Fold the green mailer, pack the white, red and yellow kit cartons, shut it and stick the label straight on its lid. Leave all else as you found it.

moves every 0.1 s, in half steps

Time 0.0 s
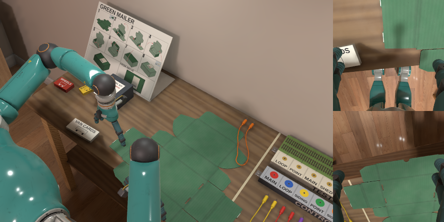C548 R501725365501600500432501574126t500425646i512574647m488574647e497674291 L464744443500600500568500426126t500575645i512426647m488426647e407698491

hold
R500496500 L500496500
R500486500e489478499 L500486500e503500500
R500474500e479456497 L500474500e503492497
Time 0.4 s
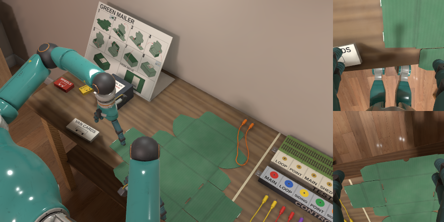C548 R501722365501600500432501573126t500425646i512574647m488574647e496672291 L464742443500600500568500426126t500575645i512426647m488426647e408698491

R498462501502500499500e475442498 L500462500502500499500e502480496
R497454500e475438498 L500452500e500472494
R499444498e470434499 L499442498e499462493
R500452500e476440500 L499452498e498462494
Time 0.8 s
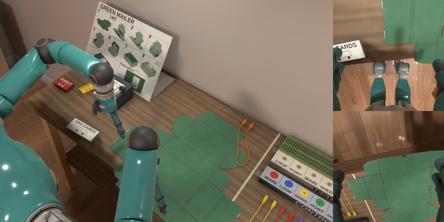C548 R501711365502600500432501574126t500425646i512574647m488574647e490659291 L464731443501600501568500426126t500575645i512426647m488426647e408691490

R500458500502500499500e480444501 L500460500e496464495
R500458500e480442499 L501460502e495462494
R499456498e479438500 L500454500502500499500e493458492
R497456500e479436503 L499454498e492456491
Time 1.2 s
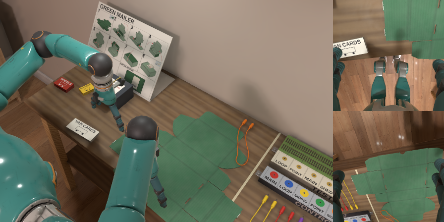C548 R501702365502600501432501573126t500425646i512574647m488574647e486646291 L464721443501600501568500426126t500575645i512426647m488426647e407683488

R500456500e477434504 L499456498e489454491
R500456500e476434502 L500456500e488452489
R500456500502500499500e474434504 L500456500e488452489
R498456501e471432504 L499456498502500499500e487452488
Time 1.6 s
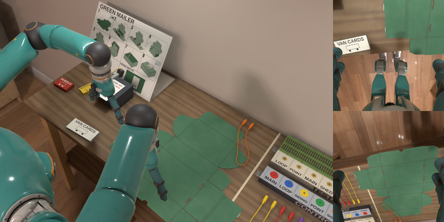C548 R501692365503600501432501573126t500425646i512574647m488574647e480631292 L463711443501600501568500426126t500575645i512426647m488426647e405672486

R497456500e470432508 L499456498e484452485
R499458498e471432509 L500460500e483454483
R500462500e468430515 L501462502e482454479
R501466502e470432518 L500466500e480456477
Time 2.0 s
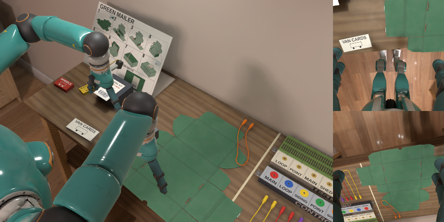C548 R500683364503600501432501573126t500425646i512574647m488574647e474616294 L464702443502600502568500426126t500575645i512426647m488426647e401662482

R503474503e482444519 L500476500498500501500e479464473
R504488505498500501500e496462517 L501492502497500503500e483476475
R504502505498500504500 L503506503497500503500
R504508502 L503512503
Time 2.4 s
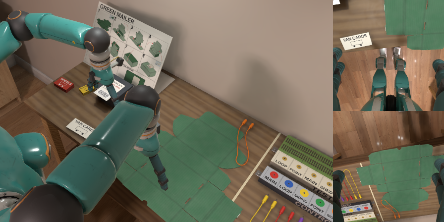C548 R501682365501600499432501573126t500425646i512574647m488574647e471607298 L464702443500600500567500426126t500575645i512426647m488426647e398656477

R503504500
hold
hold
hold
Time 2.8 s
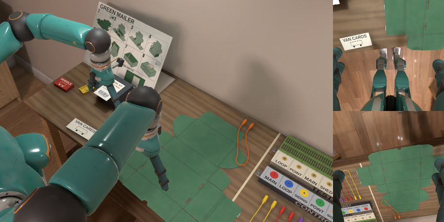C548 R501682365501600500432501573126t500425646i512574647m488574647e472608298 L464701443500600500568500426126t500575645i512426647m488426647e398657477

B501498501
B502494502
B504489504
B506483507
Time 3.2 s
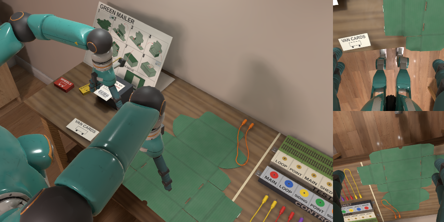C548 R504682365501600500431501573126t500425646i512574647m488574647e475608297 L466701442500600500568499427126t500575645i512426647m488426647e400657476

B508479509
B510475510
B511472511
B512469512
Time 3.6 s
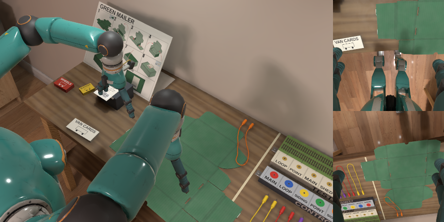C548 R515682363501600500429501570126t500425646i512574647m488574647e487608295 L474701439500600500571500429126t500575645i512426647m488426647e407657472

B513466513
B513464514
B514463515
B514463515
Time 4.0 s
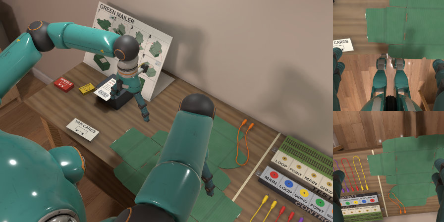C548 R530682361501600500426501567126t500425646i512574647m488574647e504608291 L486701435500600500573500432126t500575645i512426647m488426647e417657465

B514464514
B514465514
B513466514
B512467513
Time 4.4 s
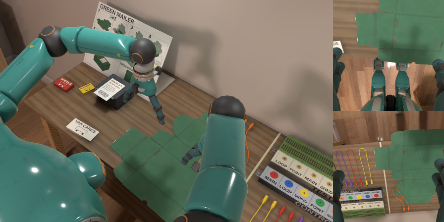C548 R544682360501600500423501564126t500425646i512574647m488574647e522608289 L498701432500600500576500435126t500575645i512426647m488426647e427657459

B511470511
B510474510
B509478509
B507482508
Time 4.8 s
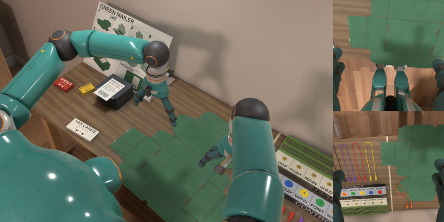C548 R555682359501600500421501562126t500425646i512574647m488574647e535608288 L506701430500600500578500438126t500575645i512426647m488426647e435657455

B505486506
B503491503
B502496501
hold
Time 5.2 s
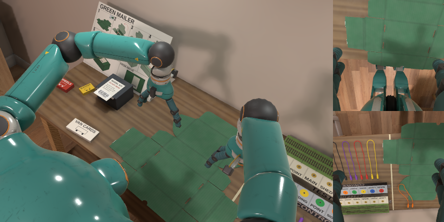C548 R558682359501600500421500561126t500425646i512574647m488574647e540608287 L509701430500600500579500438126t500575645i512426647m488426647e438657453

hold
hold
hold
hold
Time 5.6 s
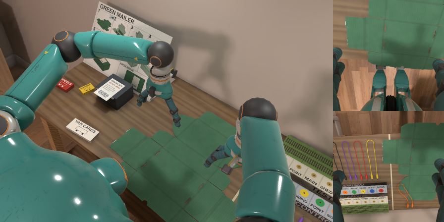C548 R558682359501600500421501561126t500425646i512574647m488574647e540608287 L508701430500600500579500438126t500575645i512426647m488426647e438657453

hold
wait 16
Rt500502500i500498500m500498500 Lt500497500i500503500m500503500
Rt500511500i500489500m500489500 Lt500489500i500511500m500511500
Rt500512500i500488500m500488500 Lt500488500i500512500m500512500
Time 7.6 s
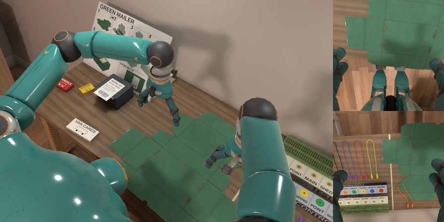C548 R558682359501600500421501561117t500432646i512566647m488566647e540608287 L508701430500600500579500438117t500568646i512434647m488434647e438657453

Rt500510499i500489499m500489499 Lt500490500i500511500m500511500
Rt500507499i500490499m500490499 Lt500493500i500511500m500511500
Rt500506500i500489500m500489500 Lt500494500i500511500m500511500
Rt500506500i500488500m500488500 Lt500494500i500511500m500511500
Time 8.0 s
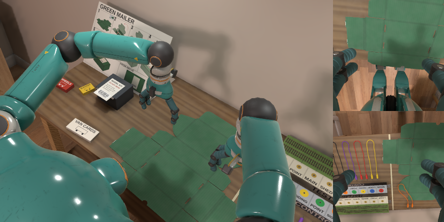C548 R558682359501600500421501561094t500442646i512553647m488553647e540608287 L508701430500600500579500438093t500558646i512447647m488447647e438657453

Rt500506500i500495500m500495500 Lt500494500i500511499m500511499
Rt500508500i500495500m500495500 Lt500493499i500511494m500511494
Rt500508500 Lt500492500i500512489m500512489
Rt500504501i500493500m500493500 Lt500491498i500512485m500512485
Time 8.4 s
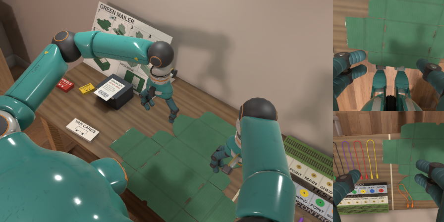C548 R558682359501600500421501561079t500451646i512546647m488546647e540608287 L508701430500600500579500438069t500549646i512463639m488463639e438657453

Rt500498500i500499500m500499500 Lt500491495i500511490m500511490
Rt500502500 Lt500491491i500509494m500509494
Rt500515499i500490500m500490500 Lt500490488i500503498m500503498
Rt500502500i500501500m500501500 Lt500489489i500503500m500503500
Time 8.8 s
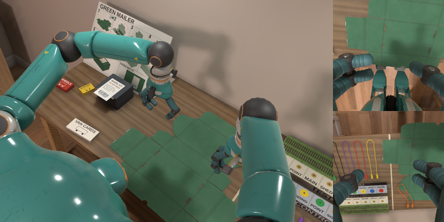C548 R558682359501600500421501561066t500458646i512541647m488541647e540608287 L508701430500600500579500438046t500536635i512473630m488473630e438657453

Rt500499500 Lt500491493i500502500m500502500
Ri500505500m500505500 Lt500494497i500501500m500501500
Lt500500503i500505498m500505498
Lt500506503i500501500m500501500
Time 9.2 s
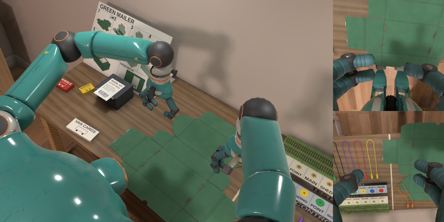C548 R558682359501600500421501561074t500454646i512545647m488545647e540608287 L508701430500600500579500438037t500530632i512476630m488476630e438657453

Lt500498499
Li500498501m500498501
hold
hold
hold
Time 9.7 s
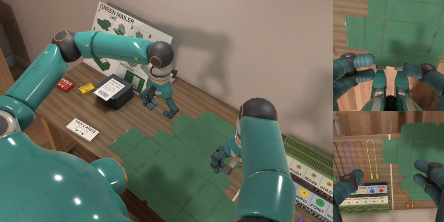C548 R558682359501600500421501561074t500454646i512545647m488545647e540608287 L508701430500600500579500438036t500527630i512475631m488475631e438657453

Lt500499500
L500502497497500500500
L502504490493500498500
L506504482489500496500e494502502
L506504474482500494500e493500504
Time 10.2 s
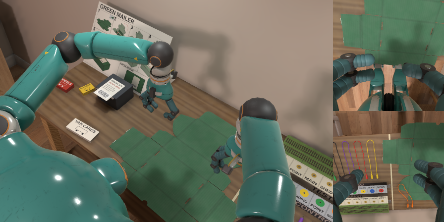C548 R558682359501600500421501561074t500454646i512545647m488545647e540608287 L509702428502600495579496438035t500527630i512475631m488475631e438657453

L507504465475500492500e488502505
L509504458471500491500e487506506
L511498451467498489500e485508507
L514494446460494487500e484510509
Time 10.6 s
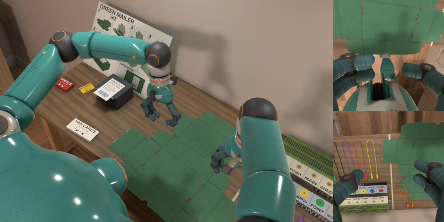C548 R558682359501600500421501561074t500454646i512545647m488545647e540608287 L511702418508596475578478441035t500527630i512474631m488474631e435658454

L517486440456492485500e481510509
L520474440450490485500e480510507
L524466442446484483500e477512510
L529456448443480483500e475514511
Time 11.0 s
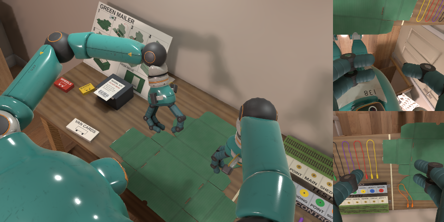C548 R558681359501600500421501561074t500454646i512545647m488545647e540608287 L516696405522580444578451461035t500527630i512474631m488474631e431660456

L532444457440474486500e474514509
L537432473437468485500e471514509
L543426489436462487500e468516509
L549426511434456488500e468518509
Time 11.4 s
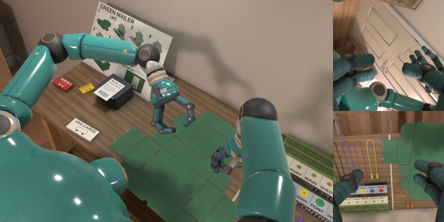C548 R558682359501600500421501561074t500454646i512545647m488545647e540608287 L524682398544545422576435506035t500527630i512474631m488474631e425663458

L553426536435450492500e467514507
L552436563436444497500e465516509
L549452587435440501500e465518509
L546470608437438507500e466516506
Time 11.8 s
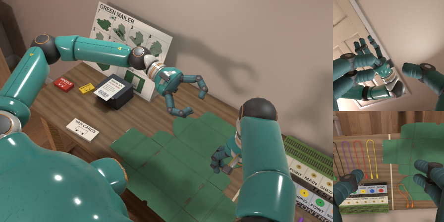C548 R558682359501600500421501561074t500454646i512545647m488545647e540608288 L536667410575508434560450563035t500527630i512474631m488474631e418666460

L536490622440436513500e467514505
L525510624442436518500e469514503
L513536619444438524500
L502548607450442528500e477514501
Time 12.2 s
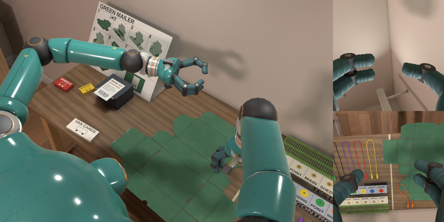C548 R558682359501600500421501561074t500454646i512545647m488545647e540608287 L542668438597500475525492596035t500527630i512474631m488474631e411669461

L491568587453448535500e480512501
L478584569457454539500e483512502
L465602554460458545500e483514502
L449614544462462551500e482514500
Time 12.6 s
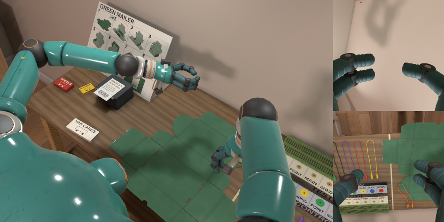C548 R558682359501600500421501561074t500454646i512545647m488545647e540608287 L538687455597525506487526596035t500527630i512474631m488474631e407672461

L434622533463468555500e480512499
L419626525467470557500e479512500
L408624519473474558500e479514500
L399618511476478558500e479516500
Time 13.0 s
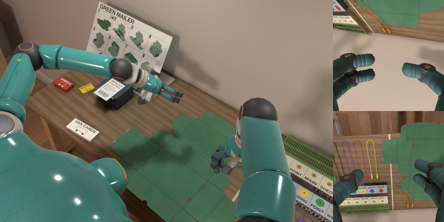C548 R558682359501600500421501561074t500454646i512545647m488545647e540608288 L521715461575564515454535581035t500527630i512474631m488474631e403675461

L395600504477482556500e479512497
L394590496479486552500e482512497
L399574490481490548500e482512497
L405566485481494545500e485512497
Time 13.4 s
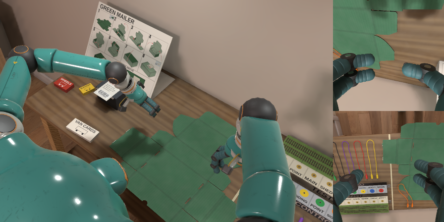C548 R558682359501600500421501561074t500454646i512545647m488545647e540608287 L498736460544590509434525571035t500527630i512474631m488474631e398678460

L415548484481494540500e487508498
L422538483485496534500e487508498
L432530482486498530500e489508499
L446520483490500525500e493506498
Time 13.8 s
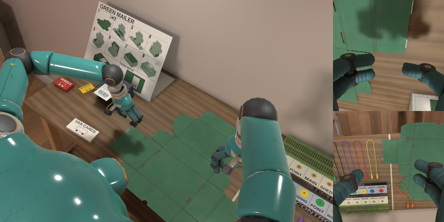C548 R558682359501600500421501561074t500454646i512545647m488545647e540608287 L480745456519598499427515566035t500527630i512474631m488474631e394680460

L457514487490500519500e494504500
L470508489493500514500e496502498
L482506494497500508500
L493500498
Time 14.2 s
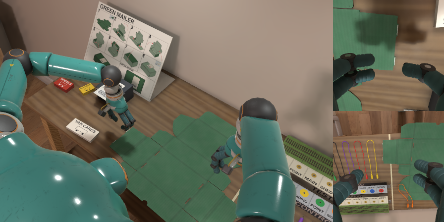C548 R558681359501600500421501561074t500454646i512545647m488545647e540608287 L473747454508599494425510566035t500527630i512474631m488474631e393680459

L499502498498498501500
hold
L501500502500500500500
hold
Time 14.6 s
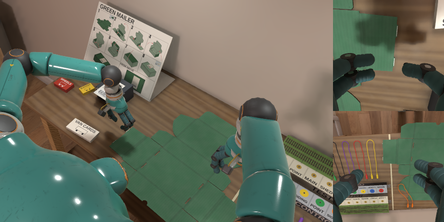C548 R558682359501600500421501561074t500454646i512545647m488545647e540608288 L472747453508599493425510565035t500527630i512474631m488474631e393680459

L500500500
R503498503504500502500
R504498507510498505500
R506496510515498508500e508510482
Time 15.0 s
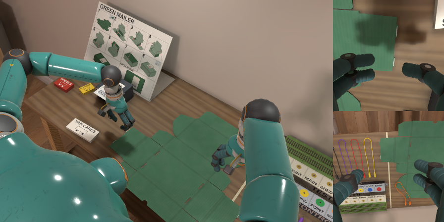C548 R558681360498600505420496560074t500454646i512545647m488545647e541609286 L472747453508599493425510565035t500527630i512474631m488474631e393680459

R510492515522498510500e509514477
R514488519528498511500e514518470
R517486523532496512500e521526463
R519480526539496514500e521530460
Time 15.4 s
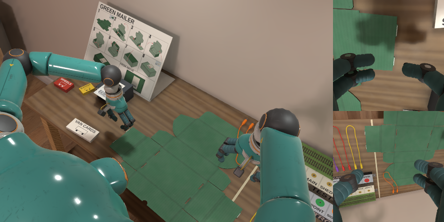C548 R561678365490596526420476556074t500454646i512545647m488545647e544613280 L472747454508599493425510565035t500527630i512474631m488474631e393680459

R526480530543496516500e527538461
R534472534549498513500e530546458
R540468534553498512500e533552456
R547468536556500513500e536560459
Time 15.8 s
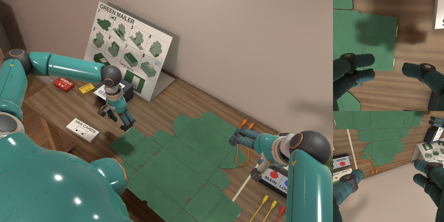C548 R568672373479579558423450540074t500454646i512545647m488545647e550622271 L472747453508599493425510565035t500527630i512474631m488474631e393681460

R555466537560504511500e538566465
R564472537559508510500e542576469
R571470539562510507500e543582476
R578482538559514507500
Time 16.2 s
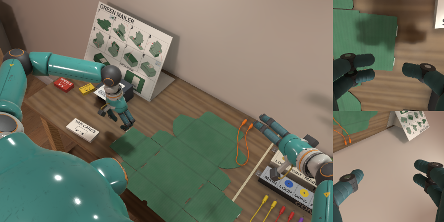C548 R582666382479544587429432517074t500454646i512545647m488545647e559638265 L472747453508599493425510565035t500527630i512474631m488474631e393680459

R583494542555520508500
R586506547549524508500e546594510
R584524554542526509500e546592526
R575542565533528508500e544592544
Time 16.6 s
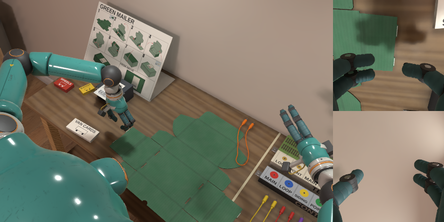C548 R600668393494511599435424504074t500454646i512545647m488545647e569658267 L472747453508599493425510565035t500527630i512474631m488474631e393680459

R564566574523528509500e540592555
R548582586514528507500e535588568
R530602599502526506500e531582582
R512618609490524504500e524572595
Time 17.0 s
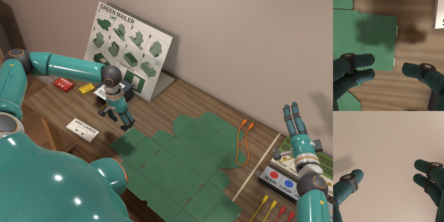C548 R609687413512504599440421511074t500454646i512545647m488545647e577677282 L472747453508599493425510565035t500527630i512474631m488474631e393680459

R495640613475524498500e518562606
R478646609461520489500e510546610
R465658597449512483500e503532611
R457648579441506477500e496516609
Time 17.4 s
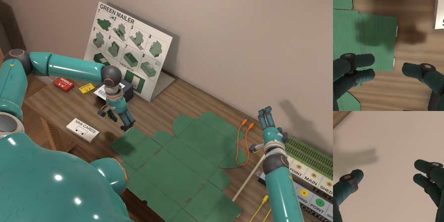C548 R604720435525531592436435540074t500454646i512545647m488545647e579688306 L472747453508599493425510565035t500527630i512474631m488474631e393681460

R457634561435500474500e491502606
R461620544433496471500e485494605
R470602529431492469500e481486601
R478576514431488469500e477476596
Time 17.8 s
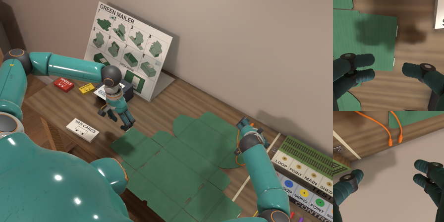C548 R597745443533565569423476559074t500454646i512545647m488545647e576688328 L472747453508599493425510565035t500527630i512474631m488474631e393680459

R483560502431486469500
R485538495434484472500
R485522489437484475500
R487506488441484477500e465466573
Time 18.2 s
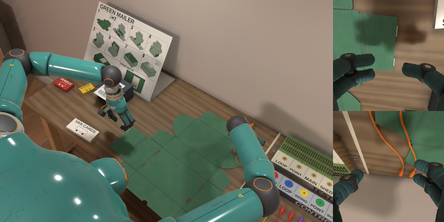C548 R594752441542583537416520551074t500454646i512545647m488545647e570682346 L472747453508599493425510565035t500527630i512474631m488474631e393680459

R487496485445484482500e462462567
R488486484449484483500e462466557
R488476484454484487500e464470547
R490476485460486490500e467474542
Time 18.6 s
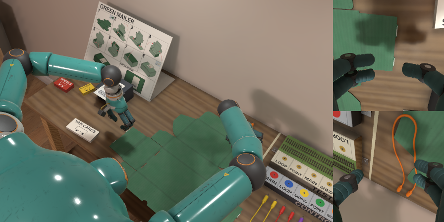C548 R592748436549586511415545529074t500454646i512545647m488545647e562675358 L472747453508599493425510565035t500527630i512474631m488474631e393680459

R490474488467490492500e470476536
R491474489472492492500e474480531
R492474491476494494500e477482522
R493480492482494497500e482488519
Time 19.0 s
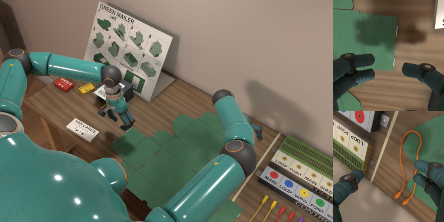C548 R590743434553585497416553514074t500454646i512545647m488545647e557670365 L472747453508599493425510565035t500527630i512474631m488474631e393680459

R496486495487496498500e488492513
R497492497493498498500
hold
R500498500
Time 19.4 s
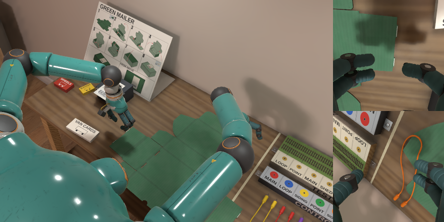C548 R590741433554584493417554510074t500454646i512545647m488545647e555669366 L472747453508599493425510565035t500527630i512474631m488474631e393681459

hold
hold
R501522502
R504542502
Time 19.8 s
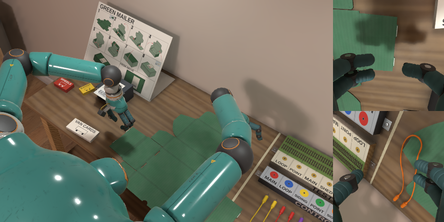C548 R590744433554584493417554510074t500454646i512545647m488545647e555670366 L472747453508599493425510565035t500527630i512474631m488474631e393680459

R504554502
R505554503
R504556502
R503554500
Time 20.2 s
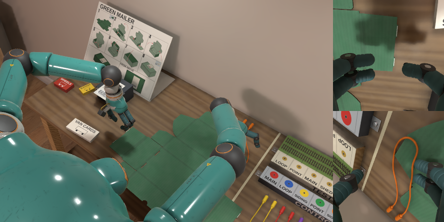C548 R591756434554584493417554510074t500454646i512545647m488545647e552678368 L472747453508599493425510565035t500527630i512474631m488474631e393681459

R503546500
R501536502
R501518502
R502514499i500502500
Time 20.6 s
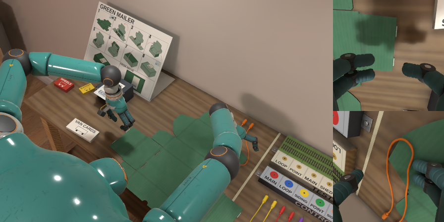C548 R591761434554584494417554510071t500454646i512542646m488542646e550683369 L472747453508599493425510565035t500527630i512474631m488474631e393680459

Ri500504500m500503500
Ri500505501m500505501
Ri500506501m500506501
R504502499i500507501
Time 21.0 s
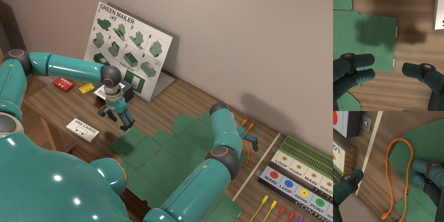C548 R591761434553584494416554510071t500454646i512542646m488542646e550683369 L472747453508599493425510565035t500527630i512474631m488474631e393681459

R506496498i500508501m500507501
R516498494
R525500492i500506500m500505500
R532502488
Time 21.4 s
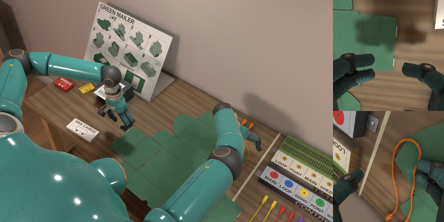C548 R594760433553584494416554510077t500454646i512548647m488548647e551683369 L472747453508599493425510565035t500527630i512474631m488474631e393681459

R534504487
R534504487i500501501
R534504487i500500501m500499500
R532504488i500499501
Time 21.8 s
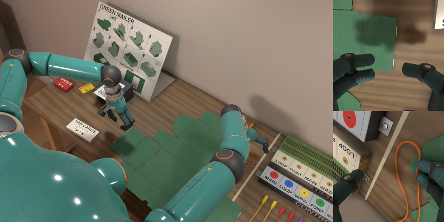C548 R601760431553584493416554510078t500454646i512549647m488549647e553683367 L472747453508599493425510565035t500527630i512474631m488474631e393680459

R531504489m500497500
R520504493i500499500
R510504496i500499500
Ri500499500
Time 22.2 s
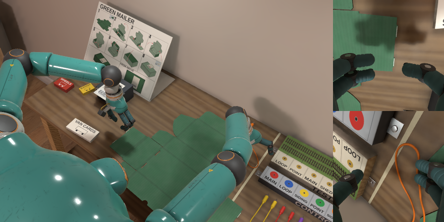C548 R604760430554584493416554510076t500454646i512547647m488547647e553684366 L472747453508599493425510565035t500527630i512474631m488474631e393681459

Ri500499500m500499500
R499496498
R489472496e515466493
R478448490501502502500
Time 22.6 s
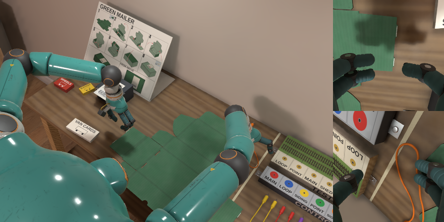C548 R603756429554584494417554510075t500454646i512546647m488546647e555682366 L472747453508599493425510565035t500527630i512474631m488474631e393681460

R466444466504510510500
R456456440507518520500t500502498i500496498m500496497
R453460427511522525500t500508492i500489487m500488487
R453464421511524528500t500511487i500488485m500487485e554450416
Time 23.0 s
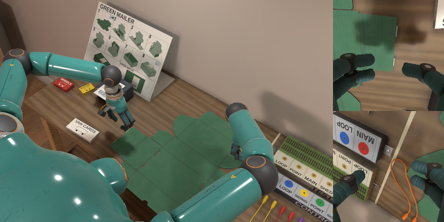C548 R593747416541591493412541525060t500460641i512537640m488536639e567669353 L472747453508599493425510565035t500527630i512474631m488474631e393680459

R455472417511524528500t500512486i500489487m500489488
R457478416511524528500t500509491i500491494m500492495
R461490412511524528500i500497498m500497498
R467500410511524528500t500503499i500496500m500496500
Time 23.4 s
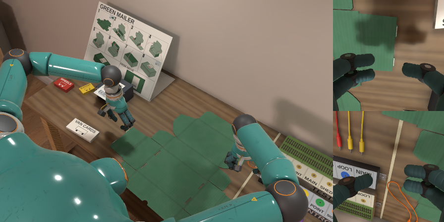C548 R584743398522597496412521543040t500471629i512528631m488528631e576662333 L472747453508599493425510565035t500527630i512474631m488474631e393680459

R470508407511524528500t500501502i500499499m500499499e523490398
R471512406509524526500t500500504i500493498m500493498
R473514404509522526500t500502500i500499500m500499500
R473514407509522526500
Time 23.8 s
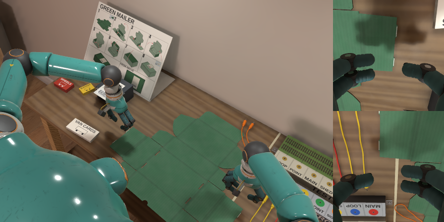C548 R577746378503600502419501558035t500472631i512524630m488524630e580660310 L472747453508599493425510565035t500527630i512474631m488474631e393680459

R477512422510520523500
R483508441507514518500
R491506465504508510500
hold
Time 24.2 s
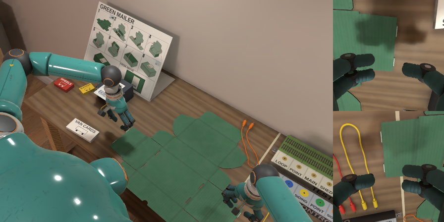C548 R574747367492599507425490565035t500473630i512525631m488525631e579660294 L472747453508599493425510565035t500527630i512474631m488474631e393680459

R500500500
hold
R500504500 L500504500
R498528501 L501526502
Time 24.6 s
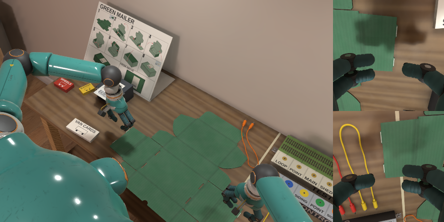C548 R574748367492599507425490565035t500473630i512525631m488525631e579660294 L472748453508599493425510565035t500527630i512474631m488474631e393681459

R498554501 L501550502
R497566503e507524523 L501564502
R497566503 L503564503
R497566503 L501564502
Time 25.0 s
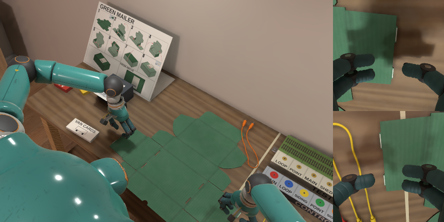C548 R573762367492599507425490565035t500473630i512525631m488525631e580665299 L473761454508599493425510565035t500527630i512474631m488474631e395687459

R500566500 L501562502
R500560500 L499558498
R500548500 L500544500
R500526500 L500526500
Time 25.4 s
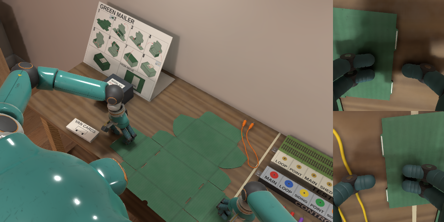C548 R573771367493600507425490565034t500474627i512526630m488525630e581671302 L473769454509599494425510565034t500526628i512474630m488474630e396693458

hold
hold
Lt500501504
R497518500t500499504 L499520498i500500502m500500502
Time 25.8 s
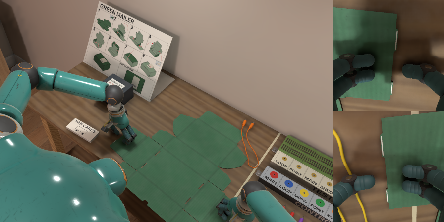C548 R573771367494600506425491566034t500474627i512525630m488525630e581671302 L473770454508599494425510565035t500526627i512474629m488474629e396693458

R495510497m500501501 L496512498
R488502495t500498505i500500502 L495502494t500501505
R479502500m500501501 L502502487t500502505i500500502
R475502508 L510502481m500500502
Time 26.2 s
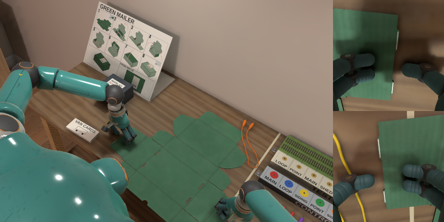C548 R571771367494600506425491565036t500473630i512526631m488526631e581671302 L473769453508600494425510565035t500526630i512474631m488474631e396693458

R476504512t500499504i500500499 L516504478i500500501m500500501
R479506513i500500499 L517506483i500501500m500500499
R485506510t500500502 L512506487i500500499
R488506508t500501502m500499500 L508506491i500500499m500500499
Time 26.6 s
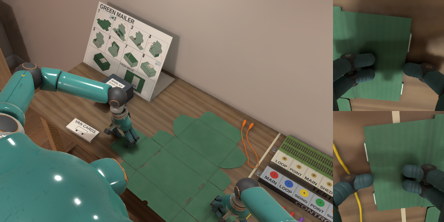C548 R568770369494600506425491565038t500471631i512526631m488526631e581671304 L476769451507600494425509565037t500528631i512475631m488474631e399693458

R491504505t500502501 L506504492
R493500504 L505500493t500498501
R493498504t500504500 L503498495t500497500
R493494504504500505500t500505499 L503496495497500497500
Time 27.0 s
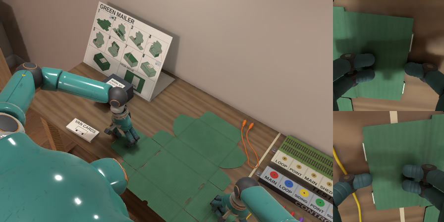C548 R568770370493600507425490565039t500470632i512526631m488525631e581671304 L476768450507600494425510565039t500530632i512474631m488474631e399693458

R493490504 L503490495496500495500t500495498
R494488505t500507497 L503488497
R493490517503498503500 L497490505t500493497
R491494529t500508496e501498526 L490494516499498498500t500493496
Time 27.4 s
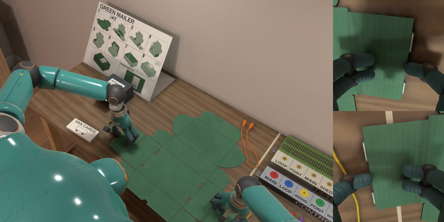C548 R567768371491599508425488565038t500470632i512526631m488525631e581671303 L475766451509599493425511565039t500530632i512474631m488474631e397692458

R486496541500496503500t500508496 L484496524t500492496
R481496548t500509496 L479498528497496500500t500492496
R481494551501496502500t500509496 L479498528t500492496e483484499
R481494551501494502500 L481498527499496498500
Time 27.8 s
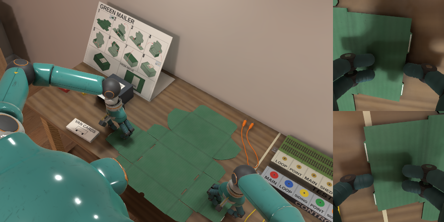C548 R565767380491599508423488563036t500472630i512526631m488525631e581671311 L470765458509599493423512563037t500528630i512474631m488474631e393690458

R481496545t500508496 L487496525
R483500538501496502500t500508496 L489498518499498498500t500493496
R487498527t500509496 L497496508t500492496
hold
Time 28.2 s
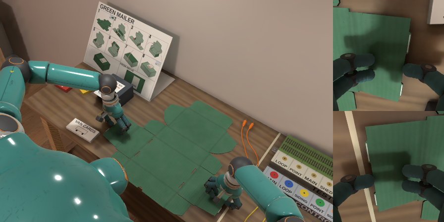C548 R564767386490599507422488562035t500473629i512526631m488525631e580673317 L467765463510599493422512561036t500527629i512474631m488474631e390688458

Lt500493497
hold
R490498506 Lt500493498
R489492509 L509494492496500498500
R488486510503500503500 L512488490
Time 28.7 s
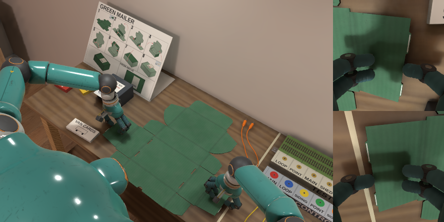C548 R564767386491599507422488562035t500473629i512526631m488525631e580673317 L467765463510599492422512561036t500527629i512474631m488474631e390688458

R485478513504500505500 L515480487496500495500t500492498
R482474513505498506500 L517476486
R479472515505498506500t500509497 L520474483495502494500t500491497
R477474517505500506500 L521472482495502494500t500490497
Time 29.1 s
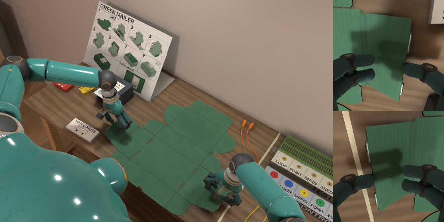C548 R562761387488599510422485561035t500473629i512526631m488525631e580671316 L469760461512599491422515561037t500528630i512474631m488474631e389686458

R474474519505500506500 L524474479493502492500
R471476522504498507500 L527478476493500492500t500490497
R471482522504498507500t500507500 L530482477495500494500
R471486522505500506500t500504502 L532486475495502494500
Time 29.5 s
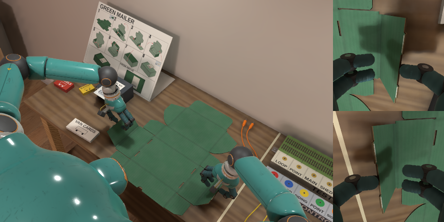C548 R558756391485598512423480561029t500480625i512526631m488525631e580669316 L473754458515598488423519560030t500521625i512474631m488474631e390685458

R473488521505500506500t500501503 L530490477495502494500t500497502
R473490521t500498504 L529492478495500494500t500501504
R474492519502500506500t500496505 L527494479496500495500t500504505
R479492518504500505500t500494505e498494513 L524492485497500497500t500506506
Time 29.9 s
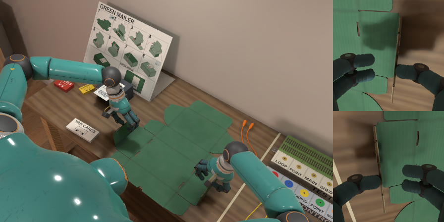C548 R553753395481597515424476560027t500481627i512526631m488525631e580669319 L478751454519597485424524560026t500518625i512474631m488474631e393685459

R497478515502500499500t500493505 L517476504502500499500t500508506
R520462520501498492500t500493504 L515462527507500502500t500508505
R535468544500500487500t500495502 L532470546511500504500t500506502
R545488567498500486500t500498499 L555488558514500504500t500502499
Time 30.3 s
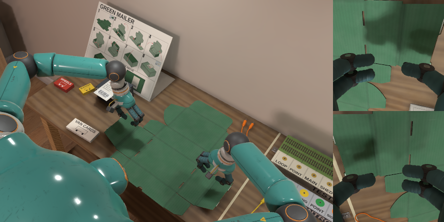C548 R556747401486598516423479560035t500473632i512526631m488525631e579666322 L483745458518598490423521561035t500527631i512474631m488474631e398683460

R545508580498500486500t500500498 L568508563515500505500
R544520581500502484500 L568520560515500505500e581504499
R533544566500502487500 L555546548513500502500
R522568544501500492500e479538552 L537568534510500502500
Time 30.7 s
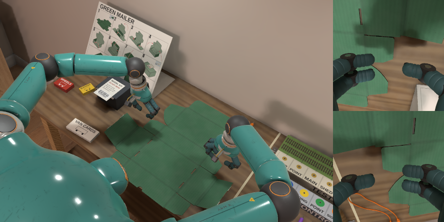C548 R565752417496599514421488561035t500473630i512526631m488525631e575670338 L497750471515599499423512563035t500527630i512474631m488474631e414685460

R511586522e485544534 L519584516
R505584509 L507584505
R500572500502502499500 L497572500
R500548500 L499548498
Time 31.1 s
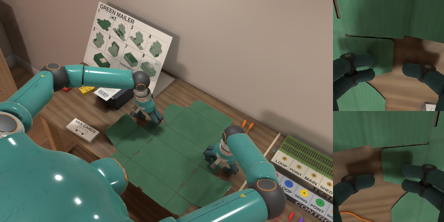C548 R567769420498599514421489561035t500473630i512526631m488525631e572680343 L499767473514599501423510563035t500527630i512474631m488474631e419694457

R500524500 L499526498
R499510498
hold
hold
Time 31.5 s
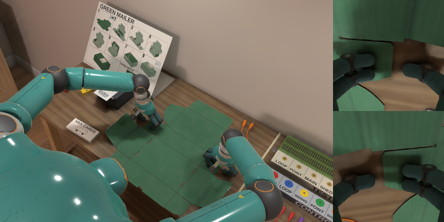C548 R567771420499599515421490561034t500474628i512526630m488525631e571681344 L499769473514599502423510563035t500527629i512475630m488474631e419695457

R490504506 L508506491
R482502513t500499502 L515502484
R482502516 L518502481i500499502
R483502514 L517502486t500499501
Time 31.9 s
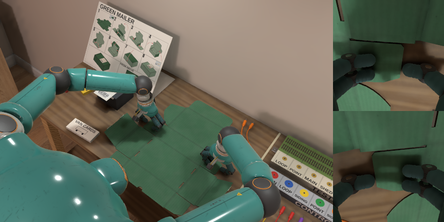C548 R564771422499599515421490561035t500473629i512526630m488525631e570682346 L502769471514599502423510563035t500527629i512476630m488474631e421695456

R487504509 L512502490
R490504506t500500502 L509502492i500498502
R491500505t500502501 L508500493499500498500i500498501
R491498505t500503501 L508496493i500498501
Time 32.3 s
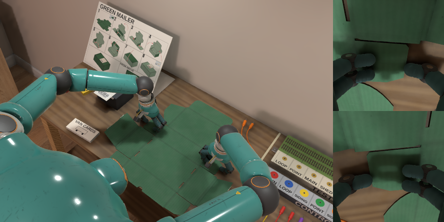C548 R563771423499599514421490561038t500470631i512526630m488525631e570682347 L503769470514599502422510562037t500529630i512475631m488474631e422695456

R493496504t500504500 L506494495t500496499i500498501
R493492504503498503500t500505500 L506492495497500497500t500495499i500499500
R493490504t500506499 L506488495i500500499
R494486505503500503500t500507498 L506486495t500494498
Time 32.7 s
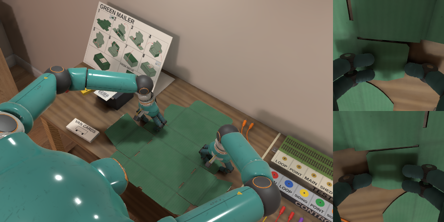C548 R563769423498599515421489560039t500469632i512526630m488525631e570681346 L503767470515599501422511562039t500530631i512474631m488474631e422695456

R494482505503500503500t500508497 L508482493499502496500t500493497
R491478505504498505500t500509497 L509480492498502494500t500492497
R488474508502498506500t500509496 L511476491496500495500
R485472510504500507500t500510496 L512472487495500494500t500491496
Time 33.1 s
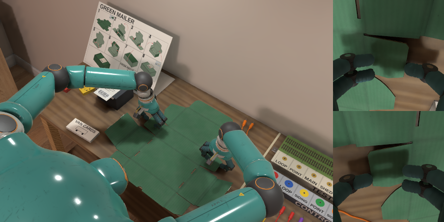C548 R563765423496599516421487560038t500471631i512526630m488525631e571679345 L503763470517599500423513562038t500530631i512474631m488474631e421693457

R481470514505500506500t500510495e500484500 L515470484495502494500
R475472517505498506500e500484503 L521472482495502494500t500491496
R472474519505498509500t500509497e498488504 L526474478493502492500t500491497
R470480518505498509500 L526480478492502494500
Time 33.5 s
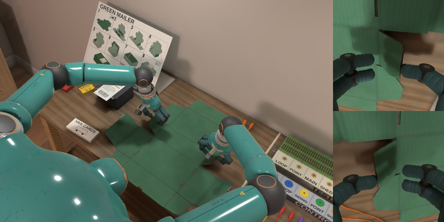C548 R559758426492598520422481559031t500478626i512526630m488525631e571676344 L507756467522598497424519562032t500523626i512474631m488474631e420691457

R469484519504498507500t500504501 L529482475493502495500t500495501
R467488520505498509500t500501502 L530488474493500492500t500498502
R461498526513498515500t500498503 L535498470488502484500t500501503e503510497
R457508529520498523500t500496504 L539512466480504477500t500504504e496524495
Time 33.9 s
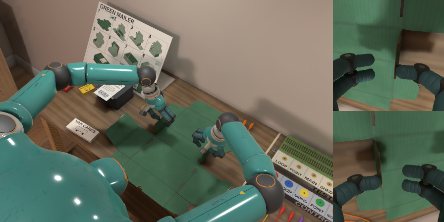C548 R552755431483595527423470556026t500482625i512526630m488525631e571677345 L514753462530595490427529562026t500518624i512474631m488474631e422691457

R460518527522496529500t500494505 L537520466476504473500t500506506e491538492
R468518525523496530500t500493504 L532522470474504470500t500507506
R477504522526496530500t500495503 L527506479477504467500t500506503
R477512517523496530500t500496502 L520514480477504470500
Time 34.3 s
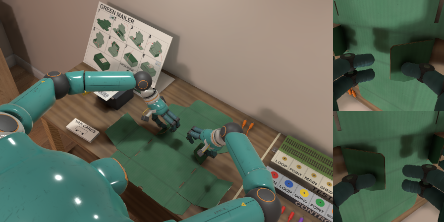C548 R545758436462583541431445547035t500474631i512526630m488525631e571687342 L520756456549583473438555556035t500526631i512474631m488474631e420700455

R479522515523496530500 L520524480477504470500t500503500
R482526516524496527500t500499500 L521526482479504473500
R489518509514498517500 L512518490486502483500
R495504504504500505500t500500499 L503504497496500495500
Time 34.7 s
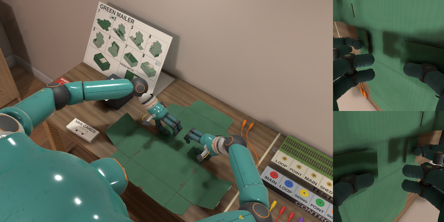C548 R541762439449571549439430538036t500472631i512526630m488525631e569700339 L524759453560571462449570550037t500528631i512474631m488474631e418709451

R506488495491502489500t500500499 L492492507509498511500t500499499
R517478486480504477500e516434513 L482478516518496524500
R527468479478504471500t500500499e516418513 L473466524522496529500
R530468474476504473500t500501499 L467468526522496529500
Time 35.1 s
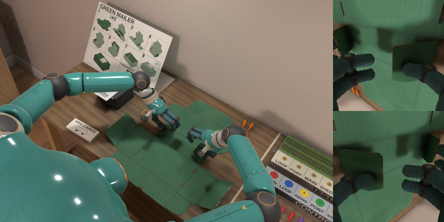C548 R546757436463584541430446547036t500472630i512526630m488525631e572689340 L519755457548584474437554557036t500528630i512474631m488474631e418701454

R531464468476502476500 L461462526519496528500t500499500
R528460460477502480500 L455458518514498528500
R513466441478502484500 L442464500511498525500
R493480424480502486500 L429478476510498521500e459462514
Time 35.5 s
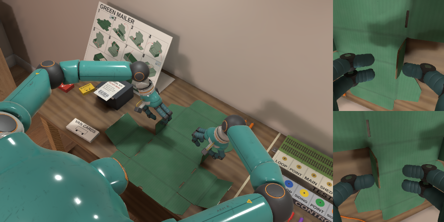C548 R551749425477593527425465556035t500473629i512526630m488525631e574676339 L508747459532594484428535560035t500527630i512474631m488474631e416691458

R472496413485500489500 L421494455506500516500e447474512
R461506406488500492500 L419504443503500513500e443484507
R457512405489500494500 L418512436503500513500
R457512408489500494500e510478460 L420510435505500512500
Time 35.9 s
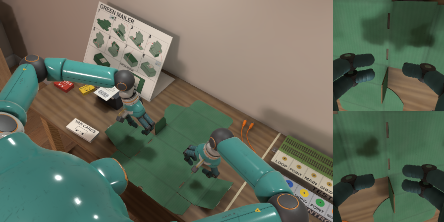C548 R543750405483597520423475559035t500473629i512526630m488525631e578669329 L490748446522597488425525561035t500527630i512474631m488474631e404686460

R456514406488500495500e507480465 L420510435502500511500
R456516406488500495500 L421514436502500511500
R463530411488500492500 L423530442503500513500
R471548417488500492500 L428546451503500513500
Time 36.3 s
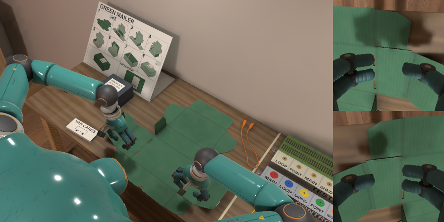C548 R534755385489599512422484561035t500473629i512526630m488525631e579667322 L473753433514599491423516561035t500527630i512474631m488474631e394686459

R481568432489500494500 L439564463505500512500
R488576449490500495500 L452574475504500510500
R494568471 L473568487
R498552489 L490552495
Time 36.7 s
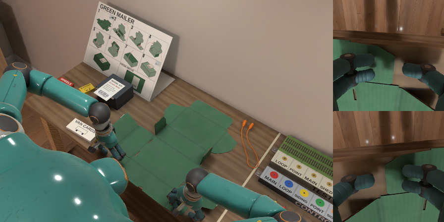C548 R532770375491599507422489561035t500473629i512526630m488525631e579675321 L464767429509599493422511561035t500527630i512474631m488474631e390692457

R500528500 L499528498
R500510500 L500510500
Rt500499502
hold
R497506503t500499503m500501500 L503504500t500501501
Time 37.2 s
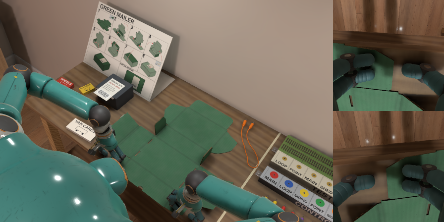C548 R532771375492599507422490561034t500474628i512526630m488525631e579677321 L464769429508599494422510561034t500526628i512474631m488474631e390694456

R491504511 L511504498
R483502523 L520502496t500501502
R481504524t500499503 L523502493
R483504517t500500503 L521502490
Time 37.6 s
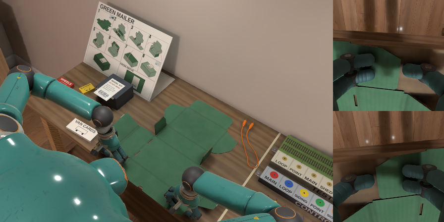C548 R530771379492599506422490561035t500473629i512526630m488526631e578678325 L467769428508599494422510561035t500527629i512474630m488475630e393695457

R488504510 L515504493
R489504509501500502500t500500503 L510504494t500500502
R491502508t500502502e498498510 L509500495
R494500505 L507498496t500497501
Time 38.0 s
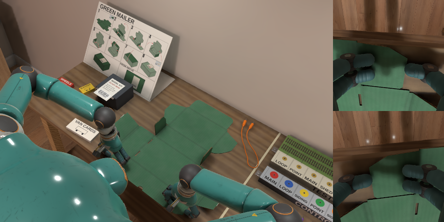C548 R528770380493600506422491562039t500470631i512526630m488526631e578678328 L468769427508600494422510561039t500530630i512474630m488475630e395696457

R494496505t500505501 L506496498t500496501
R495494504503500503500 L506494498t500494500
R495492504504500505500t500507499 L506490498497500497500
R495488504t500508498 L506486498496500495500t500493498
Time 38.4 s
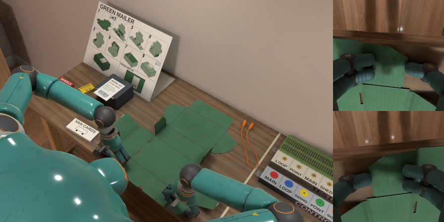C548 R528769380492599507422489562039t500469633i512526630m488526631e578677327 L468768427508599493421510561039t500531632i512474630m488475630e395695457

R494484505503500503500t500509497 L507482496t500492497
R492480507504500505500t500509496 L508480493496502495500t500491497
R489474509504498507500t500510495 L511476491496502495500t500491496
R486470512504498507500 L514472488496500493500t500490495
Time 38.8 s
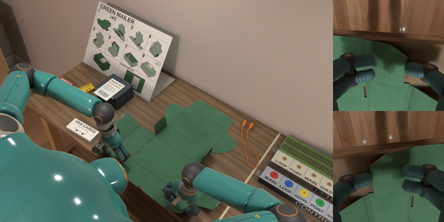C548 R528766380490599508422487562039t500470632i512526630m488526631e579675325 L469764427510599492422513561039t500531632i512474630m488475630e394693457

R481470514505500506500t500511495 L518468487496500493500t500489495
R477470517505500506500t500511495 L523470483493500492500t500488495
R473472521507498508500t500511495 L526474481493502492500
R471478522507498508500t500511496 L529478478493502492500t500489497
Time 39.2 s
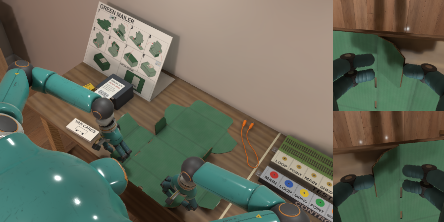C548 R525759382487598511423483561034t500475627i512526630m488526631e579671325 L471757425514598489423518561034t500526627i512474630m488475630e394691458

R471482522505500509500 L530484477493500492500
R471486522506500510500t500503502 L530488477492500491500t500497502
R465496527513500515500t500499504 L536498474487500485500t500501504
R459506532520500523500t500496504 L542508469482500476500t500504505
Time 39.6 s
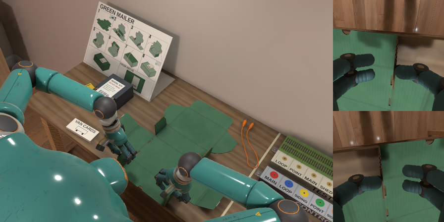C548 R519755387479596517424473560025t500483624i512526630m488526631e578672326 L478754419521596483424527560025t500516624i512474630m488475630e397692458

R462516530522500529500t500493506 L539518469478500471500t500507506e478530490
R468516527525500532500t500492505 L535516473475500468500t500507505
R476510524525500532500t500493503e504530468 L527512479475500468500t500506503
R479514518523500530500t500495502e502532469 L521514482477500470500t500505502
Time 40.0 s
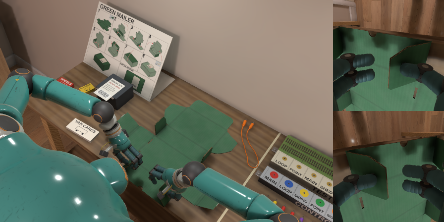C548 R511758393459586532433448553034t500475630i512526630m488526631e579680321 L486757413541585468433552553033t500524630i512474630m488475630e391699455

R480520517525500529500t500496501e499540472 L520520483477500470500t500504501
R482522519524502527500 L521524485478500471500
R489516512514502517500 L513518491487500482500t500502500
R497504503504500505500 L503504497496500495500
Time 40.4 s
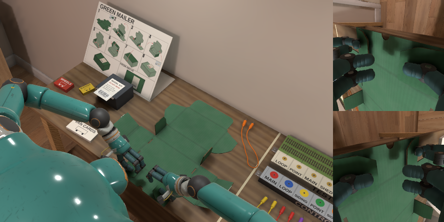C548 R507762397445571544444430544037t500471631i512526630m488526631e579688317 L490760410555571457444570544036t500528631i512474630m488475630e385705451

R508490493491498489500t500501500 L493492504508500512500t500501499
R517478486482500479500t500501499 L482478513518500524500
R526468478478500471500t500501499 L474468522522500529500t500500499
R530468474478502474500t500498499i500503500m500502500 L470468526521500527500t500504500i500496500m500495500
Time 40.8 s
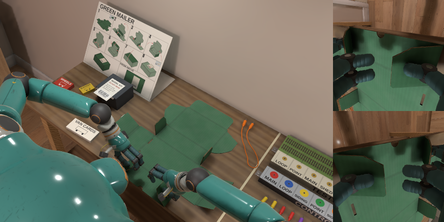C548 R511758394455582535435443551036t500472630i512526630m488526631e579681319 L486756413545582465435557551037t500528630i512474630m488475630e389699455

R527464479481508493500 L480470520514500519500t500508504i500487509m500487509
R522458486486514515500t500496500i500504500m500504500 L496470514509500511500t500513512i500484515m500483515
R521456490490518525500t500497500i500503500m500504500 L505466512507500508500t500522515i500479513m500479513
R518458493490520525500i500503500 L508460512508500509500t500525511i500481507m500481507
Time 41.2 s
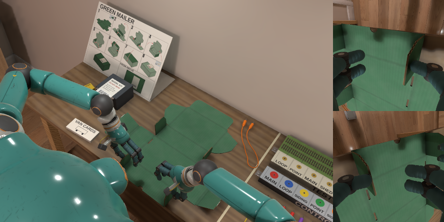C548 R516749390455584530443447563043t500469630i512529630m488529631e580673314 L484749417536589472430545555070t500543641i512456644m488456644e392693457

R512472495490520525500t500497502i500504502m500504502 L515458514508500512500t500518504i500484502m500484502
R506484498489520528500t500498501e502500475 L522460516510500512500i500490501
R504492499489522528500t500496504i500505505m500505505 L530474516510500512500
R503494497489522528500i500504505m500504505 L537486515513500512500
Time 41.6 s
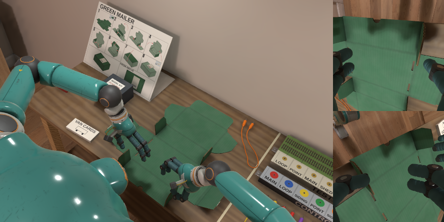C548 R517744389444576532465443574051t500466632i512534633m488534633e581673308 L488741420528594479427535558104t500561646i512440647m488440646e402687459

R502496499489522528500t500494507i500505506m500505506 L543498513513500512500
R503496497491520526500t500498503i500502503m500502503 L547504512515500511500
R500494497491520526500t500495507i500504506m500504506 L550508512515498511500
R500494497489522528500t500498503i500502503m500502503 L550508512515498511500
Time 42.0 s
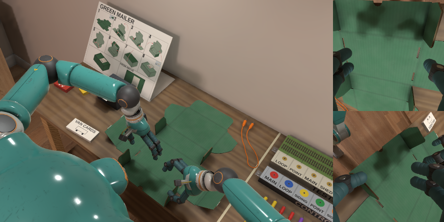C548 R517743389435567536489445583062t500461639i512539640m488539640e581677303 L498742423519597489424522561104t500561645i512440647m488440646e417686459

R503496497489522528500t500496507i500505507m500505507 L549510513515500511500
R503498497489520528500t500498502i500502503m500502503 L545514512515500511500
R500502497489520528500t500495503i500505503m500505503 L540520510513500509500
R502508499491522526500t500497502i500501502m500501502 L535528510511500509500
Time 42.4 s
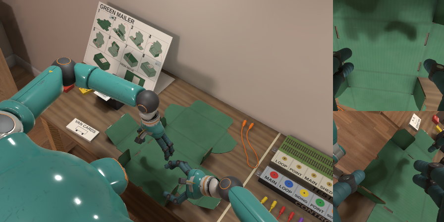C548 R517742388428556542513452587071t500456644i512544645m488544645e580681298 L507745426511599499422509562104t500561645i512440647m488440646e432685456

R504520499491522526500t500494501i500505501m500505501 L526538506509500508500
R504528499491522526500t500497501i500502501m500502501 L521546503507500505500
R502530499489520528500t500494500i500506500m500506500 L515550503504498505500
R503530500488520526500t500497500i500503500m500503500 L511552501504498505500
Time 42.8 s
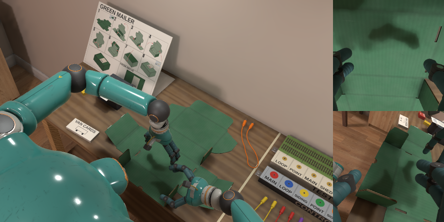C548 R518747388426545550536463586081t500450646i512549647m488549647e578689293 L512754427506600504422502562104t500561645i512440647m488440646e439689452

R503530500490520525500t500494500i500506500m500506500e483554475 L508550501e516518488
R504532499491520523500t500497500i500503500m500503500e478560471 L506546500501500502500
R507536499493518522500t500494500i500506500m500506500e476558476 L503538500
R511538504494514518500t500498500i500502500m500502500e477556483 L499532498
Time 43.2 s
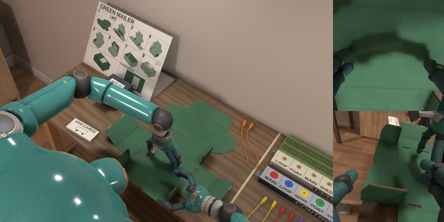C548 R519753388426535558553477582092t500445646i512554647m488554647e574701288 L514764427504600505421500562104t500561645i512440647m488440646e442693449

R512542505493512517500t500494500i500506500m500506500e474558485 L497528500
R512538505493512514500e474552488 L496528501
R510522505497508508500 L497528500
R505510503
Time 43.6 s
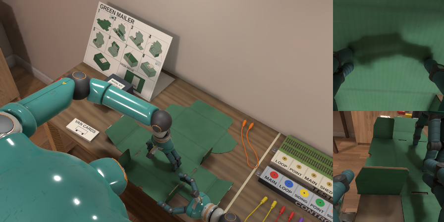C548 R521761389428531562561486578103t500439646i512559647m488559647e569711286 L514765427506600504421502562105t500562645i512441646m488440646e441694449

Lt500499501
hold
Lt500498501
hold
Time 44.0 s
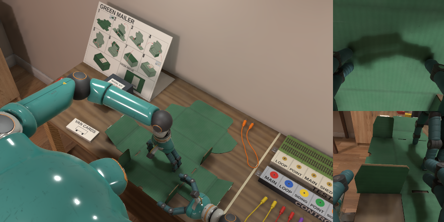C548 R521761389428531562561486578103t500439646i512559647m488559647e569711286 L514765427506600504421502562105t500563645i512441646m488440646e441694449

R504496505 Lt500497501
R504494507 Li500498501
Lt500496501i500498502
hold
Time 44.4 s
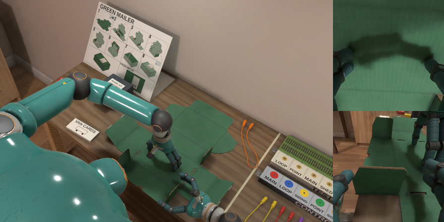C548 R521760390428531562561486578103t500439646i512559647m488559647e569711286 L514765427506600504421502562105t500562645i512441646m488440646e441694449

Li500497502
Lt500496502
R504500505
R507500515
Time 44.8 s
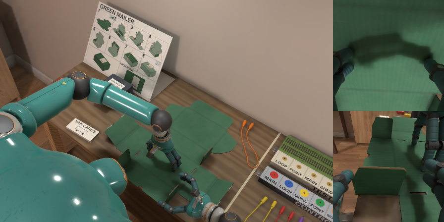C548 R521760390428531562561486578103t500439646i512559647m488559647e569711287 L514765427506600504421502562105t500562646i512440647m488440646e441694450

R510498521e498510513 Lt500496501
R511488519e498508510
R516480518503500503500e497508505
R518478521507500508500e491520505 Lt500496501
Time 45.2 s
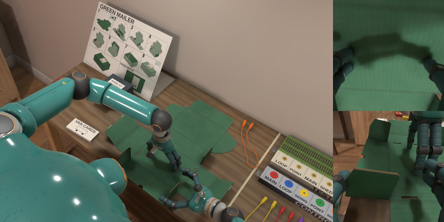C548 R523758394427529562561486578107t500435645i512559647m488559647e569713288 L514765427506600504421502562104t500561646i512440647m488440646e441694450

R521476524510498512500t500504501e482536507
R522476526514498517500t500506501e474548512 Li500497500
R526476527519498518500e469552519 Lt500496500
R528478529517498517500t500508502e468548525
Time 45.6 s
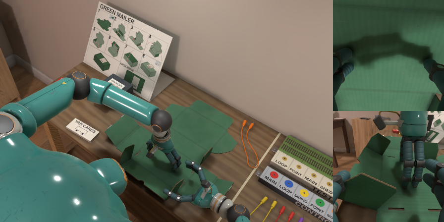C548 R526752398423513563561486578108t500434644i512559647m488560647e564722291 L514765427506600504421502562104t500561645i512440647m488440646e441694450

R529480530516498513500t500509502e472542529
R527484532515498508500t500510502e475538535 Lt500496501
R527490532514498507500e479532540
R530494535511500504500e488518542
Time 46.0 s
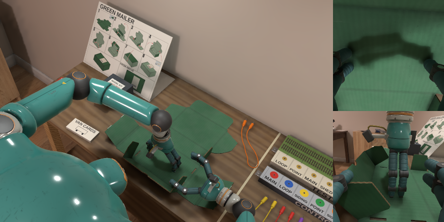C548 R531748404422502562561483578103t500439645i512559647m488560647e559729297 L514765427506600504421502562104t500561645i512440646m488440646e441694450

R530498535508500501500t500507501
R530502535507500499500
R527506535506500498500t500504501
R526510533 Li500498501
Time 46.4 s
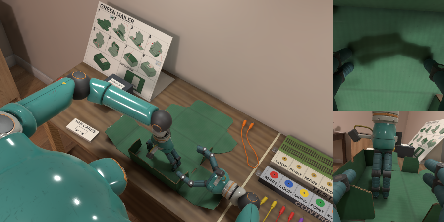C548 R536748411421500562560480577099t500443646i512559647m488560647e558730306 L514765427506600504421502562104t500561645i512440646m488440646e441694450

R525512529t500501501
R521510524t500499500
R516506518
R512504514t500499499
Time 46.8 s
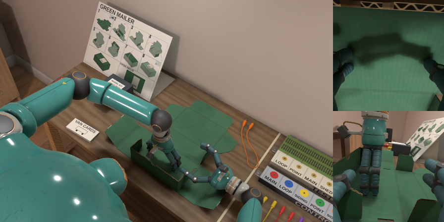C548 R540749415421500562560480577101t500442646i512559647m488560647e558730313 L514765427506600504421502562104t500561645i512440647m488440646e441694450

R509494511497500500500t500499500 Lt500495502
R507470508490500504500t500498499e506494495
R510454512483502504500t500497499e515486495 Li500498501
R523462530480502501500 Lt500495501
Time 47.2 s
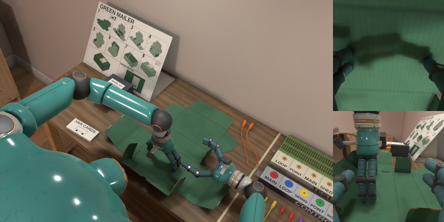C548 R542743418422504562562488578102t500440645i512559647m488560647e560728313 L514765427505600504421502562104t500561646i512440647m488440646e441694450

R535480547479500500500
R540498555480500499500
R540510555480500496500
R536526551478502493500
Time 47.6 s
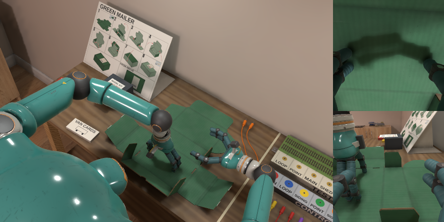C548 R550743429422516561561499579103t500439645i512559647m488560647e563720326 L514765427506600504421502562104t500561646i512440647m488440646e441694450

R527540540479502491500
R514558522481500490500 Li500499500
R505564509484500490500
R501560502489500494500
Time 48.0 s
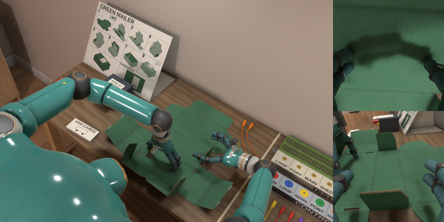C548 R552755432424529558562505579103t500439645i512559647m488560647e561717337 L514765427505600504421501562104t500561646i512440646m488440646e441694450

R500546500493500495500
R498526501 Li500499501
hold
hold
Li500499502
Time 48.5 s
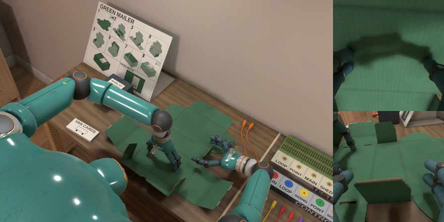C548 R552759432424531557562505579103t500439645i512559647m488560647e559717339 L514765427505600504421501562104t500561646i512440646m488440646e441694449

hold
hold
R503506500 Lt500495500
hold
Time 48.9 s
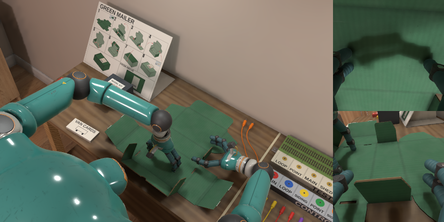C548 R552760432424531557562505578103t500439645i512559647m488560647e559717339 L514765427506600504421502562104t500561645i512440647m488440646e441694450

hold
hold
R494504487 Lt500495501
R485504473e517514446
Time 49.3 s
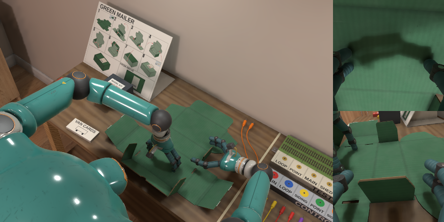C548 R551760430424531558562505578103t500439645i512559647m488560647e560718337 L514765427506600504422502562104t500561645i512439647m488440646e441694450

R482506470e515512447 Li500500501
R485506479 Lt500495502
R490496485
R491488487
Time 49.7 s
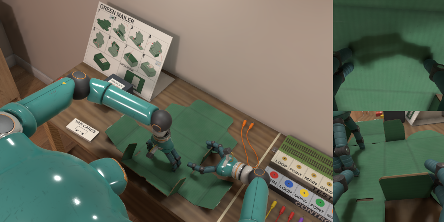C548 R547759425424531558562505578104t500439645i512559647m488562646e562720328 L514765427506600504421502562104t500561645i512440647m488440646e441694450

R491482484504500505500
R490478482508500512500
R489476481511500519500m500495501
R488474476512502524500m500492501
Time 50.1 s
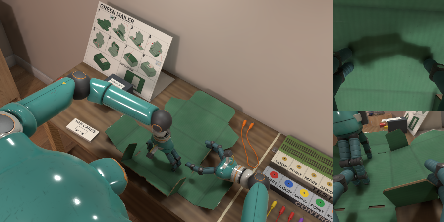C548 R545754422422520560562506578107t500439645i512559647m488567645e562723322 L514765427506600504422502562104t500561646i512440647m488440646e441694450

R485478473510502523500m500491502
R485480473506500522500m500489502
R482482473503500521500m500488503
R481486472500502518500m500486503
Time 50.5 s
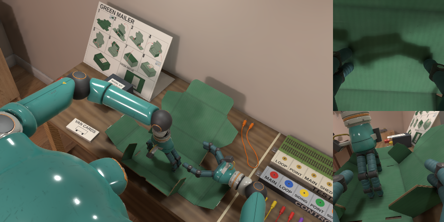C548 R541748417421506561562512578106t500439645i512559647m488565645e560727315 L514765427506600504422502562104t500561646i512440647m488440646e441694450

R478490469496502517500m500486503
R477494467493500517500m500486503
R477502467493500514500m500488502e486520462
R478508469492500509500e484520463
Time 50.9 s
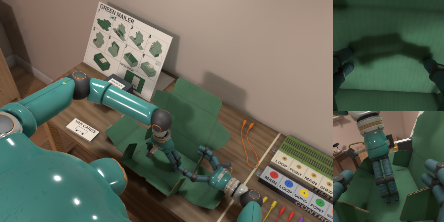C548 R537745410422500562561518577102t500439645i512559647m488556647e559730307 L514765427506600504422502562104t500561646i512440647m488440646e441694450

R478512471491500508500e488514465
R481514474491500508500m500497501e492508470 Li500500501
R487516482m500499500e494506478 Li500500501
R492516488m500502500 Li500500501
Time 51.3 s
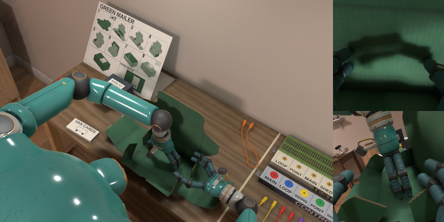C548 R533747406422500562561522576100t500439645i512559647m488552648e557732300 L514765427506600504422502562104t500561646i512440647m488440646e441694450

R496518493m500504499 Lt500494501i500499500
R498520494m500504499 Li500499500
Rm500504499 Li500500501
R500520497m500505499 Li500500501
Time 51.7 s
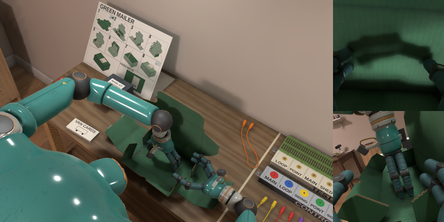C548 R532747405422500562561520577101t500439645i512559647m488556647e556732300 L514765427505600504421501562104t500561645i512439646m488440646e441694450

Rm500505499
R502520499m500506499 Li500501501
Rm500506499 L497524500
Rm500506499 L496496501498496501500
Rm500507499 L493464501496492501500
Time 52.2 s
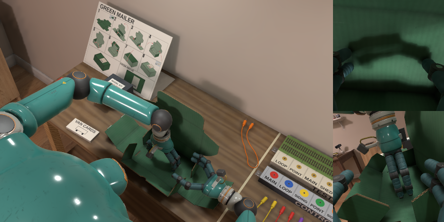C548 R532747405421499562561520577102t500439645i512559647m488556647e556732299 L513764427505600503420502560100t500557646i512440647m488440646e441694450

L491426505492488499500t500498501
Rm500508498 L485408507487484498500t500503499
Rm500509498 L477422510479478497500t500505499
L474442512476474497500
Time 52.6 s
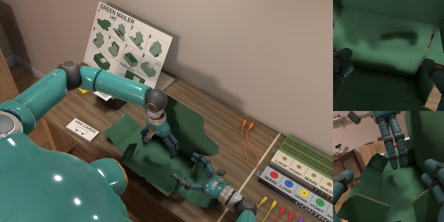C548 R532747405421500562560520577102t500439645i512559647m488558647e556732299 L509746428507599493413510548103t500560646i512440647m488440646e435687454

Rm500509498 L471454515473472497500
L466460516473472497500
Rm500509497 L466470519473472497500
Rm500510497 L467480520473474497500
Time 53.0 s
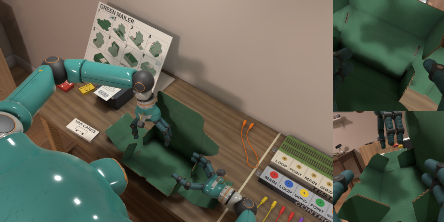C548 R532747405421500562560520577102t500439645i512559647m488558647e556732299 L502737431514596476406520526104t500561646i512440647m488440646e422686458

L469488522473474497500
L467492523473472497500e439504505
Rm500510497 L466496524473472497500
L466498524473472497500
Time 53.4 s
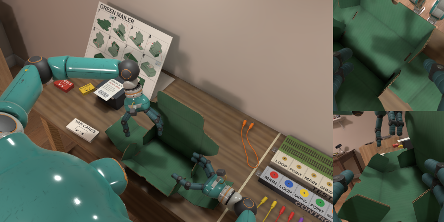C548 R532747405421500562560520577103t500439645i512559647m488558647e556732299 L494735436523589461403526502104t500561646i512440647m488440646e408687459

Rm500511497 L464502523473472497500
L464502526473472497500
L466504524473472497500
Rm500511497 L467506526473472497500
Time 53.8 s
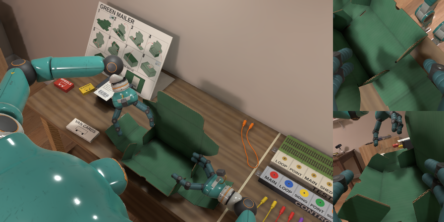C548 R532747405421500562560520577103t500439645i512559647m488559647e556732299 L487734441535580451407527477104t500561646i512440647m488440646e394690458

L468508525475474495500
Rm500512497 L471512525475474495500
L474516525473472497500
L477518525473472497500
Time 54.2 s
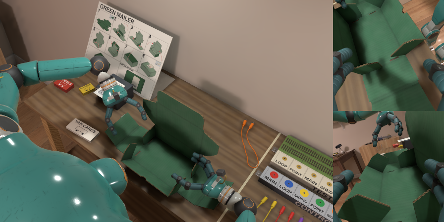C548 R532747405421500562560520577103t500439645i512559647m488559647e556732299 L481736446548568445415523453104t500561646i512440647m488440646e383693455

L478522524475472498500
L481526524475472498500
L481528524475472495500
Rm500512497 L481530524475472495500
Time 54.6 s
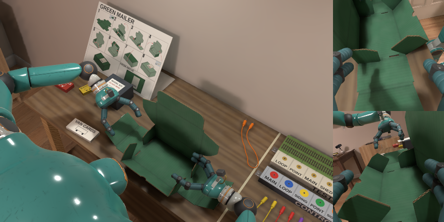C548 R532747405421499562560520577103t500439645i512559647m488560647e556732299 L477741451562556445427514433104t500561646i512440647m488440646e375698451

L481530524475472495500e473520481
L484528522476474497500e477518483
L492518515485484497500e487512491
Le497506497
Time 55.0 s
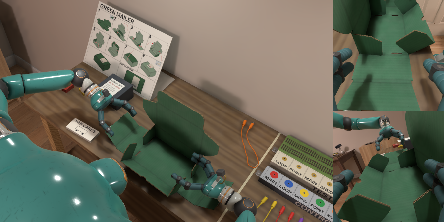C548 R532747405421499562560520577104t500439645i512559647m488560647e556732299 L474745455571547447438506422104t500561646i512440647m488440646e370701447

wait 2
Rm500511496
hold
L503502503
L503504503
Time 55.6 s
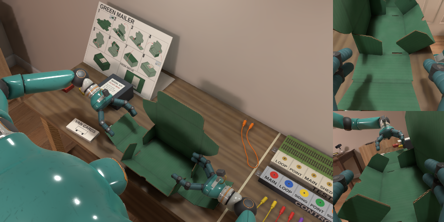C548 R532747405421500562560520577103t500439645i512559647m488560647e556732299 L474745455571547447438506422104t500561646i512440647m488440646e371701447

hold
hold
hold
Lt500503499i500497499m500498500
Lt500514497i500486497m500487498
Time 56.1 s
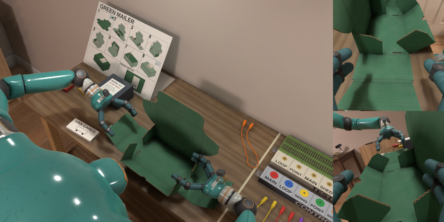C548 R532747405421500562560520577103t500439645i512559647m488560647e556732299 L474745455571547447438506422107t500563645i512439646m488439646e371702447

Lt500528490i500471491m500472492
Lt500535483i500466486m500464485
Rm500512497 Li500472484m500471484
Lt500516488i500484489
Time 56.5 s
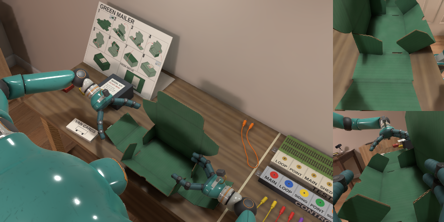C548 R532747405421500562560520577103t500439645i512559647m488560647e556732299 L474745455571547447438506422126t500598630i512402632m488401632e371702447

Lt500506494
hold
hold
L516522491
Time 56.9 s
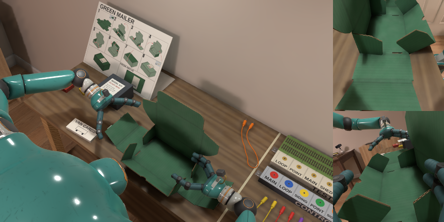C548 R532747405421500562560520577104t500439645i512559647m488560647e556732299 L474746455571547447438506422126t500602626i512399629m488398629e371702447

L531542481
L539552474
Rm500511497 L542552475
L543550471
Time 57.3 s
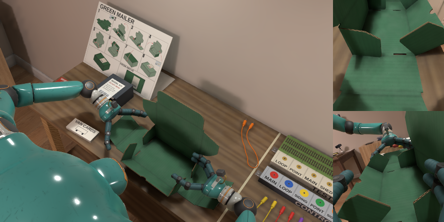C548 R532747405421500562560520577104t500439645i512559647m488560647e556732299 L483756449571546447438506422126t500602626i512399629m488398629e376709447

L545546469
L547538465
L550532463
L548520467e531514502
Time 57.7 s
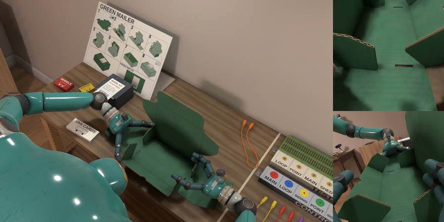C548 R532747405421500562560520577104t500439645i512559647m488560647e556732299 L493764441571546447438505422126t500602626i512399629m488398629e384716445

L540512473t500496504i500505503m500505503
L524504485498500501500t500488510i500513508m500513508
L510498496t500488510i500499500m500513508
L504498499497500503500t500502498i500497498m500512508
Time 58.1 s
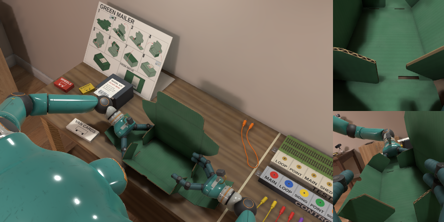C548 R532747405421500562561520577104t500439645i512559647m488560647e556732299 L496765439571547447438505421126t500595632i512401631m488409636e387717446

L506496500m500511507
L504496502497500503500t500491506i500508505m500505503
Rm500510497 L503498503497502503500t500477514i500514510m500509504
L503498503497502503500t500468516i500519511m500514505
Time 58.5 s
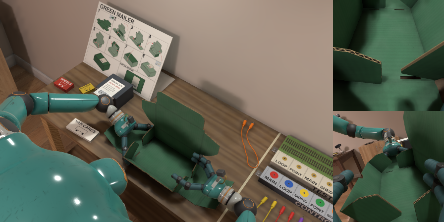C548 R532747405422500562561520577104t500439645i512559647m488560647e556732299 L496764439570547446438503422126t500589636i512407635m488415639e388716447

L504496505497500503500t500475512m500515506
L505496503t500478510i500518508m500518508
L505498503498500501500t500482507i500515506m500518507
L507498502t500481507i500514505m500519507
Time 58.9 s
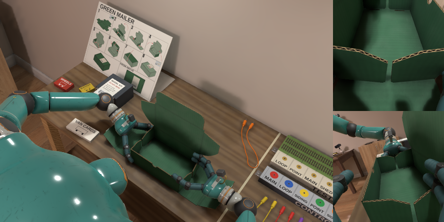C548 R532747405422500562561520577104t500439645i512559647m488560647e556732299 L497763440569547445438500422126t500579641i512419640m488421642e389716447

L507500502t500480507i500512505m500520507
L510500502
L510500502
L510500502
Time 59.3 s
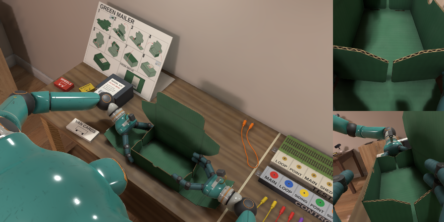C548 R532747405422500562561520577104t500439645i512559647m488561647e556732299 L497763440569547445438500422126t500580641i512420641m488422643e389716447

L510500502
L510500502
hold
Rm500508498
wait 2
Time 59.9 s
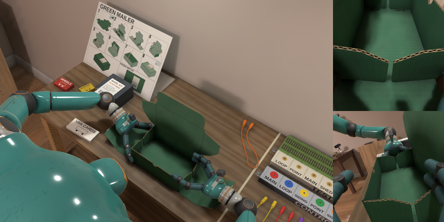C548 R532747405422500562561520577104t500439645i512559647m488561646e556732299 L497763441569547445437500422126t500581641i512421641m488422643e390716447

R501502502495500504500
R507486499498500501500t500504500i500496500m500499499
R526476488t500512501i500488500m500487501
R549472474500498500500t500511500i500488500m500485501 Lt500480507i500509504m500521507
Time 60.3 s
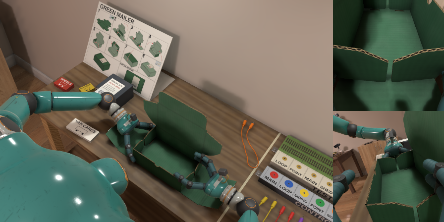C548 R535744404422500562561519577097t500444645i512555647m488560646e558731297 L498763440569546445438500422126t500580641i512420641m488422643e390716447

R564482464498498494500t500508500i500488499m500486501
R569490461494498487500i500488493m500487497
R560496469489496472500t500503500i500488488m500488492e539444484
R547498481485494458500t500505499i500490486m500487486
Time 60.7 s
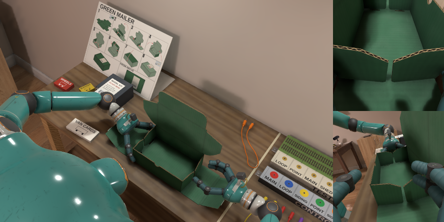C548 R548741396421512561562515577071t500452645i512538640m488541643e564722294 L498763441569547445438500422126t500580641i512420641m488422643e390716447

R539500484482492452500t500508494i500497493m500495493
R538504486479492452500t500509490i500498495m500496493
R534506487482492452500t500510488i500499498m500497496
R531508489487490451500t500504494
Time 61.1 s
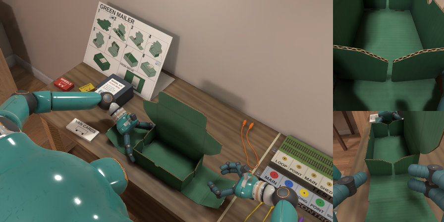C548 R557742393429547552561503580052t500463636i512532631m488533632e572708293 L498763441569547445438500422126t500580641i512420641m488422643e390716447

R519510491499480456500t500502496m500499498
R509506498511468464500t500502497
R503508500517462467500t500503500i500498499m500498499
R503506500517462467500t500507500i500494498m500494498
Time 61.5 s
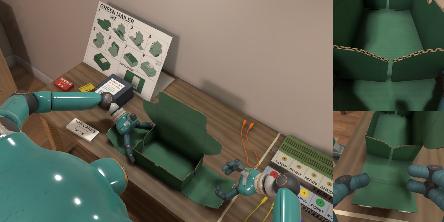C548 R560744391436564542541483590048t500467631i512532631m488531630e574704297 L498763441569547445438500422126t500580641i512420641m488422643e390716447

R502506499517464467500t500500498i500501500m500501500 Lt500481506i500510504m500522507
R502506499518464469500i500502501
R500508497517462467500e506486510
R502508499518462466500
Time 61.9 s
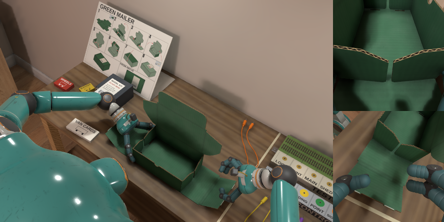C548 R561745391442574533508465593047t500467630i512532631m488531630e576702300 L498763441569547445438500422126t500580641i512421641m488422643e390716447

R502506499518462466500
R500506497517462467500
R500508497517462467500
R500508497518464469500
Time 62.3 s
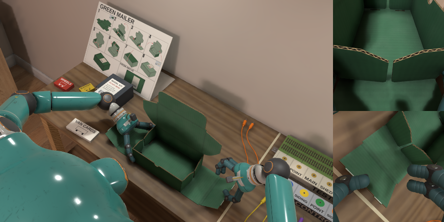C548 R562747390453584528472455585048t500467629i512532631m488532630e576700301 L498763441569547445438500422126t500580641i512421641m488422643e390716447

R499508498518464469500
R499508498517462467500
R499508498518462466500
R500512497518464469500
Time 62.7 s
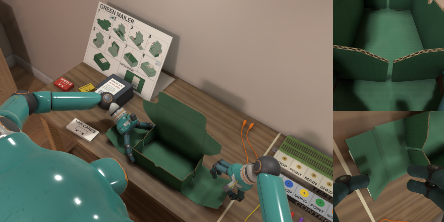C548 R562748390466590528439456566048t500467629i512532631m488532630e576699299 L498763441569547445438500422126t500580641i512421641m488422643e390716447

R502534496513472475500
R503554497508482485500
R502566499505492493500 Lt500482507i500509504m500523507
R501562502
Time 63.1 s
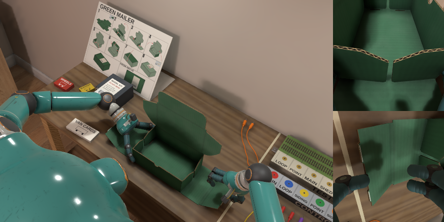C548 R563758390473592530424461552048t500467629i512532631m488532630e575702298 L498763441569547445438500422126t500581641i512421641m488422643e390716447

R500538500
R500514500
hold
hold
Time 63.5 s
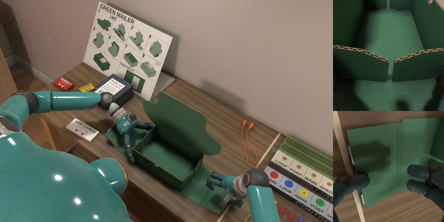C548 R563763390473591530424461552048t500467629i512532631m488532630e574705298 L498763441570547445438500421126t500581641i512421642m488423644e390716447

hold
hold
R499498498t500501501
R496498498
hold
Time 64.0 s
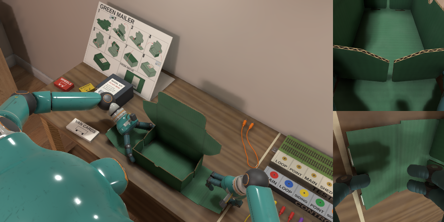C548 R562763389473591530424461552047t500467630i512532631m488532630e574705298 L498763441570547445438500421126t500581641i512421642m488423644e390716447

R500500500
Rt500499499
hold
R506500498
R515500493
R521500490
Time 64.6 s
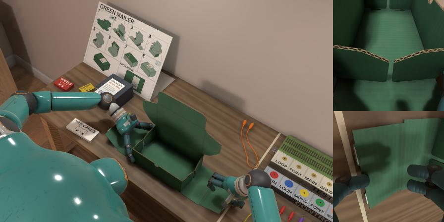C548 R564763388473591530424460552048t500467629i512532631m488532630e574704297 L498763441570547445438500421126t500581641i512421642m488423644e390716447

R523500490
R518500493
hold
R502500499
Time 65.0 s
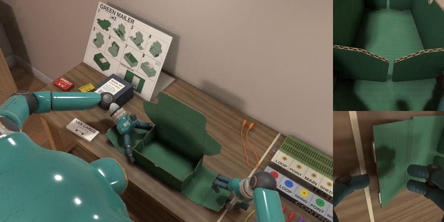C548 R567763387473591530424460552048t500467629i512532631m488532630e574704296 L498763441570547445438500421126t500581641i512421642m488423644e390716447

hold
hold
R493514501490500485500
R486526502482500476500t500500501 Lt500482506i500508503m500524507
R484520506487500482500t500504500i500496499m500497499
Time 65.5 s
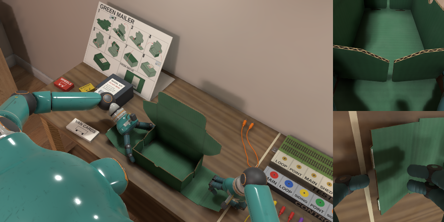C548 R565766387483596523421473555048t500467629i512532631m488532630e575704299 L498763441569547445438500422126t500582641i512422642m488423644e390716447

R488508508t500503500i500497500m500497500
R490502506t500503500i500497499
R490502506t500508497i500493498m500492498
R491502508t500502500i500499500m500499500
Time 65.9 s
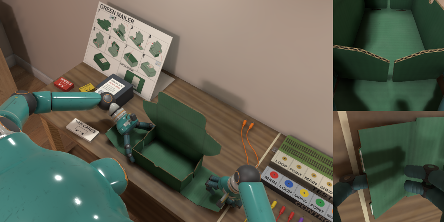C548 R563767389484596522420474555036t500473628i512526629m488526629e575705301 L498763441569547445438500422126t500582640i512422642m488424644e390716447

R491500508t500506498i500496499m500497499
R494498505501500502500t500500501i500499501m500498501
R497494503502500506500t500501500i500498500m500498500
R498494501504500507500t500505499i500494499m500494499
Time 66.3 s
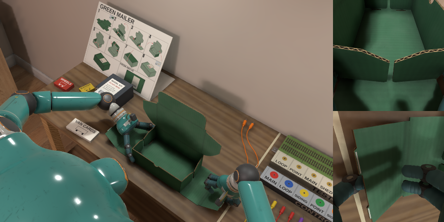C548 R562766390482596523421472555033t500475628i512524630m488524630e574705302 L498763441569547445438500422126t500582640i512422642m488424644e390716447

R498494501505500506500t500503501i500496501m500496501
R498494501505500506500t500503501i500496501m500496501
R498494501505498506500t500502501i500496501m500496501
R500494500505498506500t500503500
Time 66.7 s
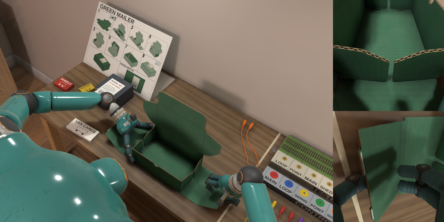C548 R562765390477594527422466553023t500479629i512519630m488519630e574705300 L498763441569547445438500422126t500582640i512422642m488424644e390716447

R500494500505500506500t500503500i500495500m500495500
R498494501504500507500t500504500
R498494501504500507500t500499500i500495500m500495500
R498494501507498508500t500501498i500498499m500499499
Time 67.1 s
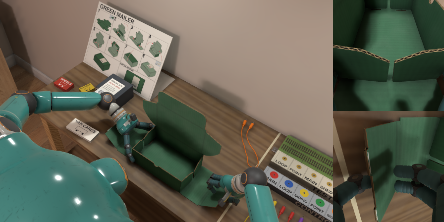C548 R561763390472591530424460551017t500480630i512514630m488514630e574705299 L498763441569547445438500422126t500582640i512422642m488424644e390716447

R498494501505498506500t500505497i500496498m500497498
R498494501505500506500t500512494i500492496m500492496e502494496
R500494503505500506500t500512494i500491496m500491496 Lt500481507i500506503
R498496501t500509496m500492497
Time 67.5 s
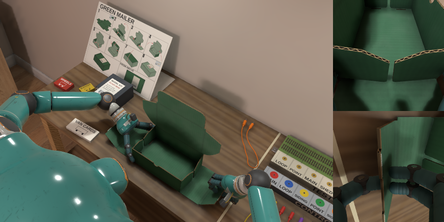C548 R561762391468589533426455549001t500490625i512508628m488507627e574705298 L498763441569547445438500422126t500582640i512422642m488424644e390716447

Rt500507497i500494497m500495498
Rt500506497
Rt500509496i500489495m500491497
Rt500510496
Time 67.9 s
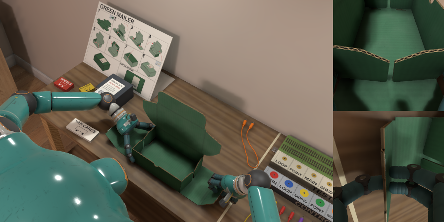C548 R561762391468589533426455549000t500491626i512508629m488507628e574705297 L498763440569547445438500422126t500582640i512421642m488424644e390716447

R500498500499500498500i500488495m500490496
R494484502491500489500t500511494i500487493m500489494
R490470506482502479500t500511493i500486492
R484464509479502473500t500512493m500488493
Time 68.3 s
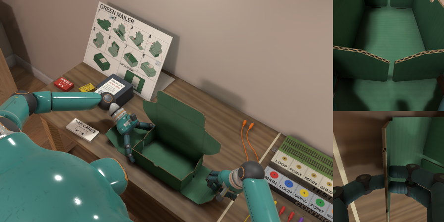C548 R560758392478594526422467554000t500491627i512507630m488507629e575702301 L498763440569547445438500422126t500582640i512421642m488424644e390716447

R481464511479502473500
R478466514479502473500
R475466517479502473500
R473470518479502473500
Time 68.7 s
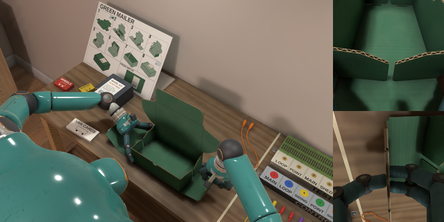C548 R556751395498599512419491559000t500491627i512506630m488506630e577698314 L498763441569546445438500422126t500583640i512421641m488424644e390716447

R472472519479502473500
R469474522483500477500
R466474524486500481500
R461478526488500486500e482478571
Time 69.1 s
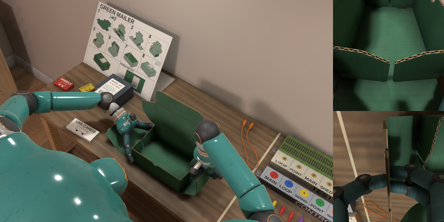C548 R550745399515599500420512559000t500491628i512506630m488506630e574694330 L498763441569546445438500422126t500583640i512422642m488424644e390716447

R460482527492502491500e484468564 Lt500466512i500519509m500535508
R455486531496500495500e484466558
R449494533497498500500e482472555
R443498538t500517489i500493496m500494496e476486552 Lt500460512i500525508m500529506
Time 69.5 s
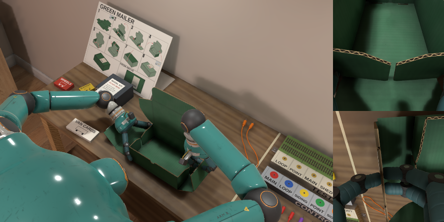C548 R544742403521598496422520560000t500482633i512499626m488500626e571687342 L496763443569547445438501422126t500584640i512421643m488426645e389715447

R443500538501498504500t500516490i500497498m500497498
R454502529t500510494i500500499m500500499
Rt500505496i500501500m500501500
Rt500500498i500501499m500501499
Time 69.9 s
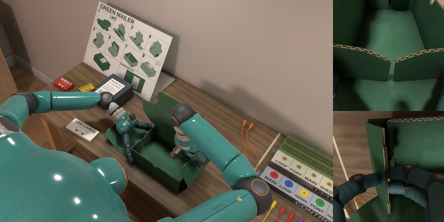C548 R537741408520598496422519559004t500481632i512502628m488503628e568687349 L498763441569546445437500422126t500584641i512423644m488425645e390716447

Rt500499498i500502499m500502499
Rt500498498i500504499m500503499
Rt500493499i500515501m500514501
Ri500514503m500513503
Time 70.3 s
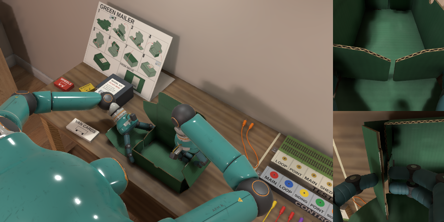C548 R537742408519598497421518559018t500476631i512511628m488511628e568687348 L498763441569547445438500422126t500584641i512423644m488425645e390716447

Rt500496499m500510503
Ri500505502m500505502
Rt500501498 Lm500531507
Rt500502498
R498496501t500498498i500505500m500505500
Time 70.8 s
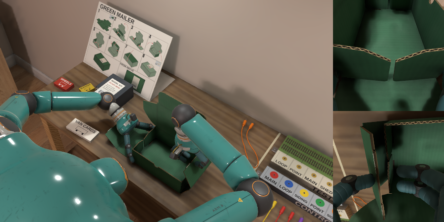C548 R537742408519598497421517559028t500474629i512518630m488518630e568687348 L498763441569547445438500422126t500584641i512423644m488425645e390716447

R491474508t500494500i500507500m500507500e499466514
R485452510503500503500t500494501e502450514
R505456496512498516500t500496501
R530474477520498530500t500500501
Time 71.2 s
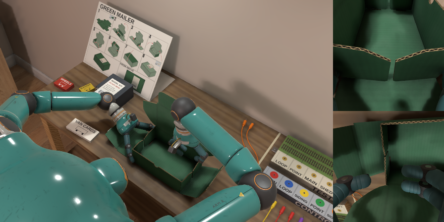C548 R536734409514599500420512559040t500468629i512525630m488525630e570680347 L498763441569547445438500422126t500584641i512423644m488425645e390716447

R552488463527496540500t500505500
R561496458529496543500e543532357
R563502456528496542500
R560504456530496540500
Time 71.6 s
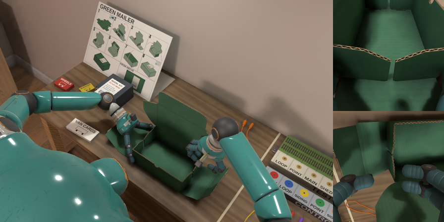C548 R547733401484597520421475556036t500473629i512525630m488525631e579686318 L498763441569547445438500422126t500584641i512423644m488425645e390716447

R558508460531496542500t500501500
R554514464531496542500
R549520468530498540500
R545524469531498539500 Lt500462511m500532507
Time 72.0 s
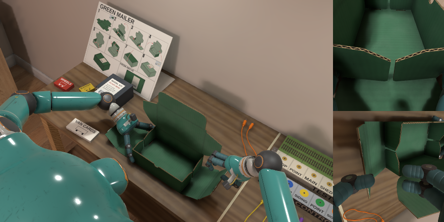C548 R558736393455580539433441545035t500473629i512525630m488525631e578692296 L498763441569547445438500422126t500584641i512423644m488425645e390716447

R542528472531496539500
R536536477531496539500
R525558483529496536500e474570494
R516580488525498532500
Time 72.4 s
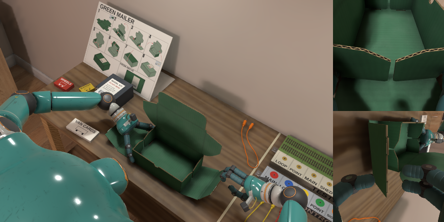C548 R565744388434554553453416527035t500473629i512525630m488525630e573705289 L498763441569547445438500422126t500584641i512423644m488425645e390716447

R507580496519498526500
R502566499516498518500
R498538501508498509500
hold
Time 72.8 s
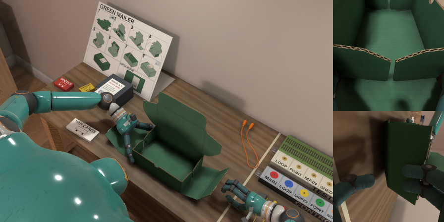C548 R565757387426537557466407517035t500473629i512525630m488525630e567717294 L498763441569547445438500422126t500584641i512423644m488425645e390716447

hold
hold
R484500512
R466500524t500499500i500501500m500501500
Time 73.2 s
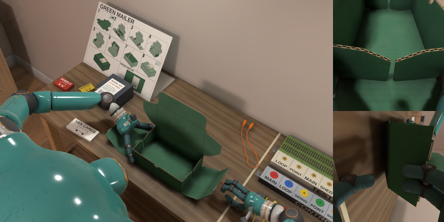C548 R564757388427537557466408517035t500473629i512525630m488525630e567717294 L498763441569547445438500422126t500584641i512423644m488425645e390716447

R455500531
R455500531e495506504
R454500529e497506505
R457498529t500498500i500502500m500502500e495506507
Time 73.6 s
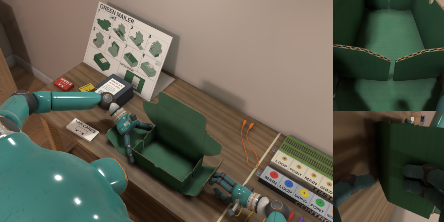C548 R554757395427538557466408517037t500472629i512526630m488526631e566719295 L498763441569547445438500422126t500584641i512423644m488425645e390716447

R460498527m500503500e497506508
R464496526497502497500t500496500i500504500m500504500 Lt500463511i500523508m500533507
R466496524496502495500i500504500
R467492523496500493500i500505501m500503500 Lt500472510i500517506m500525506
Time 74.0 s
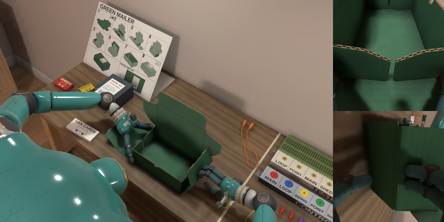C548 R546756400428540557464408518044t500469629i512530630m488530631e566720297 L498763441569547445438500422126t500584641i512422644m488425645e390716447

R466494522499500490500 Lt500491504i500506503m500508503
R464494520503502485500t500501500i500500501m500499500 Lt500501499i500500501m500499500
R462494520509502477500 Lt500502499i500499500m500498500
R463494519511504470500t500502500i500497501m500498500 Lt500502499i500499500m500497500
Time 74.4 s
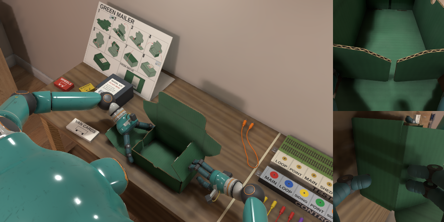C548 R539755405433546558454413516045t500469629i512532630m488530631e567719298 L498763441569547445438501422126t500588638i512419643m488423644e390716447

R475498514505506466500t500504499i500498500m500498499 Lt500502499i500499500m500497499
R485504507497508466500t500505499i500498500m500498499 L502500499t500502497i500495496m500492495
R493506504491510465500 Lt500500499i500497497m500494496
R491508502490512467500 Lt500497501m500497498
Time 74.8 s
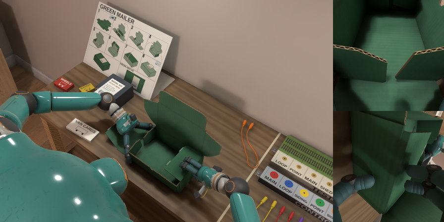C548 R536755407450561561435427519038t500474629i512530629m488528630e571712297 L498763440569547445438500422126t500592635i512413639m488416641e390716447

R491508502490512467500 Lt500496502i500502501m500503501
R494510502491512465500t500496501i500498501m500500501 Lt500487507i500513506m500512505
R497510503491512465500i500498502 Lt500478511i500522510m500520508
R497512503490514467500t500496501m500501501 Lt500473511i500526510m500522508
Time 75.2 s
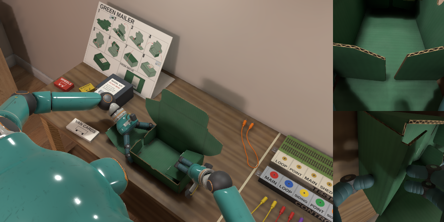C548 R535756408472574561421446529041t500471629i512530630m488528630e573708301 L498763441569547445438500422126t500585639i512419642m488422643e390716447

R497510503493516467500 Lt500477509i500519507m500519506
R498510504493516467500i500497500 Lt500474510i500520508m500522508
R501512504493516467500t500501500i500496500 Lt500482508i500513506m500516506
R503514503493516467500i500498500 Lt500488506i500509505m500511505
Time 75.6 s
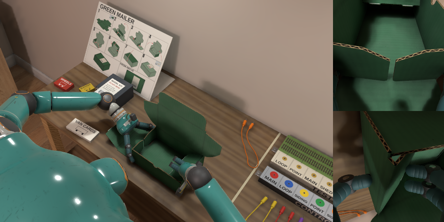C548 R535758408498581559415468541042t500470630i512530631m488529631e571712308 L498763441569546445438500421126t500583640i512422644m488424645e390716447

R504516502493518467500t500505499i500496499m500496499 Lt500490505i500507504m500509504
R505516503494518468500t500511496i500492497m500491497 Lt500492504i500506503m500508503
R507514502498514476500t500515493i500487495m500487495 Lt500494503i500506503m500507503
R507512502498508483500t500513494i500488495 Lt500496502i500505502m500505502
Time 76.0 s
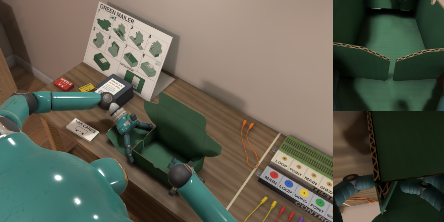C548 R537761409522581554416488552028t500477627i512524629m488521628e567717316 L498763441569547445438500421126t500585640i512420643m488423645e390716447

R504512502499504490500t500512495i500489496m500492497 Lt500498501i500502501m500501501
R504510502500502494500t500510498i500491498m500494499 Lt500499500i500499500m500499500
R507514502502502496500t500510498i500490498m500495500 L502490496493498495500t500501499i500498499m500498499
R507516502502502496500t500510498i500489497m500493499 L503482495485498489500t500503498i500498498m500498498
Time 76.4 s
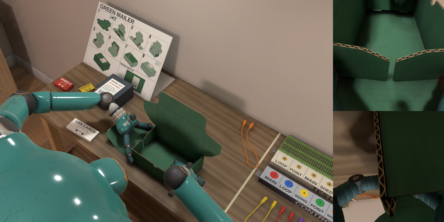C548 R538762409529579554417493555017t500483626i512520628m488515627e566719317 L498762440571545445439499421126t500586639i512417642m488420644e389716447

R506516500t500510497i500489497m500492498 L502476493483498486500t500504497i500497497m500497497
Rt500508498i500491498 L502476496483496486500t500507495i500491493m500489491
Rt500505500i500495500m500495499 L502476496483496486500t500503497m500488491
Rt500502501i500498501m500498500 L500478497483496486500t500501499i500496497m500492494
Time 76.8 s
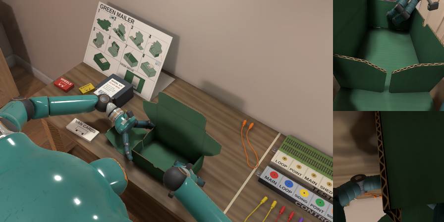C548 R538762408530578555417493555013t500485626i512516628m488514627e566719317 L498757439576530442441495420126t500592635i512410637m488412637e388721443

Rt500500502i500500501m500499500 L500486500488498492500m500498499
Rt500498502i500501501m500500501 Li500501501m500501501
Rt500497502i500501501m500501501
Ri500501501m500501501 Lt500499501m500501501
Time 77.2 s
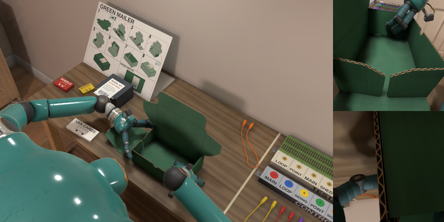C548 R539763409530578555417494555016t500483629i512518630m488515628e566719317 L498755439577524441441493420126t500591635i512410636m488410636e387722442

Ri500501501m500502501
Rt500499500i500501501
L499500498
Rm500502502 L500500497
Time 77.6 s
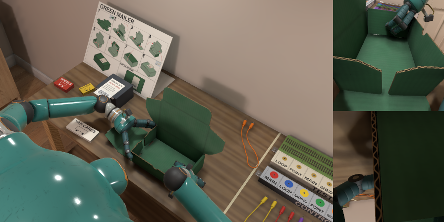C548 R539763409530578554417494555019t500482629i512520631m488516629e566719317 L498755439577524441441493420126t500590636i512410637m488410636e387722442

hold
L500500500
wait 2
R502508499500500497500 Lt500499501i500501501m500502501
R502512499500502494500 Lt500490505i500508504m500508504
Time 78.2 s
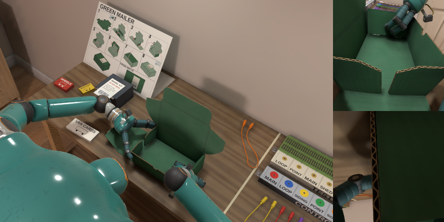C548 R539764409531578555417494555021t500481629i512520631m488518631e566720317 L498755439577524441441493420126t500590636i512410637m488410637e387722442

R502514499499502496500 Lt500497503i500504503m500504503
R502512499i500499500 Lt500491505i500508504m500506503
Ri500499500 Lt500476509i500519508m500517507
Rm500496500 Lt500462511i500530510m500528509
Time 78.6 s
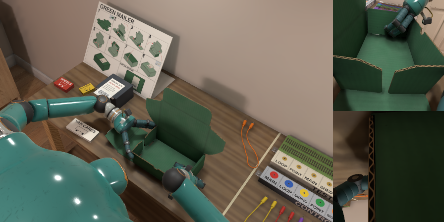C548 R539765409532578554417496556021t500481629i512520631m488518631e565720317 L498755439577524441441493420126t500582641i512416640m488417640e387722442

Rm500495500 Lt500471508i500524508m500523507
R502508499500502497500m500495500 Lt500472508i500522508m500523509
R504508499499502496500t500504498i500496498m500497498 Lt500480507i500516507m500518508
R506510498499504496500t500513493i500489494m500491494 Lt500488505i500510505m500512506
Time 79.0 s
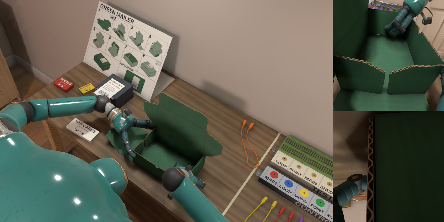C548 R539765408533578553417497556019t500481629i512519631m488515631e565720318 L498754439577524441441493420126t500578643i512422643m488420642e387722442

R506510498499504496500t500520488i500483491m500484490 Lt500494503i500504502m500507503
R503512497t500520487i500483490m500483489 Lt500496502i500502501m500505502
R502512499502502496500t500520486i500483491m500482489 Lt500498501i500500501m500504502
Rt500520487 Lt500499501i500500501m500503502
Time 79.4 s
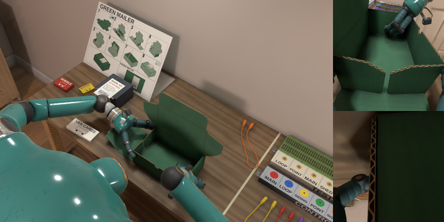C548 R540766408536579550419500559010t500486628i512514629m488513629e564721319 L498754439577524441441493420126t500580642i512420642m488419642e387722442

Rm500482490 Lt500499500i500500501m500502501
Ri500486492 Lt500500501i500501500
Rm500483489 Lt500500501i500501500m500502501
Lt500500501i500500499
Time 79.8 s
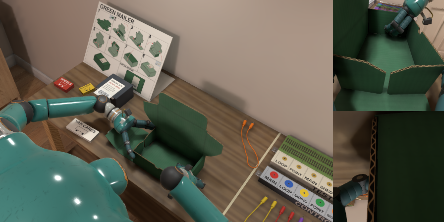C548 R540766408537579550419500559008t500487628i512513629m488512630e564721320 L498755439577524441441493419126t500583642i512419642m488418642e387722442

Lt500499500i500499500m500501501
hold
R500512500t500517488i500487493m500484490 Lt500499500i500501501m500501501
R500512500503500497500t500514491i500490495m500487492 Lt500501500i500501500m500501500
R500514500502502496500t500511493i500493496m500489493 Lm500500499
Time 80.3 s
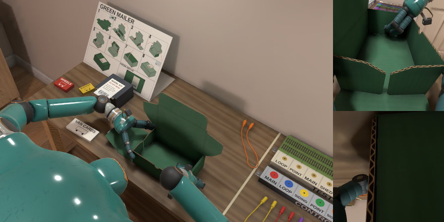C548 R540766408537578549419501559008t500487628i512512629m488511630e564721320 L498755439577524441441493419126t500583641i512418642m488418642e387722442

R500520500t500510494i500495497m500491494 Lt500503499i500498498m500498498
R500524500t500508495i500496498m500492495 Lt500503498i500496497m500496498
R500530500t500507496i500496498m500494497 Lt500504497i500495496m500495497
R500536500 Lt500506495i500495497m500496497
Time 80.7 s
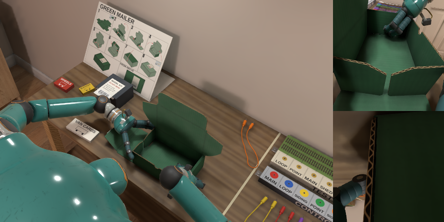C548 R540766408538579549420502560006t500488627i512510628m488510629e564721320 L498755438577524441441493420126t500587639i512414639m488413639e387722442

R500540500t500506497i500497498 Lt500504496
R500542500t500507498i500497499m500494498 Lt500502498m500498499
R502540499
hold
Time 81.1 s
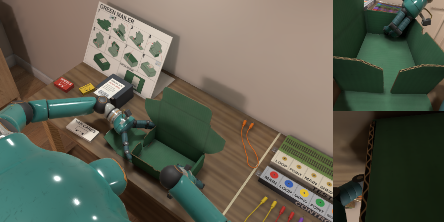C548 R540767408537580548420502560005t500487627i512509628m488509629e563721321 L498755438577524441441493420126t500592635i512411637m488411637e387722442

Rm500495498 Lt500499501
R503502503500500500500 L503502503t500498501
hold
Lt500498501
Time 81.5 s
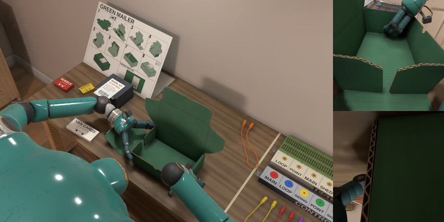C548 R540767408536581545420502560005t500488628i512510628m488510630e564721322 L498755439577524441441493420126t500590636i512411637m488411637e387723442

Lt500499500
Lt500501500
R500506500504500499500t500504498i500498499m500496498 Lt500501500
R500512497509500495500t500501500i500499500m500499500
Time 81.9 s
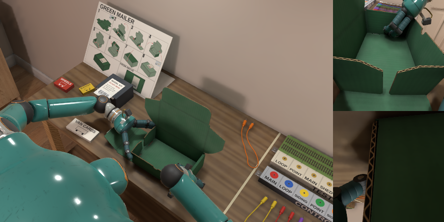C548 R540767408537580548420502560005t500488628i512510629m488510630e564721321 L498755439577524441441493420126t500591636i512411637m488411637e387722442

R500516497510500494500t500499500i500501500m500501500
R499518496t500497500i500503500m500502500
R500520497t500496500i500504500m500504500 Lt500499500
R503520497505500496500t500496500i500504500m500504500
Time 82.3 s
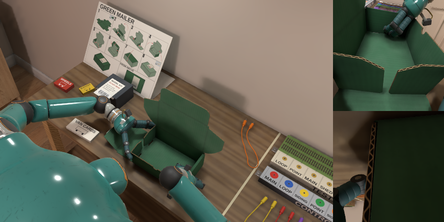C548 R540766408537579549420501560012t500484628i512513629m488513630e563722320 L498755439577524441441493420126t500590636i512411637m488411637e387722442

R503520497m500504500
Ri500503501m500503500
Rt500499501
Ri500502501m500502500
R504516499 Lt500504497i500495497m500496497
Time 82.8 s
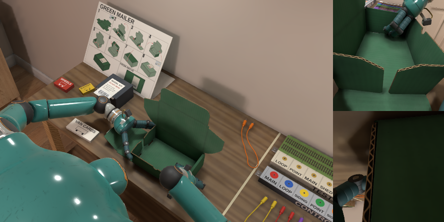C548 R540767408537579549420501560018t500482629i512516630m488517630e563722320 L498755439577524441441493420126t500590636i512411637m488411637e387722442

R507510505i500501501
R511506509
R507504508
R504506505505502493500t500505500i500495500m500495500 L494498505i500500499
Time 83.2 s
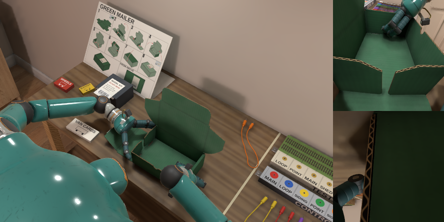C548 R541766409539578549420502560018t500482629i512517630m488517630e563722321 L498755439577524441441493420126t500594633i512407635m488407634e387722442

R500510503 L474496519
R500512503502502496500i500495500 L452494533
Rt500503500i500495500m500495500 L433492548
R501514502t500498500i500495500m500495500 L425486554
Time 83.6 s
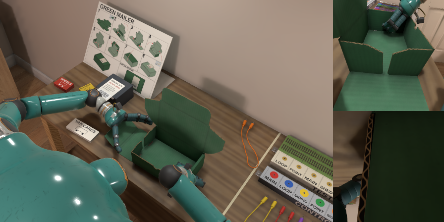C548 R541766409540577549420502561008t500486629i512511631m488512630e563722322 L487753447577524441441493419126t500594633i512408634m488407634e381720442

Ri500495500m500495500 L422482557e460468506
Rt500501500i500500499m500500499 L423476551
Rt500508496i500496497m500496497 L424468547
Rt500513492i500491494m500491494 L430466542
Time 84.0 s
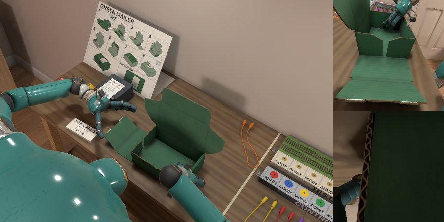C548 R541766409539578549420502560005t500487629i512509630m488510630e563722321 L470747457577524442441493419126t500594633i512408634m488407634e372713443

Rt500514491i500488493m500489493 L441468535e474488494
L456476525
Rt500514491i500488493m500488493 L478490511
hold
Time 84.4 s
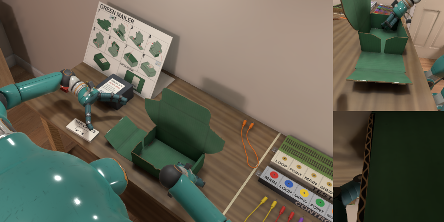C548 R541766409539578549420502560004t500488629i512509630m488510630e563722322 L462742461577524441441493420126t500594633i512408634m488407634e368710442

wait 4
L503502503
hold
hold
hold
Lt500499501i500501501m500501501
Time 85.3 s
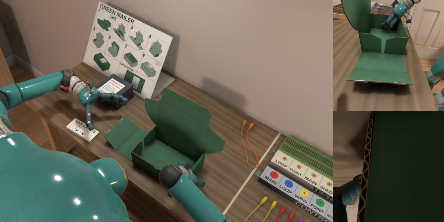C548 R541766409539578549420502560004t500488629i512509630m488510630e563722322 L462743461577524441441493420126t500594633i512408634m488407634e368711442

Lt500494505i500506505m500507505
Lt500487509i500513509m500513509
Lt500484510i500516510m500516510
Lt500487508i500513508m500513508
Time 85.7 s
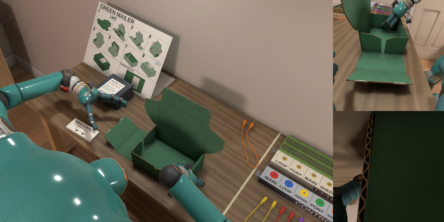C548 R541766409539578549420502560004t500488629i512509630m488510630e563722322 L462743461577524441441493420126t500580642i512421643m488420644e368711442

hold
hold
hold
L504502502513510500500t500498500i500502500m500502500
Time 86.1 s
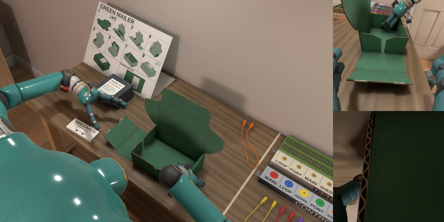C548 R541766409539578549420502560004t500488629i512509630m488510630e563722322 L462743461577525441440494420126t500575646i512426647m488426647e368711442

L506502500527520498500t500490500i500510500m500511500
L507502499533524495500t500489500i500512500m500512500
L507504499533522495500t500490500i500511500m500511500
L507504499533522495500t500492500i500511500m500511500
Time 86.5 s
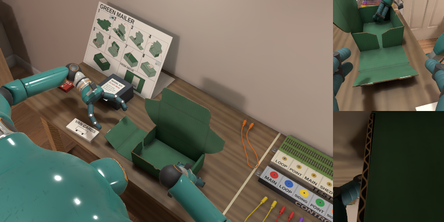C548 R541766409539578549420502560004t500488629i512509630m488510630e563722322 L463743461568537437428514432106t500562646i512439647m488439647e372709445

L507502499536524496500t500494500i500511500m500511500
L507502499536524496500t500494500i500511500m500511500
L507502499534524497500t500494500i500511500m500511500
L507504499533522495500t500493499i500511495m500511495
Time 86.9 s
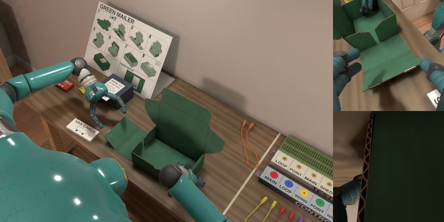C548 R541766409539578549420502560004t500488629i512509630m488510630e563722322 L465744460558552437418532452084t500555646i512453647m488453647e375706447

L507502499533522495500t500492500i500512491m500511491
L507502499534524497500t500492499i500512485m500512485
L507502499534524497500t500491496i500504493m500504493
L506504498533522495500t500491492i500503493m500503493e501482507
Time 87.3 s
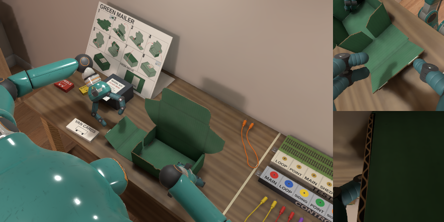C548 R541766409539578549420502560004t500488629i512509630m488510630e563722322 L466745460549566443414544476061t500544643i512466634m488466634e376704449

L506504498533522495500t500491489m500502496
L506502498533524495500t500495493i500502497m500502497
L506504498533524495500t500497494
L506504498533522495500t500497496
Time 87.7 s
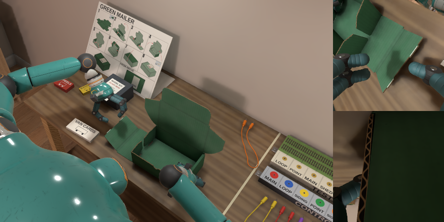C548 R541766409539578549420502560004t500488629i512509630m488510630e563722321 L467746459543577453414550504051t500536633i512468631m488468631e376700450

L506504498534522497500t500496498i500501500m500501500
L506504498534522497500t500494500i500505498m500505498
L504504499533524495500t500499499i500500499m500500499
L503504497533524495500t500501498i500499500m500499500
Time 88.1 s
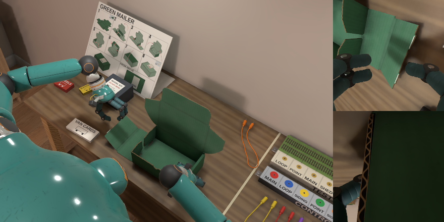C548 R541766409539578549420502560004t500488629i512509630m488510630e563722322 L467747459539586468418548531045t500532631i512470630m488470630e375698451

L505504496533522495500
L506506498533522495500
L503512497531522497500
L505536496519514497500
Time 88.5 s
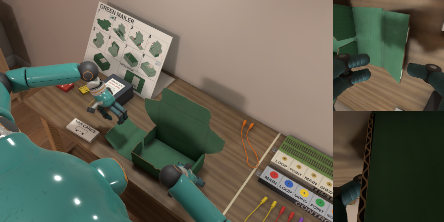C548 R541766409539578549420502560004t500488629i512509630m488510630e563722322 L468749458538591483426541554047t500533630i512469630m488469630e374697450

L506562498
L506564500
L503550500
L500526500
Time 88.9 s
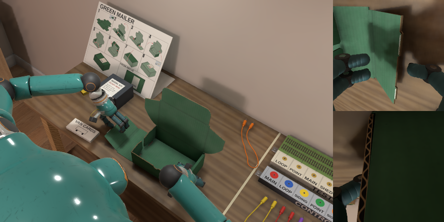C548 R541766409539578549420502560004t500488629i512509630m488510630e563722321 L469761458538591483427541555048t500533630i512469630m488469630e375703449

hold
hold
L501502502
L503502500
L507502496t500496499i500503499m500503499
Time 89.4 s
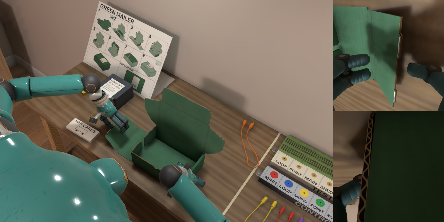C548 R541766409539578549420502560004t500488629i512509630m488510630e563722322 L469761458538591483427541555047t500533630i512469630m488469630e375703448

L510502494t500497499i500503500m500503500
L512502492i500502500
L512502492t500492498i500507499m500507499
L513502491t500498500i500501500m500501500
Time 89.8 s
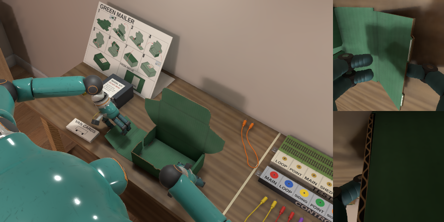C548 R541766409539578549420502560004t500488629i512509630m488510630e563722322 L471762456538591483427541555036t500527628i512474630m488474630e376704449

L512502492t500494499i500504499m500504499
L507502496t500500501i500502501m500502501
Lt500499500i500502500m500502500
L501500502499500498500t500494498i500506499m500506499
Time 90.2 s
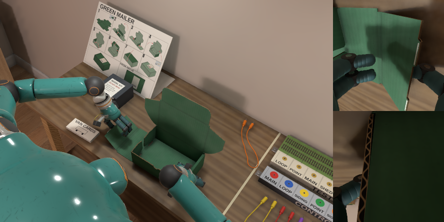C548 R541766409539578549420502560004t500488629i512509630m488510630e563722322 L473762455538591483427541555032t500525629i512476630m488476630e378705449

Lt500491497i500508498m500508498
L501500502499500498500t500489495i500510496m500510496
Lt500492497i500507497m500507497
L501498502499500498500
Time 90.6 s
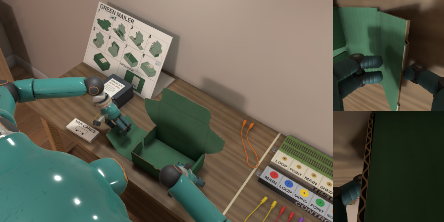C548 R541766409539578549420502560004t500488629i512509630m488510630e563722322 L473761455539590482427542554011t500514624i512486626m488486626e377705449

Lt500499500i500501500m500501500
L501500502499500498500t500499500
L501500502499500498500t500501500
L501500502499500498500t500499500
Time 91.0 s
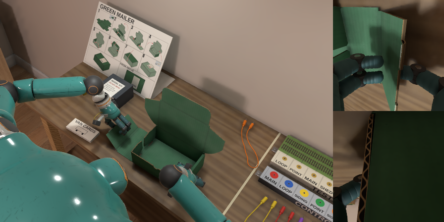C548 R541766409539578549420502560004t500488629i512509630m488510630e563722322 L473761455540590481428544554011t500514625i512486626m488486627e377705449

L501500502499500498500t500500499
L501500502499500498500
L501500502499500498500t500501500
Lt500499500
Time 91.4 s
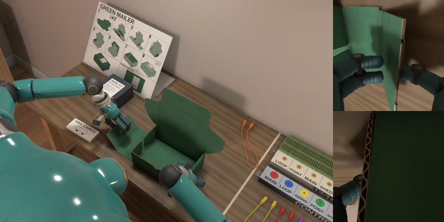C548 R541766409539578549420502560004t500488629i512509630m488510630e563722322 L473761455541589481429545554011t500514624i512486626m488486627e376705448

Lt500493499i500507499m500507499
Lt500490497i500509498m500510498
Lt500491497i500509498m500509498
Lt500492498i500508498m500508498
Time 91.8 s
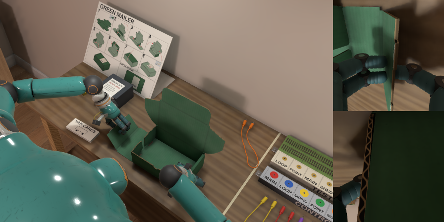C548 R541766409539578549420502560004t500488629i512509630m488510630e563722322 L473761455541589481429545554001t500509624i512490627m488491627e376705448

Lt500492497i500509497m500508497
Lt500491496i500510496m500509496
L500498500501500502500t500490495i500511495m500511495
L506484498508500512500
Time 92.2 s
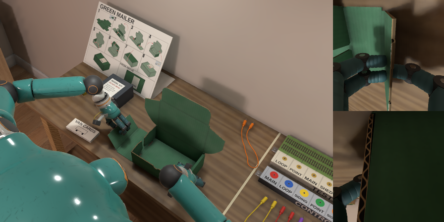C548 R541766410539578549420502560004t500488629i512509630m488510630e563722322 L473760455540589481428544554000t500507626i512491629m488492629e377705448

L510470494515498524500t500490494i500512494m500512494
L518462493519498528500t500489494i500513493
L519462491519498528500
L522464489521498527500
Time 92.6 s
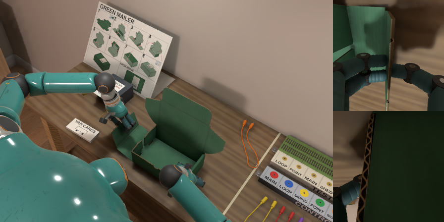C548 R541766410539578549420502560004t500488629i512509630m488509630e563722322 L476753453522597494421521557000t500507627i512492630m488492630e387701453

L522466486521498527500
L525468483519498528500m500513492
L530470482518498527500
L533470480515498524500e589476508
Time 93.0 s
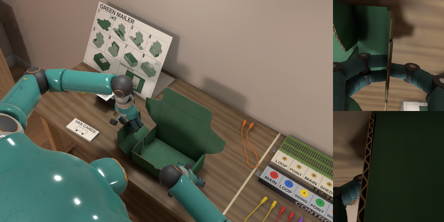C548 R541766410539578549420502560004t500488629i512509630m488509630e563722321 L481746450502600509418497557000t500507627i512492630m488492630e404697457

L534474478514498519500e582466506
L536478477510498515500e576462503
L540482476508498512500e570460498
L542486475504498507500e563462496
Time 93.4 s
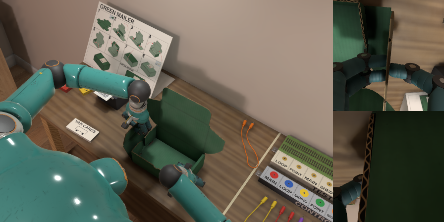C548 R541766410540578549420503561004t500488629i512509630m488509630e563722322 L489741445491598516418483555000t500507627i512493630m488492630e421689458

L542490475503498503500e553466494
L540496473e549472492
L539500474t500491494i500509494m500510493e542484490
L525504483t500497498i500503498m500504498
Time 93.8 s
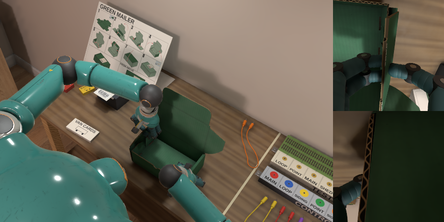C548 R541766410540578549421503561004t500488629i512509630m488509630e563722322 L496740439490598517418482555000t500508627i512492630m488491631e432683456

L512504495t500501500i500499500m500499500
L503504500t500502501i500498500m500498500
Lt500503500i500497499m500497499
Lt500504500i500496499m500496499
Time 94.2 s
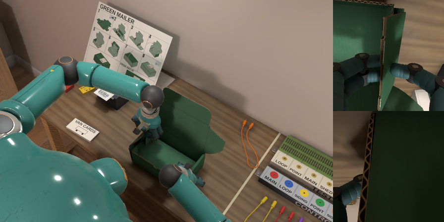C548 R541766410540578549421503561004t500488629i512509630m488509630e563722322 L497740439490598517418482555005t500511628i512490630m488489630e433683455

Lt500510501i500491500m500492500
Lt500511502i500492501
Lt500510502
Lt500506501
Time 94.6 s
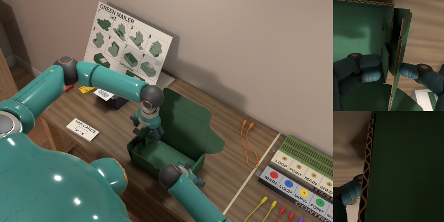C548 R541766410540578549421503561004t500488629i512509630m488509630e563722322 L497740439490598517418483555025t500524630i512482630m488482631e433683455

Lm500499500
hold
L503496500t500503500i500495500m500496500
L512474495t500506500i500493500m500493500e511478498
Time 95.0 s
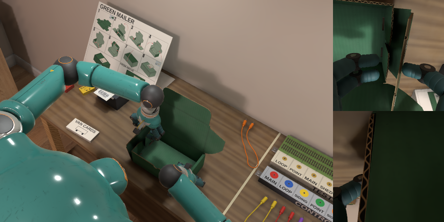C548 R541766410540578549421503561004t500488629i512509630m488509630e563722322 L497739438490598517418483554031t500527630i512479631m488479631e433683455

L516452491497500497500e513452500
L500456503488502484500e463462516
L473474521477504470500t500499500
L452490533470504462500t500497500
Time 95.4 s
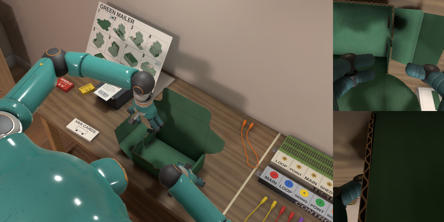C548 R541766410540578549421503561004t500488629i512509630m488509630e563722322 L495731440506600505418502557039t500530630i512475631m488475631e425677458

L448496537470504460500t500496500e349534514
L445502537469504458500
L445506537468504459500
L448510537469504458500
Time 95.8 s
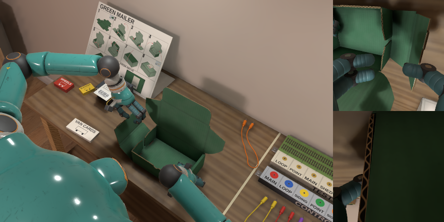C548 R541766410540578549421503561004t500488629i512509630m488509630e563722322 L484731447536592482426539555036t500527630i512475631m488474631e392683459

L451516535469504458500
L454522532470502460500
L455526531472502458500
L461534528471504457500
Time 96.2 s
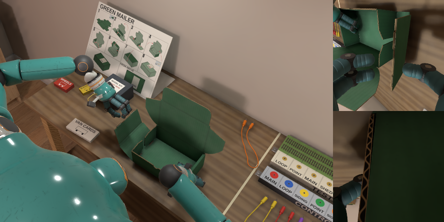C548 R541766410540578549421503561004t500488629i512509630m488509630e563722322 L475735454561570464444571544035t500527630i512475631m488474631e370689451

L467544523472504458500
L478566514474504464500
L488584508478504469500
L496584501483502475500
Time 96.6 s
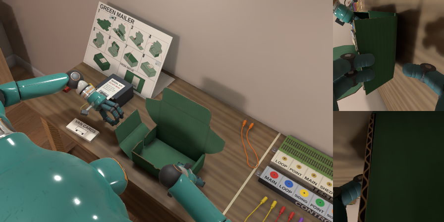C548 R541766410540578549421503561004t500488629i512509630m488509630e563722322 L471749456575544451467589530035t500527630i512475631m488474631e367707443

L499568498489500481500e520560477
L502538499494500490500
hold
hold
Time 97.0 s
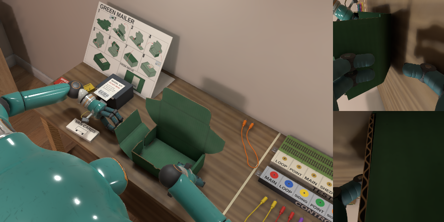C548 R541766410540578549421503561004t500488629i512509630m488509630e563722322 L471756456578537450473593526035t500527630i512475631m488474631e369715439

hold
L519502491
L538502480500502500500
L544500475
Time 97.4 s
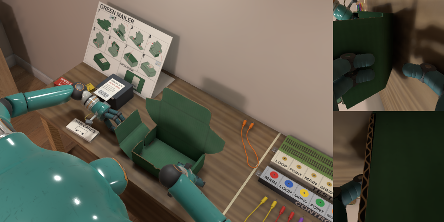C548 R541766410540578549421503561004t500488629i512509630m488509630e563722322 L476756453578537449473593527035t500527630i512475631m488474631e371716440

L544498475i500499500m500499500
L542500475
L542500475t500503500i500497500m500497500
L539498477501502502500i500497500e519500510
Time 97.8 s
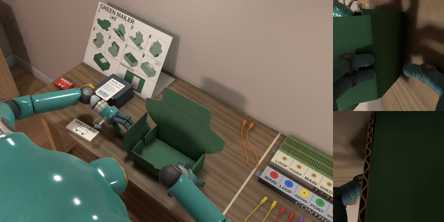C548 R541766410540578549421503561004t500488629i512509630m488509630e563722322 L485755448577537449473593527039t500528630i512473630m488473631e375719440

L536496480504502505500t500504500i500496500m500496500
L531496481502500506500t500503500i500495500m500496500
L528494481505498506500m500496500
L530494480511498504500
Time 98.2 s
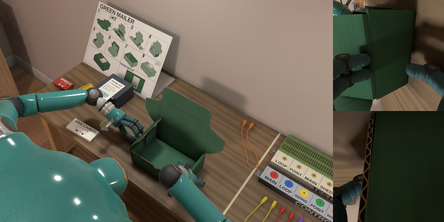C548 R541766410540578549421503561004t500488629i512509630m488509630e563722322 L491754443576542450469590530046t500532630i512469630m488468631e379717443

L530494477517498501500t500499500i500500501m500501500
Rm500489494 L530494474524498498500m500503500
L530496471530498498500t500498500i500500503
L526504472532496507500t500496499i500498504m500501500e505462524
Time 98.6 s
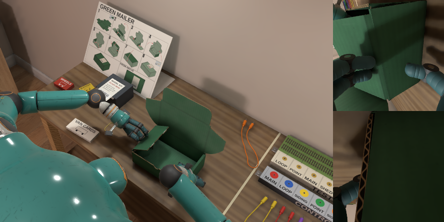C548 R541766409540578549421503561004t500488629i512508630m488509630e563721321 L496752440577550461469584546039t500530630i512477623m488471630e379714445

L519510479532492515500t500499500i500495507e512450532
L513514484531490521500m500501500
L513514484531490521500i500491510
L513516484531490521500i500489512
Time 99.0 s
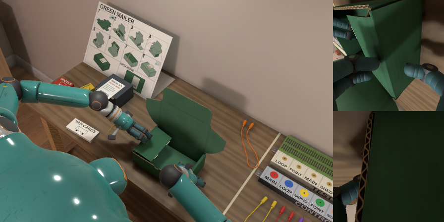C548 R541766409540578549421503561004t500488629i512508630m488509630e563721321 L497752439572566479456567560035t500529630i512482621m488471630e381704451

L511520485530488519500i500485514
L512526487530486519500i500481516
L512530487531484521500t500501500i500476517
L515532487531482521500i500472518m500499500
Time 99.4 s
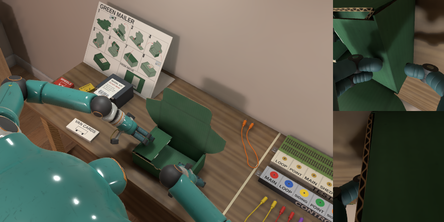C548 R541766409540578549421503561004t500488629i512508630m488509630e563721321 L498752439563577501443546568034t500530630i512485619m488472630e387703453

L516536488530482519500t500500499i500469519m500500501
L516540488530482519500t500499500i500467519
L512544492531480521500t500497500i500469519m500502500
L506550498531478518500t500498500i500470519
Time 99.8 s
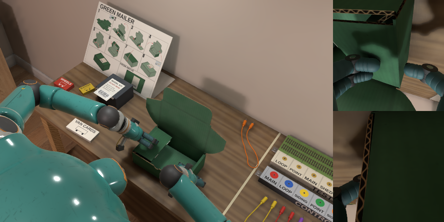C548 R541766409540578549421503561004t500488629i512508630m488509630e563721321 L500752438553581524431525568034t500528629i512483618m488472631e398707453

R503502503500500500500 L503502503497500500500t500498500i500477518
L503502503490506498500i500474520m500501500
Li500477514m500501500
hold
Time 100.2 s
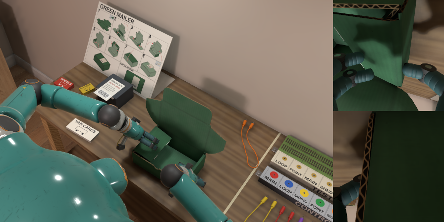C548 R541766409539578548420502560004t500488629i512509630m488509630e564722321 L500751438554582520432528568044t500527629i512458636m488473631e399707453

Li500498503
Lt500499500i500497502m500502500
Lt500499500i500515495
Li500513496m500501500
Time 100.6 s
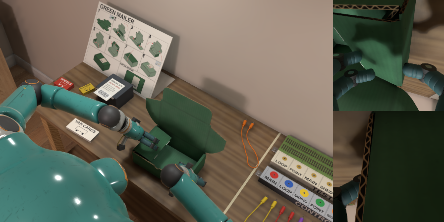C548 R542766410539578549420502560004t500488629i512509630m488509630e563721322 L500751438554581522432527568043t500528630i512460636m488475631e399708453

R500506500 L495508504t500494497i500513499m500505498
R500512500 L490506506t500489496i500512501m500507497
L488504508t500492497i500509501m500505498
R500512500 L488502508t500496499i500507499m500501500
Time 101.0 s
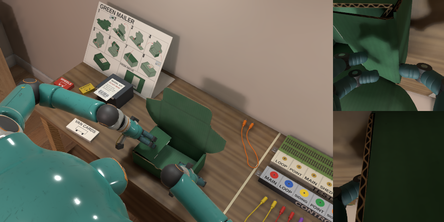C548 R542766410539578549420502560004t500488629i512509630m488509630e563721321 L499750439554581522432527568032t500522628i512465637m488481628e398707453

L492504507t500500501i500504498m500498501
Lt500502501i500502499
Li500500499m500498501
Lt500505500i500500499m500494501
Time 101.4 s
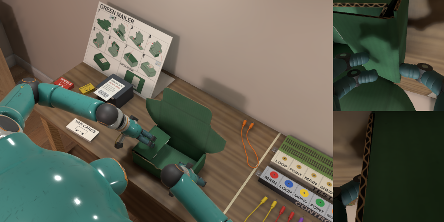C548 R542766410539578549420502560004t500488629i512509630m488509630e563721322 L498750439554581522432527568034t500523629i512467635m488478629e397706453

Lt500507501i500505495m500493501
L497506500498504494500i500506495m500494501
L497506497493510485500t500503501i500506495m500497501
L497504497491512481500
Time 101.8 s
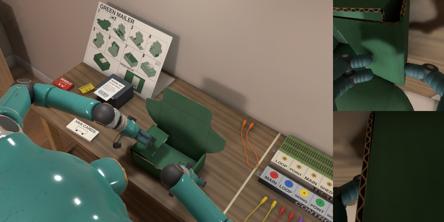C548 R542766410539578548420502560004t500488629i512509630m488509630e563721322 L498750439560578517437534570040t500530630i512472629m488472631e393706453

L499502496490514479500
L499504496489514478500
L500504497489514478500
L499504498493510485500i500501501
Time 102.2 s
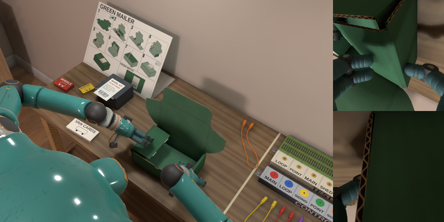C548 R542766410539578548420502560004t500488629i512509630m488509630e563721322 L498750438573569505450548573040t500530630i512473628m488472631e383706450

Lt500499499i500500501
hold
Li500500502
Lt500499500i500499502
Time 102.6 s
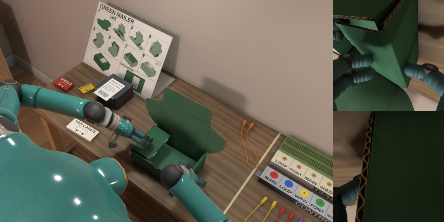C548 R542766410539578548420502560004t500488629i512509630m488509630e563721322 L498750438573568504451549573040t500529629i512473630m488472631e382706450

L504506499504496507500
L507512499512488516500
L510516499517482523500
L510518502518478524500t500501501i500499501
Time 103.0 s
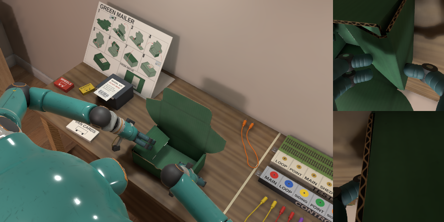C548 R542766410539578548420502560004t500488629i512509630m488509630e563721322 L499753438564575517439536571040t500529629i512472631m488472631e388709450

L508520503520478523500t500501500i500499500
L507522502521480521500m500501500
L505526503523482520500t500497499i500503499m500502499
L504528505521482519500t500496499i500504499m500503499
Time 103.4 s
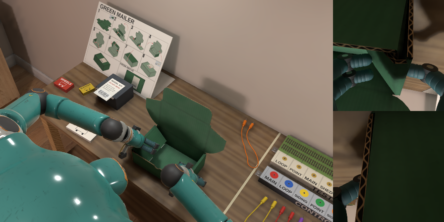C548 R542766410539578548420502560004t500488629i512509630m488509630e563721322 L500758439548580537425515565039t500528629i512472630m488473630e402715449

L502524506515486514500t500496499
L500518506509490508500i500503499
L498514507505496503500t500497500i500503500m500502500
L499512508504498502500t500497499i500504499m500502499
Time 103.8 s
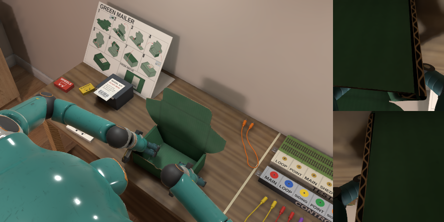C548 R542766410539578548420502560004t500488629i512509630m488509630e563721322 L499761440541579545421507561033t500525628i512474630m488475630e409717448

L498512510504498502500t500497499m500503499
L498512507506498500500t500497499i500505499m500503499
L498510507t500497499m500503499
Lt500496499i500505499m500504499
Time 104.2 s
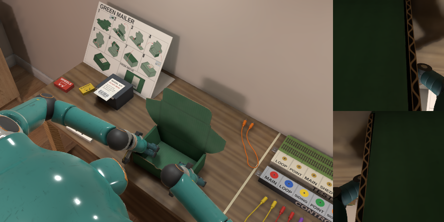C548 R542766410539578549420502560004t500488629i512509630m488509630e563721322 L499763441540578547420505560026t500521627i512478629m488479629e409718447

L500502503t500496499i500505499
Lt500496500i500506499m500504500
Lt500496499i500506499m500504500
Lt500495499i500507499m500504500
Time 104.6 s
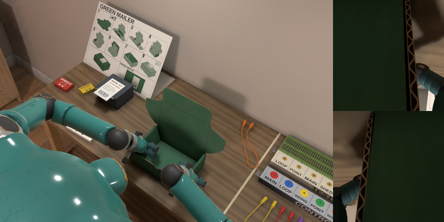C548 R542766410539578548420502560004t500488629i512509630m488509630e563721322 L499763441540578548420505560020t500518627i512479630m488483628e408718447

L500502500500498500500t500494498i500508498m500504499
L502504499503498500500t500493498i500509497m500504499
L503508497503498500500t500492496i500510496m500505498
L502512499i500511496m500506498
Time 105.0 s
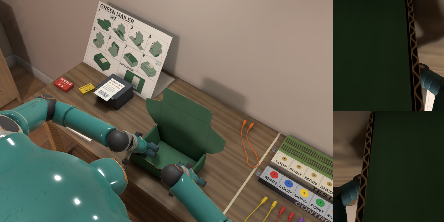C548 R542766410539578548420502560004t500488629i512509630m488509630e563721322 L499763441540577549419504559019t500518628i512480630m488484629e409719446

L502512499500500503500t500491496
L500512500t500490495m500506498
L500514500501498504500i500511496
L498514501t500489495m500507498
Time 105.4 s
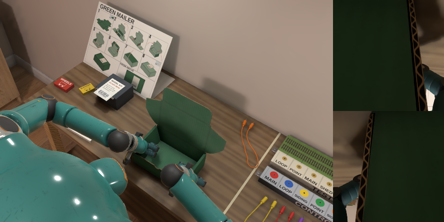C548 R542766410539578548420502560004t500488629i512509630m488509630e563721322 L499763441539577550419503558019t500518628i512480629m488484629e410719446

L497516503502498506500t500488494i500512496
L497518503502496506500
hold
L495520504501498504500t500487494i500513496m500508497
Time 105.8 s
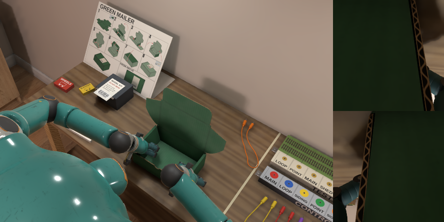C548 R542766410539578548420502560004t500488629i512509630m488509630e563721322 L499763441537577551418502557019t500518628i512480629m488484628e411720446

hold
Lt500486492i500514495m500509496
hold
hold
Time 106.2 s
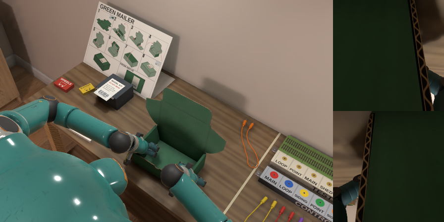C548 R542766410539578548420502560004t500488629i512509630m488509630e563721322 L499763441537577552417502556017t500517628i512481628m488485628e411720446

hold
Lt500486492i500514495m500510496
hold
hold
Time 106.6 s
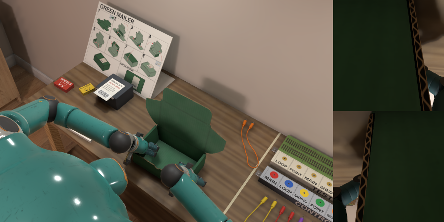C548 R542766410539578548420502560004t500488629i512509630m488509630e563721322 L499763442536577552417501556014t500516627i512484628m488486627e411720446

Lt500485492m500509497
Lt500484492i500513496m500510497
Lt500484492i500512496m500511497
Lt500485493i500510497m500511497
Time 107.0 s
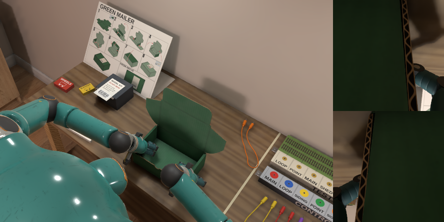C548 R542766410539578548420503560004t500488629i512509630m488509630e563721322 L498764442536577552417500556005t500512626i512490627m488490627e411720446

Lt500484492i500511496m500512495
Lt500485492
L502518496500500503500t500488494i500508497m500509496
L502522496t500490495i500506497m500507497
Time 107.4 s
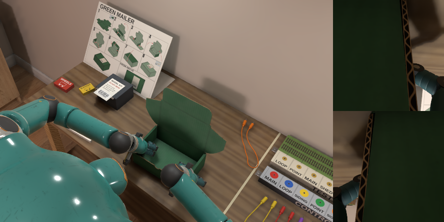C548 R542766410539578548420502560004t500488629i512509630m488509630e563721322 L498764442535577553417499556005t500512626i512490628m488490627e411720446

L502526496t500491496i500506498m500505498
Rm500488493 L502530496t500492497i500505498m500505499
L502532496t500493497i500504499m500504499
L502532496t500493498i500503499
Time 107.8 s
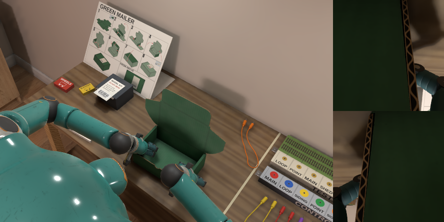C548 R542766410539578548420502560004t500488629i512509630m488509630e563721322 L498765442535578553417499556005t500512627i512490628m488490628e411720446

Lt500494498m500503499
L502526496501500502500
Lm500502500
hold
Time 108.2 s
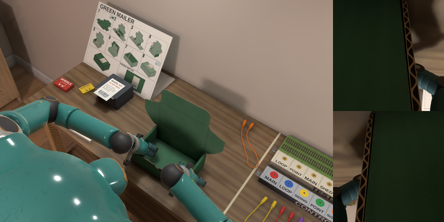C548 R542766410539578548420502560004t500488629i512508630m488509630e563721322 L498765442534579552417499556005t500513627i512491628m488490628e412720446

L503524497
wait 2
L503528497i500502499
L503530497
hold
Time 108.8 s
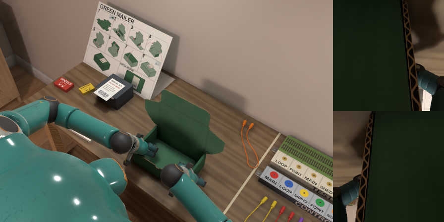C548 R542766410539578548420503560004t500488629i512509630m488509630e563721322 L498766442534579551417499556005t500513627i512491628m488490628e412720445

Lt500496499i500502500
Lt500499500i500501500m500501500
L502526499t500501500i500499500m500499500
L502516499t500502500i500498500m500498500
L503504500t500503500i500496500m500496500
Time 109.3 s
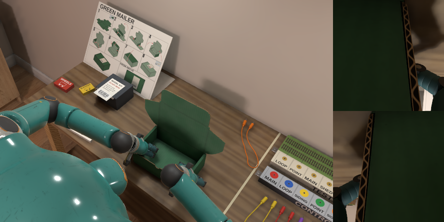C548 R542766410539578548420502560004t500488629i512508630m488509630e563721322 L498766442533580550417499556008t500515627i512490628m488489628e412720446

L503494500
L503486500
Li500498501m500498501
L501496502
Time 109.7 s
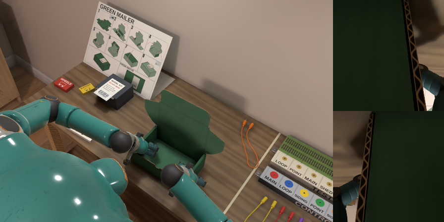C548 R542766410539578548420503560004t500488629i512509630m488509630e563721322 L498763442534578552417499556013t500517627i512486628m488486628e412720446

hold
Lt500501501i500498501m500499501
Li500498501m500498501
Lt500501501i500498501m500498501
L500506497t500501501i500498501m500498501
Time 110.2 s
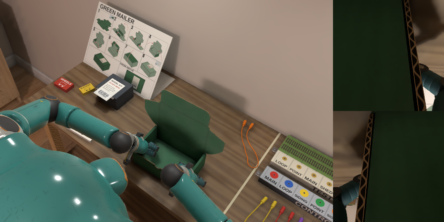C548 R542766410539578548420503560004t500488629i512509630m488509630e563721322 L498763442534578553417498556017t500518628i512484630m488484630e412720446

L500508497
hold
hold
hold
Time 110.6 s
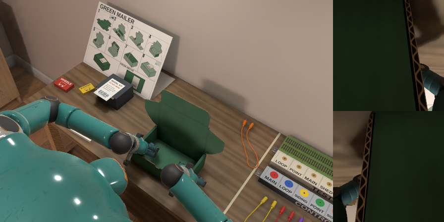C548 R542766410539578548420503560004t500488629i512509630m488509630e563721322 L498764442534578553417498556018t500518629i512483630m488483630e412720446

R505500506503496500500t500507496i500494497m500494497 L500504503499500498500t500508500i500492500m500491500
R509490511507492502500t500501500i500499500m500499500 L498502504499502498500
R508486509t500498500i500501500m500501500 L498498504499502498500
R501488502t500497500i500503500m500503500 L500494500i500497500
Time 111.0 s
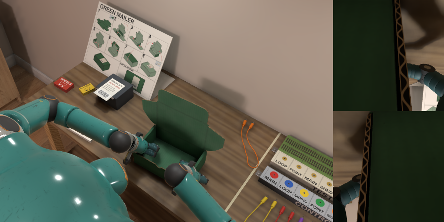C548 R543764411537577552418500557008t500485630i512510631m488511631e565720320 L498763442536577552418500557034t500526629i512476630m488475630e411720446

R500490500t500497499i500504499m500504499 L500492500m500499500
R500492500t500492501i500509500m500509500 L500492500
R500496500t500488501i500514500m500513500 L500496500t500500501
Rt500491501
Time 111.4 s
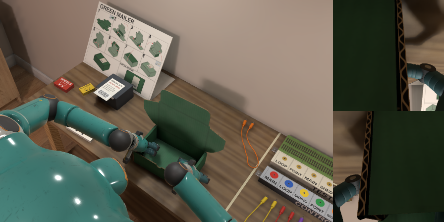C548 R543762411537577552418500558028t500476630i512520630m488521630e565719321 L498762442536578552418500557035t500527629i512475630m488474630e411719446

hold
Rt500499499
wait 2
R500504497
L498500501
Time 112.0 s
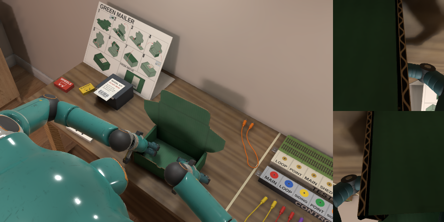C548 R543762411537577552418500558035t500473629i512525630m488525630e565719320 L498762442536578552418500557035t500527630i512475630m488474630e411719446

hold
R500502500
hold
hold
R504504507497496500500t500507500i500495500m500495500 L503504500500496503500t500495500i500505500m500505500
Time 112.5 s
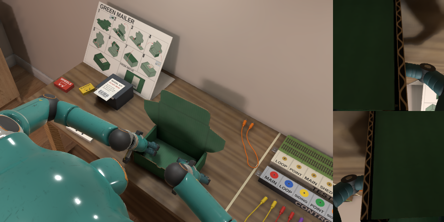C548 R543763411537577552418500557034t500474629i512525630m488525630e565719320 L498761442535578552417500556034t500526630i512475630m488475630e411719447

R506504513496494498500 L504508502501490504500
R506506510i500495500 L504510502i500505500m500505500
R501510504i500495500m500495500 L500510500t500497500i500505500m500505500
R500510500i500495500m500495500 L500510500i500505500m500505500e501496502
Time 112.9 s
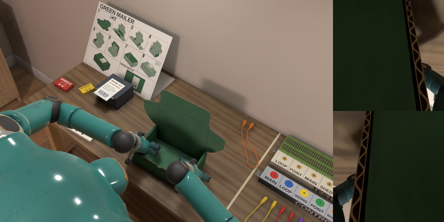C548 R544764413536578552417502555021t500480629i512519630m488519630e565718321 L499763443532578554415498553023t500521630i512481630m488481630e413720445

R499508498t500502500i500495500m500495500 L500508500t500497499i500505500m500505500
R500506500t500503500i500495500m500495500 L500506500t500497499i500505500m500505500
R500508500t500503500i500495500m500495500 Lt500496500i500505500m500505500
R500506500t500504500i500495500m500495500 L500506500t500496500i500505500m500505500
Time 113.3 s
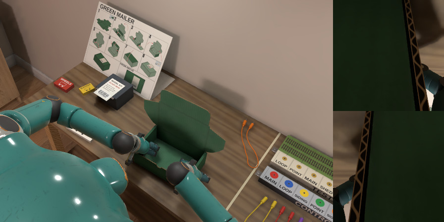C548 R544765413536578552417502555013t500483629i512513631m488513630e565719321 L499764443532578554415498553013t500517629i512487631m488487631e414719446

R499506498501498502500t500504500i500495500m500495500 L500506500t500496500i500505500m500505500
R497508500t500504500i500495500m500495500 L500506500t500496500i500505500m500505500
R500514500t500499500i500498500m500495500 L500508500t500496500i500501500m500505500
R500518500t500501498i500499499m500499499 Lt500499499i500501499m500501499
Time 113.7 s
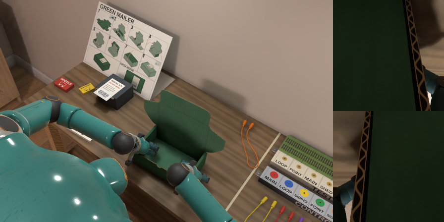C548 R544766413535578553416501555007t500485630i512509631m488508631e565719321 L499765443532578554415498553006t500514630i512490631m488491631e413720445

R500522500t500505497i500498498m500498498 Lt500496497i500503498m500502498
R502526499t500509496i500495497m500497497 Lt500493495i500506496m500505496
R502530499t500508496i500495497m500495497
R502532499t500509496i500494498m500495498 Lt500492496i500507497m500506497
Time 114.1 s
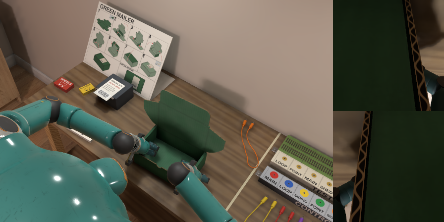C548 R544767413534579551416501555005t500486629i512508629m488508629e565719321 L499765443532578553415498553005t500513629i512491630m488491630e413720445

R502534499
R502534499m500495498
R502534499t500508496i500495497 Lm500506497
hold
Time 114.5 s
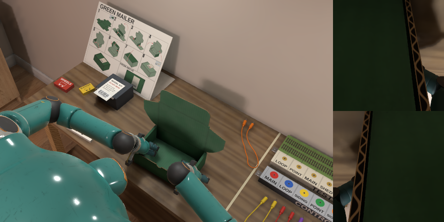C548 R544767413534579551416501555004t500486628i512507630m488508629e565719321 L499765443532578553415498553005t500513629i512492630m488492630e414720445

hold
hold
hold
R502518499504500499500t500512494i500493496m500493496 L500508500502502499500t500489494i500509496m500509496
R503506497504498499500i500492496m500492496 L500510500500504497500t500488493i500509495m500509495
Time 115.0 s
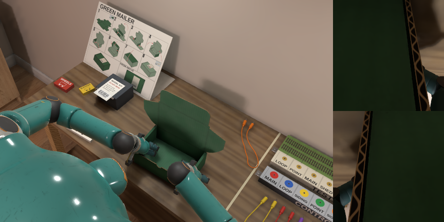C548 R544767413534579550416501555004t500486628i512507630m488508629e565719321 L499765443532578553415499553004t500513629i512492630m488492630e413720446

R502496499t500512493i500492495 L498502501i500509495
R502490499506500498500 L498496501
R497490500506504498500 L498496504502504499500
R493494498504506499500 L499496508502506499500
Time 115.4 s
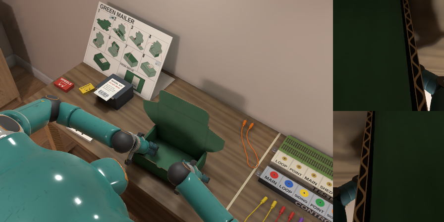C548 R544765413535578552417500555004t500487629i512508630m488508630e565719321 L499764443534578552417499555004t500513629i512492630m488492630e412719446

R490500498502506499500 L498502510502508499500
R492502497500508500500 L498504510500508500500
R492502497500508500500 L497504508500508500500
R492504497500508500500t500509495i500493496m500493496 L498502507500506500500t500491495i500508496m500507497
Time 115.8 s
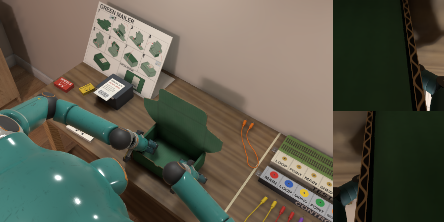C548 R542765413538578550420500559004t500487629i512508630m488508630e563721322 L499764445537578550420500560004t500513629i512492630m488492630e409717448

R495504497t500503499i500497499m500497499 L498504504500504500500t500497499i500503499m500503499
Rt500499500i500501500m500501500 Lt500501500i500499500m500499500
Rt500498500i500502500m500502500 Lt500502500i500498500m500498500
Rt500497499i500503499m500503499 Lt500503499i500497499m500497499
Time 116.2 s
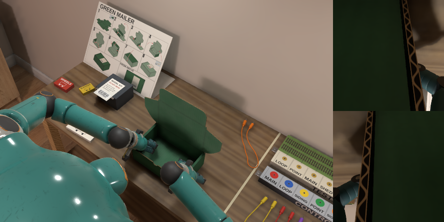C548 R541765412539578550421500561008t500485629i512509631m488510631e563722323 L499764446538578550421500561008t500515630i512490631m488490631e408717448

Rt500496499i500504499m500504499 Lt500504499i500496499m500496499
Rt500489500i500515499m500514500 Lt500511500i500485499m500487500
Rt500490502i500515500m500514501 L500502500t500510502i500485500m500486501
Ri500511500 Lt500507501i500490500
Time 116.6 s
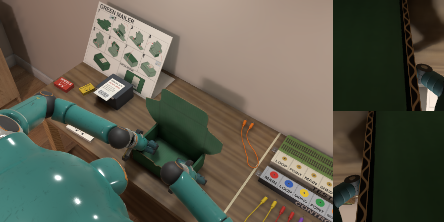C548 R541765412539578550421500561028t500476629i512521630m488521630e563722323 L499764446538578550421500561028t500524630i512478630m488480630e408717448

Rt500498500 Lm500495500
hold
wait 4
R499500498 L500500500
R499498498 L500496500
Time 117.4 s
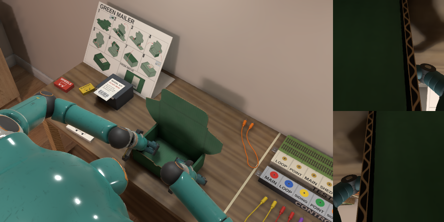C548 R541765412539578550421500561035t500474629i512526630m488525631e563722323 L499764446538578550421500561035t500527630i512475630m488475631e408717448

R500492500 L500492500
R500482500 L499484498498500501500
R495462494495500504500 L495464494495500504500
R491442487491500508500 L490440488491500508500
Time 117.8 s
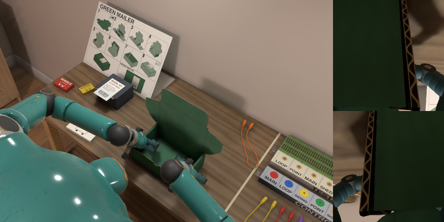C548 R541761411538579549421500561035t500474629i512526630m488525631e564720324 L498760445538579549421500561035t500527630i512475630m488475631e409715449

R490424477486500512500 L477418486484500512500
R490414464481500514500 L464404483477500517500t500503499i500497500m500497500
R494412453477498517500e529444512 L444404485473500521500t500508503i500489507m500489507
R501420443474498519500e540420500 L427416489470500523500t500512511i500485515m500485515e472416532
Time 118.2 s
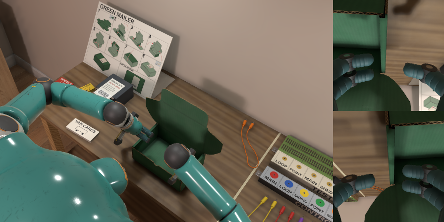C548 R539743404529588538421500561035t500474629i512526630m488525631e568711327 L490741441528589536421500562042t500530630i512471632m488471632e409704454

R515436432473500521500e550398475 L408446503473498521500t500521515i500480514m500480514e436420526
R526450422474500519500e548392448 L392474516479494515500t500525511i500474508m500474508
R539472416477500517500e537420423 L385502523485494513500t500527505i500476503m500476503
R549486418481502514500 L386512530488494510500t500525501i500477500m500476500
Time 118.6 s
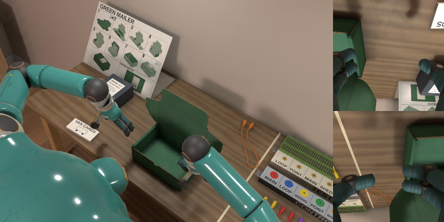C548 R544732388517596522421500561035t500474629i512526630m488525631e578691316 L468734443517596522420500560100t500558646i512441647m488441647e389691457

R545498430484502512500 L387518531487494509500t500517500i500485500
R534498447489500509500 L387516531488494508500e378456457
R519500470 L389516530489494509500
L393516529489496509500
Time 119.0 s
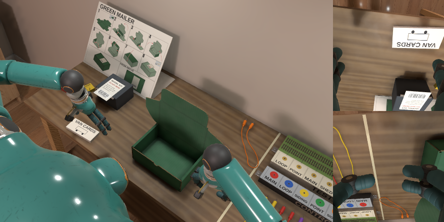C548 R551732376510598514421500561035t500474629i512526630m488525631e580686302 L443738450510599514417500556126t500575646i512426647m488426646e363681448

L409514526491496508500
L430512520492496507500
L462506511
L487502503
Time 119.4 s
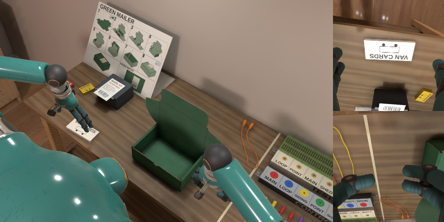C548 R551732376510598514421500561035t500474629i512526630m488525631e580686302 L428740454506599509416500554126t500575646i512426647m488426646e352668440

L498500501
hold
L500500500
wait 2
R500498500 L500498500
hold
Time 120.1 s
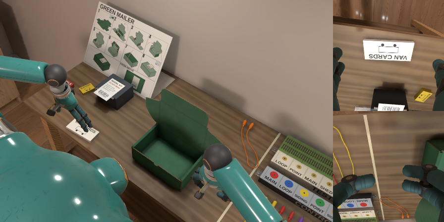C548 R551732376510598514421500561035t500474629i512526630m488525631e580686303 L428740454505599509416500554126t500575646i512426647m488426646e352668440

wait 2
Lt500501499i500498499m500498500
Lt500509495i500491495m500491496
Lt500518488i500481489m500481490
Lt500523483i500476485m500477485
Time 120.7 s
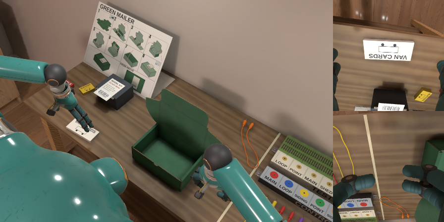C548 R551732376511598514421500561035t500474629i512526630m488525631e580686303 L428740454505599509416500554126t500584641i512418642m488417643e352668440

Lt500518485i500480486m500481486
hold
hold
hold
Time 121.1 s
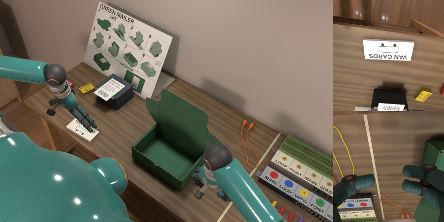C548 R551732376511598514421500561035t500474629i512526630m488525631e580686303 L428740454505599509416500554126t500601626i512398629m488399629e352668440

hold
L502516506t500492508i500510506m500510506
L506532513t500488510i500513508m500513508
L510542518t500488510i500513509m500513509
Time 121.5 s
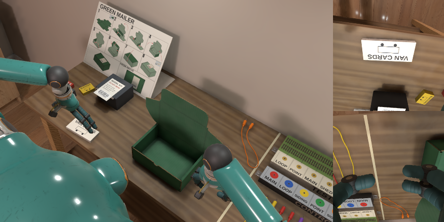C548 R551732376511598514421500561035t500474629i512526630m488525631e580686303 L429744456505599509416500554126t500593634i512408635m488408635e353671441

L513546521t500491506i500512508m500511507
L511550519t500494504i500506504m500506504
L509552516500500500500t500495503i500505503m500505503
L506554510t500497503
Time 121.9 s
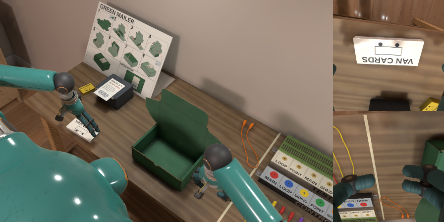C548 R551732376511598514421500561035t500474629i512526630m488525631e580686303 L431755460505600508416500554126t500585639i512416641m488417641e355681443

L504554507t500499500
L503552503t500492504i500508504m500507504
L501546502t500499501i500501501m500500501
L499536498m500499499
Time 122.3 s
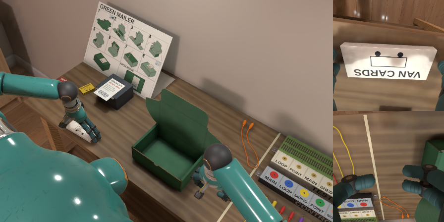C548 R551732376511598514421500561035t500474629i512526630m488525631e580686303 L432766460505599508416500554126t500582641i512420643m488420643e357689443

L499524498m500497498
L500514500
hold
hold
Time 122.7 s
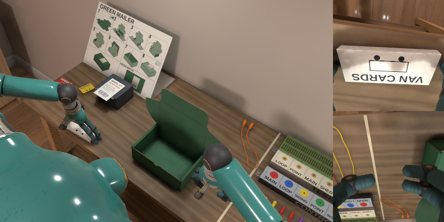C548 R551732376510598514421500561035t500474629i512526630m488525631e580686303 L432767460506599508416501554126t500584641i512417641m488418642e357690443

hold
L499500498i500501500
L499492498t500493504i500505503m500503502
Lt500492504i500505503m500504503
Li500505503m500504503
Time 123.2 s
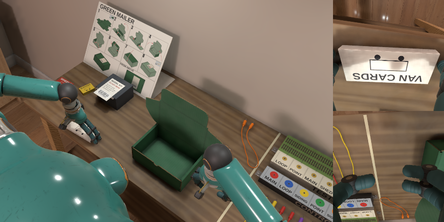C548 R551732376510598514421500561035t500474629i512526630m488525631e580686303 L432766460506599508416500554126t500579643i512419643m488419643e357689443

Li500505503m500505503
Li500506503m500507503
Lt500499501i500506503m500507502
Lt500498501i500507502
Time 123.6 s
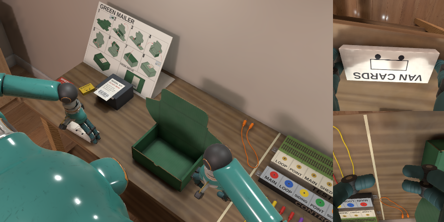C548 R551732376511598514421500561035t500474629i512526630m488525631e580686303 L432766460506599508416500554126t500576645i512422645m488426646e357689443

Lt500497501m500506500
Lt500496500m500505500
Lt500501500m500501500
Li500509502m500499501
hold
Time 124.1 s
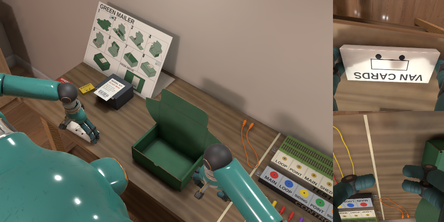C548 R551732376511598514421500561035t500474629i512526630m488525631e580686303 L432766460506599508416501554126t500577645i512426645m488428646e357689443

hold
L498502501i500509501
hold
Li500509502
Lt500497501i500505502
Lt500493503i500508503m500503501
Lt500490503i500511503m500506502
Lt500490503i500513503m500508502
Lt500491503
Li500514503
hold
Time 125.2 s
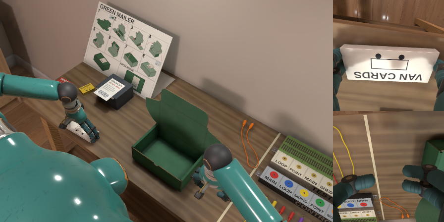C548 R551732376511598514421500561035t500474629i512526630m488525631e580686303 L432766460506599508416501554126t500574646i512431645m488430647e357689443

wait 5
L498502501
L498498501
L498490501
R500500500 L501464502
L501434502500500500500
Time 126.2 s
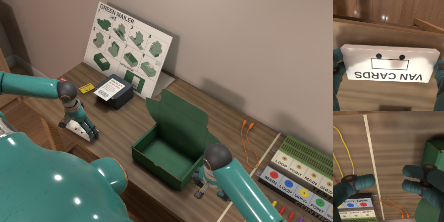C548 R551732376511598514421500561035t500474629i512526630m488525631e580686303 L432762460506599509416500554126t500575646i512431645m488431647e357687443

L501408502
L507392499
L533400498500502500500
L564420495500504500500
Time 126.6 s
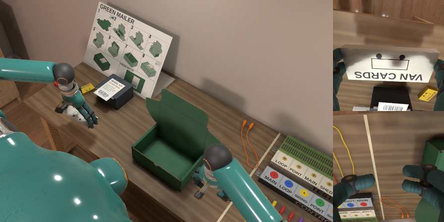C548 R551732376511598514421500561035t500474629i512526630m488525631e580685302 L435741460506599509416500554126t500575646i512432645m488431647e357677445

L594454493498504501500i500511503
L614480491
L624494488500502500500
L624494485502504499500
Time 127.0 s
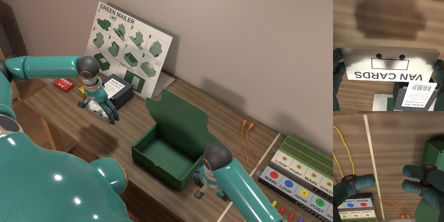C548 R551732376511598514421500561035t500474629i512526630m488525631e580686303 L457735458505600508417500556126t500575646i512431646m488431647e380688455

L619496476
L616498463500502500500e622514513
L610502450500502500500e614492507
L605504441502504499500e609492498
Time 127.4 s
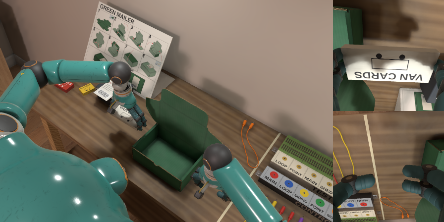C548 R551732376511598514421500561035t500474629i512526630m488525631e580685303 L483734451505600508419500558126t500575646i512431646m488431647e407691459

L601506434e609504488
L597506429499504498500
L597504429
L594504432
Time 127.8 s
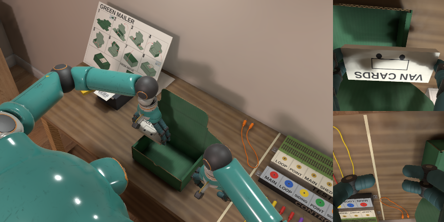C548 R551732376511598514421500561035t500474629i512526630m488525631e580686303 L504735436506600508420500560126t500575646i512431646m488431647e431692454

L579504442502502499500
L561504455
L533502474499502498500
hold
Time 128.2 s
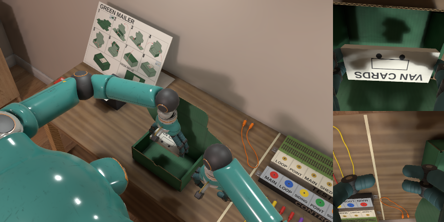C548 R551732376511598514421500561035t500474629i512526630m488525631e580686303 L518736426506600508421500561126t500575646i512431646m488431647e445692448

hold
hold
hold
hold
L501500502
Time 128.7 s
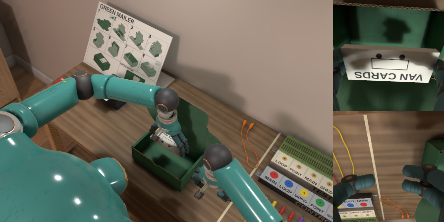C548 R551732376511598514421500561035t500474629i512526630m488525631e580686303 L518736426506600507421500561126t500575646i512431646m488431647e445692448

hold
hold
hold
L504526502
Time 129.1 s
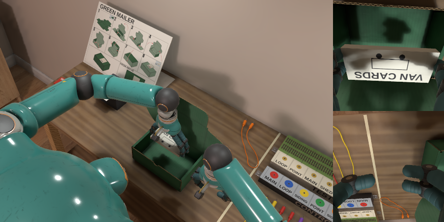C548 R551732376511598514421500561035t500474629i512526630m488525631e580686302 L518737426507600508421501561126t500575646i512431646m488431647e445692448

L507556505
L504574505
L501578504
L500582500
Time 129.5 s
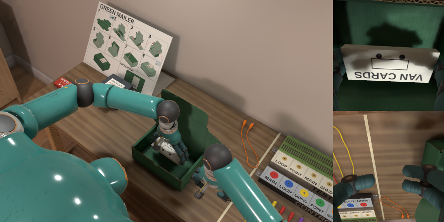C548 R551732376511598514421500561035t500474629i512526630m488525631e580686303 L519753427506600507421500561126t500575646i512431646m488431647e444699446

L500578500
L500564500
L500546500
L500524500
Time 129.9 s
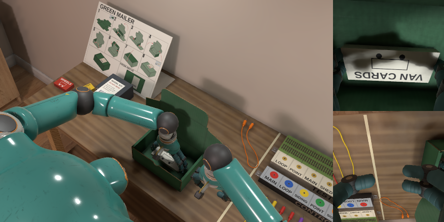C548 R551732376511598514421500561035t500474629i512526630m488525631e580686303 L519765427507600507421501561126t500575646i512431645m488431647e443706443

L500508500t500493503i500508502m500505502
Lt500498501i500503501m500502501
Lt500501500i500499500m500499500
Lt500502499i500498500m500498500
Lt500503498i500496500m500496499
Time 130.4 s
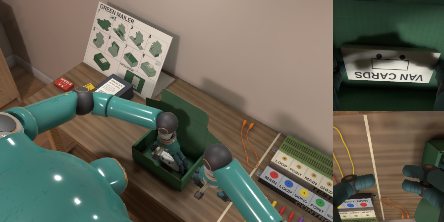C548 R551732376510598514421500561035t500474629i512526630m488525631e580686303 L519765427507600507421501561126t500577645i512430645m488429647e443706443

Lt500504498i500495500m500496499
Lt500506496i500489497m500494497
Li500490497
Lt500502498i500492497m500496498
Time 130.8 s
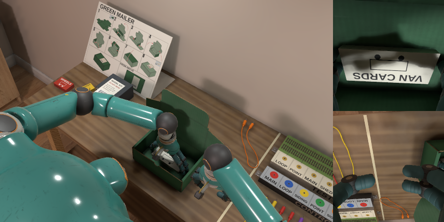C548 R551732376510598514421500561035t500474629i512526630m488525631e580686303 L519766427507600507421501561126t500582641i512421643m488424645e443706443

Lt500499501i500496499m500497499
Lt500497502
Li500502501
Li500504502
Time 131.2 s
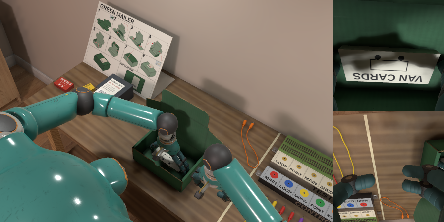C548 R551732376511598514421500561035t500474629i512526630m488525631e580686303 L519766427506600507421501561126t500580643i512417643m488421644e443706443

hold
Li500504501
Li500504501
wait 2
L499468498i500502501
L499432498
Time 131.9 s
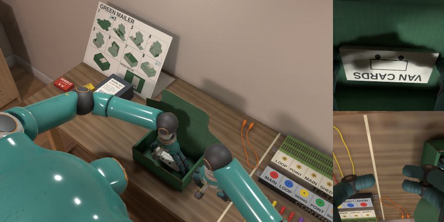C548 R551732376510598514421500561035t500474629i512526630m488525631e580686303 L519763427506600507421501561126t500580643i512422644m488421644e443705444

L497400497i500500501
L492388497t500496503i500502502m500506503
L474392507t500488503i500511503m500514503
L452412521501498502500t500487502i500514502m500514502e463438537
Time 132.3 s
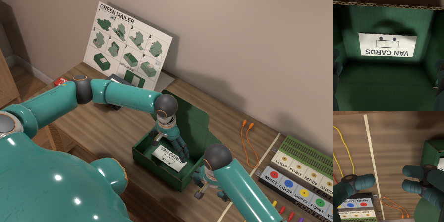C548 R551732376511598514421500561035t500474629i512526630m488525631e580685302 L516740427507599508421501561126t500575645i512425646m488427646e443695448

L426452546i500512500m500512500e430446547
L408486568498498501500i500511500m500509500e399472545
L398508578t500493500i500504500m500504500
L399504579t500493500i500504500m500504500
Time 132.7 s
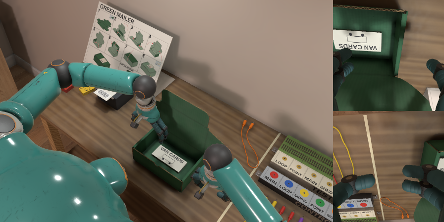C548 R551732376510598514421500561035t500474629i512526630m488525631e580686302 L498735440506599508420501560107t500565646i512440647m488440647e423688457

L398506578t500501500
L399506576500498500500t500495502i500510501m500510501
L401506578t500497500i500501500m500501500
L399506579t500491500i500506500m500505500
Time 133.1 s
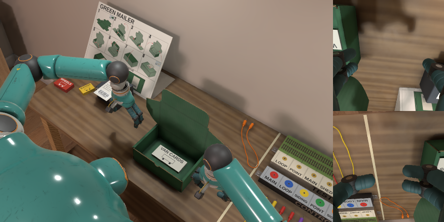C548 R551732376510598514421500561035t500474629i512526630m488525631e580685302 L476736457507599508420501559096t500559647i512446647m488446647e398685459

L399506579t500500498i500496499m500496499
L399506579500498503500t500502499
L401506578m500496500
L401506578500498500500
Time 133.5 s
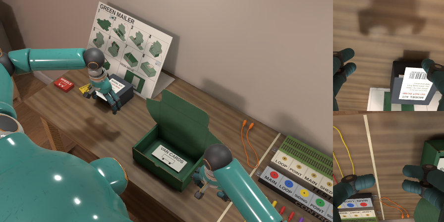C548 R551732376510598514421500561035t500474629i512526630m488525631e580685302 L454737474506600508419500559098t500558646i512443646m488443646e377680455

L398506578
L398506578
L401506578501498502500
L401504578
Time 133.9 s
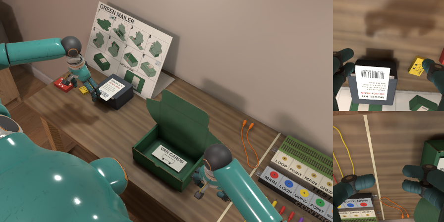C548 R551732376510598514421500561035t500474629i512526630m488525631e580685302 L432738491506599508418501558100t500559646i512442646m488442647e364674449

L399504576
L398506578
L401506578500498500500
L404504575
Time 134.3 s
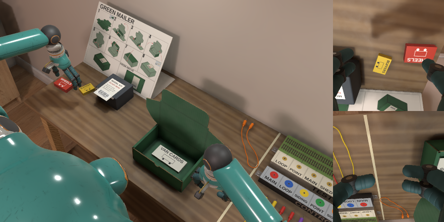C548 R551732376510598514421500561035t500474629i512526630m488525631e580685302 L411740508506599508418501557100t500559646i512442646m488442647e359672446

L417504563
L436504548
L465504527
L489502509
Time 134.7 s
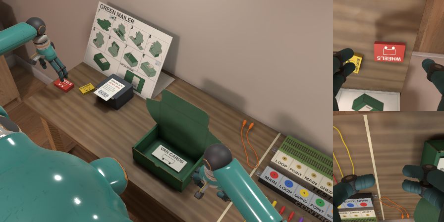C548 R551732376511598514421500561035t500474629i512526630m488525631e580685302 L397740518507599508418501557100t500559646i512442646m488442647e360674447

hold
hold
L508522512t500499500i500501500m500501500
L514548522
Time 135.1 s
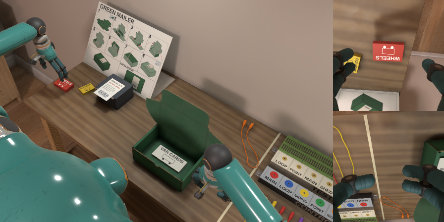C548 R551732376511598514421500561035t500474629i512526630m488525631e580685302 L397742519506599508418500557099t500559646i512442646m488442647e361675448

L519566526
L517570525
L511574519
L506574510
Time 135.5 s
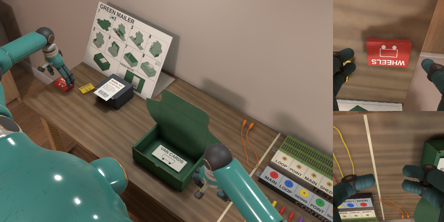C548 R551732376511598514421500561035t500474629i512526630m488525631e580686302 L401757525506599508418501557098t500558646i512443646m488443647e370685451

L503562503
L500546500
L500524500
Li500501501
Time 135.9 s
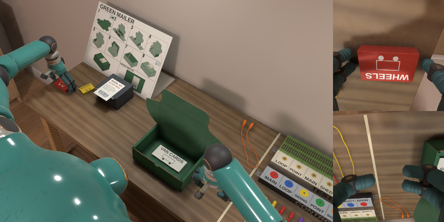C548 R551732376511598514421500561035t500474629i512526630m488525631e579685302 L401766525507599508418501557099t500558646i512442645m488443647e373691452

hold
hold
L502506499i500501502
L502500499t500496500i500507501m500504500
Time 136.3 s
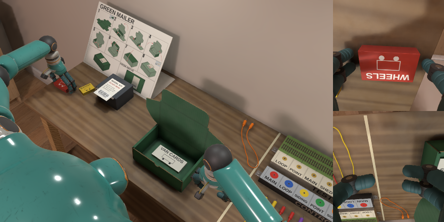C548 R551732376510599514421500561035t500474629i512526630m488525631e579686302 L401765525507599507418502557098t500558646i512443646m488443647e373691452

L500500500t500495500m500505500
Lm500505500
Li500506500m500505500
Lt500498500i500506501m500505500
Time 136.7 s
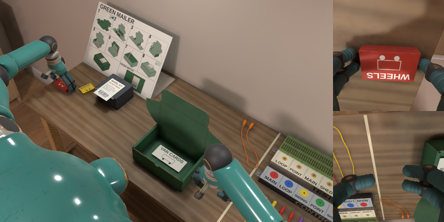C548 R551732376511598514421500561035t500474629i512526630m488525631e580686302 L401765525507599508418501557089t500554645i512446646m488449647e373690452

Lt500498500i500507501m500505500
Lt500497500m500505500
Lt500497500m500505500
Lt500497500m500505500
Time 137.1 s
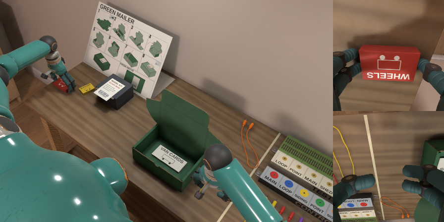C548 R551732376511598514421500561035t500474629i512526630m488525631e580685302 L401765525507599508418501557082t500550645i512448646m488455647e373690452

Lt500497500i500505500m500505500
Lt500497500m500505500
Lt500501500i500505500m500499500
Li500506500m500499500
hold
Li500506501
Li500506501
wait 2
Li500505500
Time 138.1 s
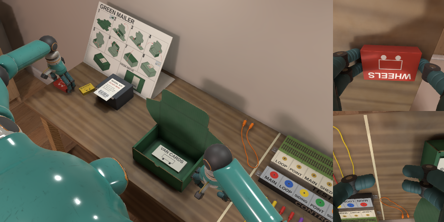C548 R551732376510598514421500561035t500474629i512526630m488525631e580685302 L401765525507599508418501557079t500551645i512454646m488456647e373690452

hold
Li500505500
Li500505500
Li500505500
Li500506500
hold
Li500505501
Li500501501
Lt500495500i500503500m500503500
Lt500491500i500506500m500505500
Lt500489500i500508500m500507500
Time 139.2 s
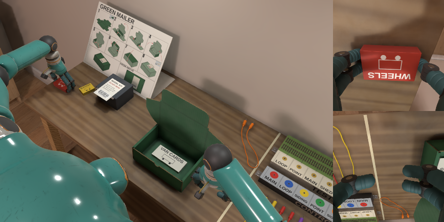C548 R551732376511598514421500561035t500474629i512526630m488525631e580686302 L401765525507599508418501557074t500548645i512456646m488457647e373690452

Li500509500m500507500
Lt500491500i500510500m500508500
hold
Lm500508499
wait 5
L498498501
L498488501
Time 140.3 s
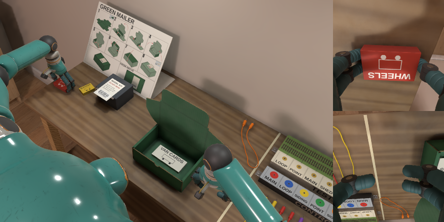C548 R551732376510598514421500561035t500474629i512526630m488525631e580686302 L401765525506600508418501557073t500548646i512458647m488458646e373690452

L500462500e489472502
L501432502
L503402500
L506388495
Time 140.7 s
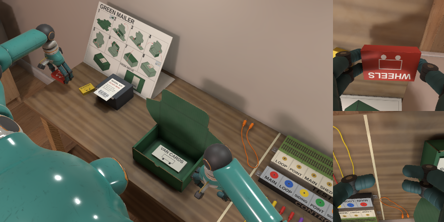C548 R551732376511598514421500561035t500474629i512526630m488525631e580686303 L401748525506599509418500557073t500548646i512458647m488458646e369683452

L527400476
L554426453
L577460431498502501500
L588486419
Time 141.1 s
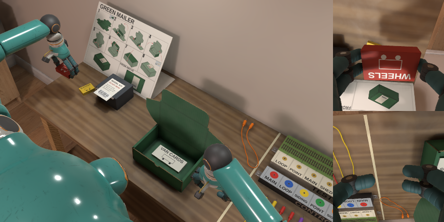C548 R551732376511598514421500561035t500474629i512526630m488525631e580686302 L414735513505599508418500558073t500548646i512458647m488458646e365674450

L593500415e499492498
L591500416
L594498416499502498500
L596500415499502498500
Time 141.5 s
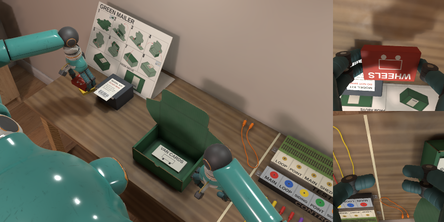C548 R551732376511598514421500561035t500474629i512526630m488525631e579685302 L434735495505600508419500558073t500548646i512458647m488458646e366674450

L594498416
L593498415
L593500415499502498500
L594498416
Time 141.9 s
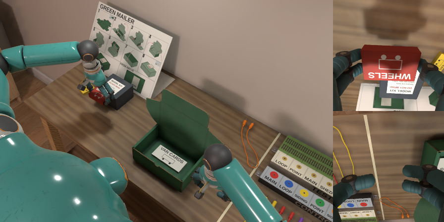C548 R551732376511598514421500561035t500474629i512526630m488525631e579685302 L454734476506599508419500559073t500548646i512458647m488458646e375679454

L594498416e575522523
L594498416500502500500e585520522
L595498418
L597502419
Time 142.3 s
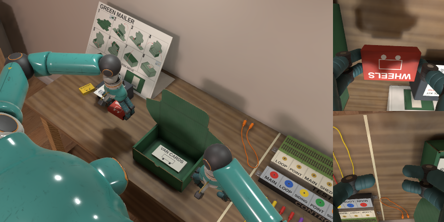C548 R551732376511598514421500561035t500474629i512526630m488525631e580686303 L474734458506599508420500560073t500548646i512458647m488458646e394684459

L599502422499502498500
L599504425
L600504427
L602506425
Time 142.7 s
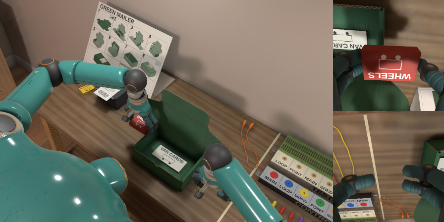C548 R551732376511598514421500561035t500474629i512526630m488525631e580686303 L496735442506600508420500560073t500548646i512458647m488458646e418689458

L600506427500502500500
L597506429
L584504441
L564502455
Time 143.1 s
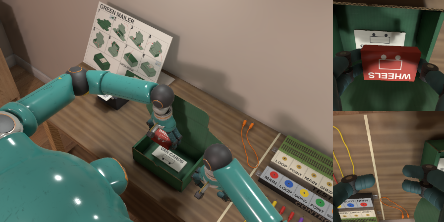C548 R551732376511598514421500561035t500474629i512526630m488525631e580686303 L515736428505600508421500561073t500548646i512458647m488458646e441690451

L534502476
L511502491
L500500500
hold
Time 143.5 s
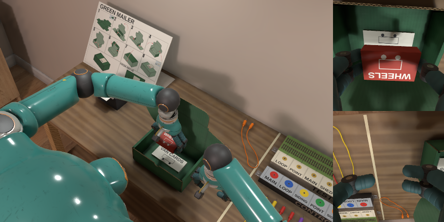C548 R551732376511598514421500561035t500474629i512526630m488525631e580686303 L518736426506600507421500561073t500548646i512458647m488458646e446690448

L501504502
L504522502
L507546502
L504562502
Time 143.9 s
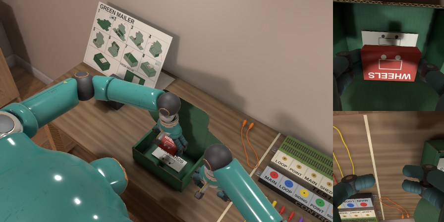C548 R551732376511598514421500561035t500474629i512526630m488525631e580686302 L519743426506600507421500561073t500548646i512458647m488458646e446692447

L504568502502500499500
L501570502
L500568500
L500554500
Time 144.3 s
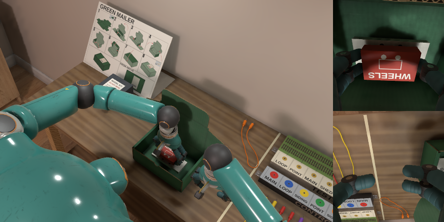C548 R551732376511598514421500561035t500474629i512526630m488525631e580686303 L519758426506599508421500561073t500548646i512458647m488458646e445700445

L500538500
L500520500
Lt500493500i500506500m500505500
Lt500497500i500502500m500502500
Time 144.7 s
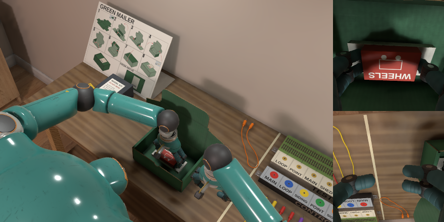C548 R551732376511598514421500561035t500474629i512526630m488525631e580685302 L520761426507599508421501561073t500548646i512458646m488458646e444702444

Lt500501500i500499500m500499500
Lt500502500i500497500m500498500
Lt500503500i500496500m500496500
Lt500503500i500494501m500495500
Lt500507500i500488501m500491500
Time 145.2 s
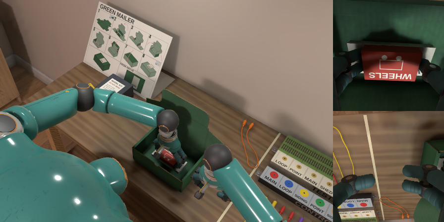C548 R551732376510598514421500561035t500474629i512526630m488525631e580686302 L520761426507599508421501561079t500552646i512457646m488454647e444702445

Lt500504500i500486500m500492500
Lt500501500i500486500
Li500489499
hold
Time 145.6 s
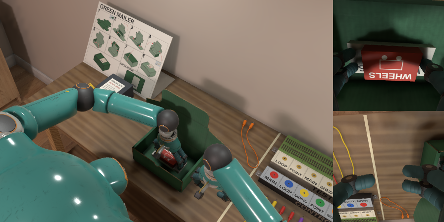C548 R551732376510598514421500561035t500474629i512526630m488525631e580686303 L520761426507599507421501561093t500555646i512444647m488447647e444702445

hold
Li500502500
Li500505501
L500498500i500506501
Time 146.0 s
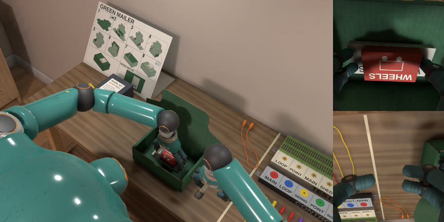C548 R551732376511598514421500561035t500474629i512526630m488525631e580686303 L520761426507599508421501561093t500555646i512442646m488447647e444702444

hold
Li500504500
Li500504500
hold
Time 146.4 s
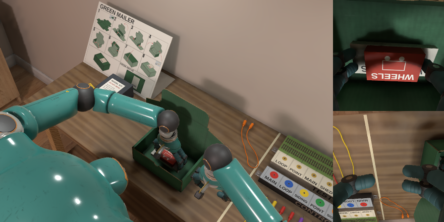C548 R551732376511598514421500561035t500474629i512526630m488525631e580686303 L520761426507599508421500561092t500555646i512446647m488447647e444702444

hold
hold
hold
Li500501500
L500498500i500499500
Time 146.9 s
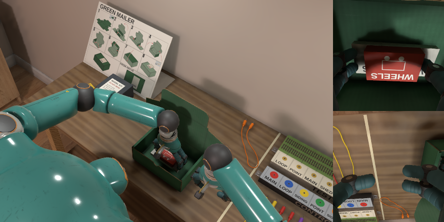C548 R551732376511598514421500561035t500474629i512526630m488525631e580686302 L520761426507599508421500561091t500555646i512448647m488447647e444702444

L500472500e502480506
L499440498e505464512
L496408495500494500500
L488396492498486501500t500497500i500503500m500504500
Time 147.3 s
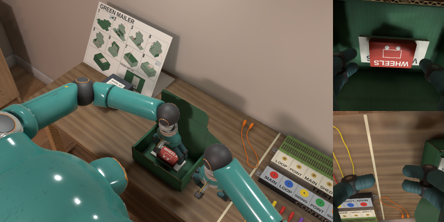C548 R551732376511598514421500561035t500474629i512526630m488525631e580686302 L519750426507599508420500559091t500555646i512447647m488447647e445696447

L467404510498474501500i500502500m500503500
L441430533500466500500t500490500i500507500m500508500e453458535
L418462555500462500500t500499500i500501500m500502500e424460544
L406486568498464501500t500492500i500507500m500508500e405476543
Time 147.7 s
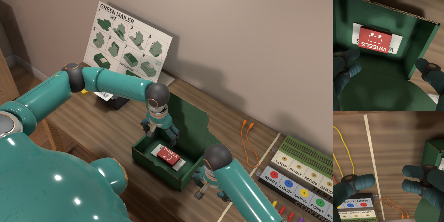C548 R551732376510598514421500561035t500474629i512526630m488525631e579685302 L507734432505599510408501540080t500548646i512451647m488452647e435687454

L400502573500466503500t500502500i500499500m500499500
L401502575501466502500i500499500
L404500575500466500500
L404502575498466501500
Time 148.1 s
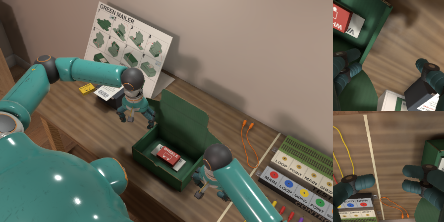C548 R551732376510598514421500561035t500474629i512526630m488525631e580686302 L486734448502599510401501515081t500550646i512451647m488452647e412686459

L406504581500466503500
L413506589501466502500
L419508593500466500500
L425510597500466500500
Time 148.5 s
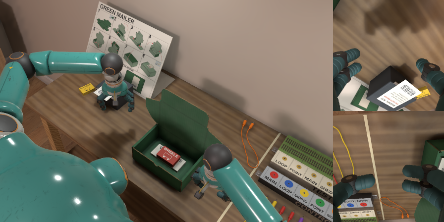C548 R551732376510598514421500561035t500474629i512526630m488525631e580686302 L467735467499600510401500489082t500550646i512451647m488452647e393683459

L426512598501466502500
L426512598501466502500
L426512598501466502500e465486493
L426512598501466502500e474486494
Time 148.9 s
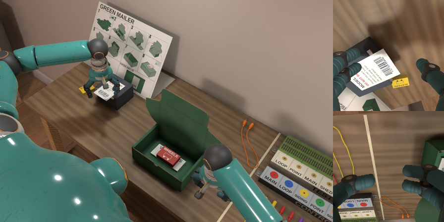C548 R551732376510598514421500561035t500474629i512526630m488525631e580686302 L451738488496600509407500464082t500550646i512451647m488452647e383681457

L426512598500466500500e485498495
L429510595502468499500e495508497
L439512582501472502500
L453510565501478502500
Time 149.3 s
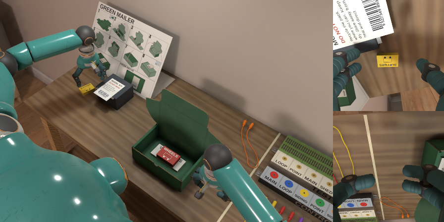C548 R551732376511598514421500561035t500474629i512526630m488525631e579685302 L436740508494600507418499443082t500550646i512451647m488452647e381681456

L473504536501488502500
L491500513
hold
hold
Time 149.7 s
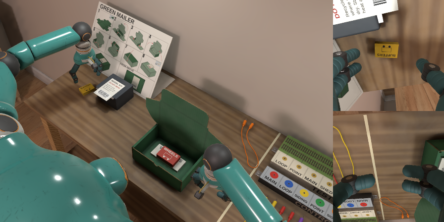C548 R551732376511598514421500561035t500474629i512526630m488525631e580685302 L432741513493600507421499439082t500550646i512451647m488452647e382681457

hold
hold
L492524509t500499500i500501500
L486548520
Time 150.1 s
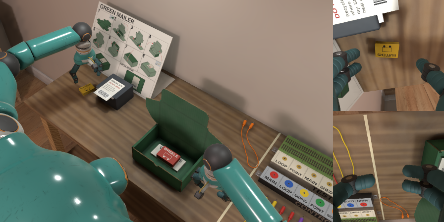C548 R551732376511598514421500561035t500474629i512526630m488525631e579685302 L432742514493599508421499439081t500550646i512451647m488452647e383682457

L483566523
L484570522
L487574516
L494574508
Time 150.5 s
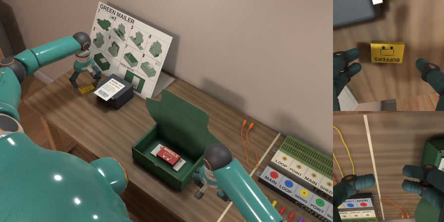C548 R551732376511598514421500561035t500474629i512526630m488525631e580685302 L428757519493600507421499439081t500549646i512452647m488452647e386689456

L498562501
L500546500
L500524500
hold
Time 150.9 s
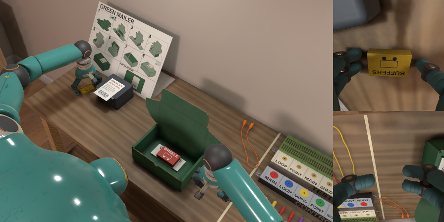C548 R551732375511598514421500561035t500474629i512526630m488525631e579685302 L429765519495599509421501439080t500549646i512454646m488452647e388693456

Li500498501
hold
L496514498i500497502
L496508498
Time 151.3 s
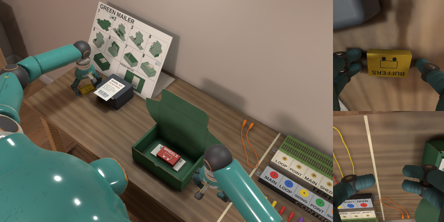C548 R551732375510598514421500561035t500474629i512526630m488525631e579686302 L429765519495600509421502439080t500549646i512453646m488452647e387693456

L497500497498498504500t500496500i500505502m500504500
Lt500495500i500506501m500505500
Li500505500m500505500
L497502500498500504500t500497500i500505500m500505500
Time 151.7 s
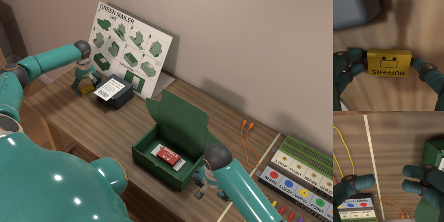C548 R551732376510598514421500561035t500474629i512526630m488525631e580686302 L429765519495600509421501438073t500545646i512454646m488456646e387693456

L496502498i500505500m500505500
Lt500497500i500505500m500505500
Lt500496500i500505500m500505500
L499502498t500496500i500505500m500505500
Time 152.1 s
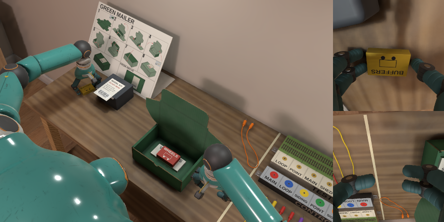C548 R551732376511598514421500561035t500474629i512526630m488525631e580685302 L428765519494599508421501438065t500541646i512456646m488462647e387693456

Lt500495500i500505500m500505500
Lt500495500i500501500m500505500
Lt500499500m500501500
Lt500497499i500503500m500502499
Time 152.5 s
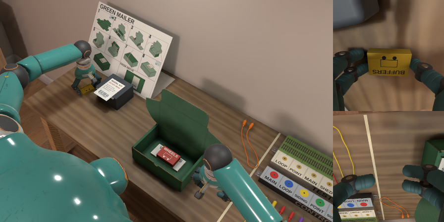C548 R551732376511598514421500561035t500474629i512526630m488525631e580685302 L428765519494599508421500438061t500539646i512457646m488464647e387693456

Lt500494499i500507500m500505499
Lt500491499i500509500m500508499
hold
Lt500491499i500506500m500511499
Lm500512498
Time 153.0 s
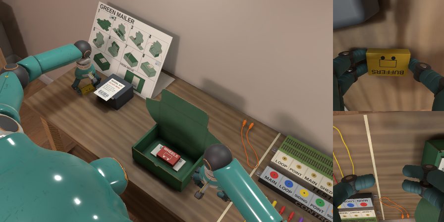C548 R551732376511598514421500561035t500474629i512526630m488525631e580685302 L428765519494599508421500438056t500536646i512462646m488464646e387693456

Lt500491498
hold
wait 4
L499498498
L499488498
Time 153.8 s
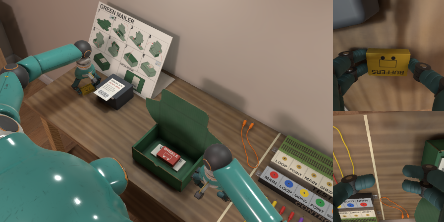C548 R551732376511598514421500561035t500474629i512526630m488525631e580685302 L428765519494599508421500438055t500536645i512463646m488464646e387693456

L500462500
L501434502
L501410502500508500500e484452506
L502398496498518501500e483446504
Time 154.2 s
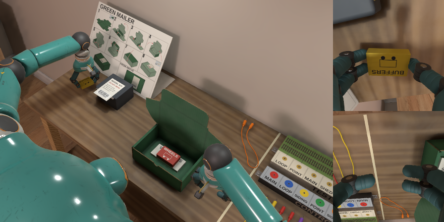C548 R551732376511598514421500561035t500474629i512526630m488525631e580686302 L428752519494599508420500440055t500536645i512463646m488464646e384687457

L519400476497528500500e480452501
L536416453499534498500e479462497
L555454429500534500500e483480496
L567482413500532500500
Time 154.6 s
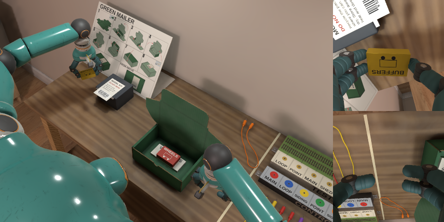C548 R551731376511598514421500561035t500474629i512526630m488525631e580685302 L435734510496599510408500460055t500536645i512463646m488464646e380678456

L571502405497530500500
L574500405497530500500
L574498405497530500500
L572498406499530498500
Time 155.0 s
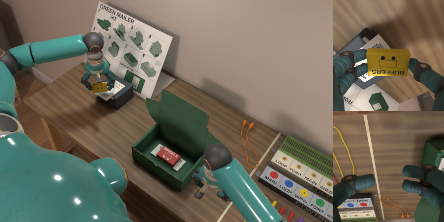C548 R551732376511598514421500561035t500474629i512526630m488525631e580686302 L451734489498599510402500482055t500536645i512463646m488464646e382680457

L572498406499530498500
L572500406500530500500
L574500405500530500500e556510510
L575500406497530500500
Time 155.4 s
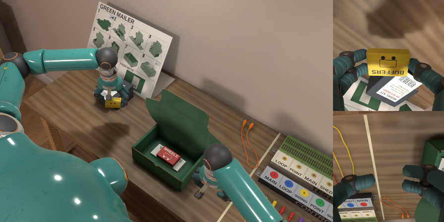C548 R551732376511598514421500561035t500474629i512526630m488525631e580685303 L467734468500599511400500505055t500536645i512463646m488464646e392683459

L580498412497532500500
L584502417500532500500
L591504422500530500500
L595504426499530498500
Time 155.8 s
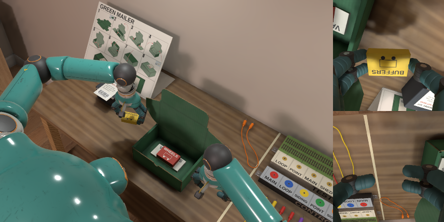C548 R551732376511598514421500561035t500474629i512526630m488525631e579685303 L485734450502599510404499528055t500536645i512463646m488464646e411687459

L596504430499530498500
L596506430499530498500
L594506432499530498500
L591504434500530500500
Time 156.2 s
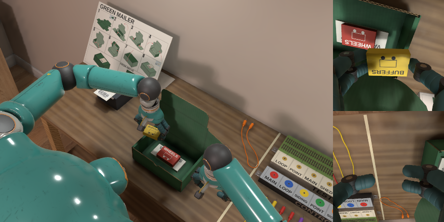C548 R551732376511598514421500561035t500474629i512526630m488525631e580685303 L505736435505600508413500549055t500536645i512463646m488464646e433689454

L579504445502524499500
L561504458500518497500
L533502477499510498500
hold
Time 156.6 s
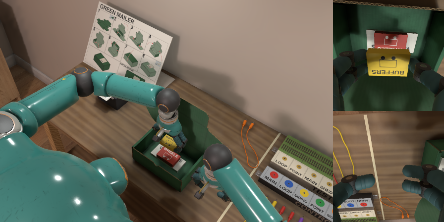C548 R551732376511598514421500561035t500474629i512526630m488525631e579685303 L519736425506600508420500560055t500536645i512463646m488464646e446688448

hold
hold
L501528504
L501554507500502500500
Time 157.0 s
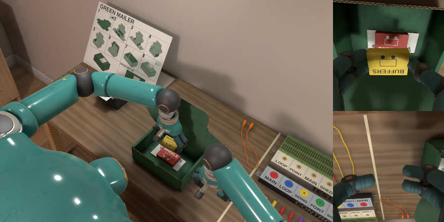C548 R551732376511598514421500561035t500474629i512526630m488525631e579685302 L519738426506600508420501560055t500536645i512463646m488465646e446690448

L501572507
L501572504
L500562500
L500544500
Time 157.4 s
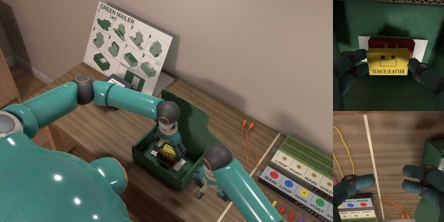C548 R551732376511598514421500561035t500474629i512526630m488525631e580686302 L519753427506600507421500561055t500536645i512463646m488465646e444697446

L500524500
Lt500494499m500509499
Lt500498500i500501500m500503500
Lt500501500i500499500m500499500
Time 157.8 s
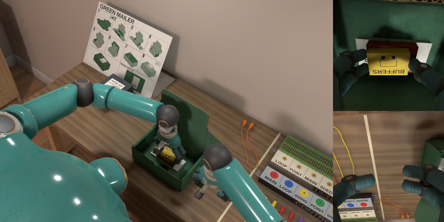C548 R551732376511598514421500561035t500474629i512526630m488525631e579685302 L519756427507599507421501561056t500537645i512463646m488465646e444698446

Lt500502500i500497500m500497500
Lt500503500i500496500m500496500
Lt500504500i500495500m500496500
Lt500507500i500495500m500493500
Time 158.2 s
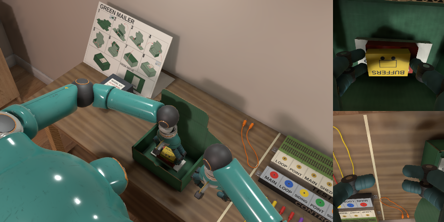C548 R551732376510598514421500561035t500474629i512526630m488525631e579686302 L519756427506600507421501561065t500541645i512458646m488460646e444699446

hold
hold
hold
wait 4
L499468498e504478507
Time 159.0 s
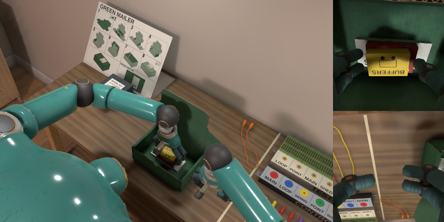C548 R551732376511598514421500561035t500474629i512526630m488525631e579685302 L519756427506600507421501561073t500545645i512456646m488456646e444699446

L496432495
L491406492502500499500
L478404493503500497500
L450424509506500498500
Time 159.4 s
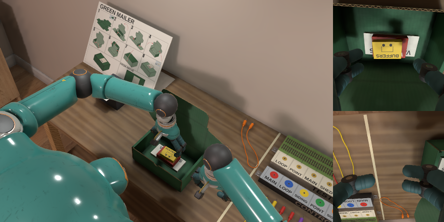C548 R551732376511598514421500561035t500474629i512526630m488525631e580685302 L517738425508599509421501561073t500545645i512456646m488455646e443690449

L420452527504500499500
L404470538503500497500
L403480541503500497500
L415486536
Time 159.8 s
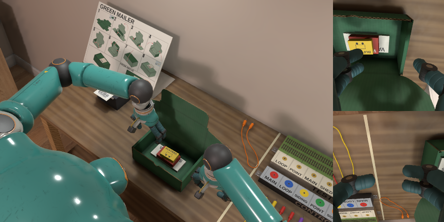C548 R551732376510598514421500561035t500474629i512526630m488525631e580686302 L498730433510599512421501561073t500545645i512456646m488455646e425686457

L434490528503500500500
L465494514
L490498506
hold
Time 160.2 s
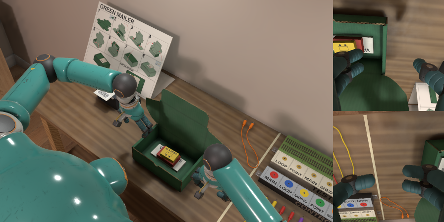C548 R551732376511598514421500561035t500474629i512526630m488525631e580686302 L489729436511598514421500561073t500545645i512456646m488455646e415685459

hold
hold
Lt500505501i500495501m500496501
Lt500514503i500486503m500486503
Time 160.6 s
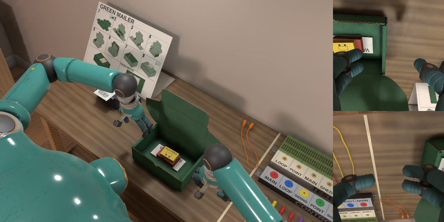C548 R551732376511598514421500561035t500474629i512526630m488525631e580686302 L489729437510599514421500561079t500549646i512453647m488453647e416685459

Lt500520502i500478501m500478501
Lt500522499i500477499m500480500
Lt500514498i500484498m500484498
Lt500509498
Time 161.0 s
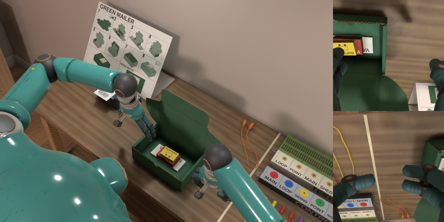C548 R551732376511598514421500561035t500474629i512526630m488525631e580686302 L489729437510599514421500561126t500572646i512427647m488428647e416685459

hold
hold
R515498511499512514500t500497500i500503500m500503500 L501502502485490497500t500495500i500504500m500504500
R528496521498524528500t500493500i500506500m500507500 L503506503471482494500t500487500i500512500m500512500
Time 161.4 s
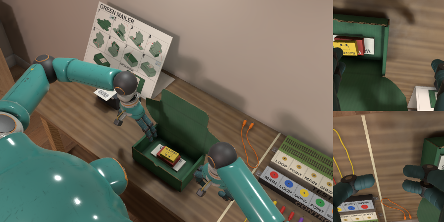C548 R553732377504599513425495566038t500472629i512527630m488527631e580686302 L489729437511599507418505557125t500571646i512429647m488429647e415685459

R534496527499528535500m500506500 L502508506464478492500i500511500m500511500
R534496527500530534500 L502508506464478492500t500491499i500510499m500510499
R535496525500530534500 L501508504465478493500t500494500i500511500m500511500
R534496524500528534500 L503508503467478492500t500495500i500511500m500511500
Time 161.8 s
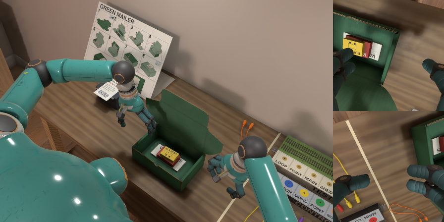C548 R560731383482597514445478580048t500467629i512532630m488532631e579687302 L490731437517597483411523539098t500559646i512444647m488444647e408690459

R532496525500528534500 L503510503467478492500t500495500i500512500m500512500
R532498525499528533500 L501510504465478493500t500494499i500511498m500511498
R535498525499528533500 L501510504465480493500t500493500i500511494m500512494
R532498525499528535500 L501508504465480490500t500492500i500513488m500513488
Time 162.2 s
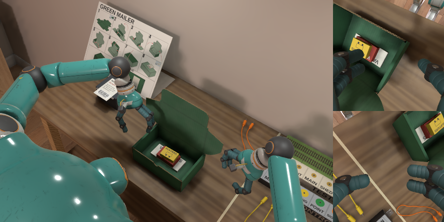C548 R567730388461590519470468590048t500467629i512532630m488532631e579690304 L490732437527588462408536517075t500551645i512459643m488460643e402696457

R531498526499530535500 L501510504465478490500t500491498i500511486m500511486
R528498526499530533500 L500510503465478493500t500491494i500504493m500503493
R526500527499528533500 L501510502465478493500t500491491i500502495m500501495
R524502527499528533500 L503510500465478493500t500491489
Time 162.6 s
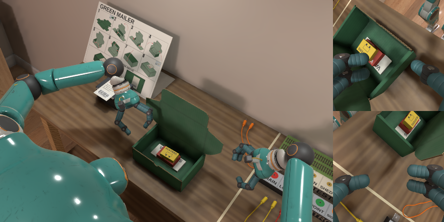C548 R572730394445578529499465594048t500467629i512532630m488532631e578694308 L491734438540574446410542491055t500539638i512468632m488467632e396703454

R520502530499528533500 L501510502465478493500t500496494m500501498
R519502531500528534500 L501510502467480492500t500497496
R516504534500530534500 L501512502467480492500t500498496
R513504534499530533500 L501512502465478493500t500497500i500502500m500502500e477530480
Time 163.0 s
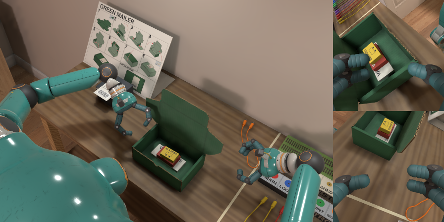C548 R575731401435563542528469591048t500467629i512532630m488532631e576699312 L491736438553556436415541467049t500534631i512468630m488468630e391710450

R509504535499528533500 L501510502465478493500t500494501i500505499m500506499
R507506536499528535500 L501510502467478492500t500500499i500499500m500499500
R507508536499528535500 L502512499464478492500t500501497i500498500m500498500
R507506536500530534500 L502510499464478492500
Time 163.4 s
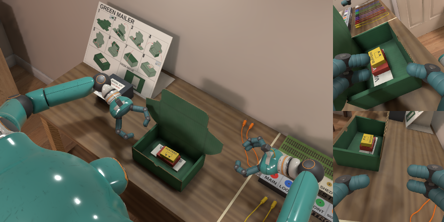C548 R577731409431546556553480582048t500467629i512532630m488532631e574704316 L492737438566535434425534443047t500533630i512469630m488469630e387718445

R506506534499530533500 L502510499465478493500
R506506534499528533500 L502510499467478492500
R507506536499528535500 L502510499467478492500
R506506534499526533500 L503510500468480493500
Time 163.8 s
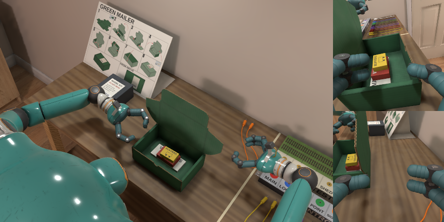C548 R578732418435530570573497569048t500467629i512532630m488532631e571710318 L493739438578515439437521425048t500533629i512468630m488468630e383727437

R504504520500518518500 L502506499479488494500
R501502507501506507500 L500502500493496498500
L500500500
R500500500500500500500
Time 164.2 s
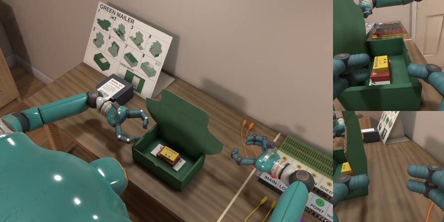C548 R578733419437526573576501565048t500467629i512532630m488532631e569713318 L493739438580510441440517422048t500533629i512468630m488468630e382729434

hold
hold
L512512495
R497500500 L523524490
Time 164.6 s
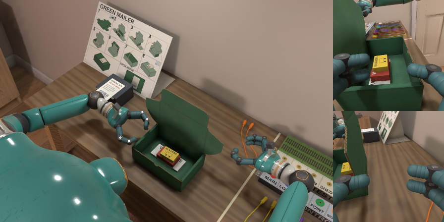C548 R578733419437526573576501565048t500467629i512532630m488532631e569713318 L494741438580510441440517422048t500533629i512468630m488468630e383730434

R487500509 L525532492
R475500517e499504496 L517536496500502500500
R470502520e499504498 L509538498
R474500519 L504534502500500500500
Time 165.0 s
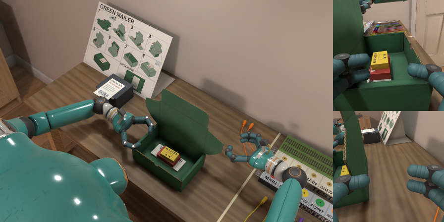C548 R573732423437526573576501565048t500467629i512532630m488532631e569713318 L498746437579509440439516422048t500533629i512468630m488468630e388733433

R477500517 L500532503
R479502510
R480502499
R481500490
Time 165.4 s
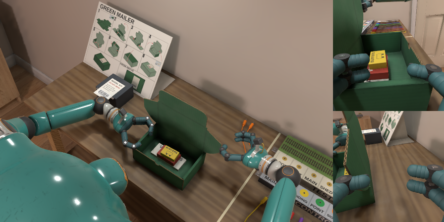C548 R568733423437526573576501565047t500467629i512532630m488532631e568715316 L498747437579510440439513422048t500533629i512468630m488468630e389733433

R478496487500496500500
R473496487500492500500t500499501
R467496489502490499500 Lt500500501m500500501
R461496491502488499500
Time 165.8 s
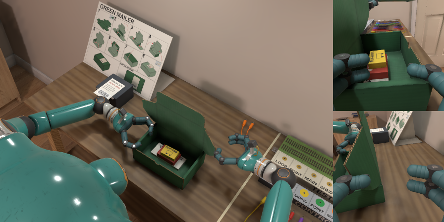C548 R562733419433526569572501569047t500468629i512532630m488532631e568716313 L498747437579510440439513422048t500533629i512468630m488467631e388733433

R460496500500486500500
R463496509500486500500 Lm500501500
R479496510500492500500t500498502
Rt500498501
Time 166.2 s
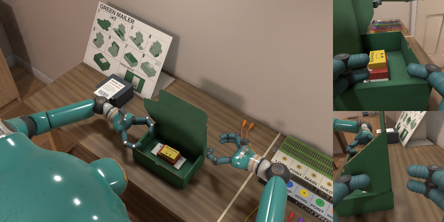C548 R556733420428526564566501575048t500466630i512532630m488532631e568717315 L498747437579510440439513422048t500533630i512468630m488467631e388733433

hold
R501500504500500500500 Lt500501500
hold
L498528501
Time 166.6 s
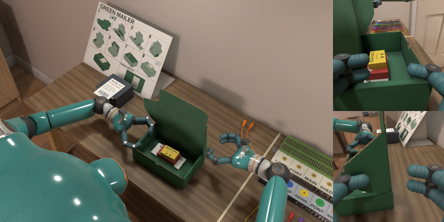C548 R556733420427526564566501575049t500466630i512532630m488532631e568717315 L498747437579510440439513422048t500533629i512468630m488468631e388733433

R498498507500498500500t500501500 Lt500501501m500501500
R488500523500490500500 Lm500501499
R477500538500484500500
R470500536500488500500 Lt500501501
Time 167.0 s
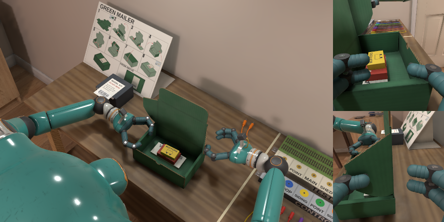C548 R553732424422526558560501580048t500466630i512532630m488532631e567716322 L498747437579510440439513422048t500533630i512468630m488469630e388733433

R468500525
R472502516 Lt500501501
R475500514500500500500t500499501
R475500514t500503500i500497499m500497499e498500501 Lt500501501
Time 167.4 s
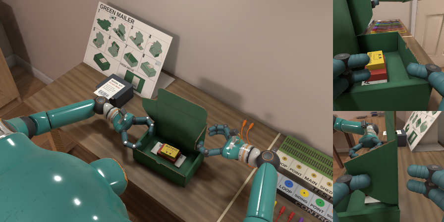C548 R547732427422526557559501581047t500468630i512532630m488532631e565717325 L498747437579510440439513422048t500533630i512468630m488469630e388733433

R472500514t500508498i500493498m500493498 Lt500500501m500500501
R472500514t500514495i500487497m500487496
R473504515t500513495i500488497m500488496 Lt500500501
R475502517t500510497i500490498m500490497 Lt500500501
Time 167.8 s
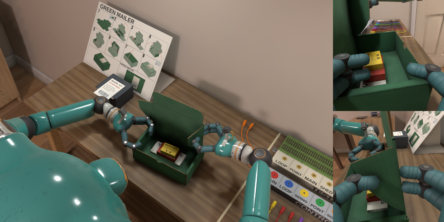C548 R542732430422526557559500581023t500481624i512520627m488523627e565717325 L498747437579510440439513422048t500533631i512468630m488468631e389732433

R475502517i500494498m500491498
R480504517t500507499i500493498m500489498
R487504516t500506500i500493499m500489498 Lt500500501
R492502515t500506500i500493499m500489498
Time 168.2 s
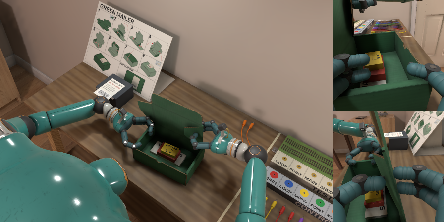C548 R539732432422526557559500581009t500488623i512513626m488516627e564718328 L498747437579510439439513422048t500533631i512468630m488468631e389732433

R493502514t500506500i500494500m500489498
R495502510t500507499i500494500m500490498
R494502505t500507498i500494499m500489497 L497524503
R494504505t500508497i500493498m500488496 L487502509508496493500
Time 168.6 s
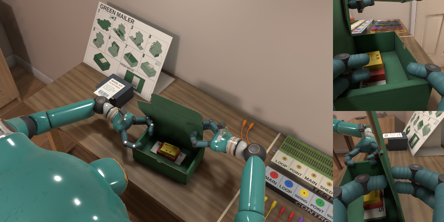C548 R538732434422526557559500581005t500490625i512510627m488515628e563718329 L498747437579511440439513422048t500533631i512468630m488468631e388732433

Rt500509496i500492497m500486495 L474478519508494493500e466490500
Ri500491497 L467462542505492496500e464476510
Rt500510494i500490496m500488495 L466454558501490502500t500500499
Rt500511493i500489495 L468464567498490507500t500500498
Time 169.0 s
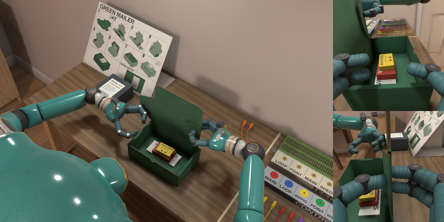C548 R537732434422526557559500581003t500490627i512510629m488510629e563718329 L491739447583513445444514418048t500533631i512468630m488468631e381728436

L469472571497490508500
Rt500513493i500489495m500490495 L469476574497490508500
R500504500 L470478576496490511500
L479478576495490512500
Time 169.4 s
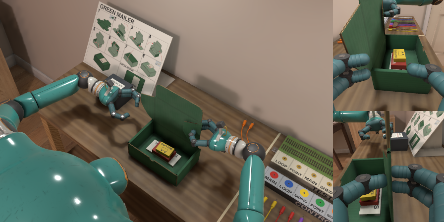C548 R538732434422526557559500581002t500491628i512510630m488510630e563718329 L485733463585518451449507414048t500533630i512468630m488468631e379721440

Rt500513491i500487494m500488494 L490480577495490512500
L514490575496490511500
L538498568496490511500e556472534
L547500557496490511500
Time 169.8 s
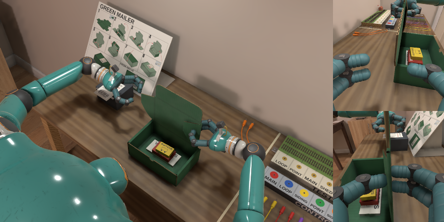C548 R538732434422526557559500581002t500491628i512510630m488510630e563718329 L489731479587523456455501411048t500533630i512468630m488468631e387714447

L541502547498492510500
L525504526
hold
hold
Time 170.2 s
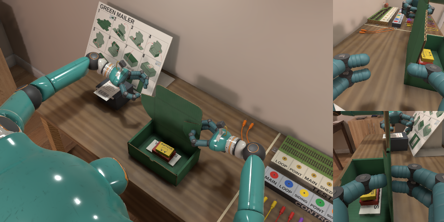C548 R538732434422525557559500581002t500491628i512510630m488510630e563718329 L494731483587526458457499410048t500533630i512468630m488468631e395711450

hold
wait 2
Rt500514489i500488493m500489493 L498504501
hold
hold
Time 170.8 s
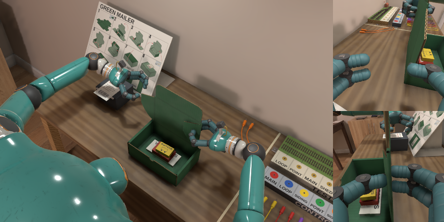C548 R538732434422525557559500581002t500491628i512510630m488510630e563718329 L493731483587526458457499410048t500533630i512468630m488468631e395711450

hold
R500510500t500518484i500483489m500485490 L510502496
R500518500t500520483i500482488m500483489 L520502493502502499500
R500524500t500521482i500481488m500482488 L522500492502504499500
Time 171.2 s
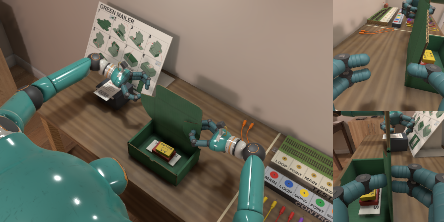C548 R538732434422525557559500581002t500491628i512510630m488510630e563718330 L496731482587525458456500410048t500533630i512468630m488468631e396712450

R500528500 L519502494
R500530500t500520485m500481488 L515502493
L511502488500496500500
L504500483502492499500
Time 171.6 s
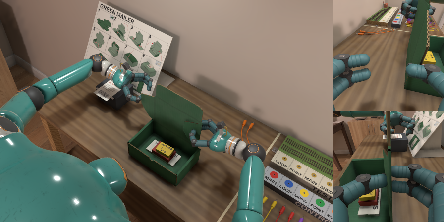C548 R538732434422524557559500581002t500491628i512510630m488509630e562718330 L497731481587526459457500410046t500531628i512468630m488468631e397712450

L500500479502486499500
L496502474500482500500t500503502
L495502470500482500500t500504503
L498500464500482500500t500505504
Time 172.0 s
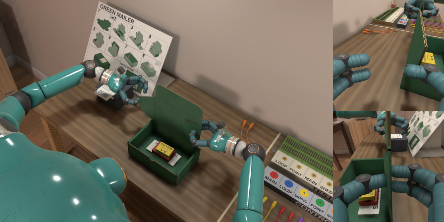C548 R538732434422524557559500581002t500491628i512510630m488509630e562718330 L494731477591526469468500405044t500530627i512468630m488468631e386715446

L501500462502484499500t500506505
L509500458502486499500t500506505e454502484
L510500462502488499500t500504503
L514500464500492500500
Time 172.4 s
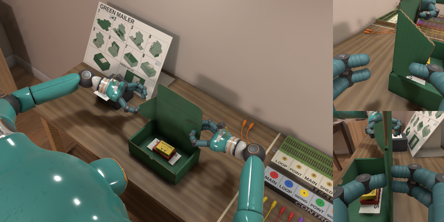C548 R538732434422524557559500581002t500491628i512510630m488509630e563718330 L495732468594526477476500403050t500536631i512468630m488468631e377716443

L516498470
L513498481t500500499
hold
Lt500499500
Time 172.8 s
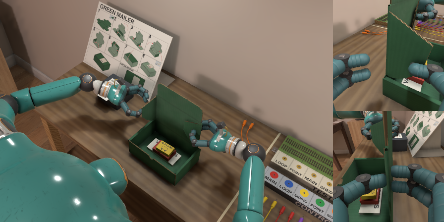C548 R538732434422525557559500581002t500491629i512510630m488509630e563718330 L496731465594526477477500403050t500535630i512468630m488468631e376716442

Lt500499500
hold
Lt500499500
Rt500518486i500482489m500483489 L511500501500502500500
Rt500517487i500484490m500484490 L526502496500506500500
Rt500516488i500484491m500485491 L535502491500506500500t500499500
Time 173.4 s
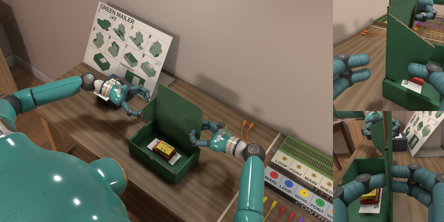C548 R538732434422525557559500581002t500491628i512510630m488509630e563718330 L498731464593526475474500403049t500534630i512468630m488468631e378716443

Rt500516489i500485491 L532502485500504500500
R496528498t500515489m500486491 L532502485500510500500
Rt500515490i500486492m500486492 L536502496500522500500
L537502497498532501500t500498501i500501500m500501500
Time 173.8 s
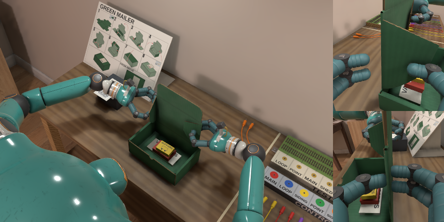C548 R538732434422525558559499581002t500491628i512510630m488509630e563718330 L505731461591525466465501406048t500533630i512468630m488468631e386717445

Rt500514490m500487492 L534502487498534501500t500493499i500506499m500505499
L530502477500534500500t500489496i500509497m500509496
L527502474500534500500t500484493i500515496m500514495
L527500476500528500500t500491497i500509498m500509498
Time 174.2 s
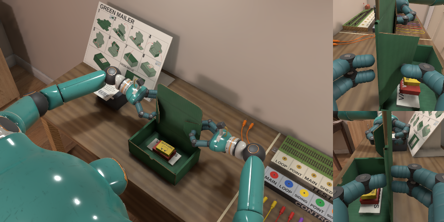C548 R538733434422525558559500581002t500491628i512510630m488509630e563718330 L511731456579525444442500418028t500522626i512477628m488477628e402717448

L526500481500518500500t500496500i500505500m500504500
L521502487t500501503i500501502m500501502
L518504493t500499502i500502501m500502501
L516502500t500496500i500504500m500504500
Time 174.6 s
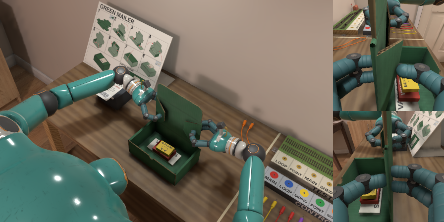C548 R538733434422525557559500581002t500491628i512510630m488509630e563718330 L515731453574525438436501423020t500519627i512482628m488482628e409716448

L513502502t500494498i500506499m500506499
L510502502t500493498i500506499m500506499
L507502502t500494498i500505499m500505499
R497524500 L506500500t500494498i500505499m500505499
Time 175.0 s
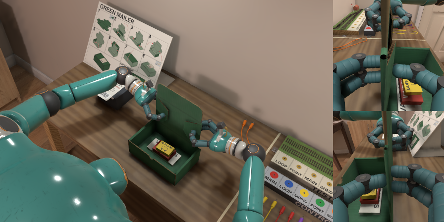C548 R538733434422525557559500581002t500491628i512510630m488509630e563718330 L517731453575525438436501423008t500513626i512488627m488488627e411716448

R497520500 Lt500494498i500505499m500505499
R496516498 Lt500493498i500506499m500506499
R496510498 Lt500492497i500507498m500506498
L504502499t500491496i500508497m500507497
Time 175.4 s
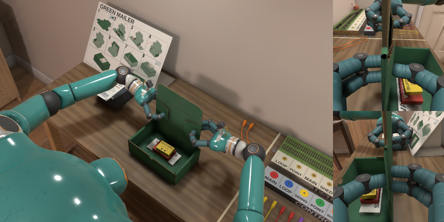C548 R538733434422525557559500581002t500491628i512510630m488509630e563718329 L517731453575525438436501423006t500512627i512489628m488489628e410716448

R496508498 Lt500490496i500508497m500508497
Lt500489495i500509496
Lm500509496
Lt500489494i500510495m500510495
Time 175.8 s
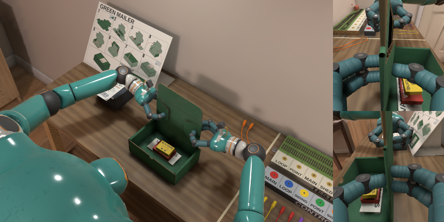C548 R538733434422526557559500581002t500491629i512510630m488509630e563718329 L517731453574525438436501423006t500512627i512489629m488489629e410716449

R491506502499504498500t500507496i500493497m500493497
R485504505499512498500t500500499i500499500m500499500 Lt500488493i500511494
R483502502502512499500t500498500i500501500m500501500 Lm500511494
R486502496t500497500i500503500m500503500 Lt500487493i500512494
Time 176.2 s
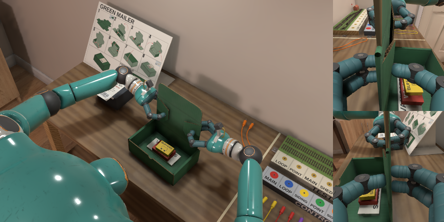C548 R537732434427526563565499576004t500489628i512511631m488510631e563720325 L517731453574525438436501423006t500512627i512489629m488489629e411716448

R495502491t500499501i500501500m500502500
R505502488t500498500i500502500m500502500 Lt500486492i500512493m500512493
R511502485t500491502i500508500m500508500
R518502484t500481500i500518499m500518499 Lt500486490i500513492m500513492
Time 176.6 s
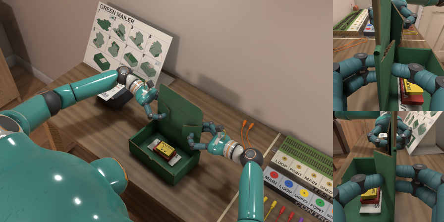C548 R538732432426526562564499576018t500482630i512518631m488517631e564720323 L518731453574525438436501423005t500512628i512489630m488489630e411716448

R525502483t500489501i500509499m500509499
R529502485t500488499i500511499m500511499e508490488 Lt500483489i500515491m500515492
R532502483t500492501i500507500m500508500
R537502479t500494501m500506500
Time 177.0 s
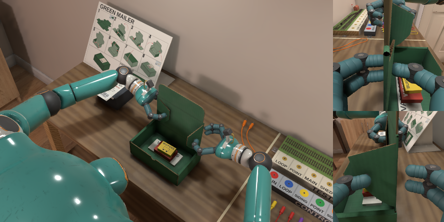C548 R545732428426526563565499576046t500467630i512531630m488531630e565718321 L517731453575525438436501423005t500511629i512489630m488489630e411716448

R543504471t500498500 L497504497503500497500
R550502463500502500500i500501500 L495504494508500493500e484500500
R544486462500502494500 L492504491513500491500e479504500
R527456474501502486500 L491504489515500490500e478510496
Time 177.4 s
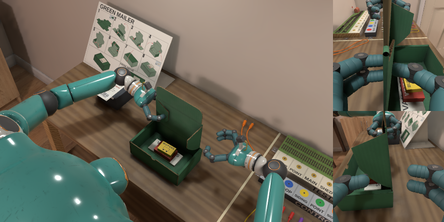C548 R554730420428528563565497576049t500466629i512532630m488532630e568716315 L516731452576526440436509424005t500511629i512489630m488489630e408716448

R509430487502502477500 L491506489514500488500e481514493
R498412491501502473500 L492506491514500488500
R485410492501504470500 L492506491514500488500
R469410498502504469500 L492508491514500488500
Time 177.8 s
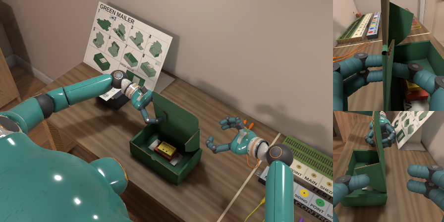C548 R553712419437542566565482574049t500466629i512532630m488532630e574705310 L515732450578525443438523425005t500511629i512489630m488489630e404718447

R456414501502504469500 L492508491514500488500
R450416506501504470500 L492508491514500488500
R443430517499502474500 L493508492511500491500
R434450533500502482500
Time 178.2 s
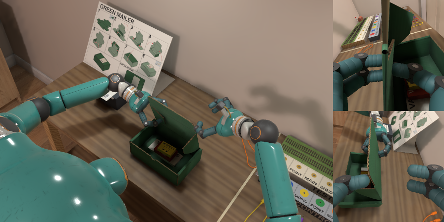C548 R542695422449553567562468572049t500466629i512532630m488532630e578691312 L513732448580524445440533427005t500511629i512489630m488489630e401721445

R430474547501500492500e500470558
R429494559500500497500
R433504560
R441506554
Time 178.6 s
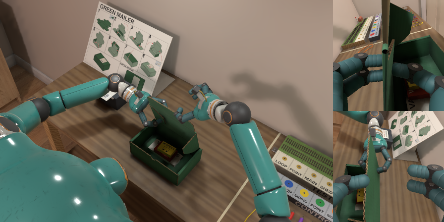C548 R528694434450554568561466572049t500466629i512532630m488532630e577687325 L513732448580524445440533428005t500511629i512489630m488489630e401721445

R460506537
R483504517
hold
hold
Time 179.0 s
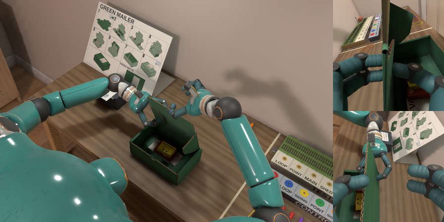C548 R524694437450554568561466572049t500466629i512532630m488532630e575688331 L513732448580524445440534428005t500511629i512489630m488489630e401721445

R513512509498496501500
R523526520497492503500
R517532517
R507526505
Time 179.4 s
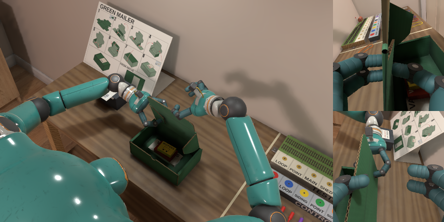C548 R527699440447554565559468574049t500466629i512532630m488532630e574690333 L513732448580524445440533428005t500511629i512489630m488489630e401721445

R496518493
R490516485
R486522481
R485526479
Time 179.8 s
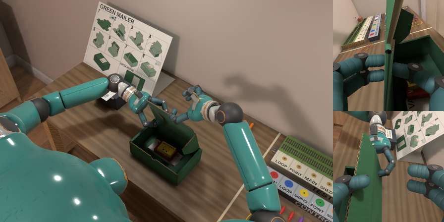C548 R524701436447554565559468574048t500467629i512532630m488532630e574692331 L513732448580524445440534428005t500511629i512489630m488489630e401721445

R485532479t500500501
R485536479
R486542481505500493500
R488542484512500490500
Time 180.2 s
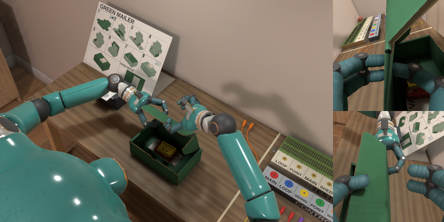C548 R520707432448554566558466574049t500466629i512532630m488532630e575695326 L513732448580524445440534428005t500511629i512489630m488489630e401721445

R492542488515500487500
R498542494517500486500
R502540499518500484500
R503536503519500486500t500502500
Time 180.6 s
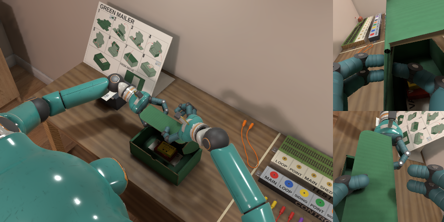C548 R519715430453551572554452569049t500466630i512532630m488532630e574700321 L513732448580524445440534428005t500511629i512489630m488489630e401721445

R504532505518500487500
R505528506514502488500
R505524506
R505520506505500496500
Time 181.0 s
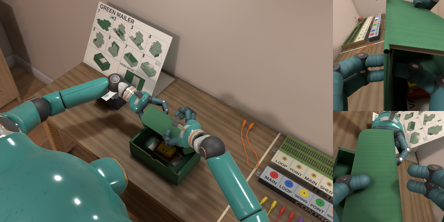C548 R520720431456548576551444565048t500467629i512532630m488532630e573704319 L513732448580524445440534428005t500511629i512489630m488489630e401721445

hold
hold
hold
R505506503484500512500t500499501
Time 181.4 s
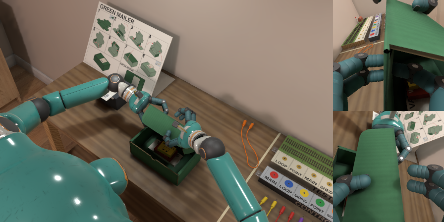C548 R520721431456548576552445565047t500468629i512532630m488532630e573705319 L513732448580524445440534428005t500511629i512489630m488489630e401721445

R505510506466500522500
R507510508460500524500t500499501
R504510507458500525500 L500504500t500487490i500512493m500511493
R504510507458500525500t500499502 L499504498500496500500t500495497i500504498m500504498
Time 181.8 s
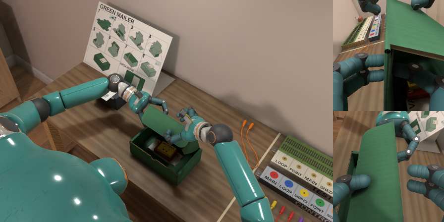C548 R521723432446559560559476577048t500467630i512532630m488532630e573701326 L513732448580524445440534427005t500511629i512489630m488489630e401721445

R504510507460500527500 L496504495500494500500t500501500i500499500m500499500
R502510506460500527500e491486539 L492506497t500502500i500498500m500498500
R502510506460500527500 L489506499t500501500i500500499m500500499
R504508507458500525500 L485504505t500502500i500500499m500500499
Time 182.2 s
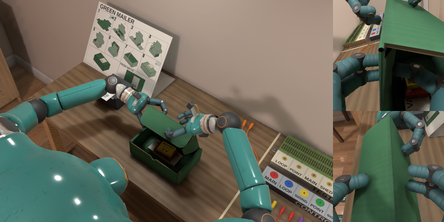C548 R521725433434562542561512579050t500465632i512532630m488532630e571699334 L512733448581524447442534426010t500513629i512486631m488486631e398722444

R504510507461500523500 L481504509t500505500i500497499m500498499
R502506506476500515500 L481502514t500515500i500488499m500488499
L480500517t500508500i500495499m500495499
R500504500t500502500 L480498523t500513500i500490499m500490499
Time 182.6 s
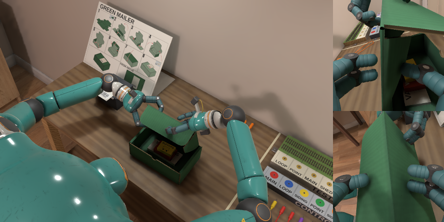C548 R522725433428561533559529575050t500465632i512532630m488532630e568698341 L507733451581524447442534426030t500525630i512478630m488478630e395721444

L478498527t500516499i500489500m500489500
L474498531t500516498i500491500
R499506498502502496500 L469500535t500508499
R494512490512502490500t500502500 L457500539t500497501e480486507
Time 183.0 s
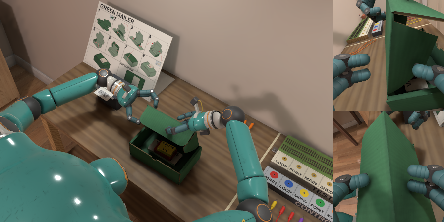C548 R521725433429562534560527575049t500466631i512532630m488532630e569698340 L501733458581524447442534426055t500540628i512469630m488468630e393720445

R486516481521500482500 L451500545501498502500t500494501
R481520474526500478500 L469500553509494508500t500494501
R481518474529500478500 L500498558516492515500
R481522474527500479500 L528504557521490521500
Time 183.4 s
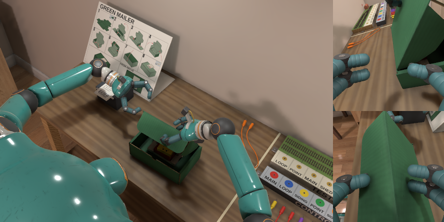C548 R518729428439564546562503579049t500467631i512532630m488533631e572700331 L497733469581534453442535426048t500533629i512468630m488468630e391715448

R481522474527500479500 L547510552524488522500
R481522474527502479500m500498500 L560512546524486522500
R482522476524502479500 L567514540525486523500
R487514485515500487500 L568514536525486523500
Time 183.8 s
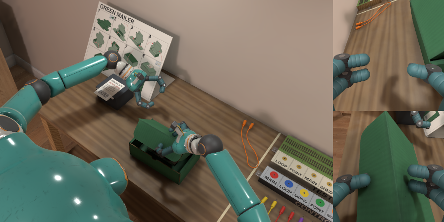C548 R514733424449564558561480577049t500467631i512532630m488533631e573703322 L510736479578555468443539428048t500533630i512468630m488468630e403707453

Rm500497500 L569516531524486522500e563462515
L571522515521488519500
L571526500517490514500
L570534474
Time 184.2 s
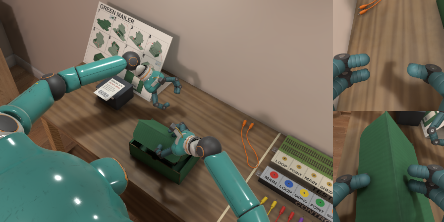C548 R514733423449563558561479577049t500467631i512532630m488533631e573703321 L526741481572567483444542429048t500533630i512468630m488468630e417702454

Rm500497499 L568536457
L565538447
L562538444
Rm500496499 L561538439
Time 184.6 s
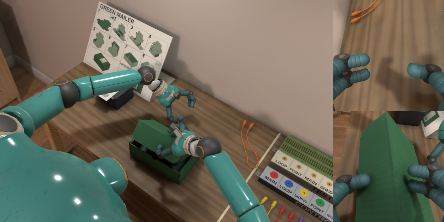C548 R514733423449563558561479577049t500467632i512532630m488533631e573703321 L540749470572567483444542428048t500533630i512468630m488468630e428706450

L560538441
L552532450e543508479
L541528459
Rt500501500 L523516478
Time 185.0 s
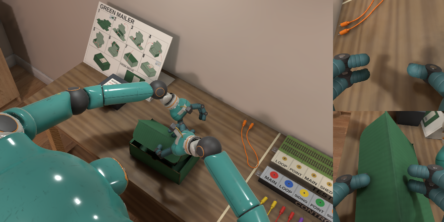C548 R514733423449563558560479577049t500467632i512532630m488532631e573703321 L550756459572567483444542428048t500533630i512468630m488468630e437708446

hold
L498500501
hold
hold
Rm500496499
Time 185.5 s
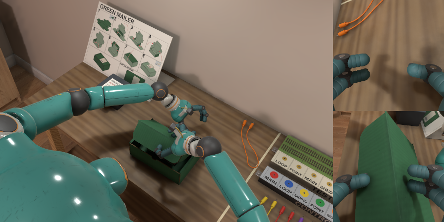C548 R514733423449563558561479577049t500466632i512532630m488532631e573703321 L550756459572567483444542428048t500533630i512468630m488468630e437708445

L496500498501498502500
Rt500501500 L488500495501496502500
R503506503500494500500 L481500493500494500500
R507512508498486501500 L481502493499492498500
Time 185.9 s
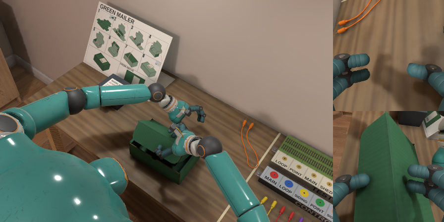C548 R514733424447563556558479579049t500465632i512532630m488531630e573703322 L547756458573567486447542427048t500533630i512468630m488468630e434709446

R509516511498486501500e496500514 L481502493500492500500
R509520511500492500500e497502508 L481502490500494500500
R505520506505498496500m500499500 L484502490498494501500
R501520502509500495500m500502500 L491502492t500502500
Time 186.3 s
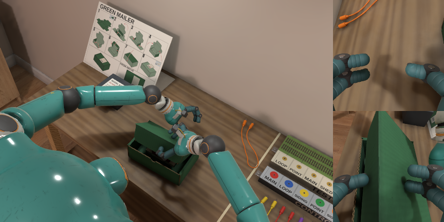C548 R515737425444563554553478582049t500464632i512532630m488529630e572704323 L544756458573567489450542424046t500531630i512468630m488468630e428709448

R503514500509500495500 Lt500503500
R505508503t500504500m500503501 Lt500504500
Rt500505499 L499502493500500500500
Rt500506499
R505502506503502497500t500507499 Lt500504499
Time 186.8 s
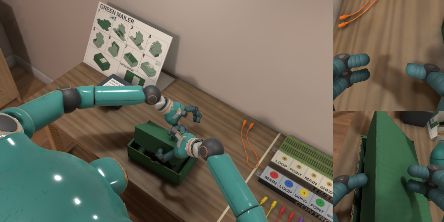C548 R514738424444562555553476581052t500463632i512532630m488532631e572705322 L544756457573567489450542424046t500531630i512468630m488468630e428709448

Lt500505499
Rt500508499
R504506502505500496500
R503512495512500492500t500509499 L496502490t500505500
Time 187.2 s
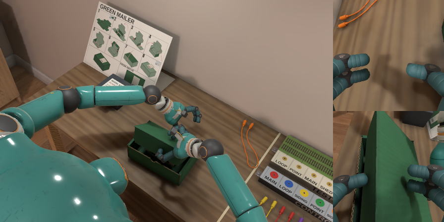C548 R514738424445562555553475581051t500464632i512532630m488532631e572705322 L544756458573567489450542424047t500532629i512468630m488468630e428709448

R501518492518500487500t500509499 L495502488t500505500
R502522493521500485500
R502522496519500486500t500509499 Lt500505500
R500522494516502488500 L498502491
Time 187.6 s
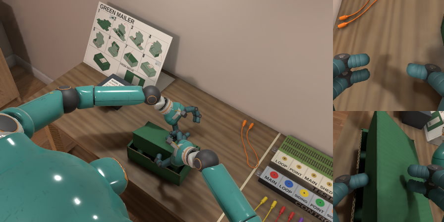C548 R513742421449559562550461578050t500465633i512532630m488532631e572708316 L544756457573567489450542424048t500533629i512468630m488468630e428709448

R500518494515502490500 Lt500506500
R500518494512500492500
R493516495510500494500 L499502496
R482512500 L503502500t500504500
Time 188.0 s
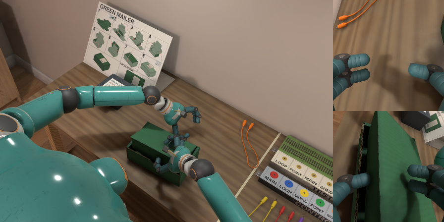C548 R512745419452557567547453574048t500468633i512532630m488534631e571712312 L544756457573567489450542425050t500535629i512468630m488468630e428710448

R476508500500500500500m500497500 L504500505t500502501
R477508498490500506500t500504499 L507500508
R485508497479500513500t500502499m500493499 L506500510500498500500t500497500
R492506497473500518500t500501499 L506500510t500496499
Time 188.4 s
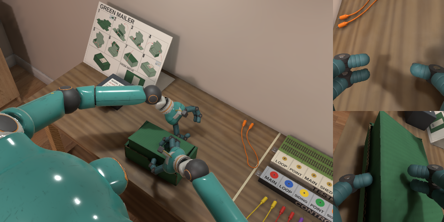C548 R508747419450559563550459577047t500470633i512532630m488536632e570713315 L545756458573567489450542424052t500537630i512468630m488468630e429709448

R495506497470500520500t500500499m500492498 L505500509500498500500
R496510495470500520500t500497498m500493498 Lt500498500
R497514497473498518500
R499518498478498514500t500497498
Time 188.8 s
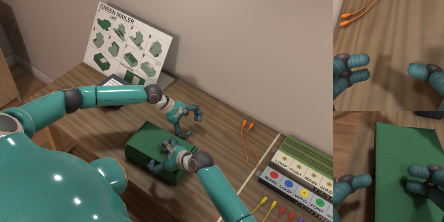C548 R507749418441563550554484583045t500469630i512532630m488530630e570711320 L545756459573567490451542424049t500534630i512468630m488468630e430709448

R500518500485500510500
hold
Rm500500501
hold
R500502500m500501501
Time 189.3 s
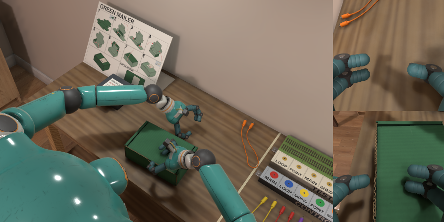C548 R507751418439564546554492584047t500467629i512532630m488529630e569712321 L545756459573567490451542424048t500533630i512468630m488468630e430709448

R500494500500490494500 L486494512
R498478501501474483500m500502501 L465482530
R498464504503462476500m500502501 L441470548
R498462504505456475500e506450556 L422460560e430476529
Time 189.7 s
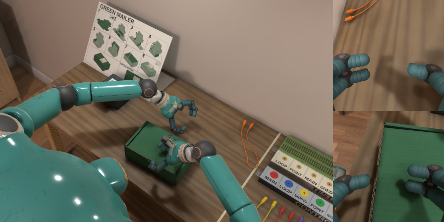C548 R507747418439570537538486591047t500467629i512532630m488531631e570707327 L538752465573567490451542424048t500533630i512468630m488468630e424708450

R501462504503456473500 L409452563e420470530
R502462506503456473500m500501500 L403444560e415468524
R502464506502458475500 L401442551
R507464508502458475500 L399442542
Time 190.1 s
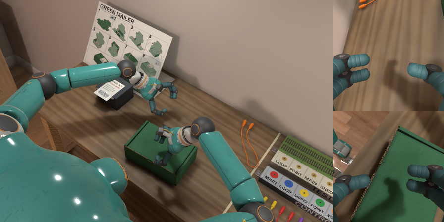C548 R508739418444581519504480598048t500467629i512532630m488532631e570697339 L518741478573567490451542424048t500533630i512468630m488468630e405701456

R508466509502456475500 L400448525509498498500
R511466509505456475500 L407456509528496492500
R509468508505458475500 L413464491543496489500
R509468508503458473500 L415470475549496487500
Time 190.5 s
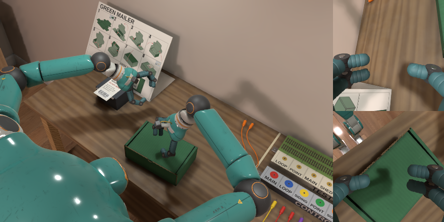C548 R510732420457590505468480593048t500467629i512532630m488532631e566687350 L497731481576564505455558432048t500533630i512468630m488468630e382694454

R509466511503458473500 L417470468551496485500
R508466509502458475500 L416472464552498487500
R509470508502458475500 L420474466552498487500
R509470508503458476500 L424478470549498487500
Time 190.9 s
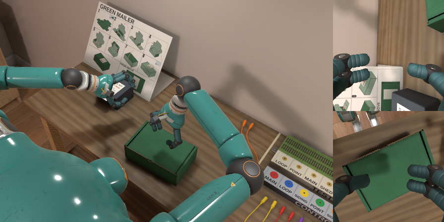C548 R513725422475597495438488577048t500467629i512532630m488532631e561678359 L479725474582550529464584458048t500533630i512468630m488468630e358688444

R509470508503460476500 L422478480543498489500e420496435
R509470508503460476500 L412482496536498498500e426460439
R508474506503466479500 L415486505524500506500e441430450
R505486503502480487500 L443494510508502509500e468436472
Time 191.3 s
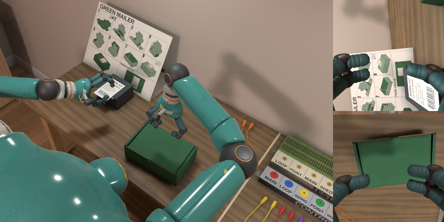C548 R515718423493599492417499556048t500467629i512532630m488532631e557670364 L461720473583538542467592481048t500533630i512468630m488468630e342681431

L469500511499500508500
L479500513497500508500
R498502501 L481502511497500508500
L479500513497500508500
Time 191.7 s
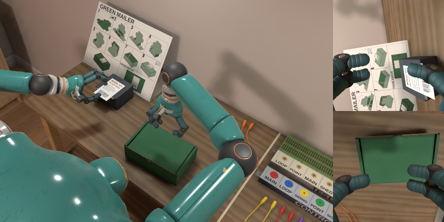C548 R516718423495600492416500554048t500467629i512532630m488532631e556669364 L456720475580544540461590480048t500533630i512468630m488468630e341670430

L478500511495500507500
L478498511495500507500
L478498511497500508500
L478500511497502508500e506458492
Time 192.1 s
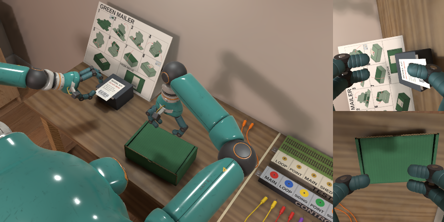C548 R515718424495600492416500554048t500467629i512532630m488532631e556669364 L451720477578549539456587478048t500533630i512468630m488468630e342660429

L479500510497502508500
L481502511497500508500
L482500510495500507500
L484500509495502507500
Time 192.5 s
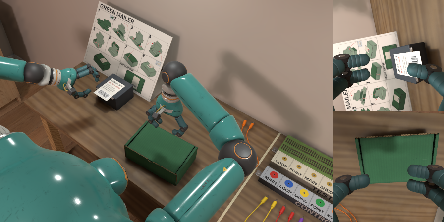C548 R515718424495600492416500554048t500467629i512532630m488532631e556669365 L447720479575555537451584476048t500533630i512468630m488468630e344653428

L484498512498500507500
L484498512498500507500
L481498511497500505500
L481500511497502505500
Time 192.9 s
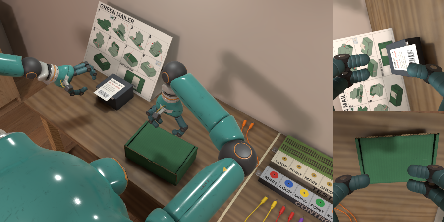C548 R516718424495600492416500554048t500467629i512532630m488532631e556669365 L443720482573559535447581474048t500533630i512468630m488468630e343652427

L484500509497502505500
hold
L497500500
hold
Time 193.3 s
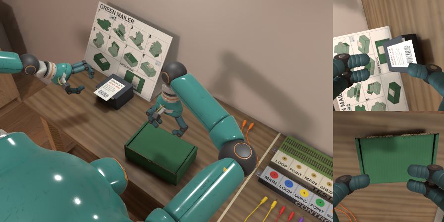C548 R516718424495600492416500554048t500467629i512532630m488532631e556669365 L441720483571561534445579473048t500533630i512468630m488468630e342652426

L500500500
Li500500501
Lt500503505i500496505m500496505
Lt500512512i500483513m500484513
Lt500526516i500469516m500470516
Lt500533511i500467510m500467510
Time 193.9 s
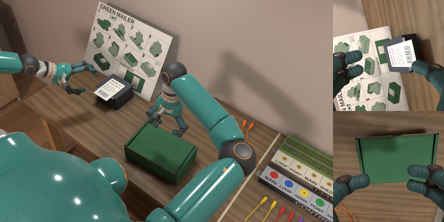C548 R515718424495600492416500554048t500467629i512532630m488532631e556669365 L441720483571561534445579473080t500547642i512450644m488450643e342652426

Lt500525504i500480504m500480504
Lt500516499i500489500m500488500
hold
hold
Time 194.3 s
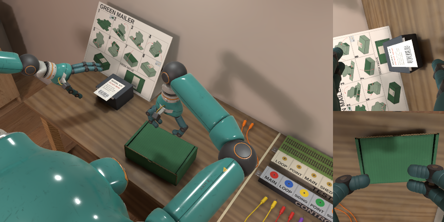C548 R515718424495600492416500554048t500467629i512532630m488532631e556669365 L441720483571561534445579473126t500575646i512426647m488425647e342652426

hold
Rt500496505i500504505m500504504
Rt500486513i500516513m500516513
Rt500472516i500531515m500531515
Rt500466510i500533510m500533510
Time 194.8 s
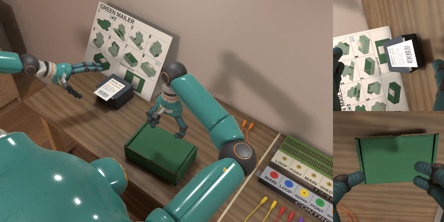C548 R515718424495600492416500554081t500452642i512550643m488550644e556669365 L441720483571561534445579473126t500575646i512426647m488425647e342652426

Rt500474503i500520504m500520504
Rt500486499i500512500m500512500
Ri500505500
Rt500498500
Rt500503500i500496500m500496500 Lt500497500i500503500m500504500
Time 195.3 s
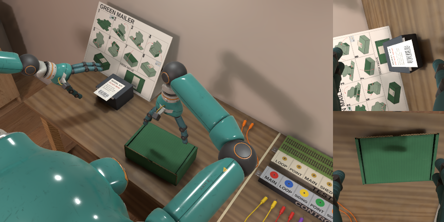C548 R515718424495600492416500554126t500425645i512574647m488574647e556669365 L441720483571561534445579473126t500575646i512426647m488425647e342652426

Rt500513500i500488500m500488500 L500506500502500499500t500488500i500512500m500512500
Ri500489500m500488500 L500514500502500496500t500488500m500511500
Rt500510500i500489500m500489500 L500520500502500493500t500490499i500510499m500510499
Rt500507500i500489500m500489500 L498522501503500492500t500493499i500510499m500510499
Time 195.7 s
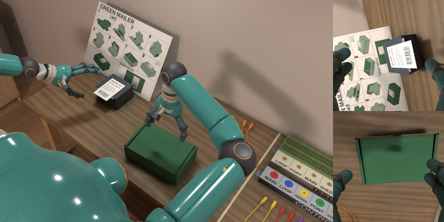C548 R515718424495600492416500554105t500438646i512561647m488561647e556669365 L441722483573559534447581474107t500562646i512439647m488438647e343652427

Rt500505500i500489500m500489500 L497518503505500490500t500494500i500510500m500511500e498512507
Rt500505500i500489500m500489500 L495516504505500493500t500494500i500511500m500512500e489524502
Rt500506500i500489500m500489500 L498516504505500493500t500494500i500512500m500512500
Rt500507500i500489500m500489500 L500520503503500492500t500493500i500511500m500512500
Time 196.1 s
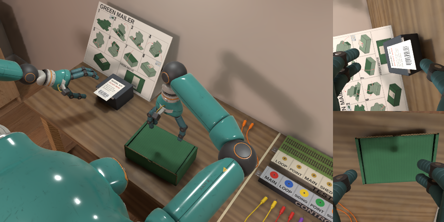C548 R515718424495600492416500554085t500445646i512547647m488547647e556669365 L441726484576553537452585477085t500555645i512452647m488453647e342656427

Rt500508500i500489500m500489500 L501524502504500489500t500492500i500512500m500512500
Rt500509500i500489500m500489500 L503526500505500490500t500491500i500512500m500512500
Rt500509500i500495500m500495500 L502526499505500490500t500491500i500512500m500512500e484558490
Rt500509500i500495500m500496500 L501524502505500490500t500491500i500512500m500512500e480574483
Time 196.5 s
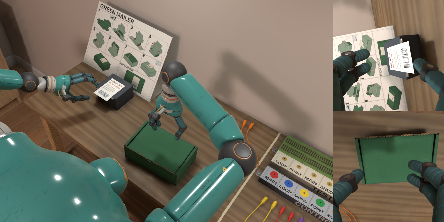C548 R515718424495600492416500554063t500456646i512536647m488535647e556669365 L441731484580546538458589480061t500545646i512466647m488467647e338669426

Rt500509500 L501524502504500489500t500490500i500512500m500512500e482582479
Rt500501499i500497499m500497499 L500524503505500490500t500488500i500513500m500512500e486584475
Rt500505499i500494499m500494499 L501524502505500490500t500488500i500511500m500510500e488590468
Rt500502500i500498500m500498500 L500524500503500492500t500488500i500506500m500505500e494590466
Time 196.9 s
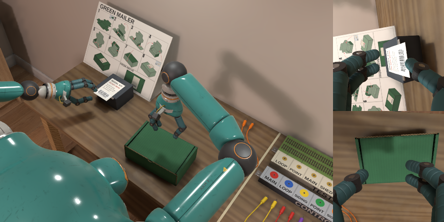C548 R516718424495600492416500554053t500462645i512532646m488532646e556669365 L441736484583538540465592483034t500531646i512481647m488481647e335688421

Rt500508499i500496499m500496499 L501522502505500490500t500488500i500504500m500504500e500594460
Rt500502500i500503500m500503500 L500524503505500490500t500494500m500501500e507592459
L500524503505500490500t500497499i500504499m500505499
L501522502505500490500t500496500i500500499m500501500
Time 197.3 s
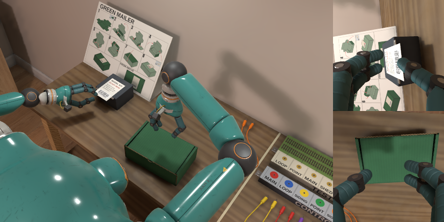C548 R515718424495600493416500554048t500467645i512531646m488532646e556669364 L442740485586531541472595487020t500521645i512485647m488484647e336707412

L501526502505500490500t500496499i500502499m500503499
L501524502505500490500t500492497i500505498m500505498
L503524503505500490500t500499500i500501500m500501500
L504522507505500490500t500496499i500503499m500503499
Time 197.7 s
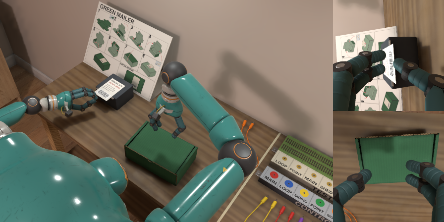C548 R515718424495600492416500554050t500466645i512533646m488533646e556669364 L442746485588523542479597490010t500515644i512488645m488488645e343723404

L506522510504500489500t500501502i500496501m500496501
L509520513504500489500
L513518515503500492500
L514512517
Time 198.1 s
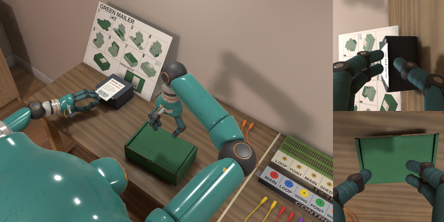C548 R515718424495600492416500554050t500466645i512533646m488533646e556669364 L444750488589515542487599493014t500516646i512485646m488485646e351734400

L514508517502500499500
L513504515
L510502515
L509500513
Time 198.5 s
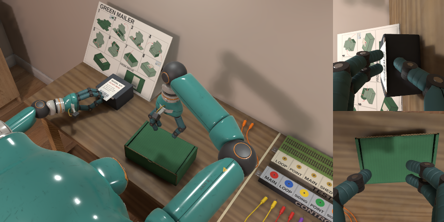C548 R516718424495600492416500554050t500466645i512533646m488533646e556669364 L447751492589514542487599494015t500516646i512485646m488485646e355736403

L508500512
L506500510
L505500506
L503500503
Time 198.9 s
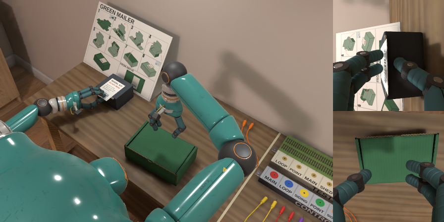C548 R516718424495600492416500554050t500466645i512533646m488533646e556669364 L448751494589514542487599494015t500516646i512485646m488485646e357736405

hold
hold
Lt500495500i500504501m500504501
hold
Lt500495500i500505500m500505500
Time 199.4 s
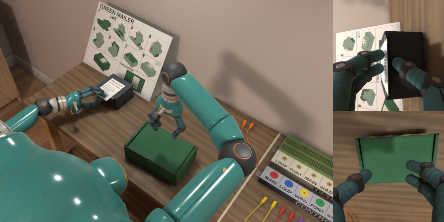C548 R515718424495600492416500554050t500466645i512533646m488533646e556669364 L448751494589514542487599494009t500513646i512487647m488487647e357736405

Lt500497499i500503499m500503499
Lt500493497i500506498m500506498
Lt500499500i500502500m500502500
Lt500501501
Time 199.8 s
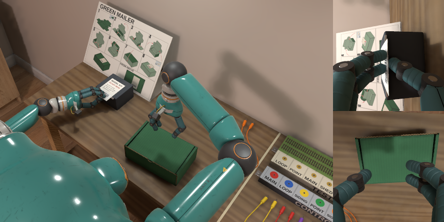C548 R516718424495600492416500554050t500466645i512533646m488533646e556669364 L448751494589514543487599494001t500508644i512490646m488490647e357736405

Lm500501500
hold
Lt500501500m500502499
Li500502499
hold
Lm500502499
Lm500503499
Li500502499
Lt500495500i500501499m500502499
Li500501500m500501500
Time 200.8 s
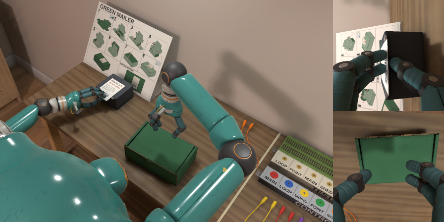C548 R515718424495600492416500554050t500466645i512533646m488533646e556669364 L448751494589514543487599494003t500510645i512490647m488490647e357736405

Lt500497500
Lt500499499i500503499m500504499
Lt500495497i500507497m500508497
Lt500491494i500511495m500511495
Li500510496
Lt500491496m500511496
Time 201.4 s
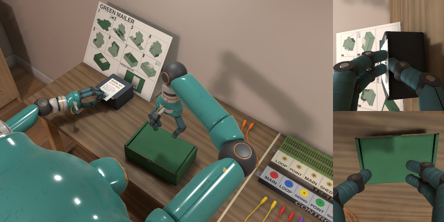C548 R516718424495600492416500554050t500466645i512533646m488533646e556669364 L448751494589514543487599494000t500505644i512491646m488491646e357736405

Lm500510496
L496498495
L485484479
L476466463
L484446451500498500500t500489494i500509497e439456481
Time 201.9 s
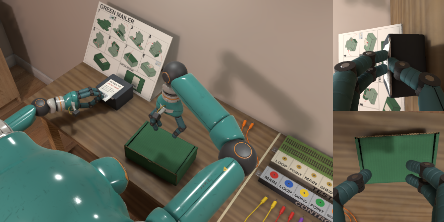C548 R516718424495600492416500554050t500466645i512533646m488533646e556669365 L446747490589515543487599493000t500505644i512492646m488493646e352734403

L505432456500496500500e439438505
L527442466500496500500t500492496i500508497m500507497e451432529
L539452474t500494497i500506498m500505499e460414555
L543458471500498497500t500496498i500504499m500503499
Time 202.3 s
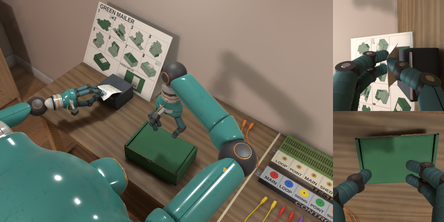C548 R516718424495600492416500554050t500466645i512533646m488533646e556669365 L450735482588515545487599493000t500505644i512493646m488493646e341718409

L544468459500496497500t500499500i500501500m500501500e486364597
L543484452t500501500i500499500m500499500e509388587
L545490448501494502500t500501500i500498500m500498500e524436564
L551494440501494502500e532482546
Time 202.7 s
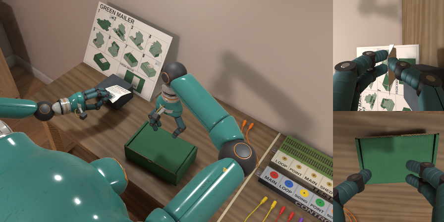C548 R516718424495600492416500554050t500466645i512533646m488533646e556669365 L460730472587514548488599493000t500507645i512491647m488492646e341695426

L550500438500496500500
L547500444500496500500m500501500
L531498463i500501500
L513500484t500500499
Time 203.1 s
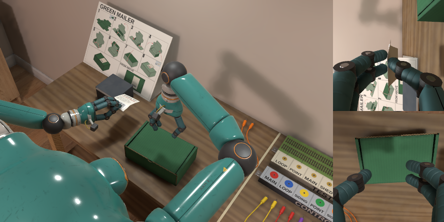C548 R515718424495600492416500554050t500466645i512533646m488533646e556669365 L469730461585514551488599492000t500507645i512490647m488492646e348699432

hold
Lt500500499
hold
hold
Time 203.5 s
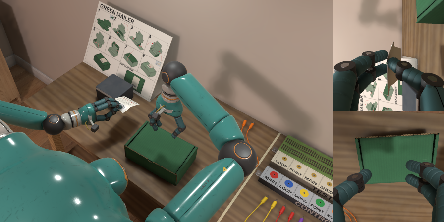C548 R515718424495600492416500554050t500466645i512533646m488533646e556669365 L469730461585514550488599492000t500507644i512491647m488492646e348700432

hold
L501498502
hold
L500498500
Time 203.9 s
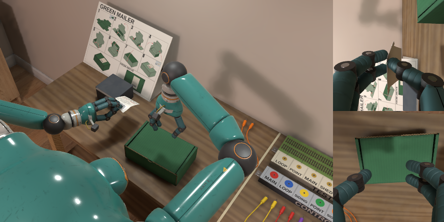C548 R515718424495600492416500554050t500466645i512533646m488533646e556669365 L469730461585514550488599492000t500507644i512491647m488492646e348699432

hold
Lt500500501
hold
L506500495t500502501i500498500m500498500
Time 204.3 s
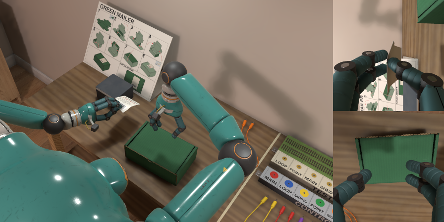C548 R515718424495600492416500554050t500466645i512533646m488533646e556669365 L469730461585514550488599492000t500508645i512491647m488492646e348699432

L523500478t500502500
L541500459498500501500t500502500
L558502445498500504500
L566502438498500504500
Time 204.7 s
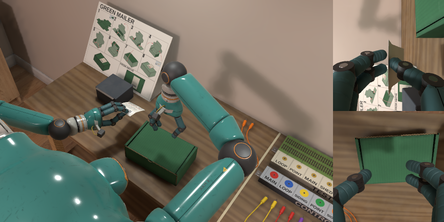C548 R515718424495600492416500554050t500466645i512533646m488533646e556669365 L477730453585516550487599492003t500510645i512489647m488491646e355706435

L569502433498500504500
L569502433498500504500t500501499
L569502433497502503500t500500499
L569502433497502503500e592568490
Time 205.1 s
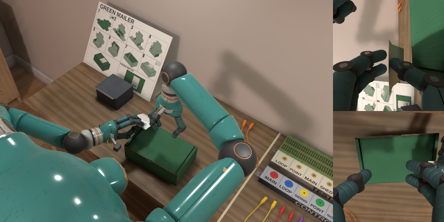C548 R515718424495600492416500554050t500466645i512533646m488533646e556669365 L492731439585518550484598490003t500510644i512489647m488490646e373721437

L569502433498500504500e598566482
L567502434498500504500e599558478
L566506438497500505500
L555512447495500507500
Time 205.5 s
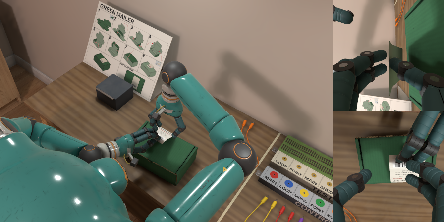C548 R516718424495600492416500554050t500466645i512533646m488533646e556669365 L507732424584522550481598489003t500510644i512489647m488490646e394734432

L532524470494500511500
L511532488491500513500
L502520499495500510500
Lt500499501
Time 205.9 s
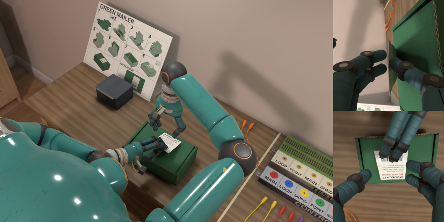C548 R515718424495600492416500554050t500466645i512533646m488533646e556669365 L511737420582531549474595484003t500510644i512489647m488490646e402737431

hold
hold
hold
R507520515t500504500i500495500m500496500 L498506501498502501500
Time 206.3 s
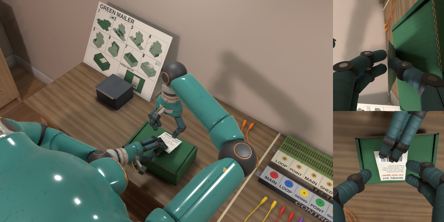C548 R515718424495600492416500554050t500466645i512533646m488533646e556669365 L511737420582531548473595484002t500509645i512489647m488490646e402737431

R516542531502500499500 L497512500497502503500
R520554538503500497500t500505500m500496500 L499516498
R521554540t500505500i500495500m500496500e485518513 L499516498498502501500t500500499
R521554540504500499500t500504500m500496500 L499516498500502503500
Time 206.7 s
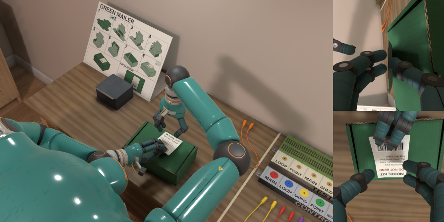C548 R519728431496600493415500553040t500472645i512528646m488529646e553674367 L511740420582533547472594483002t500509645i512489647m488490646e400737431

R520554538t500503500i500496500m500496500 L499514498498502504500
R515560529i500499500m500499500 L500508497
R510564521502500499500t500506498i500496499m500496499
R506558510t500501500i500499500m500499500
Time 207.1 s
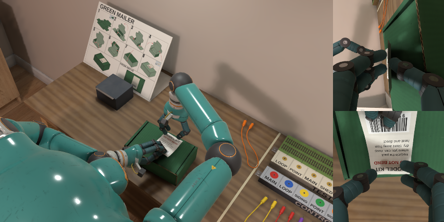C548 R523741437497600494415500553032t500475645i512524646m488525646e549680370 L510742420582535546470594483002t500509644i512489647m488490646e400736431

R503548503502500499500t500505499i500496499m500496499 L500500500t500501500
R501530502t500498501i500501501m500500501
R500516500
R498506501
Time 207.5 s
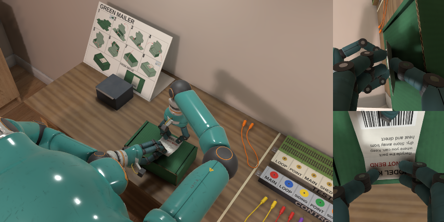C548 R523748438497600495415500553029t500477645i512523647m488523646e549684370 L511742420582535546470594483003t500510644i512489647m488490646e400736431

R500510500t500497501 Lt500499500
R500512500t500497501
R502514499t500497501m500503501 Lt500498500
Rt500496502
R502514499
Rm500504502 Lt500498499
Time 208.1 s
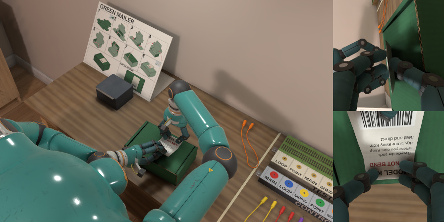C548 R523748438498600496415500553029t500477645i512524647m488522646e548684370 L510742420582535546470594483002t500509645i512489647m488490646e400736431

Rt500495502
hold
Rm500505502
R502512499t500494502
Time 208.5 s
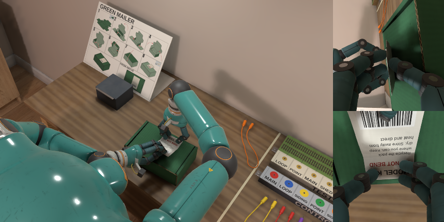C548 R523748438498600496415500553029t500476645i512524647m488522646e548684370 L510742420582535546470594483002t500509644i512489647m488490646e400736431

R502504499m500506502
R502502499
Rt500494502m500506502
R502506499
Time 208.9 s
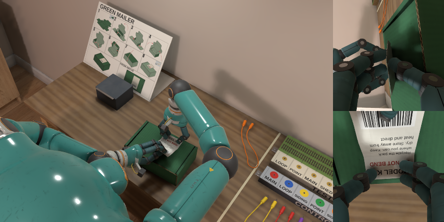C548 R523747438497600495415500553033t500474646i512524647m488525647e549684370 L510742420582535546470594483001t500508644i512489647m488490646e400736431

hold
R500510500 Lt500506500i500495500m500495500
R500514500 L500498500t500508501m500494500
R502518499t500497501 L500498500t500509501
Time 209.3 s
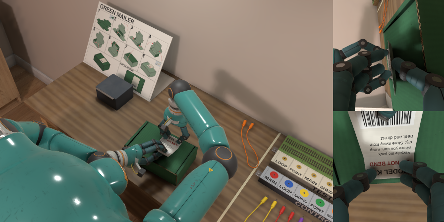C548 R523747438498600496415500553034t500474646i512524647m488525647e548684370 L510741419582535546470594483012t500514645i512485647m488486646e400736431

R502522499t500497500m500503500 Lt500507501
R502524499 L499500498500502500500
Rt500498501 L493500492500506500500
R502524499t500498501 L490500488500508500500
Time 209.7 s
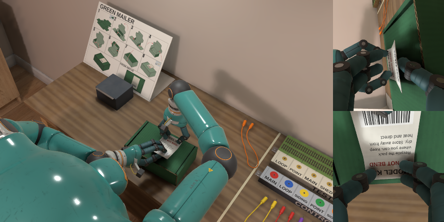C548 R523748438498600496415501553034t500473645i512524647m488525646e548684370 L510741419583534544470594484021t500522647i512484647m488485646e399736431

Rt500502500i500497499m500499500 L487500482500508500500t500497499
Rt500508498i500493498m500494499 L488498486500506500500t500496499
Rt500513496i500490497m500490498 Lt500497500
R500522497 L501500502
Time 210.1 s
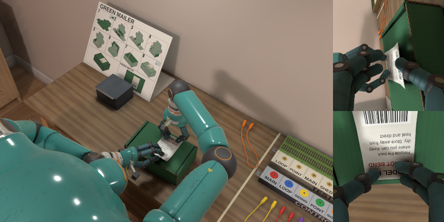C548 R523748438497600496415500553021t500481643i512516645m488523644e548684370 L508741416585534541469594485016t500518645i512484647m488485646e396735432

Rt500509498i500496499m500491499
Rt500502501i500501501m500494501
Rt500497502i500501501m500496502
Rt500495502i500502501m500498502
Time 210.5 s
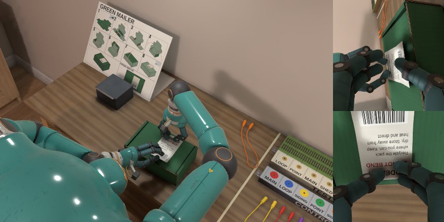C548 R522748439497600497415498553015t500486642i512515645m488521644e549684370 L508741416585534541469594485016t500517646i512484647m488485646e397735432

Rt500494502i500502501 L504500502
Rt500493503i500502501m500500502
Ri500502501
Rt500492503i500506501m500502502 L503502500
hold
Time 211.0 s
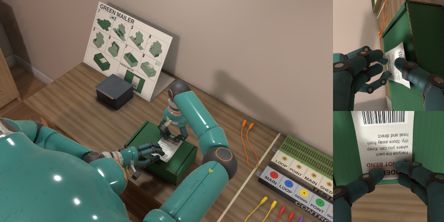C548 R522748439497600497415499553018t500485643i512518646m488521645e549684370 L508741416585534541469594485016t500517646i512484647m488485646e397735432

R506516495t500492502 L497500503500502500500
R506502495i500503500 L472496514500508497500
R502488490 L440494525500516497500
R483484465m500500501e523486483 L415490533500522494500
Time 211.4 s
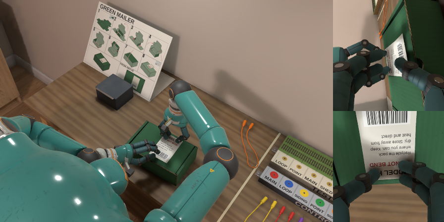C548 R523747438497600496415500553028t500478644i512522646m488523646e549684370 L502740418587533536469594487016t500517646i512484647m488485646e387730436

R464488444t500497501i500502500m500501500 L402486537501524492500t500504500i500496500m500495500
R474504454m500501500 L398486538501526492500t500512500i500487500m500487500e350380500
R490516482 L401486538502526493500t500520500i500480500m500480500e363380479
R499516498 L414484535500522494500t500517500i500482500m500482500e392396467
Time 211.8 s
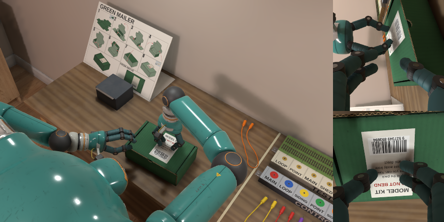C548 R518747429497600496415500553031t500475645i512524646m488524646e554684366 L481737426594527519473596493038t500529646i512473647m488473647e356705437

R500508500 L430482529500520494500
R500506500 L440482525500518494500
R500508500 L447484522500516497500
R500508500 L453484522500514497500e447528417
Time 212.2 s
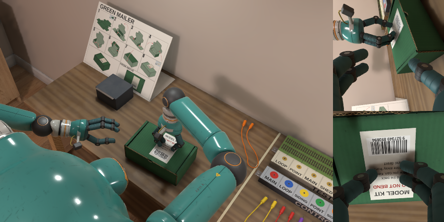C548 R518748430497600496415500553032t500475645i512524646m488524646e554684366 L467732431597524506476597497059t500539646i512463647m488462646e340694425

R500510500 L454486524500514497500e453558403
R500512500 L450488528500512497500e470564407
Rm500501501 L448480529500514494500
R502510499 L451478526502514496500
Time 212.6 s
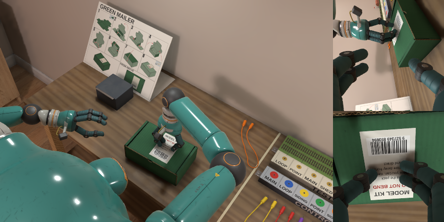C548 R518748430497600496415500553032t500475645i512524646m488523646e553684366 L456728437598522497478598500059t500539646i512462647m488462646e333705407

R502498499t500500501 L469486516500510497500
R498486494
R481482469
R466486445
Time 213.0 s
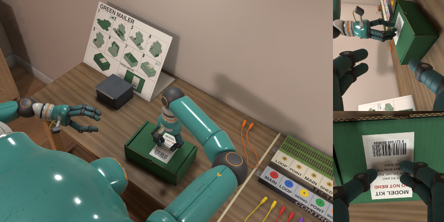C548 R516746427497600496415500553032t500475646i512524646m488525647e555683365 L452727439598521492479598501059t500539646i512462647m488462646e332707404

R473506457
R491518484
R499520498 L500502503
R498512501
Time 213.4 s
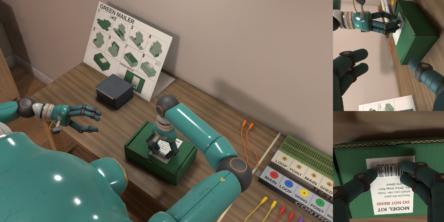C548 R513748421497600496415500553032t500475646i512524646m488525647e557685362 L452727439598521492479598501059t500539646i512462647m488462646e332707404

R498510501
R500512500t500500499
hold
R500506500
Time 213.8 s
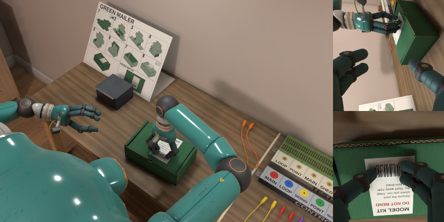C548 R513748422497600496415500553033t500474645i512524646m488524646e557685363 L452727438598521492479598501059t500539646i512462647m488462646e332707403

R502482499
R502450499t500495500i500505500m500506500
R501416504497500500500t500487500i500513500m500514499
R504404507t500485500i500515500m500515499e498442510
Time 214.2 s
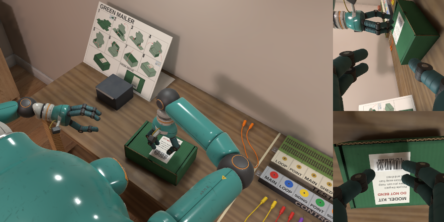C548 R513738422497600495415500553043t500469645i512529646m488530647e557680363 L453727439598521492479598501059t500539646i512462647m488462646e332707404

R505400509497500503500m500511500e497440508
R507404508497500503500
R505418509497500503500
R504438507
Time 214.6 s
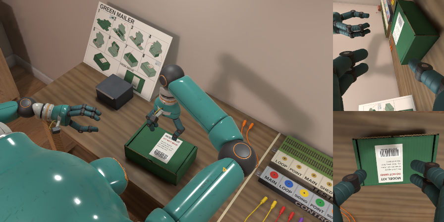C548 R514718424495600493416500554064t500459645i512540646m488540646e556669365 L452727439598521492479598501059t500539646i512462647m488462646e332707403

R503466503
hold
hold
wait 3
L497500500
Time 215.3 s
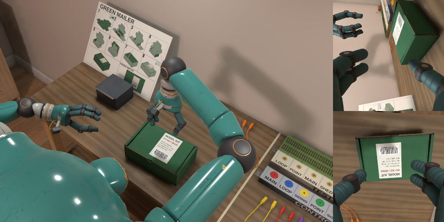C548 R515714424495600493416500554064t500459645i512540646m488540647e556666365 L452727439598521492479598501059t500539646i512462647m488462646e332707404

hold
L499502498
hold
hold
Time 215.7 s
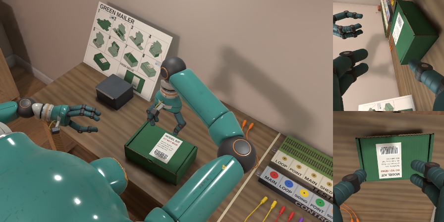C548 R515714424495600493416500554064t500459645i512540646m488540647e555666365 L452727438598521492479598501059t500539646i512462647m488462646e332707403

hold
hold
hold
hold
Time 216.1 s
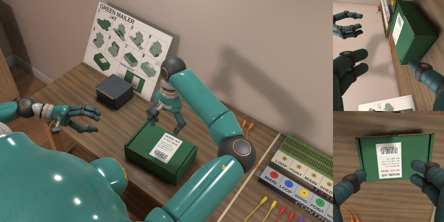C548 R515714424495600493416500554064t500459645i512540646m488540647e555667365 L452727438598521492479598501059t500539646i512462647m488462646e332707403

hold
hold
hold
hold
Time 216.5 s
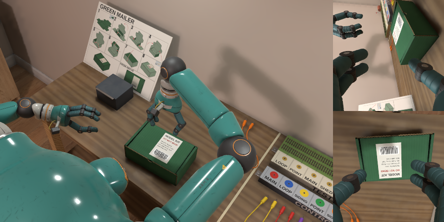C548 R515714424495600493416500554064t500459645i512540646m488540647e555667365 L452727438598521492479598501059t500539646i512462647m488462646e332707403

done
